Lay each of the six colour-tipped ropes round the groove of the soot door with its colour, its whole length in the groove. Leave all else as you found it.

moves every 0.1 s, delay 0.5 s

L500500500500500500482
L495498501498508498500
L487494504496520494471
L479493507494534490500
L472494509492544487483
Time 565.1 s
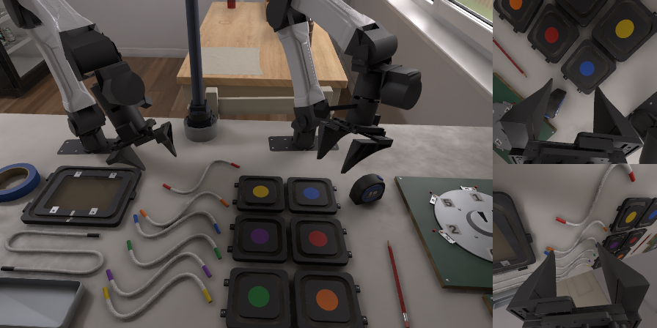C541 R454613383538589474591468525075 L551611378487592462453528584075

L472497509491545488500
L475500508492541490500
L478501507492537492500
L478502506492536492500
L478504506492537493500
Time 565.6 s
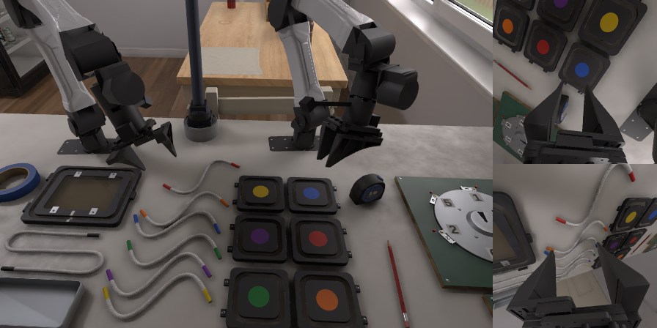C541 R454613383538589474591468525075 L544610381483591463491536593023

L476505507491541493500
L476507508491543493500
L475507509491544493500
L475507509491544494500
L474507510490546495500
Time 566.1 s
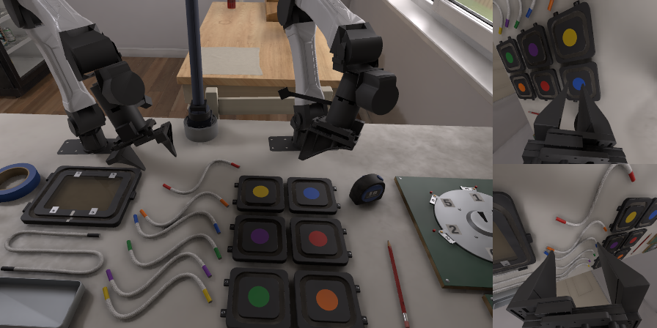C541 R454613383538589474591468525075 L534612385474590466547543577022

L474507509489546496500
L473506509488547496500
L473506509489546497500
L473506509491545497500
L474505507493544497500
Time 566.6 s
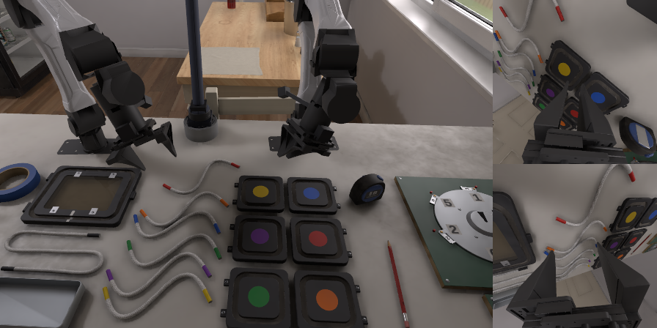C541 R454613383538589474591468525075 L522615390463590476589542520022

L474504506494543498500
L476504507491541500500
L478505509488538503500
L480506510486536506500
L481508512485535507500
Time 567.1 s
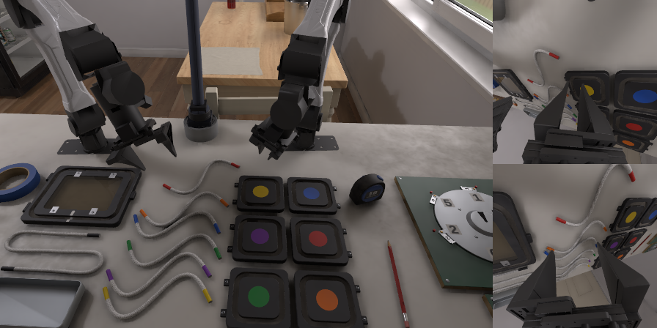C541 R454613383538589474591468525075 L510619396457590494578534447022

L480512516485539507500
L476516517485545506500
L477517515486545505500
L481515512488538504500
L489512508492525503500
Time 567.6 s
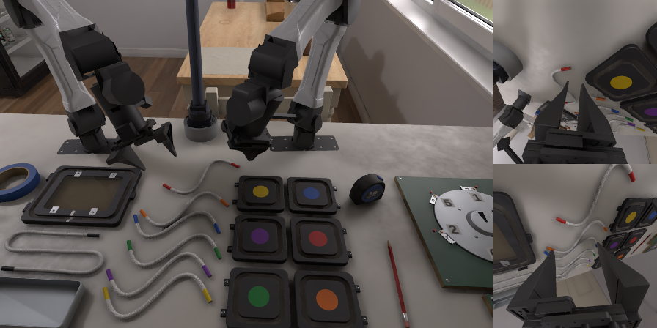C541 R454613383538589474591468525075 L500621400456589506529521407022

L495508505497513501500
L498505503500505500500
L499503503
hold
L499506504501501501500
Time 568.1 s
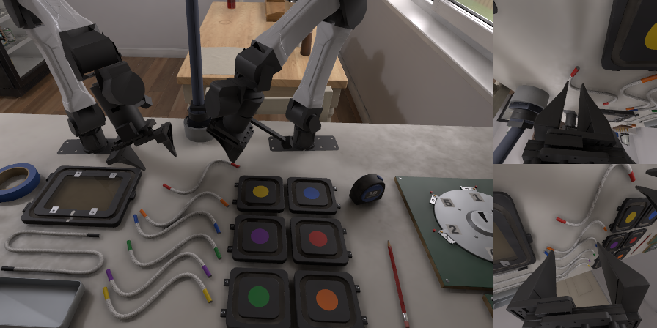C541 R454613383538589474591468525075 L490627406455588515464497407022

L499512507502500501500
L500517508503499501500
L500518506
L499515504
L499512503
L499511503501500500496
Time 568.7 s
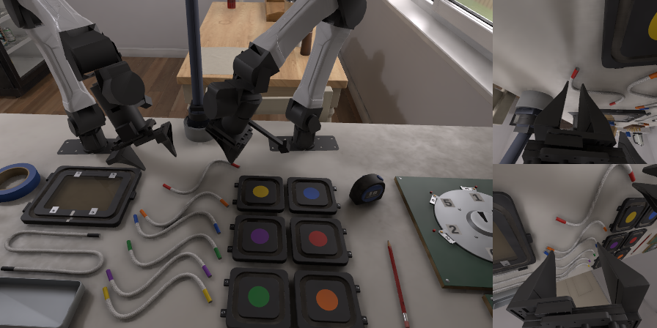C541 R454613383538589474591468525075 L490629407455588516459496409022

hold
L500511503502500500496
hold
L500511503501501500496
hold
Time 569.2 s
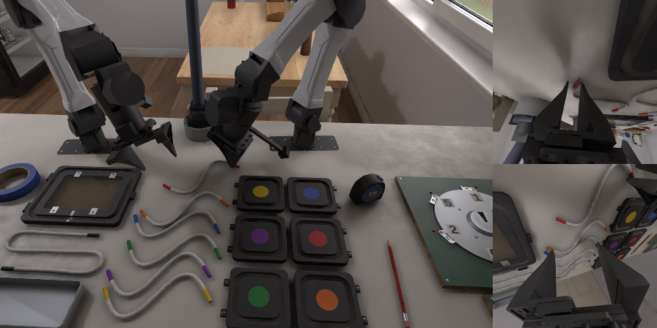C541 R454613383538589474591468525075 L490634408455588517460497408022

L500511503501501500496
hold
L500511503501501500497
hold
hold
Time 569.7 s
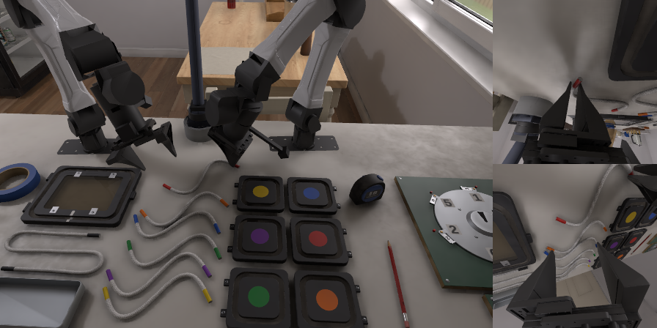C541 R454613383538589474591468525075 L490634408454587517460497408013

hold
L499490500498501501500
L498469498495502503500
L498450497493502506500
L496439495491502510500
L498434494490501512500
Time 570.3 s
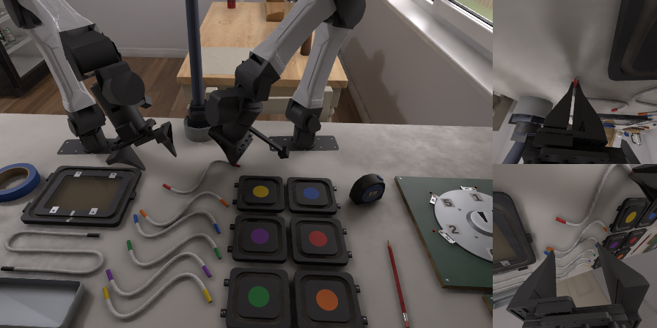C541 R454613383538589474591468525075 L490634408454587517460497408007

L503433494489500511500
L509432492488498510500
L515432488488496510500
L520434483487492510500
L525438480487489509500
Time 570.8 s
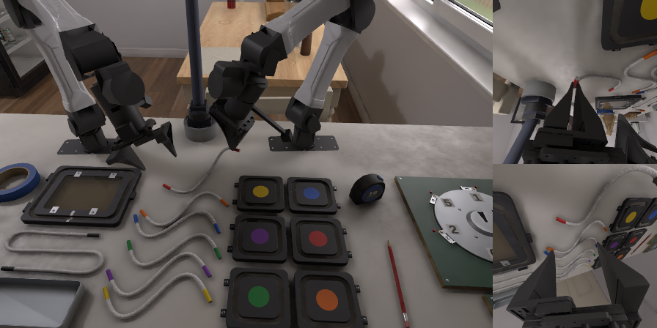C541 R454613383538589474591468525075 L490616407448585511460487409007

L529444476487485507500
L533451472487481506500
L537463466489478503500
L540473462491476500500
L541482459493474498500
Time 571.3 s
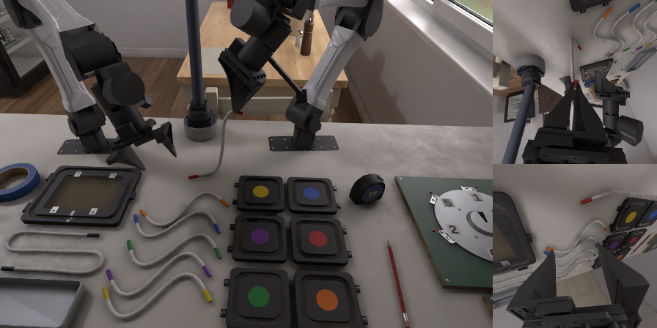C541 R454613383538589474591468525075 L494585401434575491470464412007

L543487457493474497500
L543493456494475497500
L541495456495477496500
L540494457496479496500
L537494460496482496500
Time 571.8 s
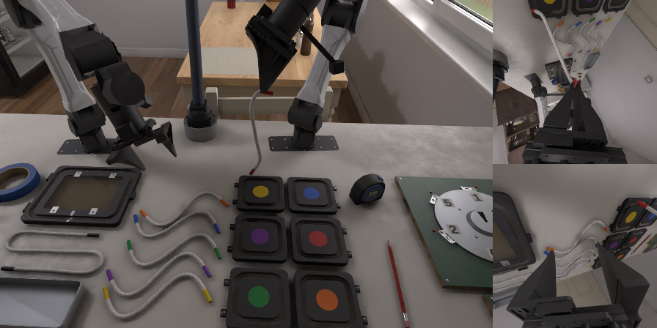C541 R454613383538589474591468525075 L510567385439566457503448415007

L533494464497485496500
L529493469497488497500
L525493474497490497500
L521495479497492497500
L515501486497495498500
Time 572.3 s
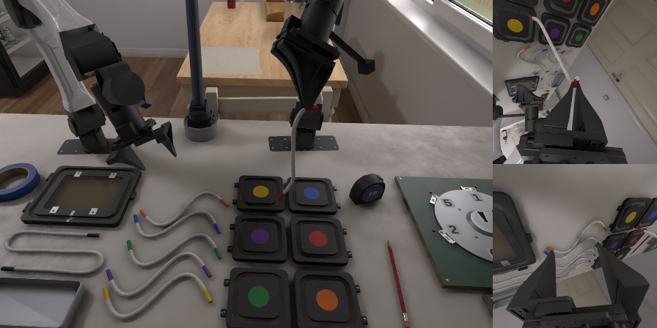C541 R454613383538589474591468525075 L531567364465567434532442425007

L511506491498496499500
L508510496
L505512500
L504509503
L503506505498499499500
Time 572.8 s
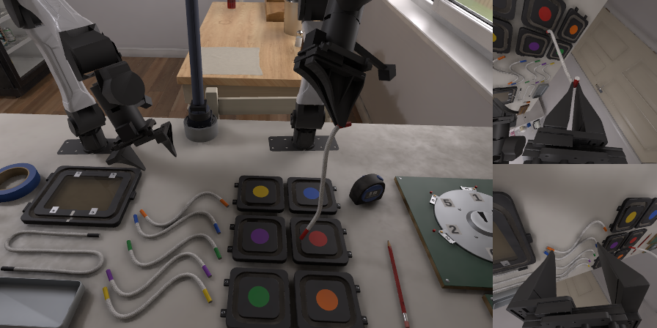C541 R454613383538589474591468525075 L540567355477567430540441430007

L503504509499499499500
L503504512500499499500
L503504513
L504505515501499499500
L504505515
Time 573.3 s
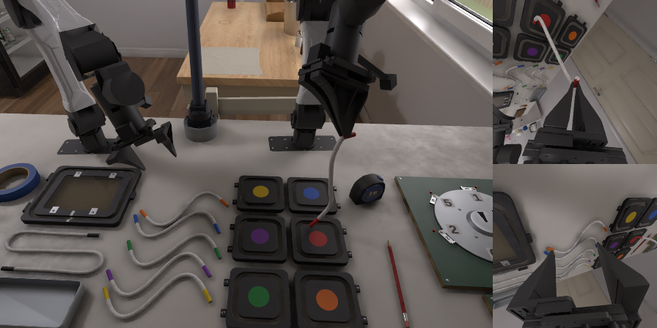C541 R454613383538589474591468525075 L542571354479568429542441431007

L504504515501498499500
L504504512
L504504510
hold
hold
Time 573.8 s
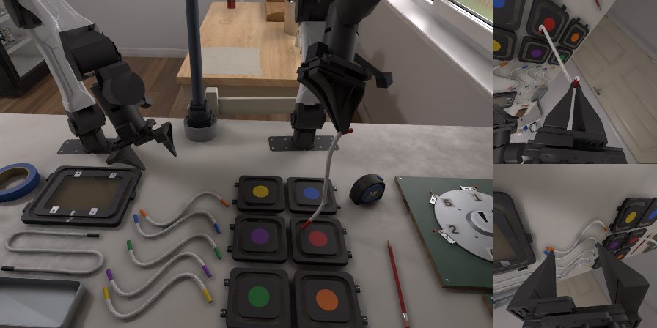C541 R454613383538589474591468525075 L543572359479567429542440432007

hold
hold
hold
hold
L501500504502499501500
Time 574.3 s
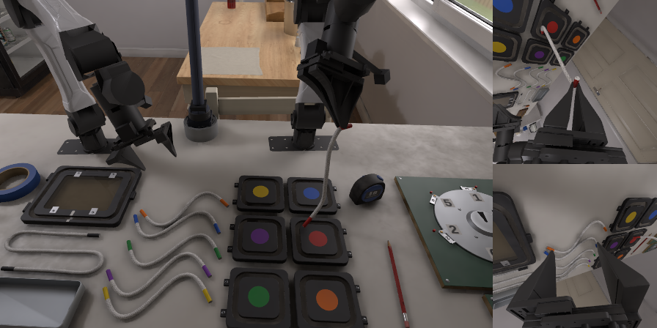C541 R454613383538589474591468525075 L544572363480567428542440432007

L499496504502500502500
L499493506
L501492506499501500500
L503496503499504500500
L504499500500506500500
L505502499501507500500
L506504499502506499500
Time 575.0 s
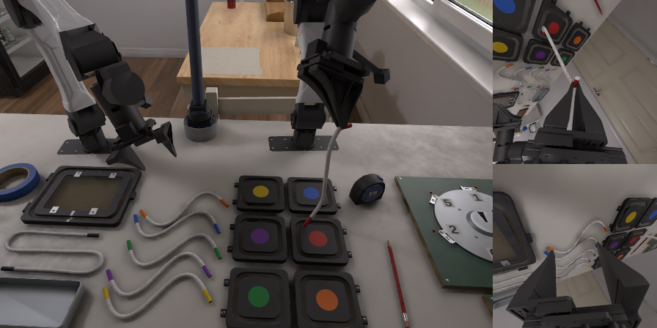C541 R454613383538589474591468525075 L543572364479568429543441431007

L506507500503505500500
L505510500504503500500
L505510497
L504509495502500499500
L502510494
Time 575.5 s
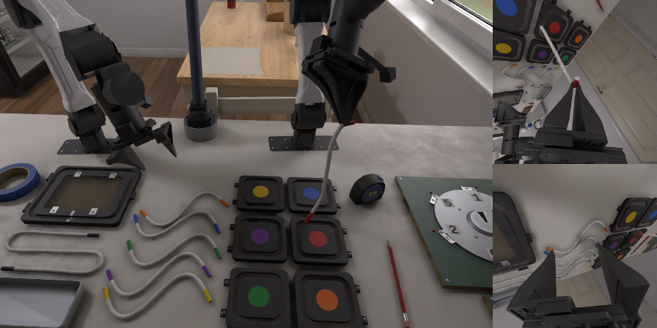C541 R454613383538589474591468525075 L546572364475568431538441428007

L499512493503499500500
L499514491
L498515490503499501500
L496517489503497501500
L492519489504494502500
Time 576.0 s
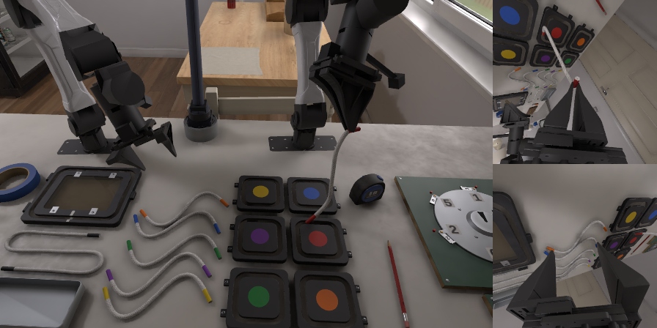C541 R454613383538589474591468525075 L548575363474570434535443426007

L489522488504488503500
L488524487505483504500
L489524483504478504500
L492521479503474505500
L496517473501469506500
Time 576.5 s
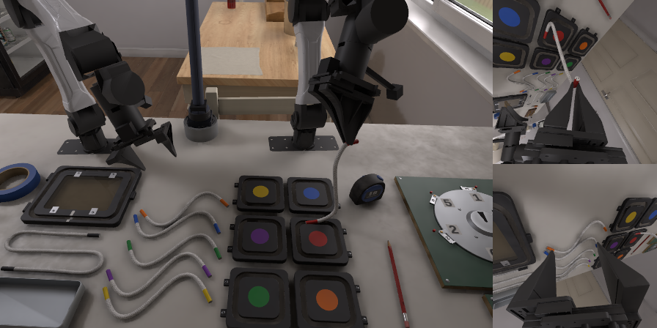C541 R454613383538589474591468525075 L547581360474573437537447424007

L500513470500465506500
L502512468500465506500
L503513469500467506500
L506519474500471507500
L507525479501475508500
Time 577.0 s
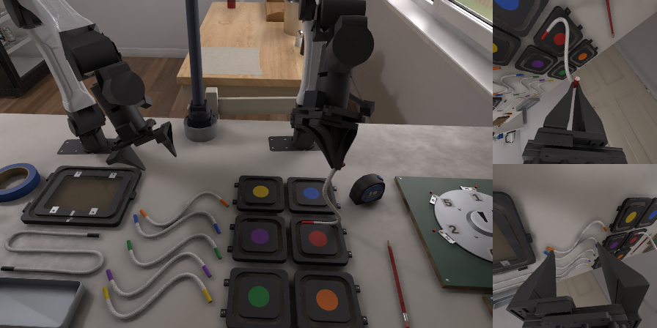C541 R454613383538589474591468525075 L541591353488576436562455436007

L504532485502479511500
L502535490502483512500
L501529493498486514500
L499524498495488514500
L493523505495487513500
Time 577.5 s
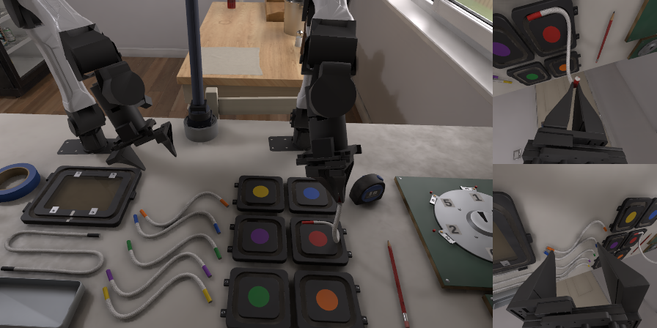C541 R454613383538589474591468525075 L543600341515579440591466477007

L485520512495487511500
L481513516493488510500
L476508518490491509500
L474505518490498509500
L474506518490505509500
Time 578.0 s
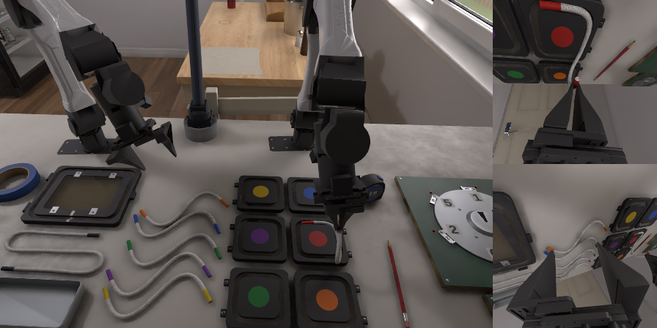C541 R454613383538589474591468525075 L544614337514582444599485503007

L479505516491511507500
L484505514494515504500
L491504511500516501500
L496504508506516499500
L498507505510513498500
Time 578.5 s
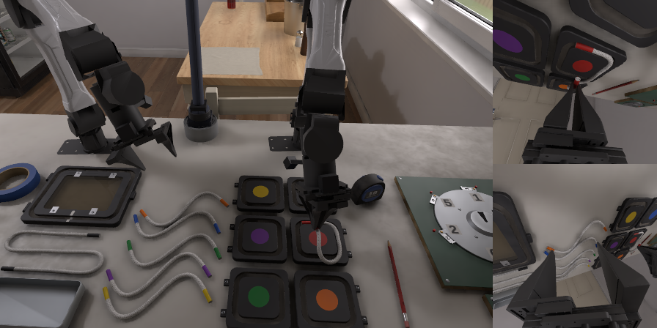C541 R454613383538589474591468525075 L534621345510579439598503519007

L499509500512509498500
L498511492512504500500
L498512488513500502500
L497511487512497499500
L496509491510497496500
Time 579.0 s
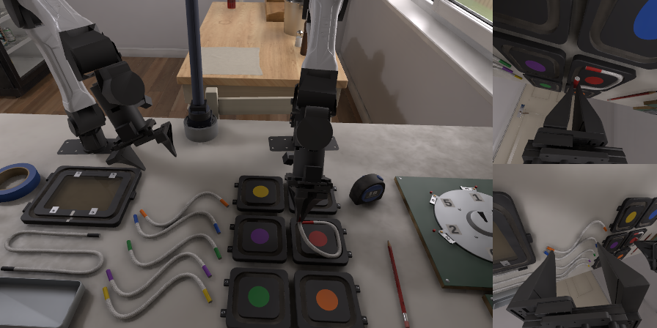C541 R454613383538589474591468525075 L528625352491578438600508495007

L498506495507498496500
L499503499504499498500
hold
hold
L500496500500500500500
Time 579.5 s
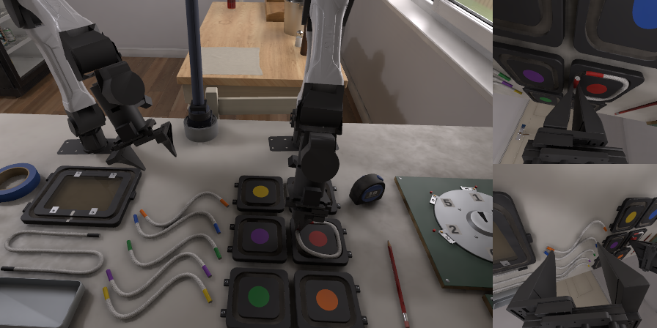C541 R454613383538589474591468525075 L527630348490588453599508493007

L502492500499501501500
L502495502
L500498503499500501500
hold
L501499503
hold
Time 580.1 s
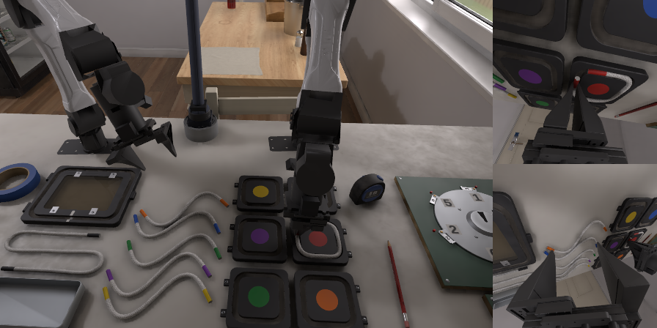C541 R454613383538589474591468525075 L527631347493590457600505495007

L500499501
L500499501500500501508
hold
hold
hold
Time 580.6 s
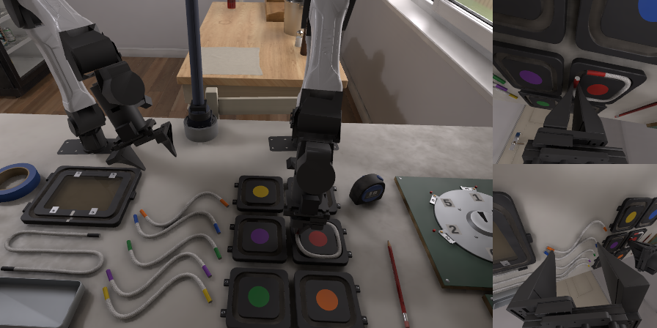C541 R454613383538589474591468525075 L528631348493590457600505494007

L500499499
L501499490
L501498480501500500500
L501498473
L499497475
L500489484500501501500
L499481492499501501492
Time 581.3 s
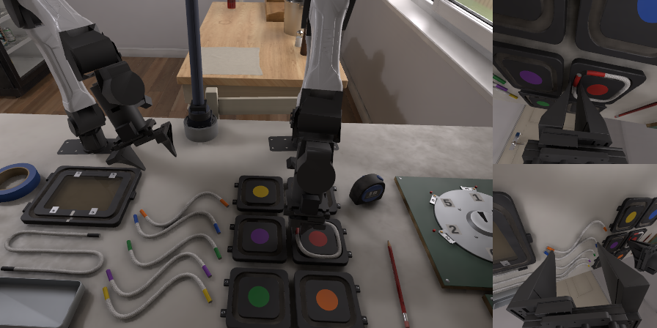C541 R454613383538589474591468525075 L528631348492590457600506494015

L497487500499502501500
L495497505500503500500
L496506506501502500500
L497512506502502500500
L498516504
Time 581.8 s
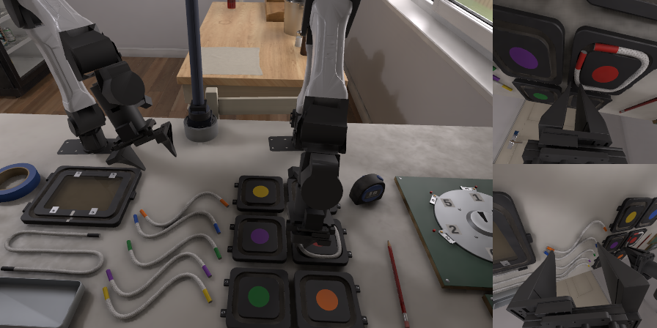C541 R454613383538589474591468525075 L528628338492589456600506494013

L499517502
L499516503502501500500
hold
hold
hold
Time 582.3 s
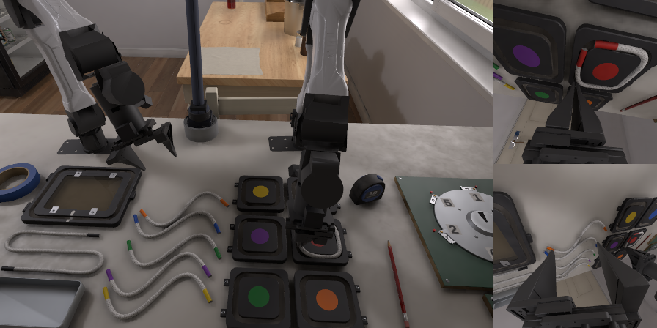C541 R454613383538589474591468525075 L527628339492590457600505493003

L503493501501500499511
L504478500499501498514
L491466507500514498500
L479459513501528497500
L472463515500535497500
L473472515499534498500
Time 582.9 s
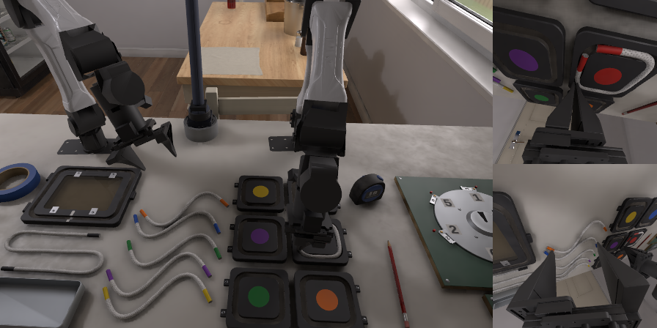C541 R454613383538589474591468525075 L527631338492590456600506493003

L476480517500531499500
L476482519500531499505
L475484520500533499500
L473487522499535500500
L472489521499535501500
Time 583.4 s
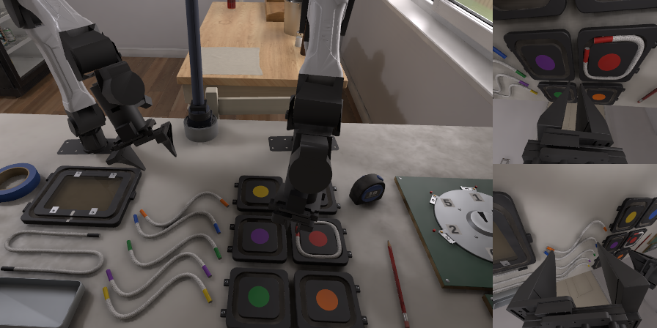C541 R454613383538589474591468525075 L521620343484592463594502465017

L473491522499535501500
L474498524499535501500
L475504525500534502500
L476510527502534502500
L477515531503535502500
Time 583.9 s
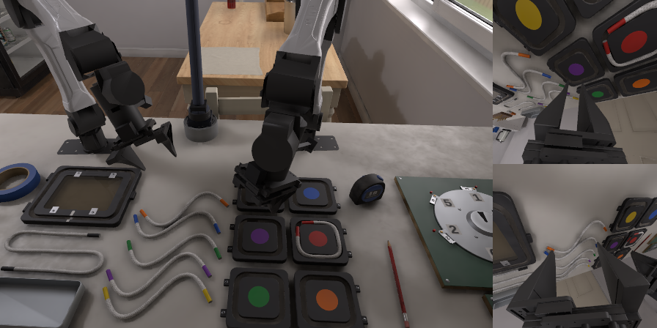C541 R454613383538589474591468525075 L509615354469593479558501418022

L472523532502540504500
L468530532500544506500
L473532526500537506500
L483528518500526505500
L491519510501514503500
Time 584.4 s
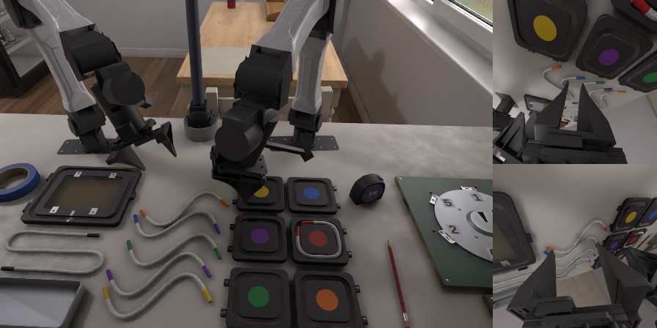C541 R454613383538589474591468525075 L498616363461592496510500401022

hold
hold
hold
L499512502
L500519500500501501500
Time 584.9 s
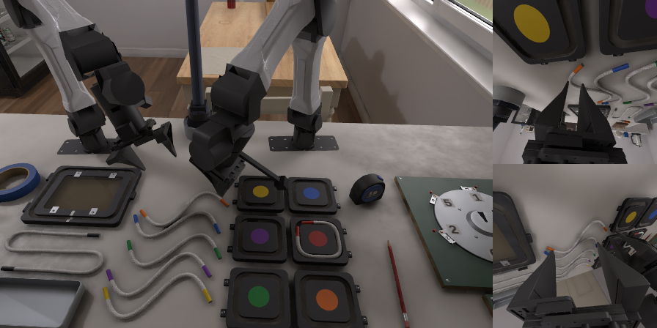C541 R454613383538589474591468525075 L485627375459589520451497413022

L500522501
L499519502
L499515501
L500512501
L499510501501501500496
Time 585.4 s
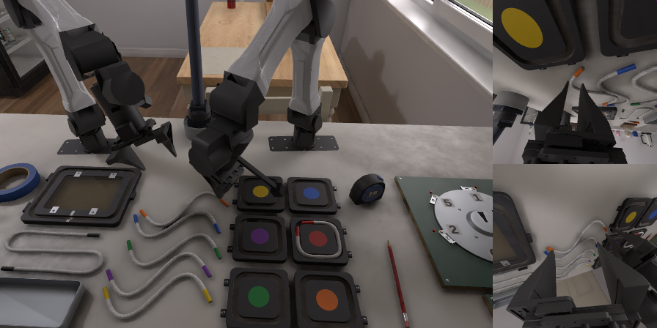C541 R454613383538589474591468525075 L485630375459589521449497414022

hold
L500510501501501500496
L499510501501501500496
L500510500501501500496
L500510500501501500496
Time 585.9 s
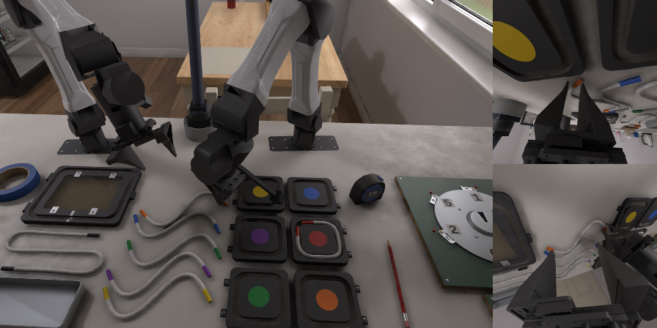C541 R454613383538589474591468525075 L485634375458589520449496414022

L499510501501501500496
L499510501501501500497
L500510501501501500497
L500510500
hold
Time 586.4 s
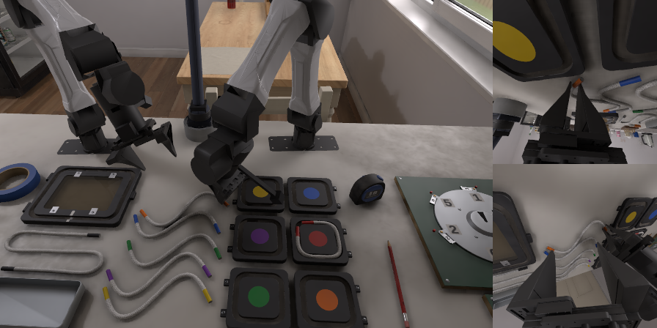C541 R454613383538589474591468525075 L485635375458589521449496414011

hold
L498488500498500501500
L498466498495499502500
L499447497491498505500
L498437495487498508500
L499432496484498510500
L502431496484496510500
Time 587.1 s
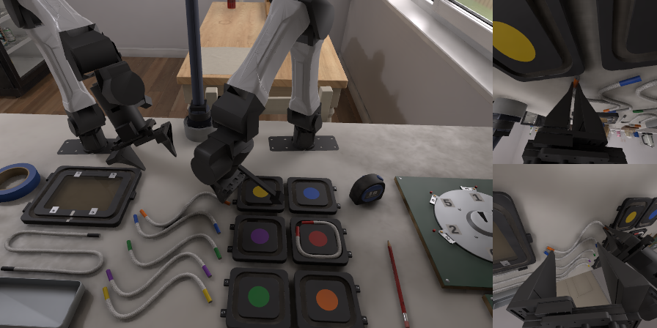C541 R454613383538589474591468525075 L485634375458589521449496414007

L508431494484494510500
L514431491484491510500
L519432488484488510500
L523435484484486510500
L526439479484484509500
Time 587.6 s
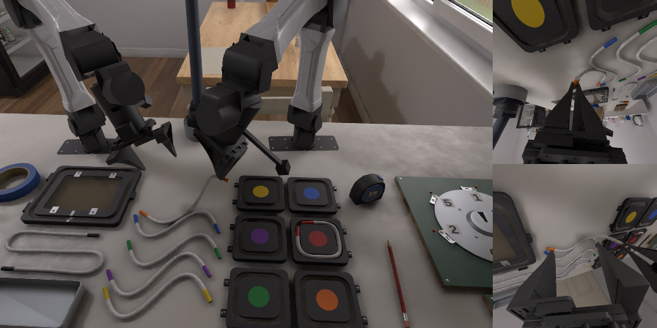C541 R454613383538589474591468525075 L485607374448585502454474415007

L529445474486482508500
L532458469489480506500
L534471465493479504500
L537482463495477503500
L539488460497477502500
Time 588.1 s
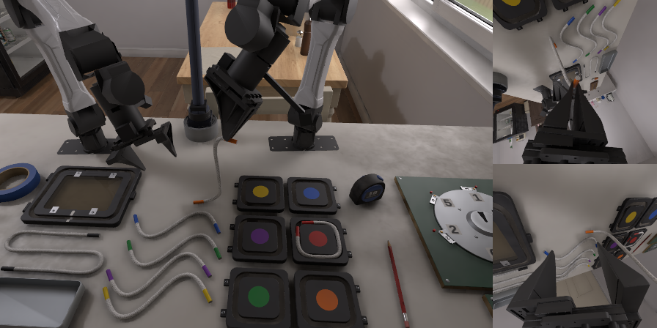C541 R454613383538589474591468525075 L492580367437574475473449418007

L540493459499478501500
L541494457500478500500
L540495459499479500500
L539495460499480501500
L537495463499483501500
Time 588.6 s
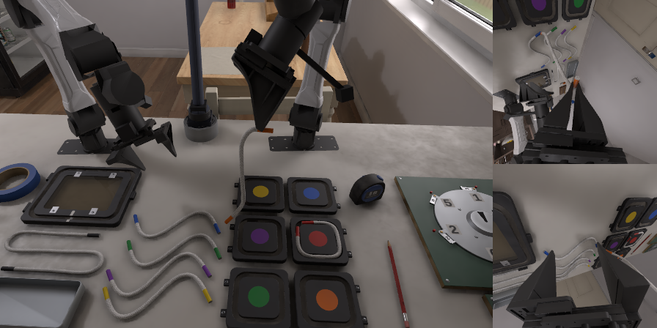C541 R454613383538589474591468525075 L508567353446566447503439421007

L534495465499485501500
L530496469499486500500
L527496472499488500500
L522496478499491500500
L518498483499493500500
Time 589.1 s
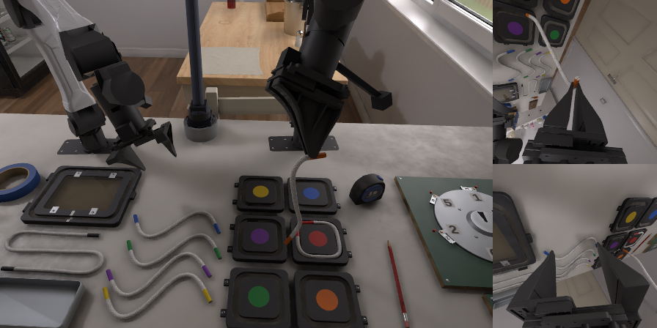C541 R454613383538589474591468525075 L526567335466567434528441424007

L513502491499494500500
L510505496
L507508498498497500500
L506511502
L505508505
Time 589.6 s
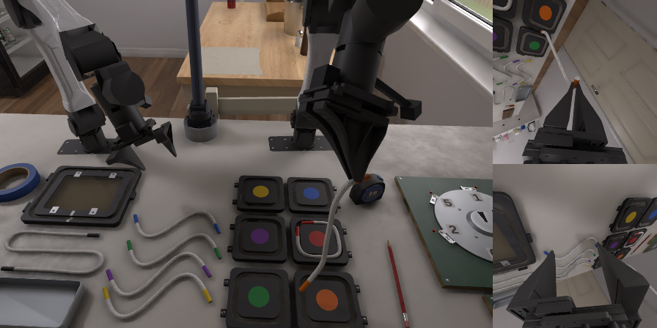C541 R454613383538589474591468525075 L538566323477567430541441430007

L505502506
L504498508
L504497510
L505497512498498500500
L505498514499498500500
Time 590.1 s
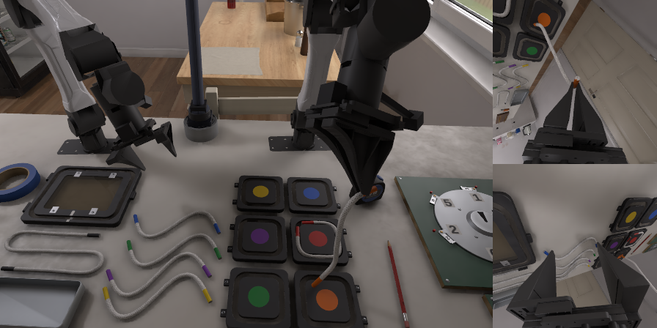C541 R454613383538589474591468525075 L540572322479568430543442431007

L504500515500498500500
L504501515
L504502513
L504501510
hold
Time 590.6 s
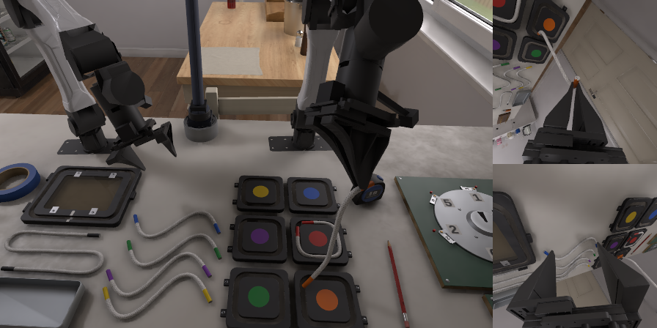C541 R454613383538589474591468525075 L541572327479567429543441432007

L503499504
hold
hold
hold
hold
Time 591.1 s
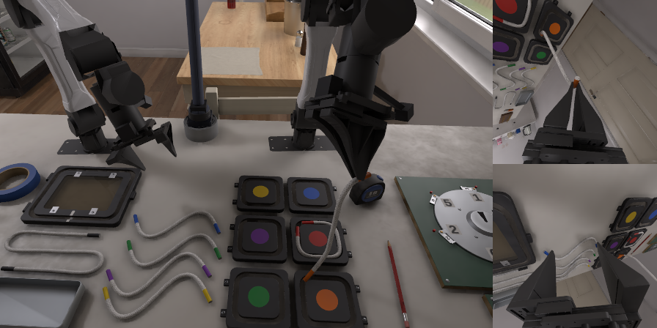C541 R454613383538589474591468525075 L542573331480568429544442432007

hold
hold
hold
L502498502
L499493499500500499500
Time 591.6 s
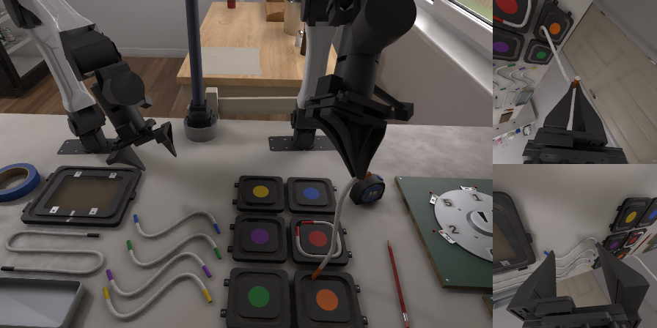C541 R454613383538589474591468525075 L542573332480568429544442432007

L496487494
L496484490500500499500
L496487489
L497492491
L497495491501500500500
L497497489
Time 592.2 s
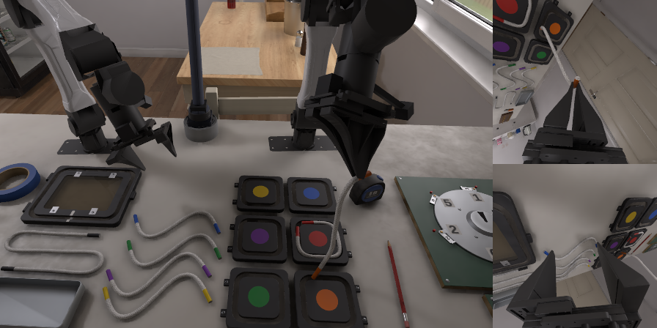C541 R454613383538589474591468525075 L541572332480568430543442431007

L498498488501500500500
L498501494500500500500
L499504500499500500500
L500508503
L501510504499499500500
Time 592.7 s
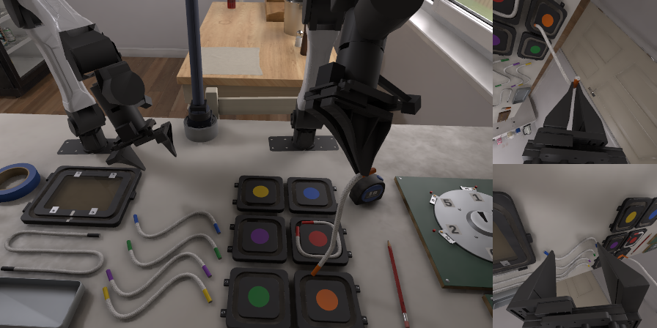C541 R454613383538589474591468525075 L540567326479567429543441431007

L502506506
L503502507
L504499508497499500500
L505498510498498500500
L505499513
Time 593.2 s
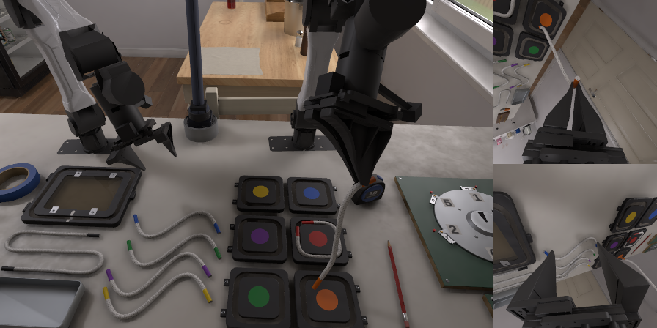C541 R454613383538589474591468525075 L540569325479568429542441431007

L505501515500499500500
L505502516
L504501514
L502501512500499500500
L502500509
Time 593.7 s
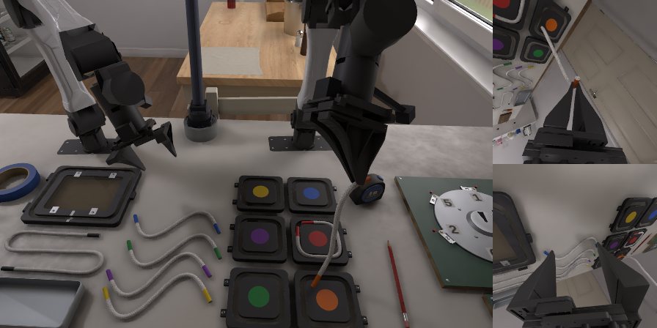C541 R454613383538589474591468525075 L541572328480568429543441432007

hold
L501500505
hold
hold
hold
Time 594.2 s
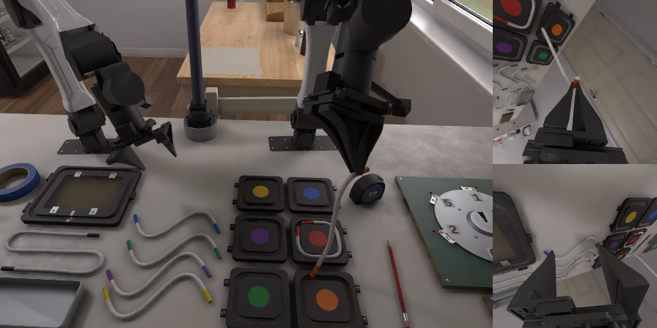C541 R454613383538589474591468525075 L542573334480568429544441432007

hold
hold
hold
hold
L498494498
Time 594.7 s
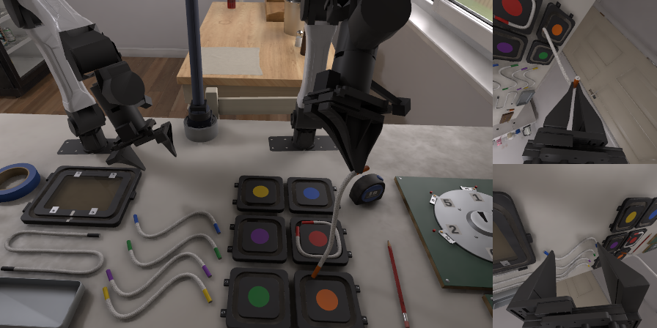C541 R454613383538589474591468525075 L542572334480568429544441432007

L496487493500500500500
L495484489500501500500
L494487488
L495493487
L496497486501501500500
L496498484
L496498485
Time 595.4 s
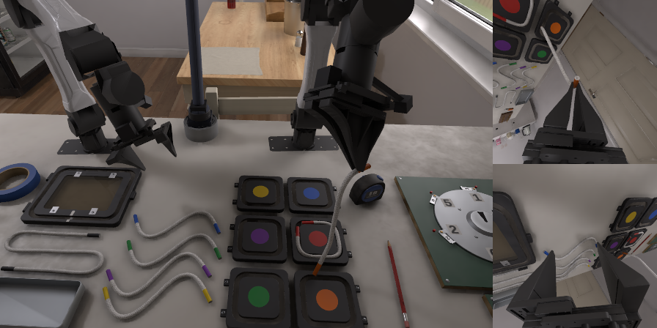C541 R454613383538589474591468525075 L541569332480567429544441432007

L497500491500501500500
L498504498499500500500
L499508502
L500511504
L501507506
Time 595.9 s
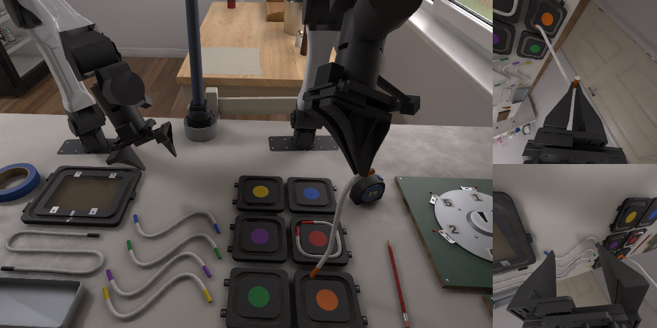C541 R454613383538589474591468525075 L539567326479567429543441431007

L502502507497499500500
L503499508
L504498510498499500500
L505499512
L506501515500498500500
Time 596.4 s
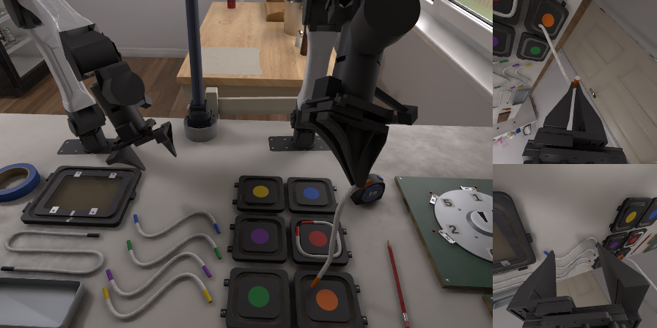C541 R454613383538589474591468525075 L539571325479568430543442431007

L505502517
L504501515500499500500
L504501513
L503501509
hold
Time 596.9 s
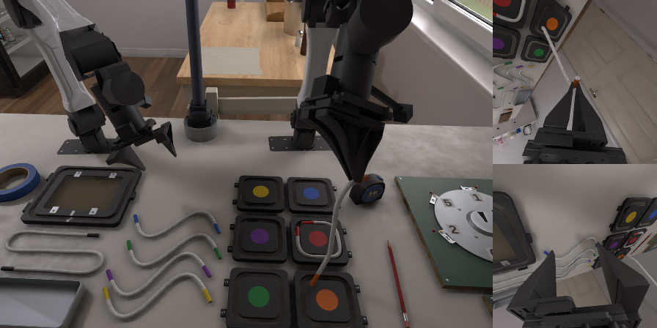C541 R454613383538589474591468525075 L540572330479567429543441432007

L502500505
hold
hold
hold
L502500500501504499500
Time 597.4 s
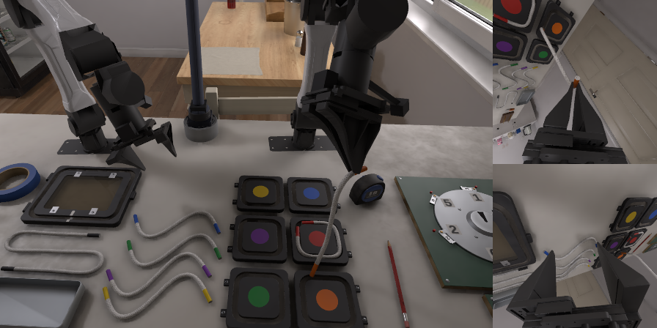C541 R454613383538589474591468525075 L541572334480567429544441432007

L502500496501508499500
L504500495501509499500
L506501496501507500500
L507503497501505500500
L507504497
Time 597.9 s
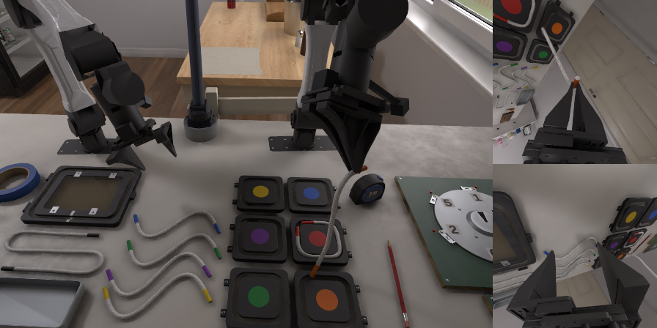C541 R454613383538589474591468525075 L541572334479567429542441432007

L505505497502502500500
L503506496
L502505493501501499500
L501503491500500499500
L502504490501499500500
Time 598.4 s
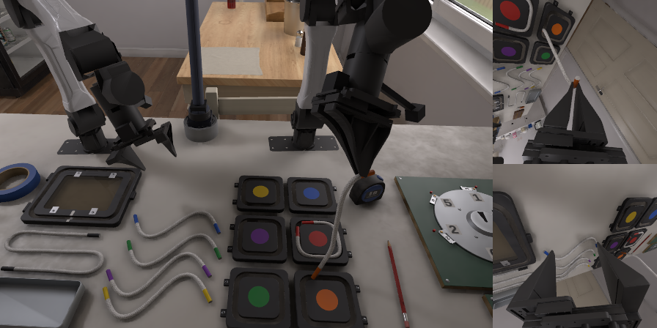C541 R454613383538589474591468525075 L544573333473568432535441427007

L503506489501498501500
L498511490502498501500
L495516491503497501500
L493520490504494501500
L490524490505491502500
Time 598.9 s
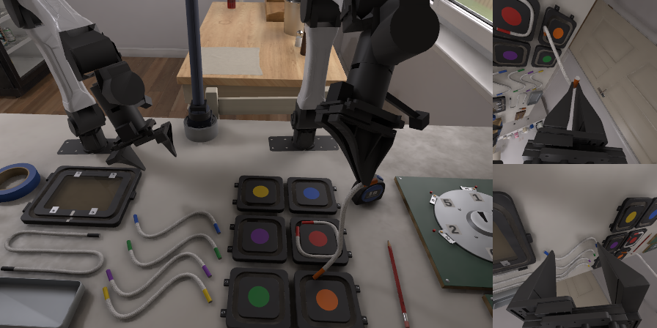C541 R454613383538589474591468525075 L545577331473571434535444425007

L488527489506487503500
L489526487505482503500
L492521480503477504500
L496515475502474505500
L500513473502469505500
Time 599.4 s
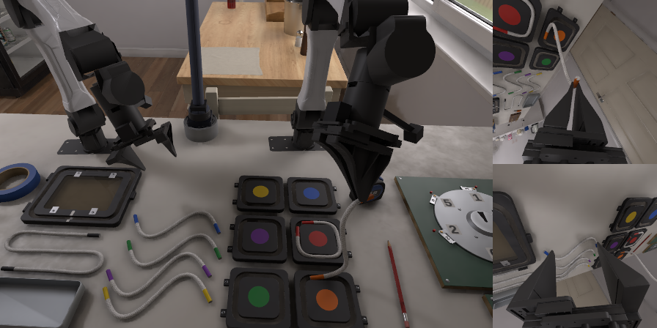C541 R454613383538589474591468525075 L542583327476573436541448425007

L502512472501466504500
L502515474502467505500
L504519476503471505500
L507524480504474506500
L509529484504476507500
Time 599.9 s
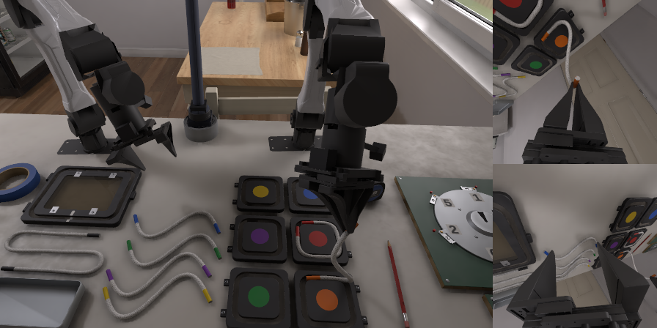C541 R454613383538589474591468525075 L539593320492577436567457440007

L505531486503480509500
L504531487502483511500
L504528492500486512500
L503525497498488513500
L497521502495489513500
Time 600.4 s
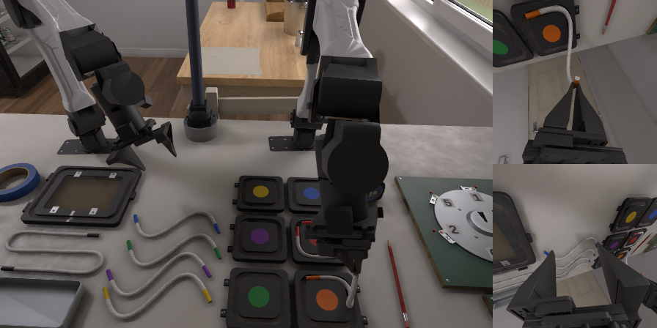C541 R454613383538589474591468525075 L541601309516579441592466479007

L490518508495489512500
L484510514493488510500
L480503515491488509500
L473500516490494509500
L472499515490500509500
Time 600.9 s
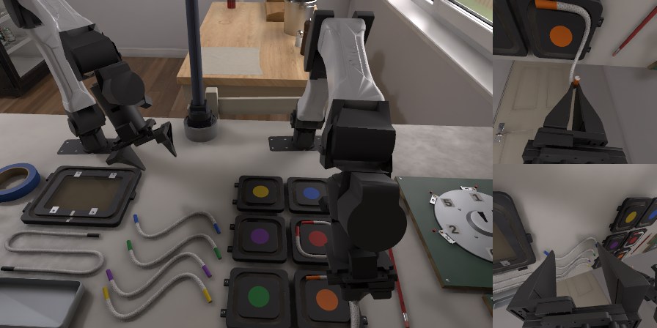C541 R454613383538589474591468525075 L542615305514582445599487504007

L476500515490506507500
L481501515491511505500
L487501514494513503500
L493501512497513502500
L495503509503514500500
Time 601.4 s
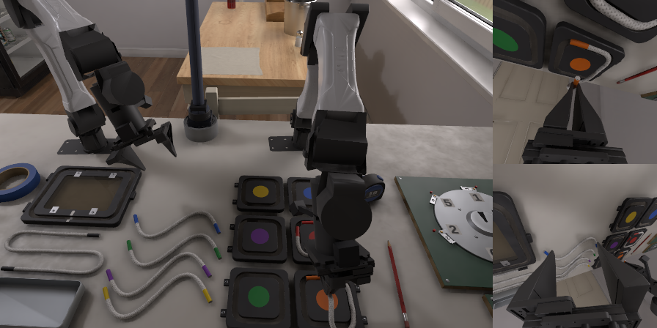C541 R454613383538589474591468525075 L532621313509579439598503518007

L497507507508514499500
L499509502511511498500
L500511495512506499500
L498513491513502501500
L497515490513499502500
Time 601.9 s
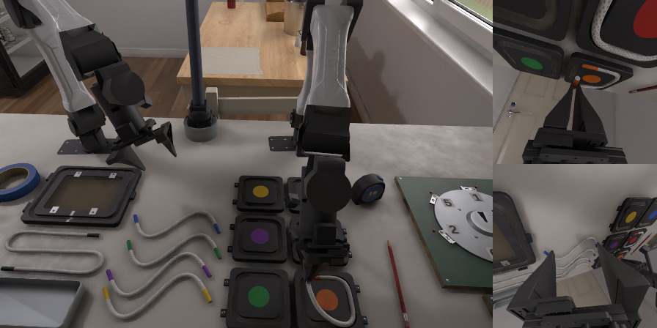C541 R454613383538589474591468525075 L527624319495575435600508501007

L496514490511498499500
L496512492510497496500
hold
L497505499
hold
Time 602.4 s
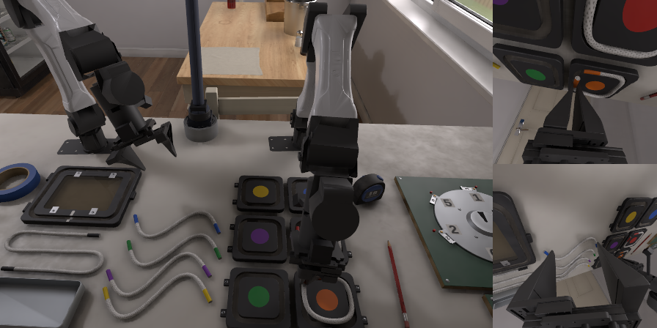C541 R454613383538589474591468525075 L526628318489585449599507491007

L498503501
L499503501
L499502501
L499496501500499500500
L499491500499499501500
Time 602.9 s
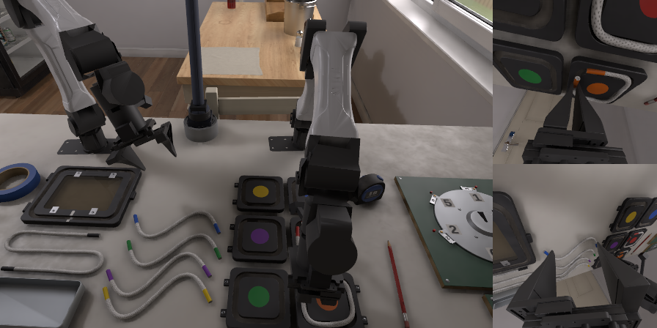C541 R454613383538589474591468525075 L525631315493590457600505494007

L499492501
L498495502
L499496502
hold
L498495501498500501500
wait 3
L499495500499499501507
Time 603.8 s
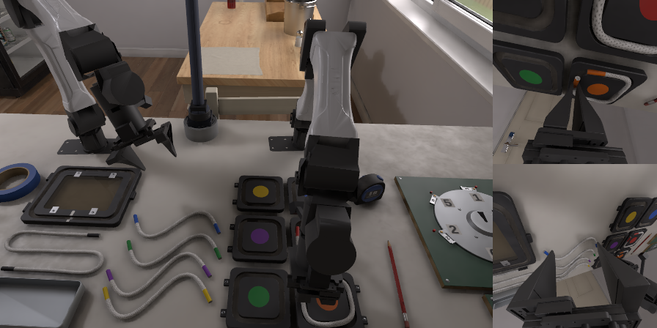C541 R454613383538589474591468525075 L525631315493590457600505494007

hold
hold
hold
L499496496499500501500
L502499486500501500500
L502501476501502500500
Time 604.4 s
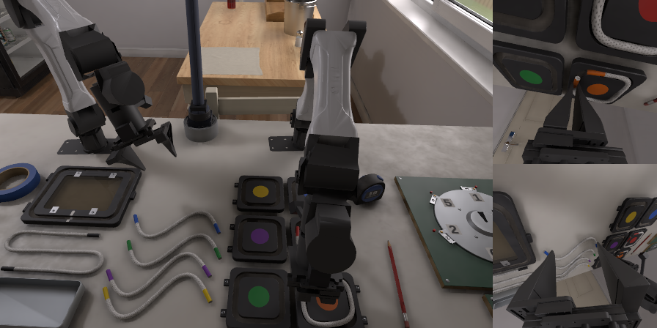C541 R454613383538589474591468525075 L526631315493590457600505494009

L502504472
L502503480
L501497490503500500500
L500491497502501500492
L497489502500501500500
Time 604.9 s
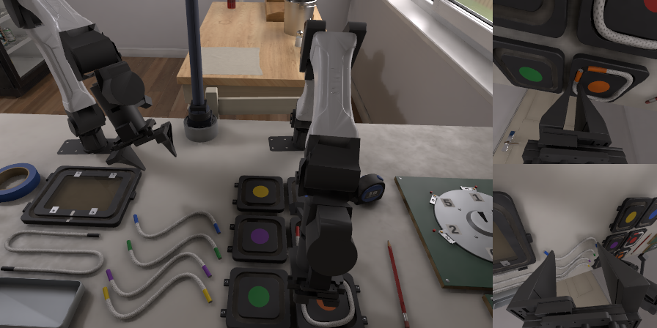C541 R454613383538589474591468525075 L526630311493590456600505493014

L496496504500502500500
L498507506501501500500
L498515506502501500500
L498517504
L498514500500501500500
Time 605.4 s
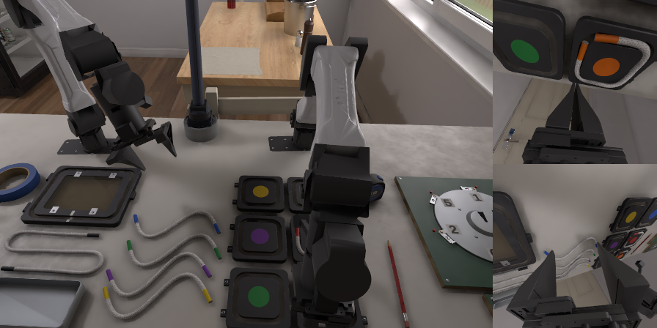C541 R454613383538589474591468525075 L525627305493589456600505493001

hold
L498505502501501500500
L498486500499501501500
L504478498499499501513
L517487494500496500500
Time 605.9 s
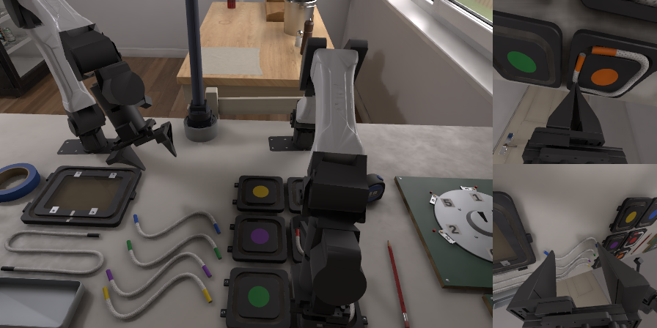C541 R454613383538589474591468525075 L525631306493590457600504493001

L529496488500493500500
L537501485500492501500
L533505489501493501500
L520513496
L507519502503498500500
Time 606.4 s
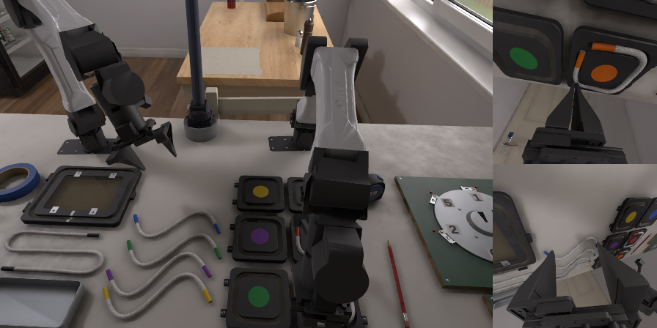C541 R454613383538589474591468525075 L528628306494591458600504495014

L503517503502499500500
L502514502500499500500
hold
hold
L500508505502500501500
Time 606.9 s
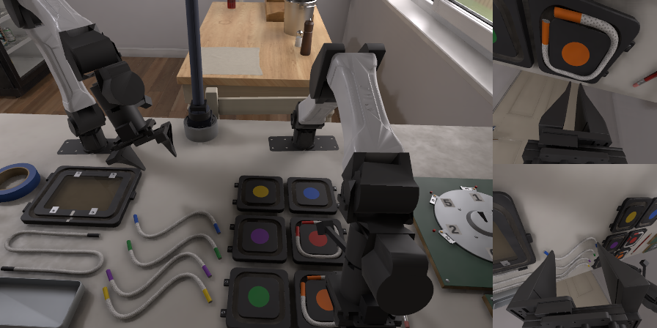C541 R454613383538589474591468525075 L539628301497590456600505503014

L500507505
hold
R497496499498499500500 L500501504
R491484495493496500500 L500485503500498500500
R484470492487493501500 L496470505500497500503
R478457489483492501500 L489462509500495500500
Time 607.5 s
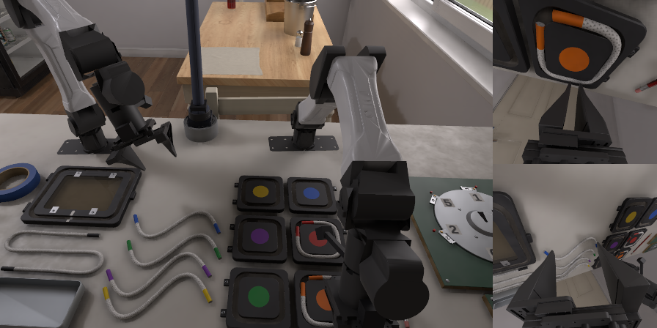C541 R454613383538589474591468525075 L539630301497589455600505504014

R476450488481491501500 L478460515500494501500
R475449489481491502500 L468464525501493501500
R476454491482491504500 L463469534502493501505
R479463493485493504500 L459477542503493501500
R484473495489495503500 L457485548504493501500
R490484497 L454491551505493501500
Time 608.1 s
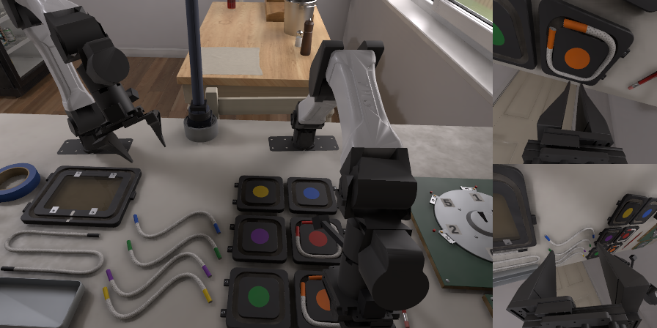C541 R448602381540584464589474538075 L537625304499591458600505508017

R494491498 L454497550504494500500
L452501549503495500500
L452504547
L454508544500497500500
L458515540499497499500
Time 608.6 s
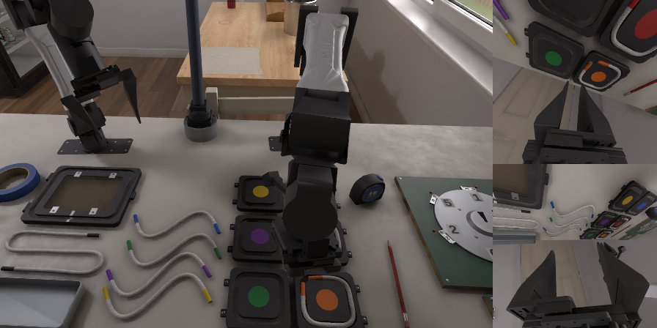C541 R440586378542577451584489553075 L517614322500593462598508519022

L464524536500498498500
L471529529501498498500
L480525520500498498500
L487521511499498498500
L495516505
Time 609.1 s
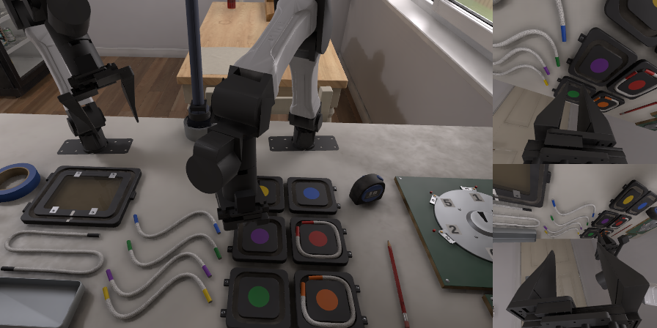C541 R439585377541577451584489553075 L491619346502595468596507526022

hold
L501508501
hold
L501510500501499499500
L502517500502498500500
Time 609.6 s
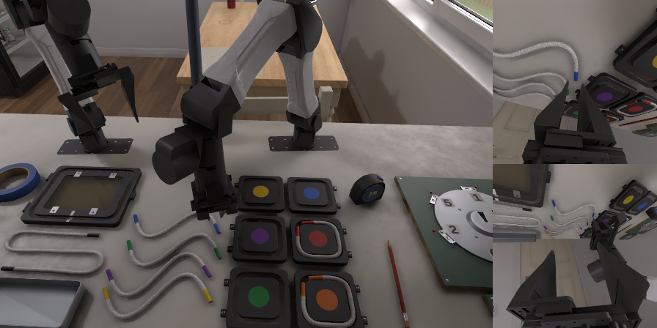C541 R439585377541577451584489553075 L482627355504595468596506528022

L502522500502498501500
L501522501
L501518500
L501515500
L501512500
hold
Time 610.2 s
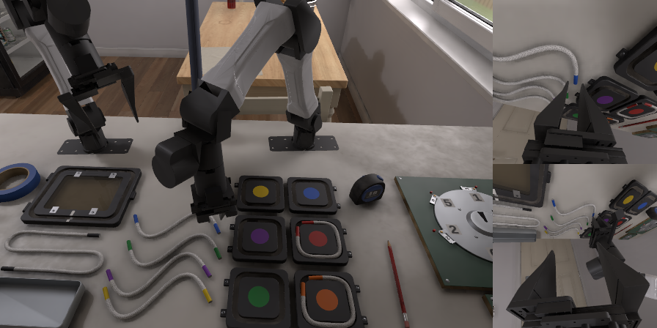C541 R439585377541577451584489553075 L482629355504595469596505529022

L501510501501499501496
hold
L502511501502499500496
R498495499498500500500
L501511501501499500496
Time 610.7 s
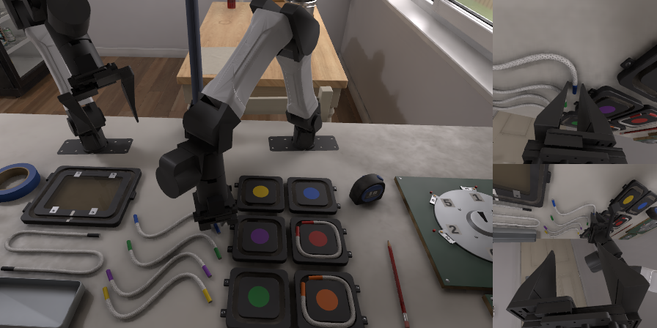C541 R439585377541577451584489553075 L482635355504595469596506529022

hold
L501511501502499500497
hold
L501511501501499500497
hold
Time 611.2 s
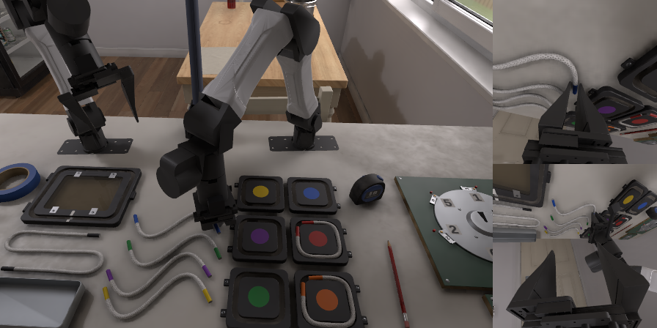C541 R439585377541577451584489554075 L482635355503595469595507529015

hold
hold
L500487499500501501500
L499464497498503503500
L498444497495504505500
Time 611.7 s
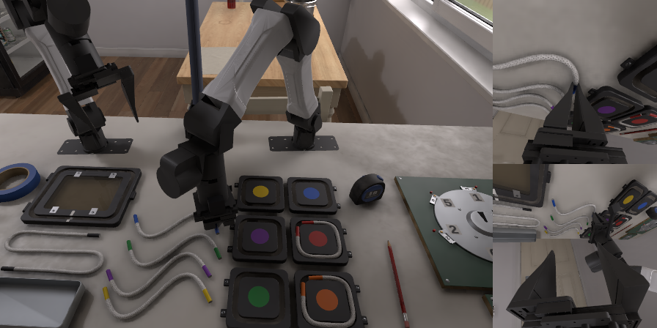C541 R439585377541577451584489553075 L482634355503595469595506529006

L497434496492505507500
L499429497491507508500
L503428500492508508500
L509428503492509507500
L514429506492509506500
L520432509492509505500
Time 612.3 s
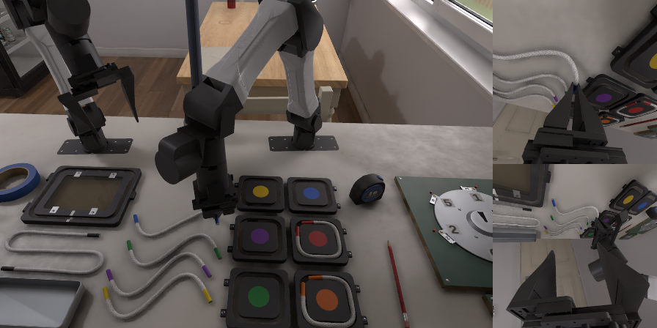C541 R439585377541577451584489553075 L483623356501595468596508526006

L525434511492508505500
L532440513491507504500
L538446515492506503500
L544456517493504501500
L546468518494502500500
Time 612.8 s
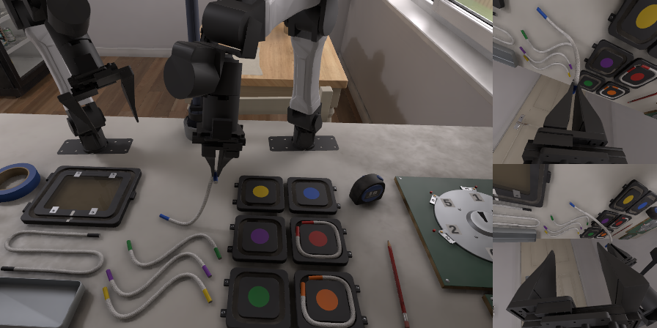C541 R439585377541576451584489553075 L486592356486589456597520511006

L549484520497500498500
L551496521500498497500
L551504522502496496500
L549504521502494497500
L546502520501493498500
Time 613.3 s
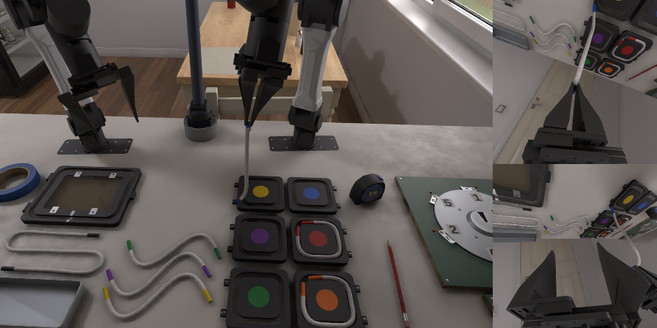C541 R439585377541576451584489553075 L503568360480582447597524500006

L543502519500492498500
L538502518500491498500
L531502515501491499500
L525502513501492500500
L520503510501493500500
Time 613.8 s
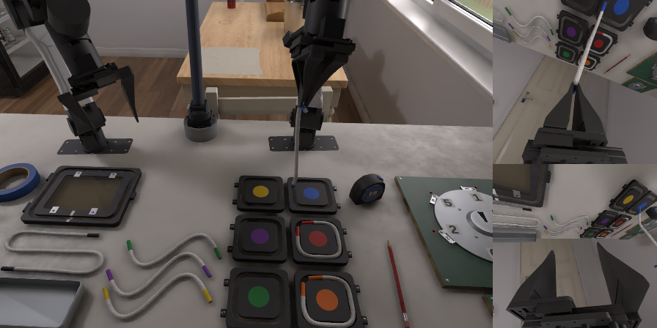C541 R439585377541576451584489553075 L528566367488582444598519507006

L514506507500495500500
L510509503500496500500
L507511501499497500500
L505509499
L505508499498498500500
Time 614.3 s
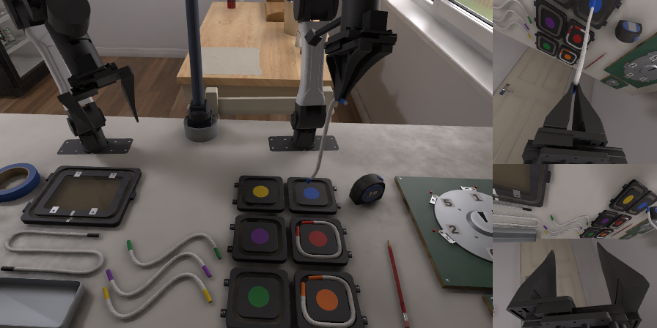C541 R439585377541576451584489553075 L546566373501581442596515523006

L507506498499497500500
L509506497500496501500
L511505495500495501500
L513503494500494501500
L514501494499494500500
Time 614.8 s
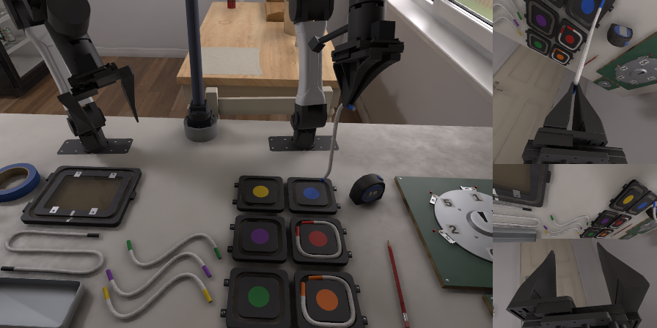C541 R439585377541576451584489553075 L549570374504581442595515528006

L515499494498494500500
L514496494497495500500
L511497494498496500500
L507497495498497500500
L505496495
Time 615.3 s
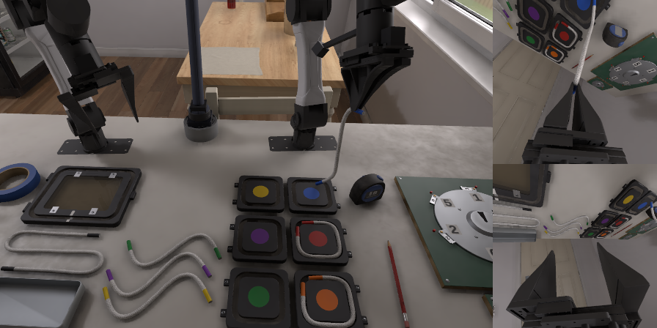C541 R439585377541576451584489553075 L555572373509582443592515536006

L503495495
hold
hold
hold
hold
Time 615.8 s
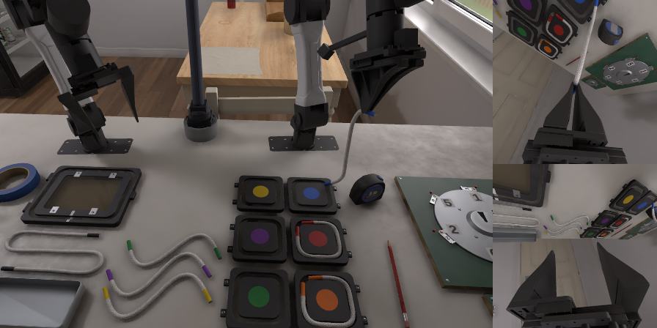C541 R439585377541576451584489553075 L559572372513582444589515542006

hold
L501497495498502500500
L501500494499505500500
L501502493500506500500
L501504492500506500500
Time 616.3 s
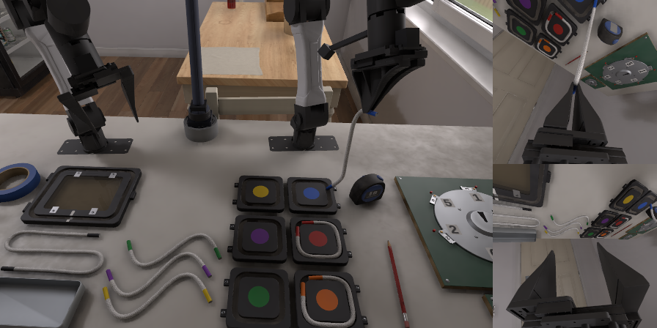C541 R439585377541576451584489553075 L559572372513582444589515542006

L499505491499505499500
L498505491499504499500
L498506493499501499500
L498505496499499499500
L497506498
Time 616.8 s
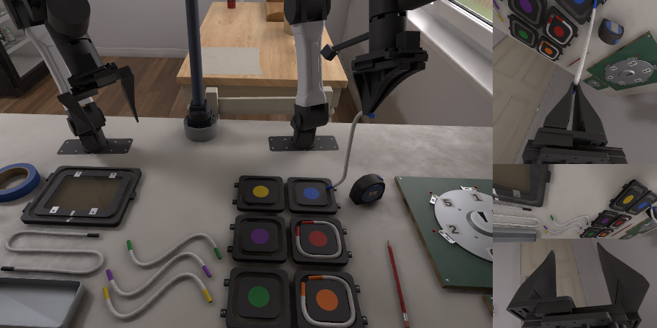C541 R439585377541576451584489553075 L559573372510582444592515538006

L496505499
L494506498
L494507498499499499500
L494510499500498499500
L494512501500497499500
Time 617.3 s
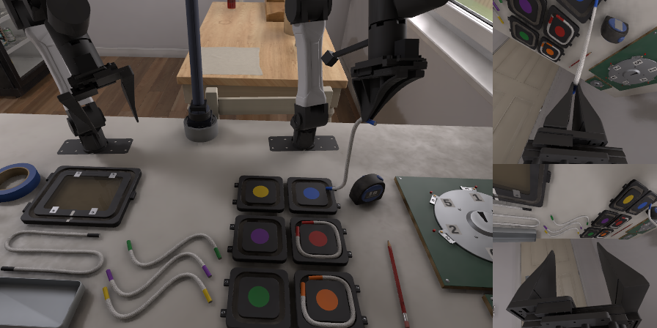C541 R439585377541576451584489553075 L558575369509582443592514535006

L494515504500494500500
L494518506500490500500
L492520507500485501500
L488521507501481501500
L484521505503477502500
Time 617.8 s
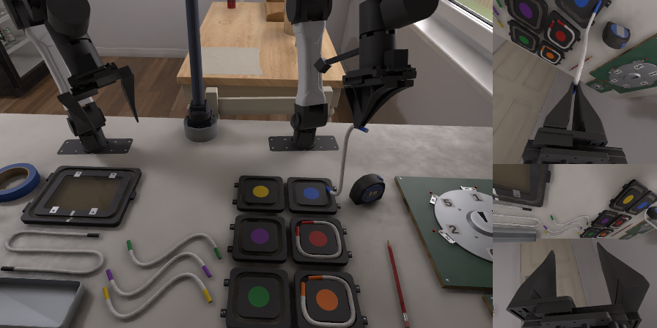C541 R439585377541576451584489553075 L555579369510583444592513536006

L481520503503474502500
L478517499503469503500
L476515496502467503500
L477516494502468503500
L479517495502471503500
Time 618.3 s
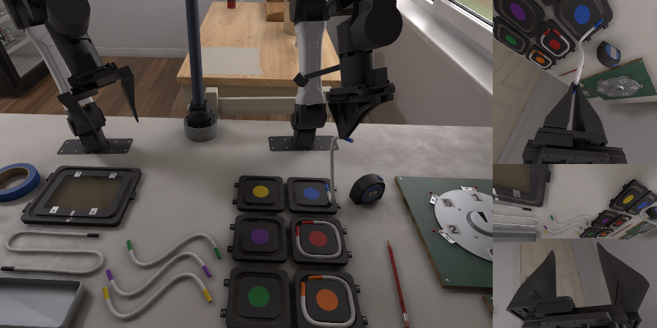C541 R439585377541576451584489553075 L549589373521585451579514559006

L481523498503474503500
L483530502505477503500
L488532500505481503500
L493534500506483504500
L496532499506485506500
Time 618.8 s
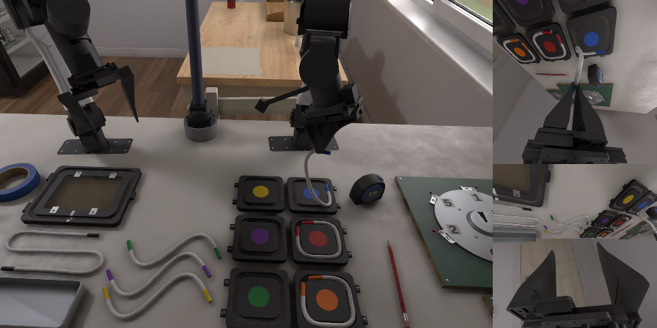C541 R439585377541576451584489553075 L538597371535588467542516589006

L499531500507486507500
L505527504507486508500
L509523508505487508500
L513518514504487509500
L516514518503488509500
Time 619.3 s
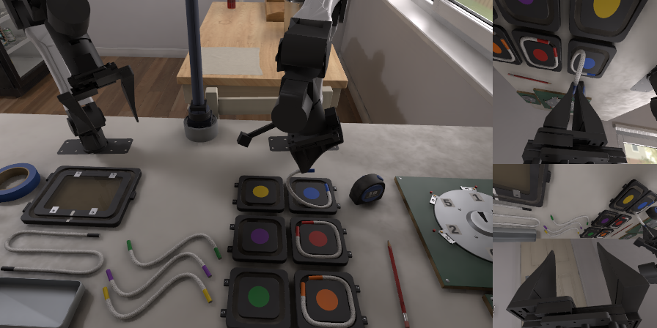C541 R439585377541576451584489553075 L532610370537592486508512599006

L518510520502492509500
L518508520502498508500
L516508519502504509500
L515508517502509508500
L515507514502512504500
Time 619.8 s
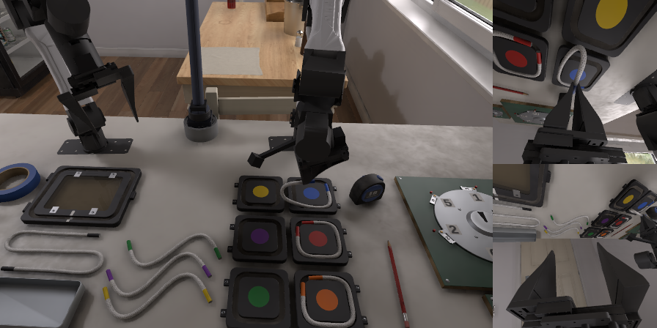C541 R439585377541576450584489553075 L537622375526597503484501599006

L516506511501513499500
L512505506499514495500
L508505502497514492500
L503506500495510490500
L498508500494505490500
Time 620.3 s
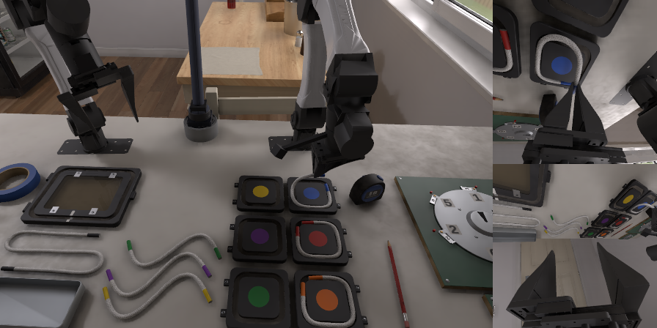C541 R439585377541576450584489553075 L545625384516598508490494599006

L492510500495501492500
L489511500495499493500
L489510500495498492500
L491508501495497493500
L496504499496498495500
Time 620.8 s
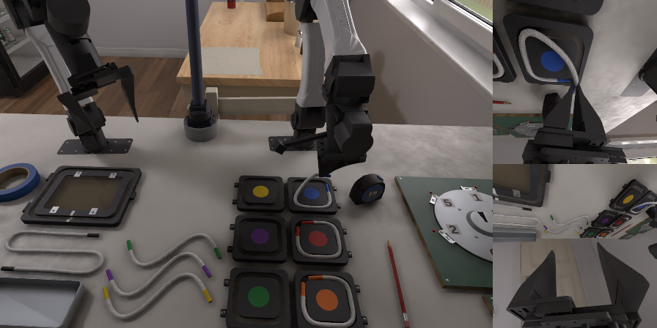C541 R439585377541576450584489553075 L549627386526596501509496600006

L500502499497499497500
L501501498
hold
L501501498498500499508
L501501498
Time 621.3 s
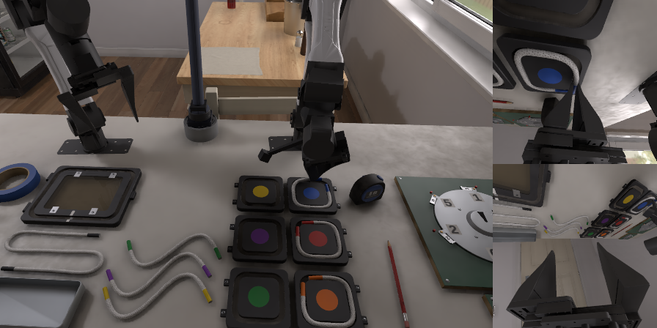C541 R439585377541576450584489553075 L543632387537593496506502600006

hold
hold
L499500498
L488499498500500500500
L476497498501499501500
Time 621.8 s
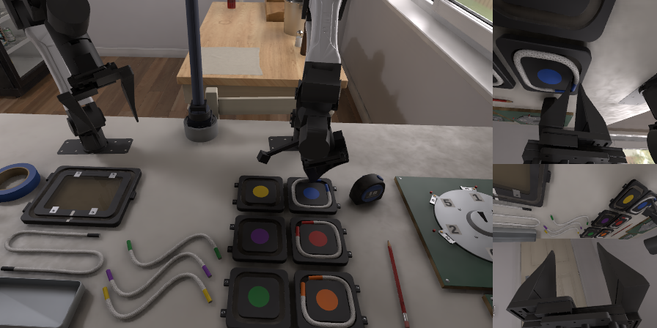C541 R439585377541576450584489553075 L543632387537593496506502600014

L472496498502499502500
L475495499
L482490500500500502500
L490485500499500501492
L499489500499497501500
L504498501499495501500
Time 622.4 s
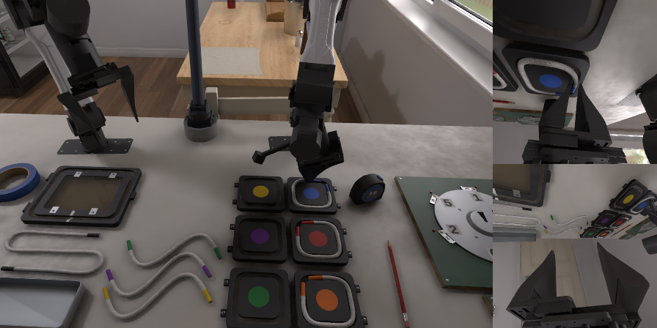C541 R439585377541576450584489553075 L539632387537593497506501600014

L505504501500496501500
L503509502501498500500
L501513503502499500500
L501515503
L500512502
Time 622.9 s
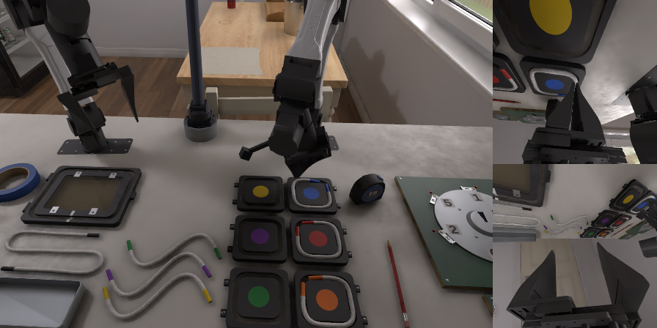C541 R439585377541576450584489553075 L532628387536593497504502600003

hold
hold
L500493500500500501511
L498481497499503501514
L490472490499510501500
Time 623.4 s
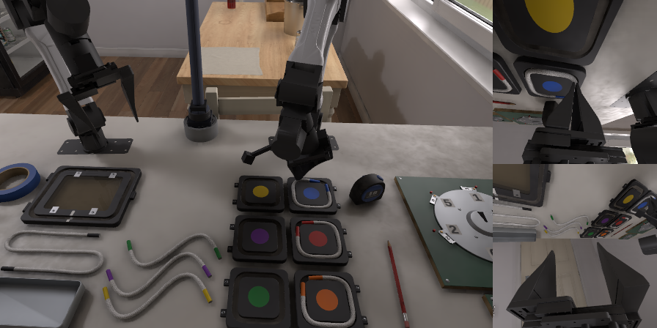C541 R439585377541576450584489553075 L534632387536593499501501600003

L481468480498519500500
L470469470497526500500
L463474463496530500505
L457479458497533499500
L454484455497534498500
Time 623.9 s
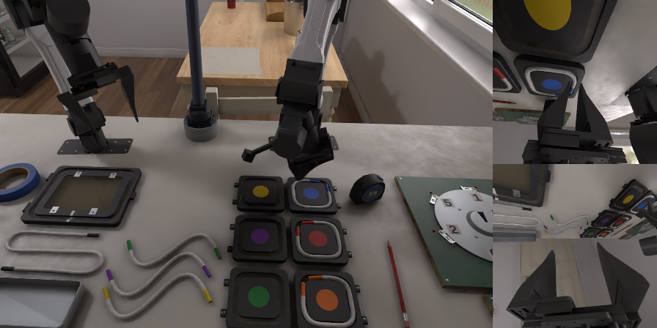C541 R439585377541576450584489553075 L533627386536593497506500600017

L450490451496534498500
L449497450495533498500
L449505451494531497500
L450512452494529496500
L456518458494526495500
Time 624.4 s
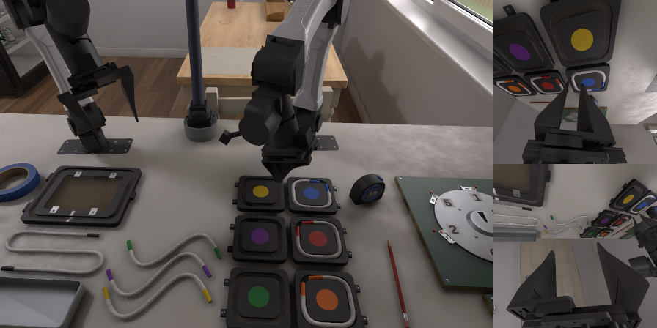C541 R439585377541576450584489553075 L517616371529593478548505588022

L462523463494523495500
L474527475496518495500
L484527485498513496500
L492519492499508497500
hold
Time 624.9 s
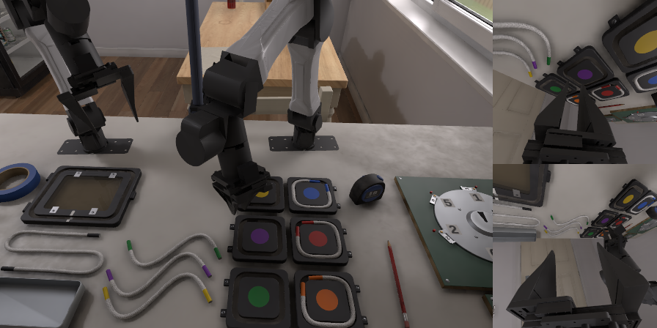C541 R439585377541576450584489553075 L493618349516590459585508552022

hold
hold
L498515501501501500500
L497522502502501501500
L498524503
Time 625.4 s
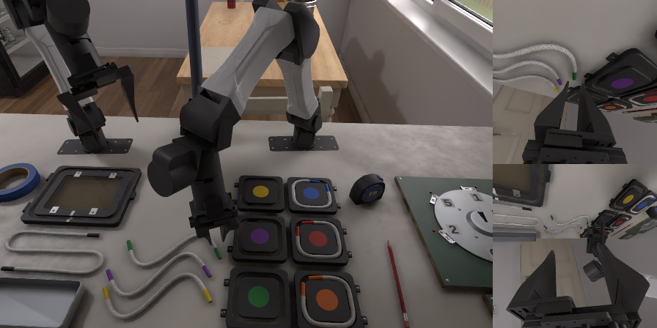C541 R439585377541576450584489553075 L484627340510587452595506531022

L498521503
L498518502
L499515502
L499512502
L499512502501501500496
hold
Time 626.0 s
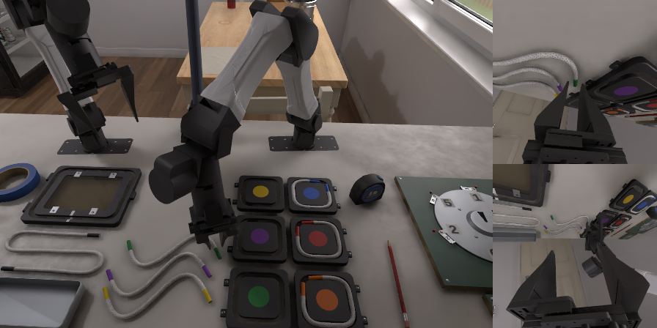C541 R439585377541576450584489553075 L483632340509588453595506531022

L501512503502501499496
hold
L500512504502501499496
hold
L500512503502500500497
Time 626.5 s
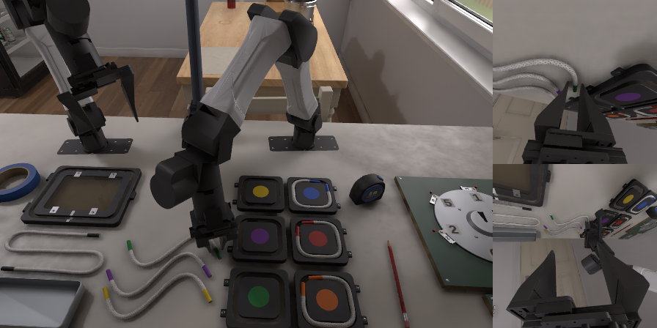C541 R439585377541576450584489553075 L482634340509587452595507530018

hold
L500512504502501499497
hold
hold
hold
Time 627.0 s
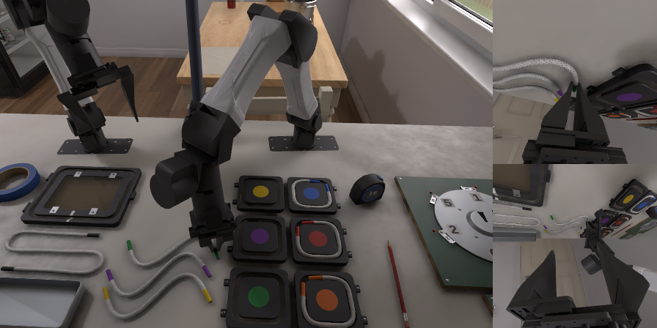C541 R439585377541576450584489553075 L483634340509587452595507530010

L499487500499503501500
L499463497496506502500
L499443497493511503500
L497431495490515505500
L498424494487519504500
L501424494485522502500
L505424493482524500500
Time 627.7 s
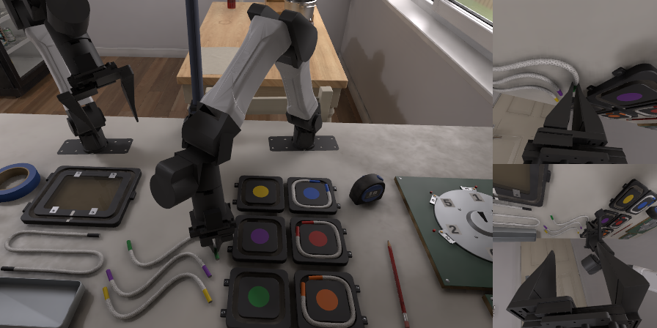C541 R439585377541576450584489553075 L483633340509587452595507530006

L507426490480525498500
L509427486478525495500
L510428482477525493500
L513432478476523490500
L515438475475522488500
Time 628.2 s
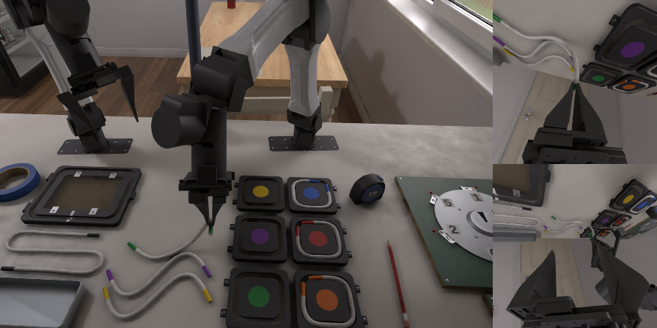C541 R439585377541576450584489553075 L483606339493579439599511502006

L516453471478520484500
L516467468482518482500
L516478466485515481500
L515488466488514481500
L514496469491512483500
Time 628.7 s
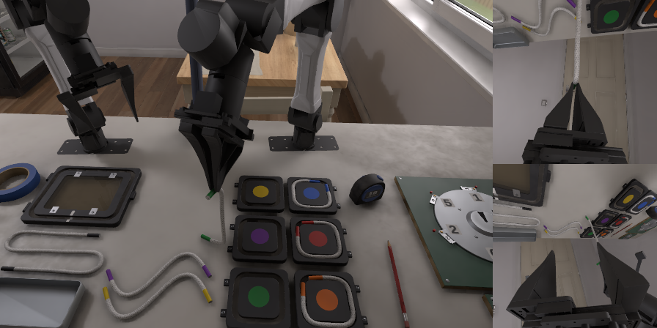C541 R439585377541576450584489553075 L488577332473560425592493461006

L513498472493510485500
L511498476494507488500
L508498480495505492500
L506505485498503495500
L504512488
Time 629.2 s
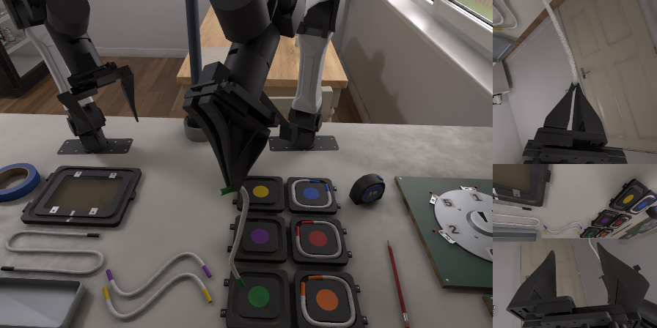C541 R439585377541576450584489553075 L497564319467548419569454444006

L502514490500500499500
L500514492
L499514492
L499514491
L499508487500500500500
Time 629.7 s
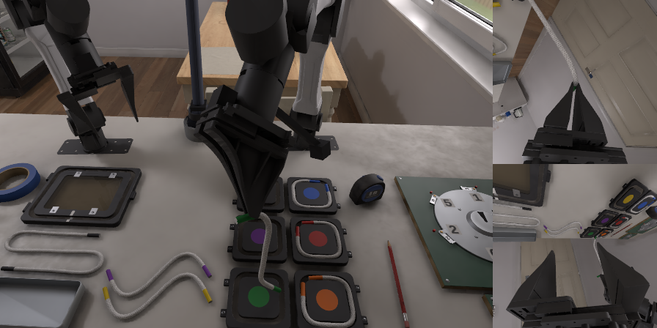C541 R439585377541576450584489553075 L502566310468550419553439441006

L498502485499500500500
L498500484
L498499485499500500500
L499498484
L499497485
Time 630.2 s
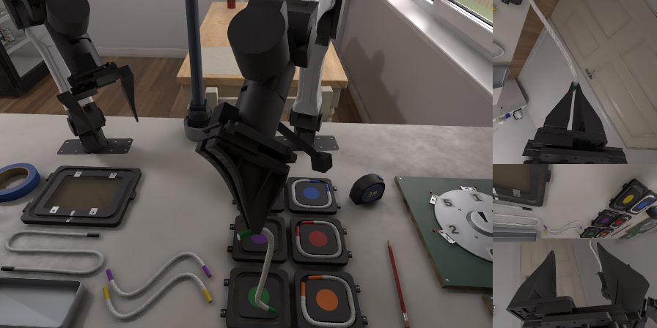C541 R439585377541576450584489553075 L503570307468549419553438442006

L500499488500500500500
L500502491
L500503494
hold
hold
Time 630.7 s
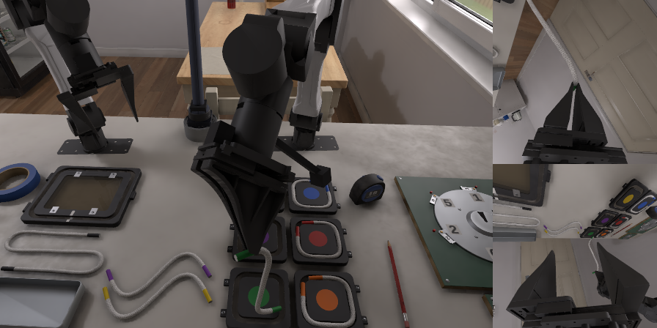C541 R439585377541576450584489553075 L502571301469549419553438442006

hold
hold
hold
L500499501501503500500
L500498503500506500500
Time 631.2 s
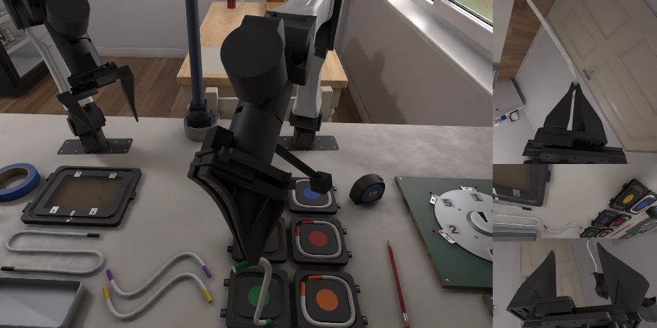C541 R439585377541576450584489553075 L501571298469549418554438443006

L498502503501507499500
L495508502502507499500
L490510502503506499500
L487513503503505500500
L490509503502503501500
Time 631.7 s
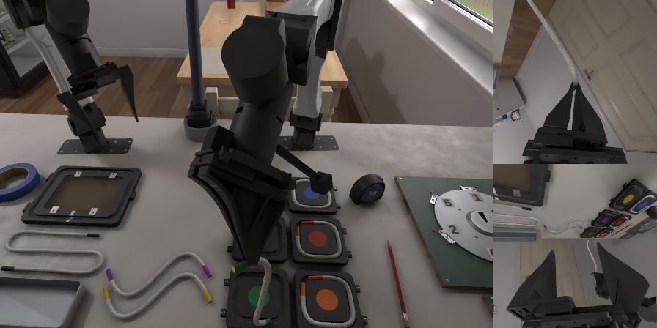C541 R439585377541576450584489553075 L501571298467549419552438441006

L491503504501502502500
L493503506501502503500
L495504508
L496504509501501502500
L496499509500501502500
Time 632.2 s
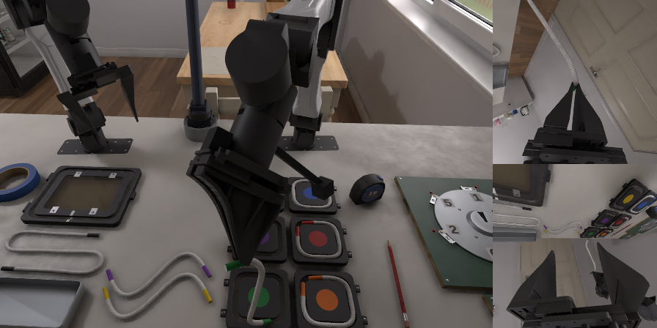C541 R439585377541576450584489553075 L498572299461550422548439437006

L500499509501500502500
L505502509502499502500
L508507508503495502500
L510512508504491501500
L511516510505487501500
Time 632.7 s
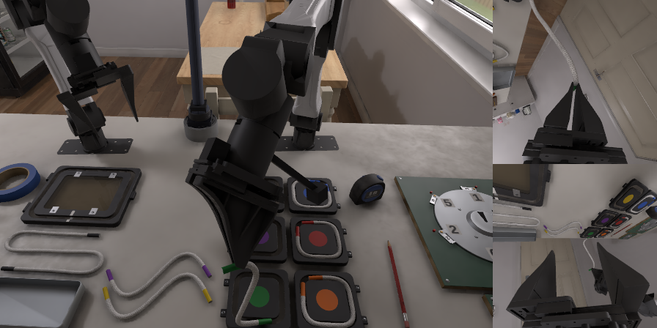C541 R439585377541576450584489554075 L497577301460553425548442434006

L511518514505483502500
L506517520506479503500
L501514522505475504500
L496514522505470504500
L494517522505467504500
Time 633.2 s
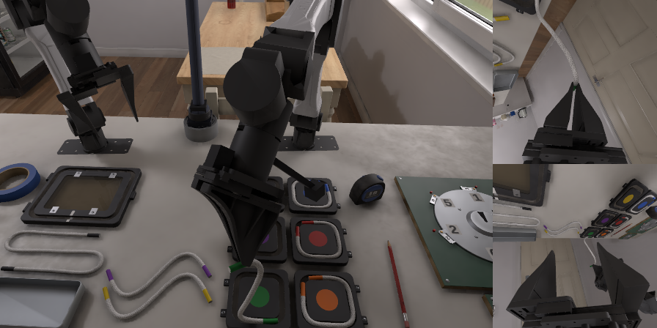C541 R439585377542576450584489553075 L500582304466557426553447434006

L494521521506468504500
L494523518506472504500
L495527517506476505500
L496529515506479507500
L499534512507482508500
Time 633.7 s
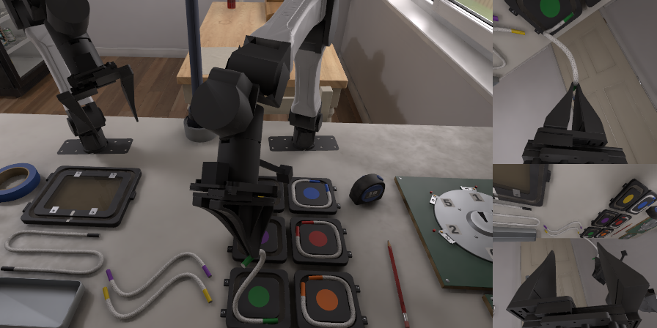C541 R439585377542576450584489554075 L501592313493564424579457456006

L501537510509484508500
L500535506509486507500
L502530501509488505500
L505526495509488504500
L509523491509487504500
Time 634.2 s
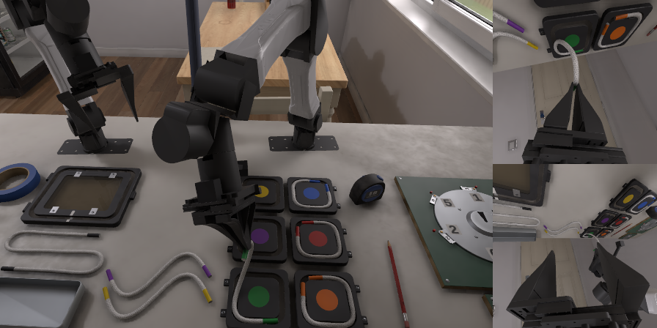C541 R439585377542576450584489553075 L499604322516573433595469490006

L515520487509486504500
L519517484509487503500
L522515483509492502500
L522514484510498500500
L521513486510504499500
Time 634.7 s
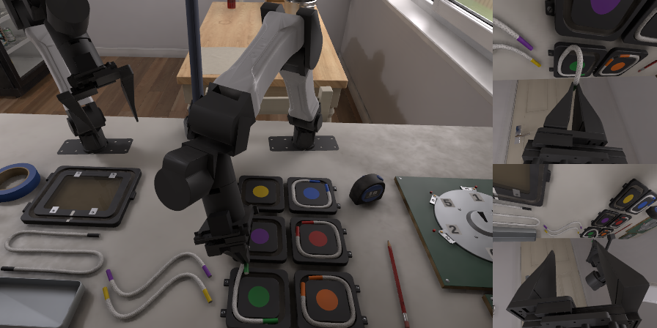C541 R439585377542576450584489554075 L500617322522582447597479508006

L519511487510509499500
L516504487506512500500
L512498487500513501500
L507498488495514503500
L504500492492514506500
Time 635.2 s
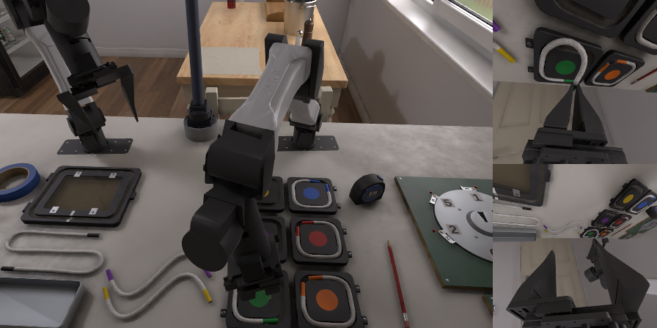C541 R439585377542576450584489553075 L510624313526588461596479516006

L502498497491510508500
L501496500489506510500
L501497504489502512500
L502501509490499513500
L502502510490498511500
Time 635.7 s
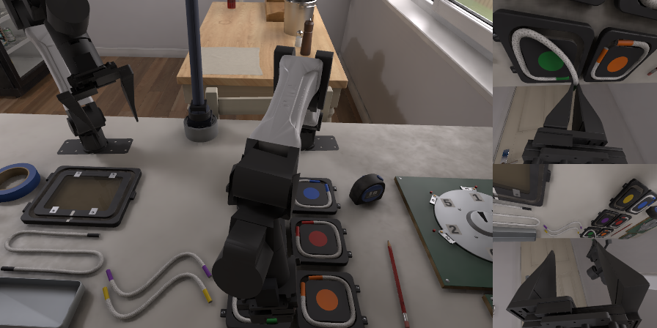C541 R439585377542576450584489553075 L515626308517589458598480497006

L501501509491497508500
L500498505494498505505
hold
hold
hold
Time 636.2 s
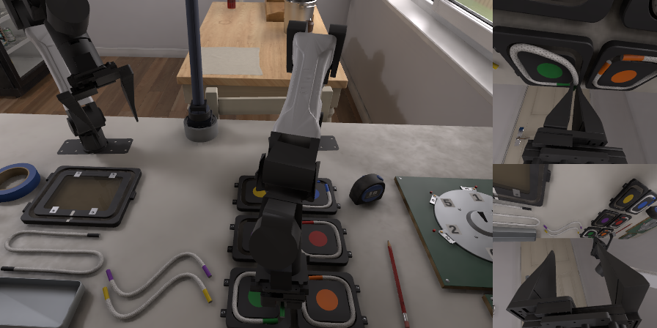C541 R439585377542576450584489553075 L516629310500584446600495493006

L500495500
hold
hold
L500495500498499502510
L500495500498499502508
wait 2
L498495505498500501500
L495493515498500500500
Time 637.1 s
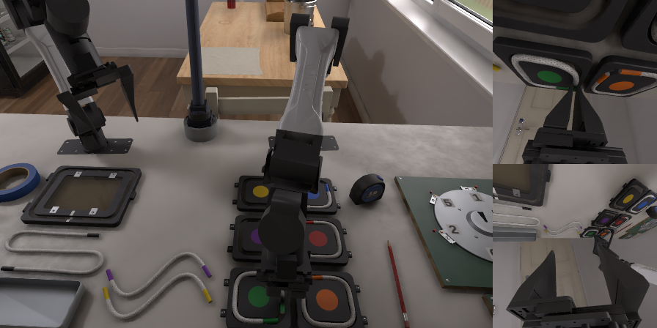C541 R439585377542576450584489553075 L516630312498581441600499495006

L496493523
L496494524
L498490517
L498481508
L501482500498499500492
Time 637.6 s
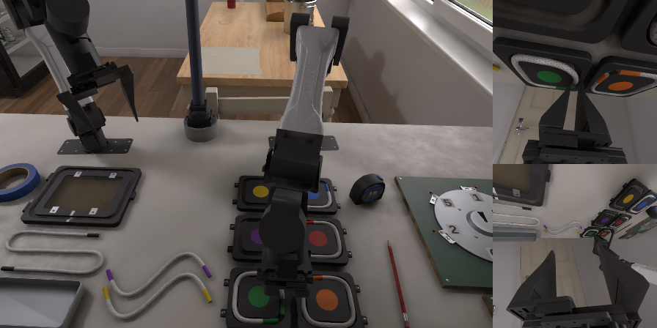C541 R439585377542576450584489554075 L516630313498581441600499495014

L505494498501498499500
L506503496501497499500
L505509496
L504514497501498500500
L503519499
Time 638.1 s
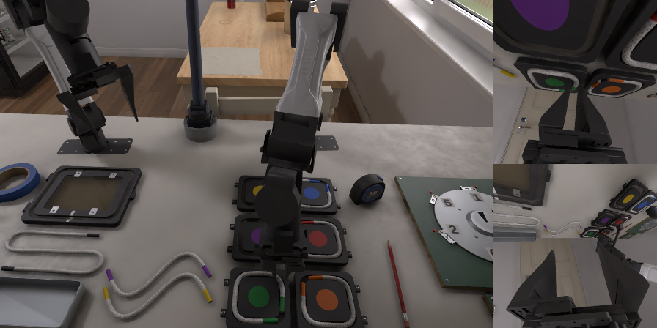C541 R439585377542576450584489554075 L515626322498581441600499495012

L503520502
L503516503
hold
L503511503502499499500
hold
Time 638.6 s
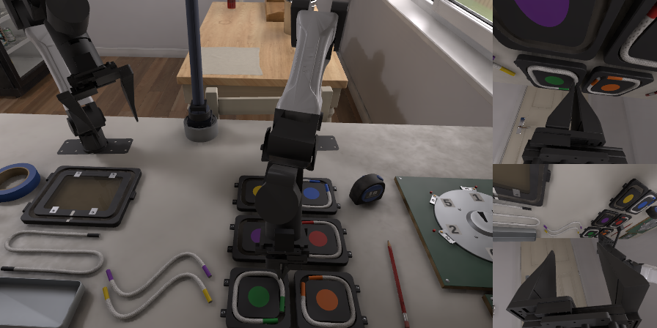C541 R439585377542576450584489553075 L516627321499581441600499496003

hold
L501494501500500500511
L497477500499501501514
L488468502502496502500
L476463503504489503503
L460462503504485504500
L451471506504483504500
L448491512505482503500
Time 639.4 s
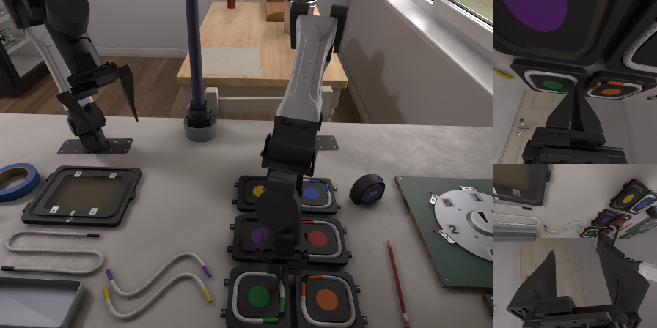C541 R439585377542576450584489554075 L516629321499581441600499496009

L449508516506482502500
L452523515505483500500
L457530512502484500503
L469534509500487499500
L481532506500491499500
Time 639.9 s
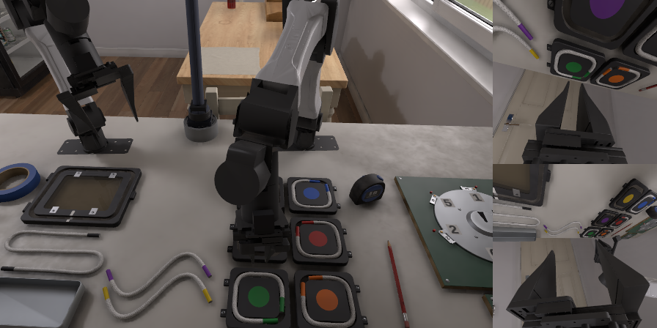C541 R439585377542576450584489553075 L500614324504585447599506516020

L490522503500495499500
hold
hold
L501509500500499498500
hold
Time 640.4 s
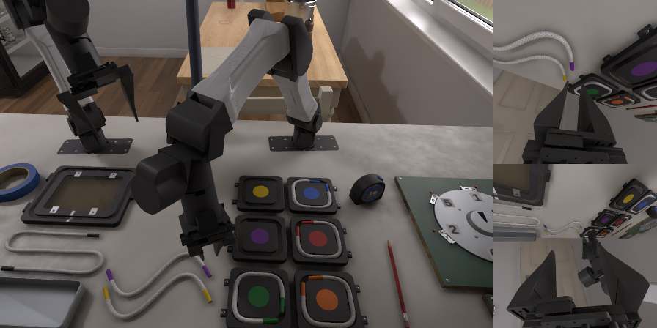C541 R439585377542576450584489553075 L480625330514588454591507541023

hold
hold
L502515500501499499500
L504522499502499500500
L502525500
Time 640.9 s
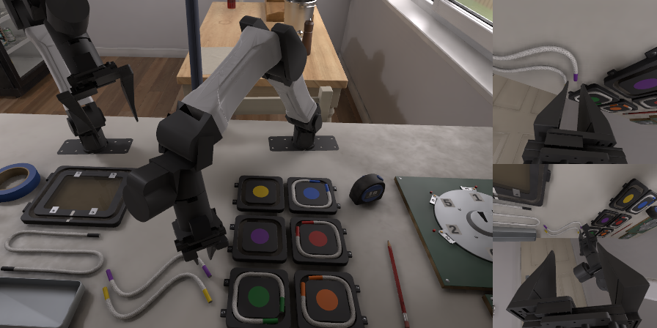C541 R439585377542576450584489554075 L478628331515587454590507543023

L501522500
L501518500501500500500
L502515500
L502514500
L502514500501500500496
hold
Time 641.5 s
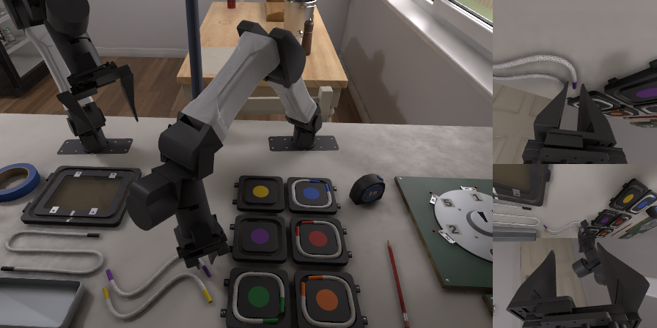C541 R439585377542576450584489553075 L479633330516588455590507544023

L503514501502500500496
hold
L503514502502500499496
hold
L503514501502500499497
hold
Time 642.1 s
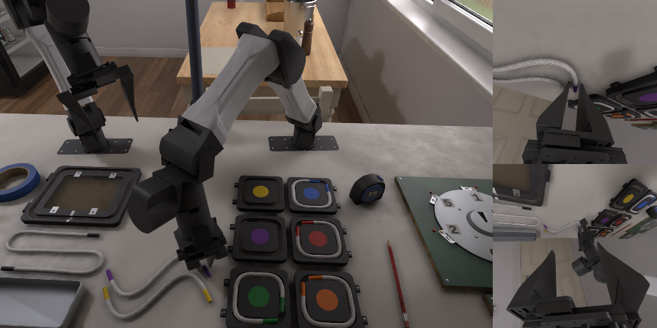C541 R439585377542576450584489554075 L478634330515588454590508543018

L502514501502500500497
hold
hold
hold
L501488499500502501500
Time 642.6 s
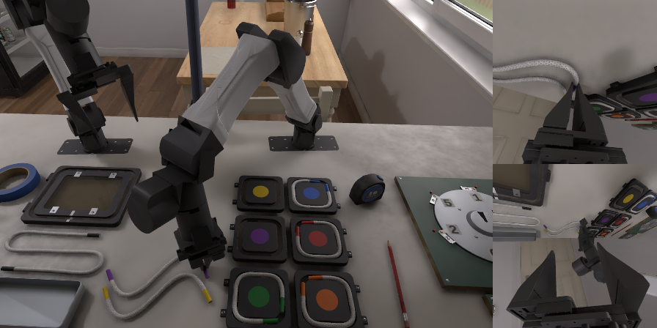C541 R439585377542576450584489554075 L478634330515588454590507543007

L499462496498506503500
L499442496495511504500
L498428495492515505500
L499420497490519505500
L502419499489523504500
L507423503488527502500
L511426506487529499500
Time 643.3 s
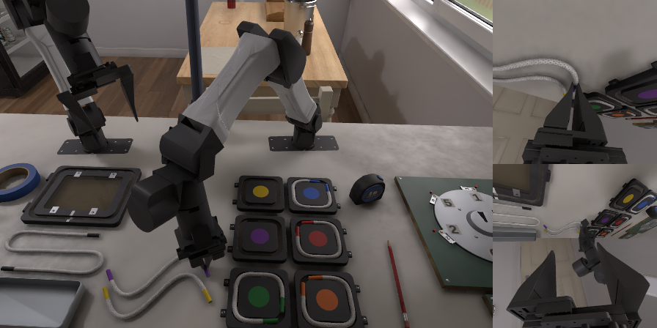C541 R439585377542576450584489553075 L479629330513588454592507539006

L513428506484530497500
L514430506482530496500
L518438509482531493500
L520448510482530491500
L522458511482528489500
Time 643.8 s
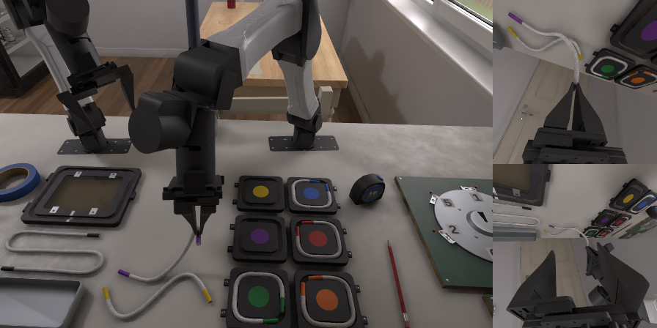C541 R439585377542576450584489554075 L480600330493581442599514507006

L524469511483526488500
L524482511486523487500
L523492510489521487500
L520497509491518488500
L518497507491515490500
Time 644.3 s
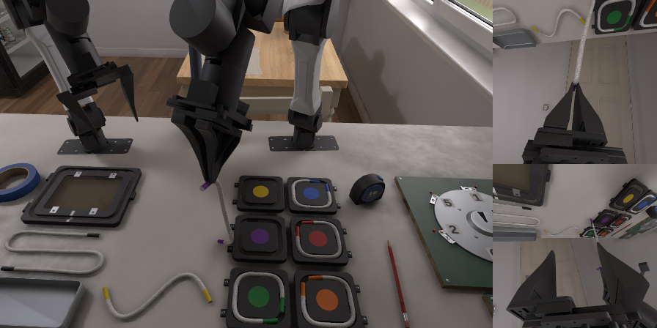C541 R439585377542576450584489554075 L488570333467566432587494452006

L515496507492511492500
L513497506494508495500
L509501504496505498500
L506505501497502500500
L502507499
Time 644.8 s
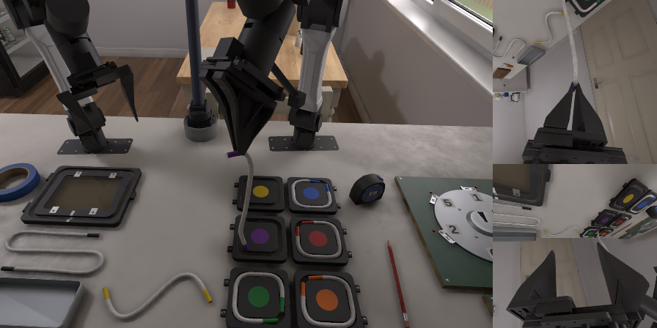C541 R439585377542576450584489554075 L499565338458562434564468430006

L500508497
L499509494499500500500
L498510492500500500500
L497503488499500500500
L497500484498500500500
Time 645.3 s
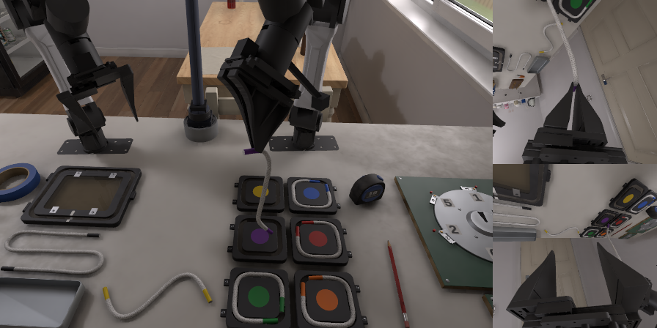C541 R439585377542576450584489554075 L504567340456561434553458426006

L498499482
L498497481498499501500
L498495482
L497494483
L498494485
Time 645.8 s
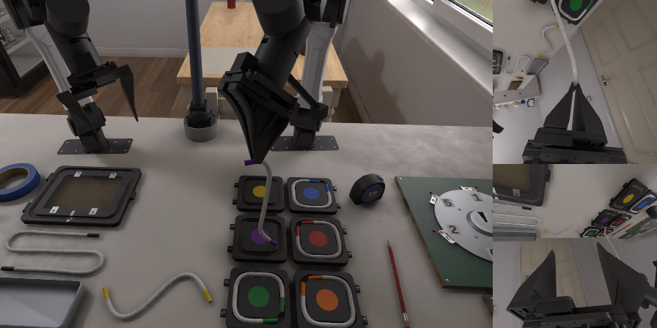C541 R439585377542576450584489554075 L504570338456561434553458426006

L498495488498500501500
hold
hold
hold
hold
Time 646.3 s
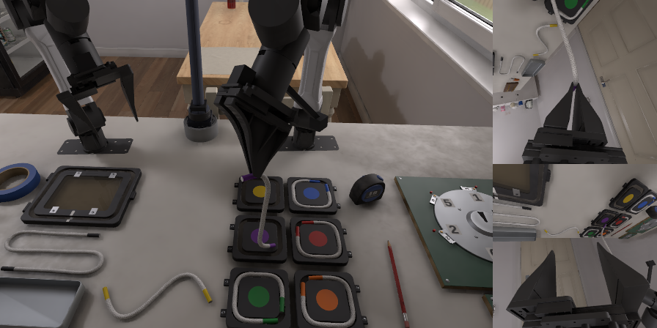C541 R439585377542576450584489554075 L503571332458562434554458427006

hold
hold
hold
L498497495
L497500495499503500500
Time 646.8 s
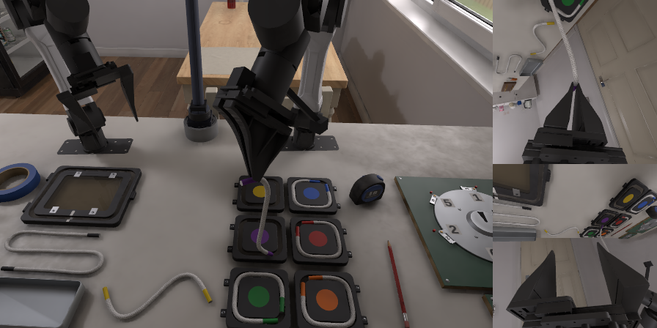C541 R439585377542576450584489554075 L503571330458561433554458427006

L496503496500505500500
L493501496499507500500
L490498497498507501500
L488502498500506501500
L489507499501504501500
L491505502
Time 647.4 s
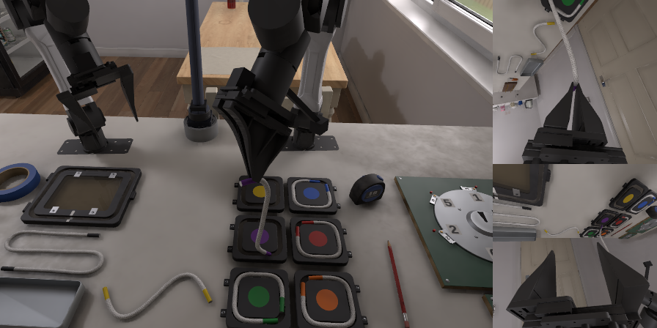C541 R439585377542576450584489554075 L503572330457562434553458426006

L492500505499502502500
L494502506
L497504507500501502500
L499504507500500501500
L501502506499499501500
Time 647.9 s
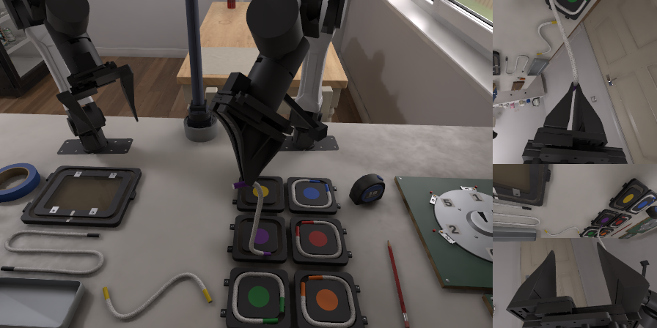C541 R439585377542576450584489554075 L500573330452562438547459422006

L502504506500498501500
L503507507501498501500
L505512507501495501500
L508515507502492501500
L510517509503486501500
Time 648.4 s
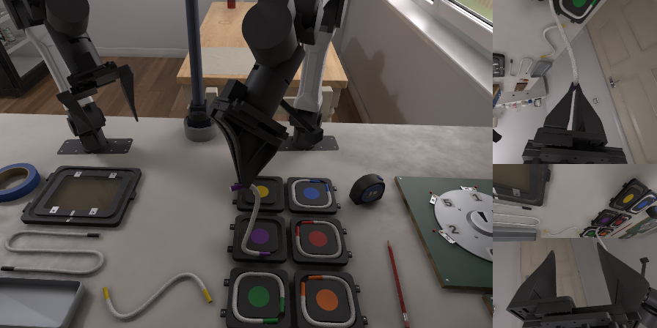C541 R439585377542576450584489554075 L499577333452563440547461421006

L509517511503482501500
L506516514502478502500
L502515518503474503500
L499518522504470503500
L497521524506467502500
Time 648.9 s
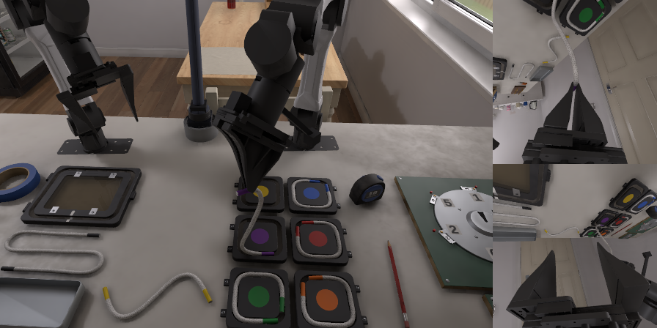C541 R439585377542576450584489554075 L502583336456566440553465423006

L497523526506468501500
L497524524506471502500
L498528520505475502500
L499532517506478502500
L498534513506482503500
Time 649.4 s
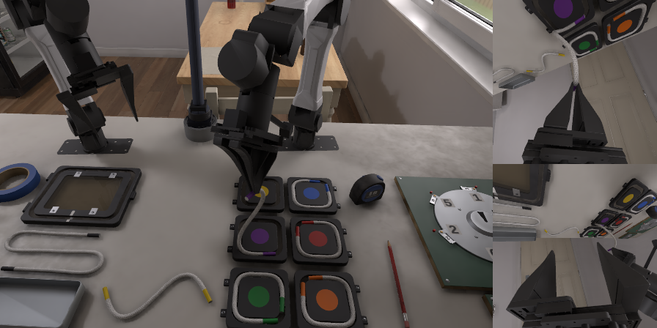C541 R439585377542576450584489554075 L503594345485572432585474453006

L498533509506484504500
L499531505507486503500
L501528501509487502500
L505526498510488501500
L510522492509487501500
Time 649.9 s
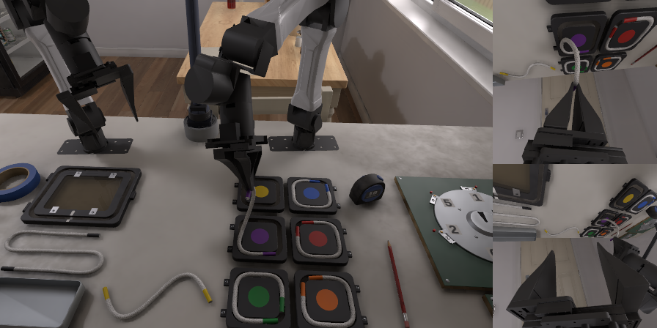C541 R439585377542576450584489554075 L500605354506577436598483489006

L515517486508486501500
L518514483508487501500
L521512482509492500505
L522512483509498499500
L521510485510504498500
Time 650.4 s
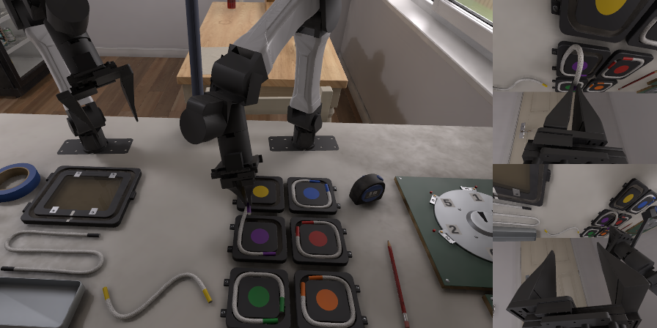C541 R439585377542576450584489554075 L501617354514584448599487507006

L519509487510508498500
L515508488507511499500
L512508490503513500500
L507503489496514502500
L503501491491514505500
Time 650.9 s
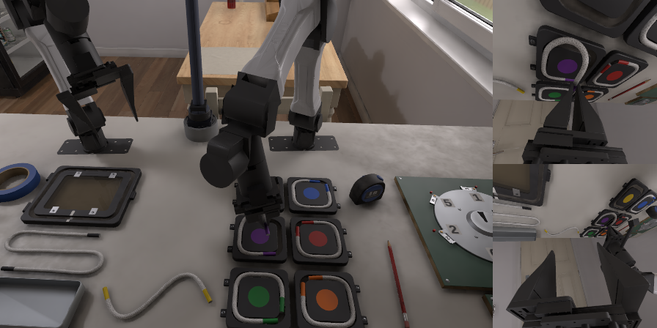C541 R439585377542576450584489554075 L510623346521589460597485517006

L502500498490511507500
L502501501490506509500
L501503506490501510500
L501506509490499510500
L502505510490497508500
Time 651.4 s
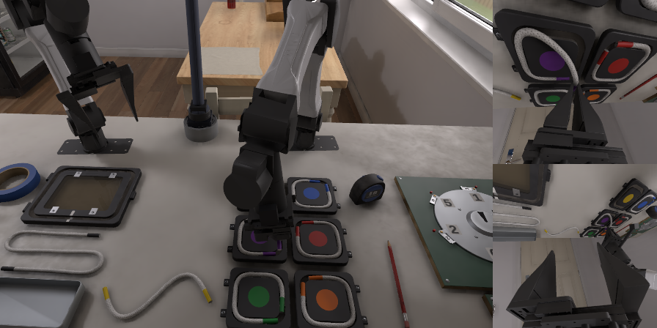C541 R439585377542576450584489554075 L516626340513590458599484496006

L503504508491496506500
L502501504
L501499501496499502500
hold
hold
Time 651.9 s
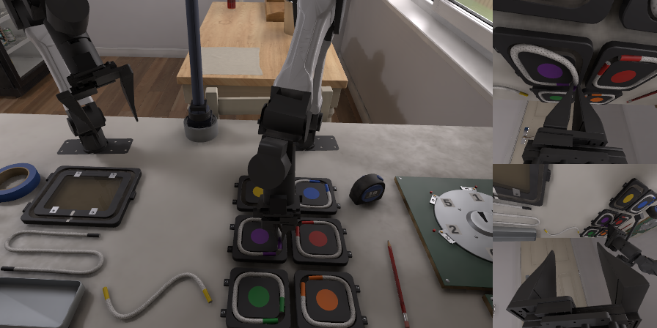C541 R439585377542576450584489554075 L517629343500584446600495493006

hold
L501498499499499501510
L501498499498499501508
hold
L498498500499500502500
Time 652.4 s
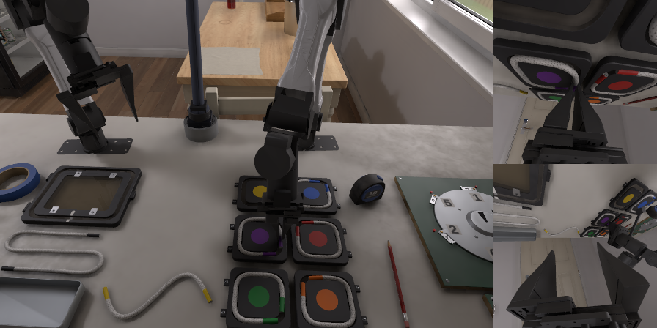C541 R439585377542576450584489554075 L518630344499581441600498496006

L497498506
L495498517501501501500
L496498526501501500500
L497499528
L499496522
L500487511499499500500
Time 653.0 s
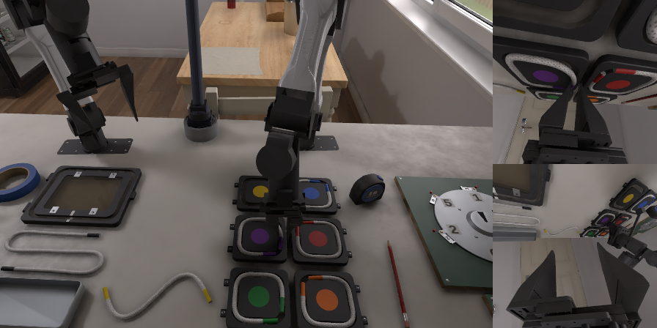C541 R439585377542576450584489554075 L519630344500581441600498497014

L501484502499499500492
L503491495499497500500
L503499492499497500500
L503506497501498500500
L504511499501498499500
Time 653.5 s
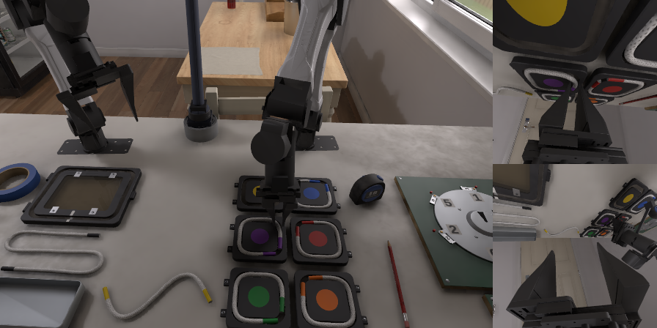C541 R439585377542576450584489554075 L517628353499581441600498495014

L502515500
L502516501
L503513502
hold
hold
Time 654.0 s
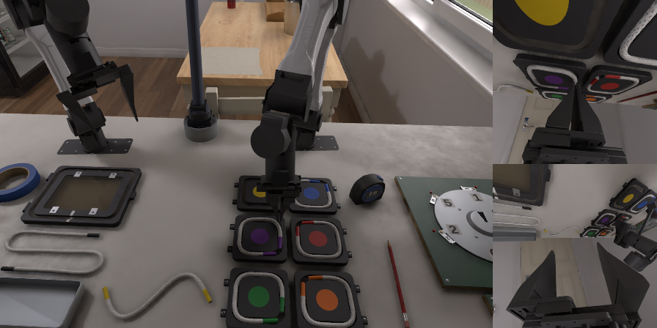C541 R439585377542576450584489554075 L518627353500581442600498497003

L498493501501501501512
L495480499500502502514
L488471492501499502500
L481466483502494502503
L470466473502491503500
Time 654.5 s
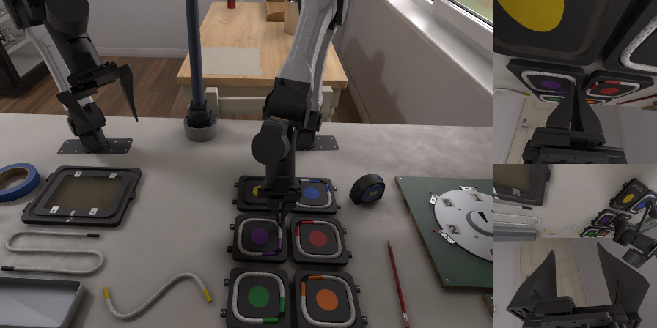C541 R439585377542576450584489554075 L518630353501581441600498498002

L464473467503490503500
L460485463505489503500
L459495462505487502500
L459504463505487501500
L462511465504488500503
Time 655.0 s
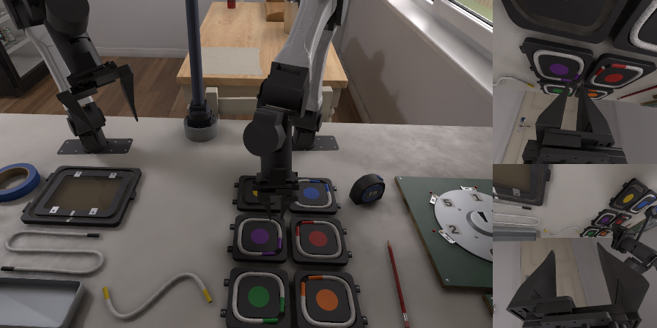C541 R439585377542576450584489554075 L513620349501582443600500502019

L468518470504489500500
L472522474503489499500
L478525481503491499500
L482526485502492499500
L488523489501494499500
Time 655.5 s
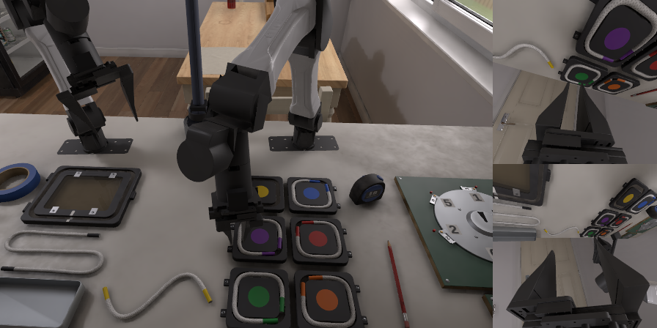C541 R439585377542576450584489554075 L493615330506585448598506521019

L491518491500496500500
L495512495
hold
L498504498499499499500
hold
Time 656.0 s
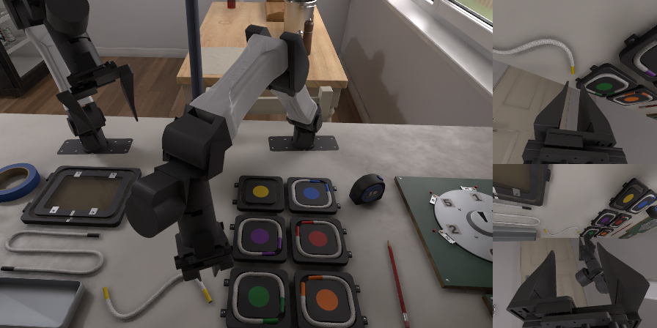C541 R439585377542576450584489554075 L481624319512587451593507535022

hold
L499515502501500500500
L499524505503501500500
L499528506
L498523504
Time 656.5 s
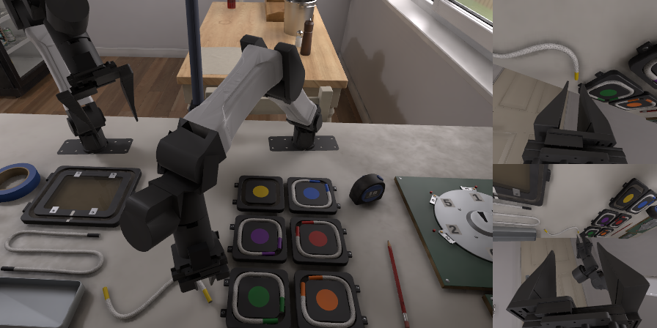C541 R439585377542576450584489554075 L480627318513587452592507538022

L499519502
L499517502
hold
L499515502502501499496
hold
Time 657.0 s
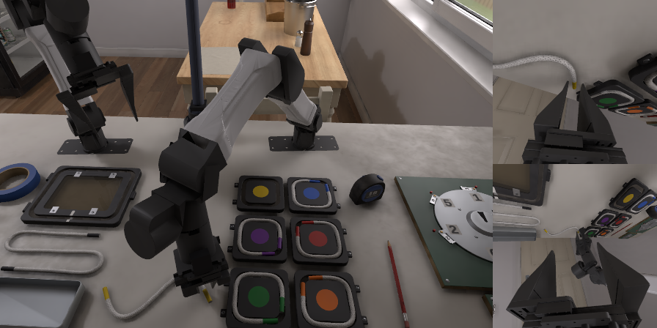C541 R439585377542576450584489554075 L480632319513587453593506537022

L499515503502501499496
hold
L501515503502501499496
hold
L499515504502501499497
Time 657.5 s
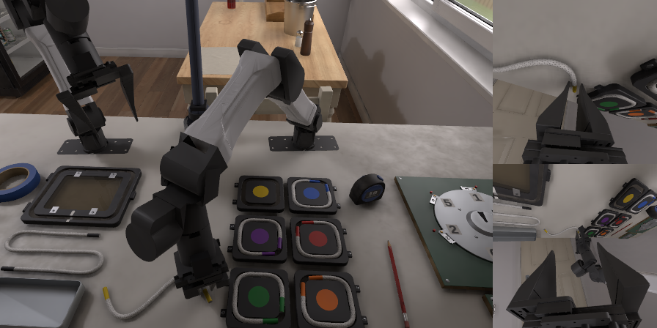C541 R439585377542576450584489554075 L479634319513587453593507537018

hold
L500515503502500499497
hold
hold
hold
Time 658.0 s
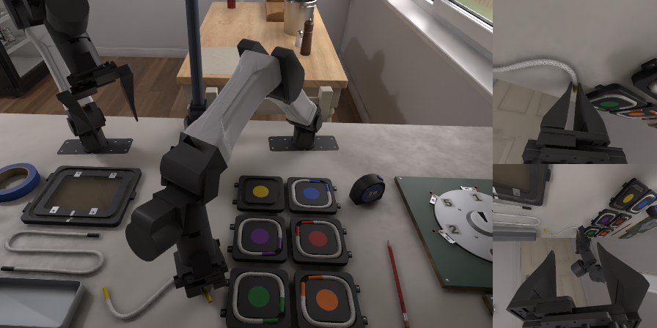C541 R439585377542576450584489554075 L479634319512587452593507537007

L500487501500502501500
L500461498497504502500
L499441499495507503500
L499428496491509505500
L500419497489512506500
L502416500488514506500
L504419506488517504500
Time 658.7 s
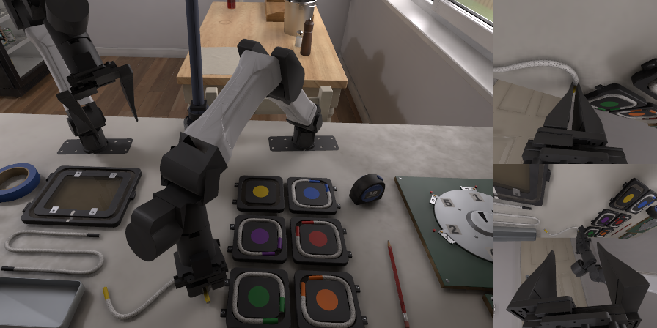C541 R439585377542576450584489554075 L480633318512587452593507537006

L507425512489519501500
L511434519490521498500
L514441525490523497500
L515445530488524496500
L515450534487524495500
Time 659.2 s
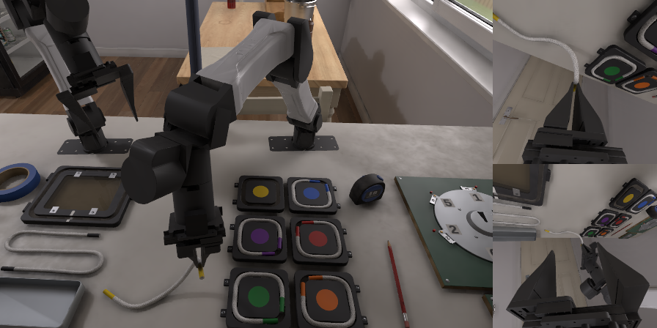C541 R439585377542576450584489554075 L480603319499581442597514517006

L513459537487525494500
L513470540489526492500
L515484544492526490500
L517495546494525489500
L518501546495523489500
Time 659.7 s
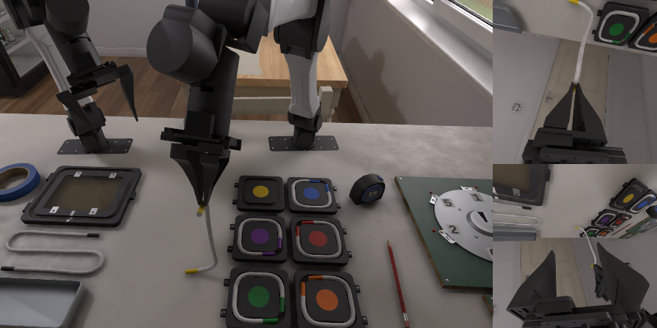C541 R439585377542576450584489553075 L485577327481572433598510483006

L518501545494522489500
L518501543494521490500
L517503541495520491500
L515504536496517493500
L513504531497515494500
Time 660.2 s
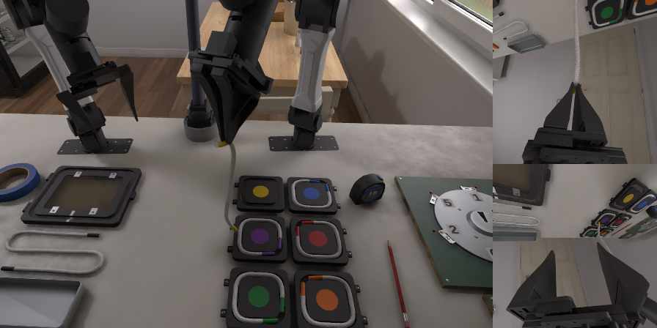C541 R439585377542576450584489554075 L493565346463565434583491445006

L510504526498512495500
L507504522499509496500
L505507515499505498500
L502509509499504500500
L501511503499502501500
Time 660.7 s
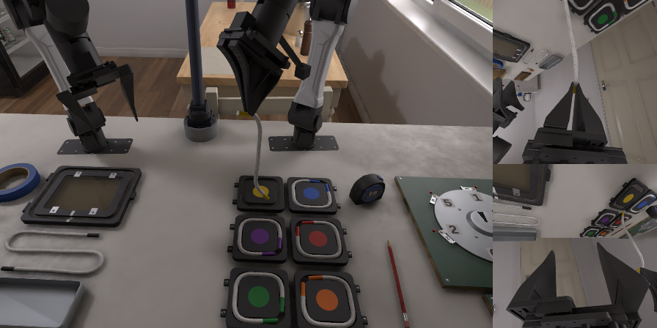C541 R439585377542576450584489554075 L502565365452564440557472423006

L501510498499500501500
L500510494
L498509491500499500500
L497502488499499501500
L496497485498499501500
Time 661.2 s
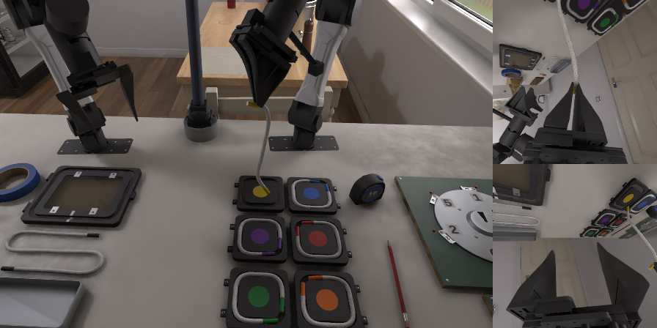C541 R439585377542576450584489554075 L505567372449565443549467419006

L497496484498498501500
L496495483498498501500
L497494483
L497493484497498502500
L498493486
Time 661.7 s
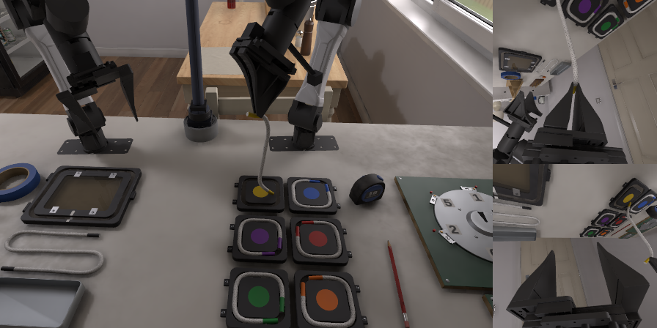C541 R439585377542576450584489554075 L506571369451565442551467420006

L497494489
L498494492498499501500
hold
hold
hold
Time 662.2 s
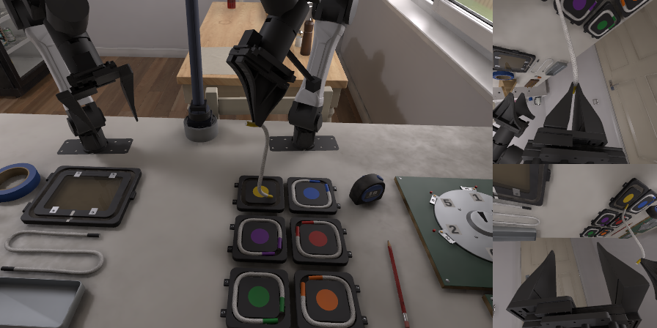C541 R439585377542576450584489554075 L505572364452565441553467421006

hold
hold
hold
hold
hold
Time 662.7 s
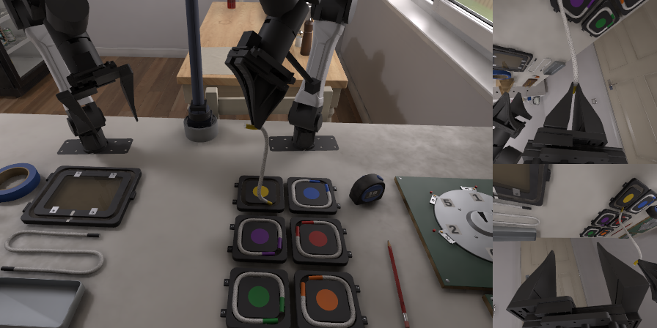C541 R439585377542576450584489554075 L504571362453565440553467422006

hold
L498499496499502500500
L497502497500504500500
L496504498500506500500
L494505499500506500500
L491507500501505500500
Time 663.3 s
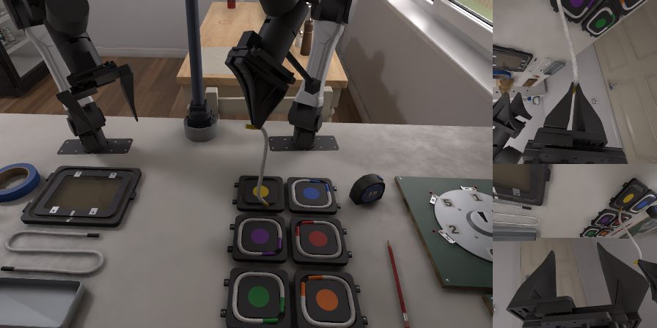C541 R439585377542576450584489554075 L504571362453565440553467422006

L490508502502504500500
L492507503501503501500
L494505504500502502500
L496505505
L496504506
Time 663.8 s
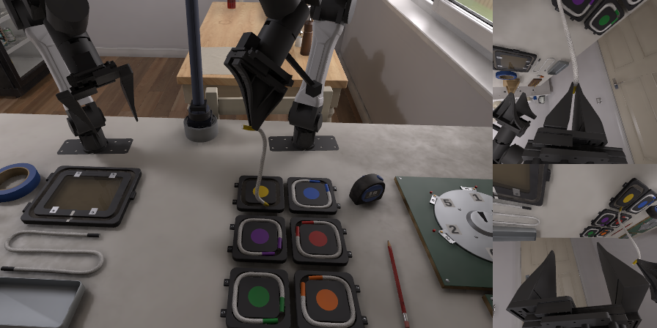C541 R439585377542576450584489554075 L503572362449565444548467419006

L498505506500500502500
L500506505500499501500
L501508505500498500500
L501511506501498500500
L504515506502495501500
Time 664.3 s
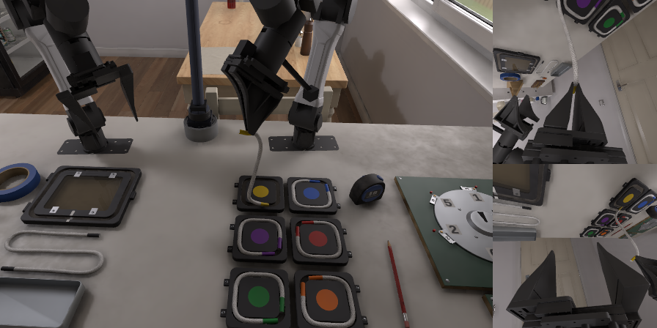C541 R439585377542576450584489554075 L501575363448566446546469417006

L507517506502491501500
L508519508502486501500
L508519510503482501500
L506519515504478502500
L503518520504474502500
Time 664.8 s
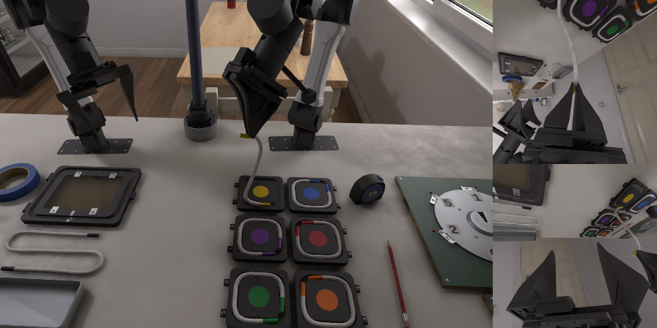C541 R439585377542576450584489554075 L502580366449568447548471417006

L497515522504470502500
L494513522504467502500
L494518522504468502500
L496522522504472501500
L498526519504476502500
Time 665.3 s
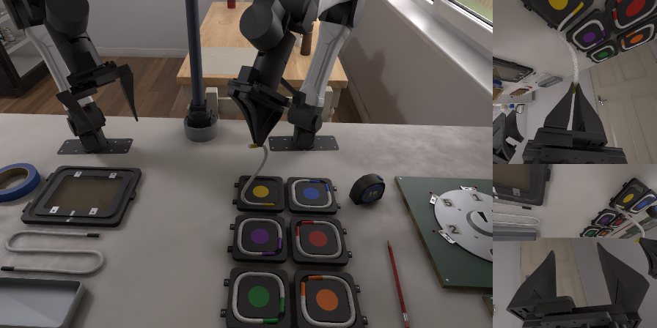C541 R439585377542576450584489554075 L505589372464572440569478432006

L500531516505479501500
L499535514506482502500
L496534511507484502500
L499532506508486501500
L502530500508487500500
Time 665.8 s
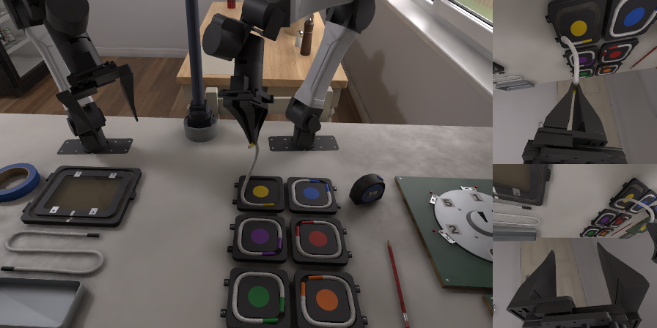C541 R439585377542576450584489553075 L502598383492576435595486472006

L506528496508487500500
L510525492508487500500
L516522487509487499500
L520519484509488499500
L523516482509492499500
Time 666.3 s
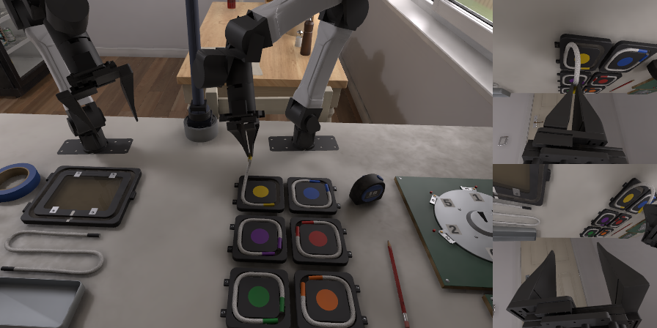C541 R439585377542576450584489554075 L501613388507583445600492501006

L521512481508498499500
L518509480507504499500
L514505480506509499500
L511502482503511500500
L508501485500512501500
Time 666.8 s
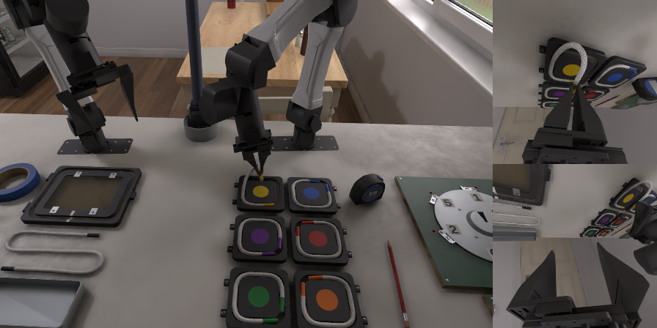C541 R439585377542576450584489554075 L508622382518589457598489518006

L504502487495514503500
L502503490492514505500
L502505497491510506500
L501507501491506508500
L500509507491502509500
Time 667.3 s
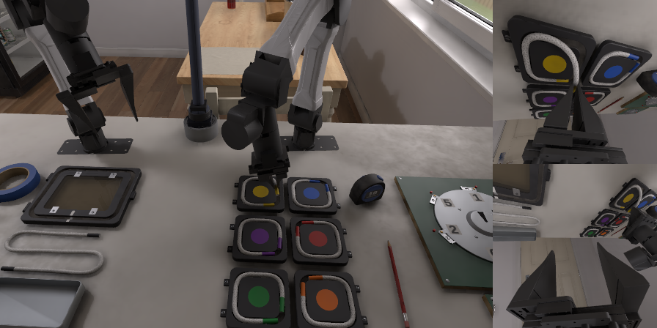C541 R439585377542576450584489554075 L517625374517592464599484506006

L499510510492499510500
L500508511491498508500
L500506508491497506500
L500503504
L499502501
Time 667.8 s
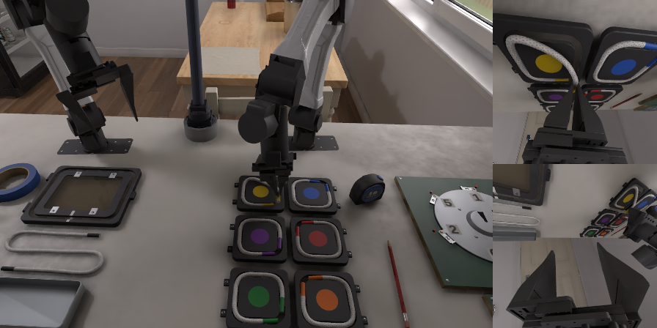C541 R439585377542576450584489554075 L518627372503587451599492492006

hold
hold
L499501500498500501508
hold
hold
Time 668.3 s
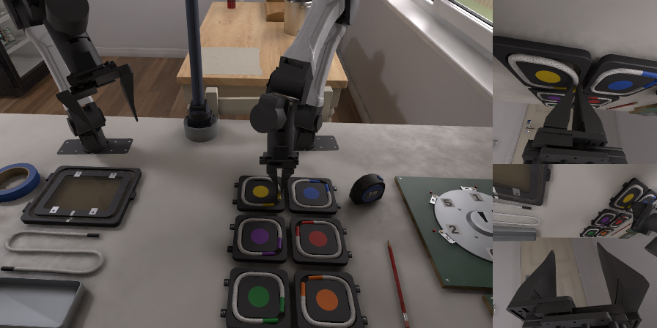C541 R439585377542576450584489554075 L519630376498582443600500495006

hold
L499502506501499500500
L500501518502499499500
L501501527
L503502529
L502497521
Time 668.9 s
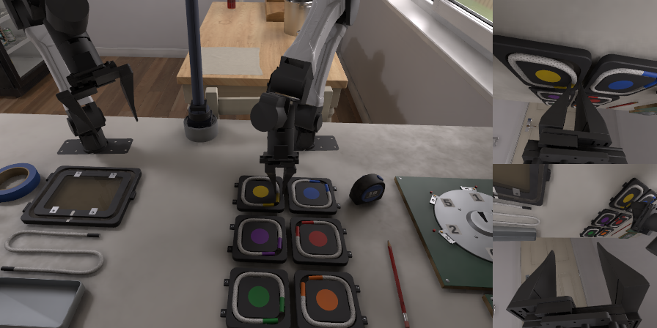C541 R439585377542576450584489554075 L519630376497581442600500495014

L501487510500499500500
L500484500499498500492
L500487492498497501500
L501497492498496501500
L502507497500498499500
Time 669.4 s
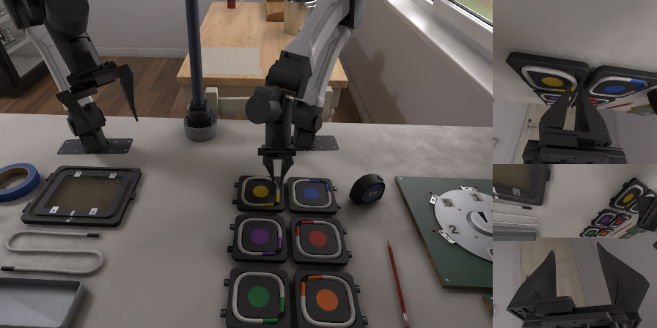C541 R439585377542576450584489553075 L518629384497582443600501496014

L502512500
L503517502
L503516502
L502509500500499499500
hold
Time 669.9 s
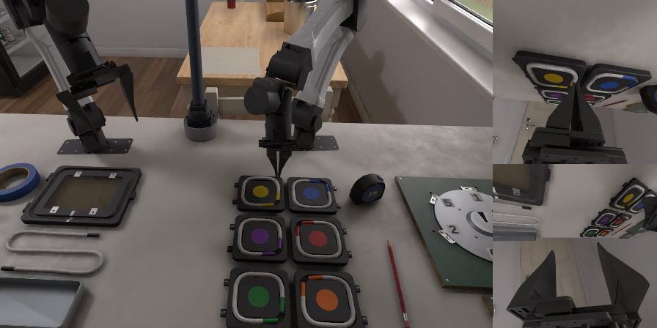C541 R439585377542576450584489554075 L519626385499582443600501498002

hold
L500495500501501500512
L499483499501501501522
L496475496503499504500
L496470491504495507511
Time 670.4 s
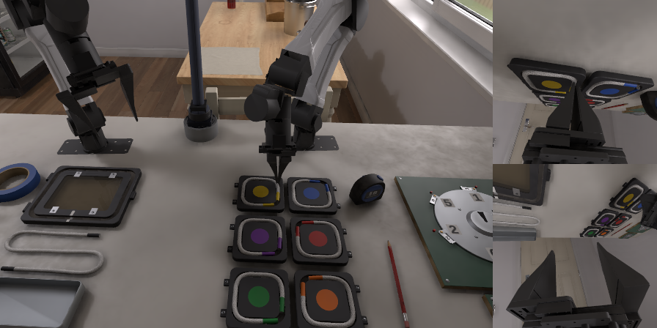C541 R439585377542576450584489554075 L519630385499582442600501499002

L497463485505491509500
L497458484506490510510
L497451482506490511500
L497448482507490511500
L497448482507491511500
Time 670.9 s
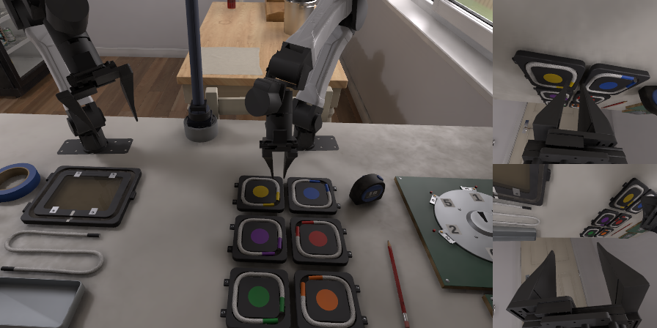C541 R439585377542576450584489554075 L519625385498584445600502500034

L497450483506492512500
L498457486505494511500
L498465489504495509500
L498476493504496507500
L498484496503497505500
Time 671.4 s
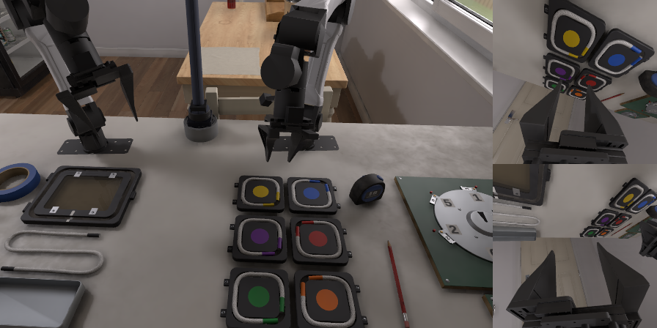C541 R439585377542576450584489554075 L517600374491587452597520516045

L499491498
hold
L499497500501499502500
L499498501
hold
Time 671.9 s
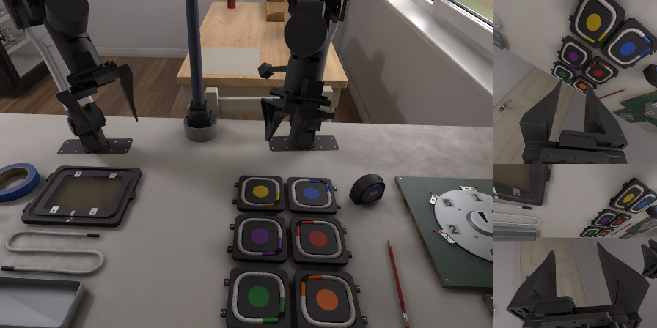C541 R439585377542576450584489554075 L516585369482588455592531524045

hold
hold
hold
hold
hold
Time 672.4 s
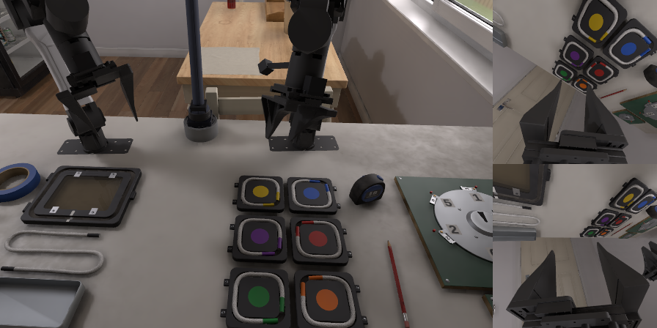C541 R439585377542576450584489554075 L516584368482587455592531524045

hold
hold
hold
hold
hold
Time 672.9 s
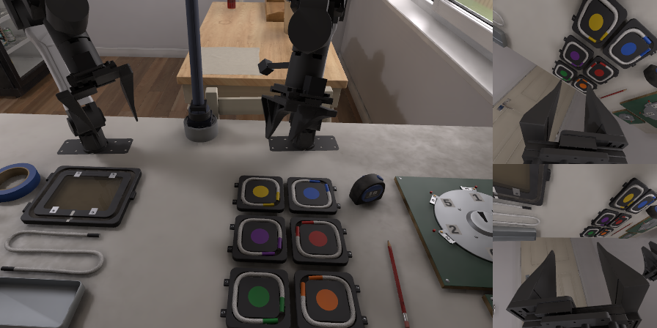C541 R439585377542576450584489554075 L516584368482588455592531524045

hold
hold
hold
hold
hold
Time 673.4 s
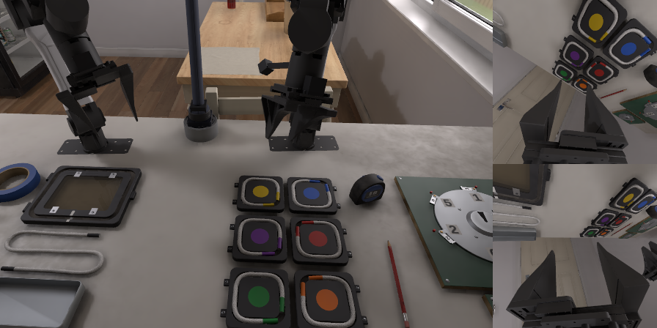C541 R439585377542576450584489554075 L516584368482588455592531524045

done
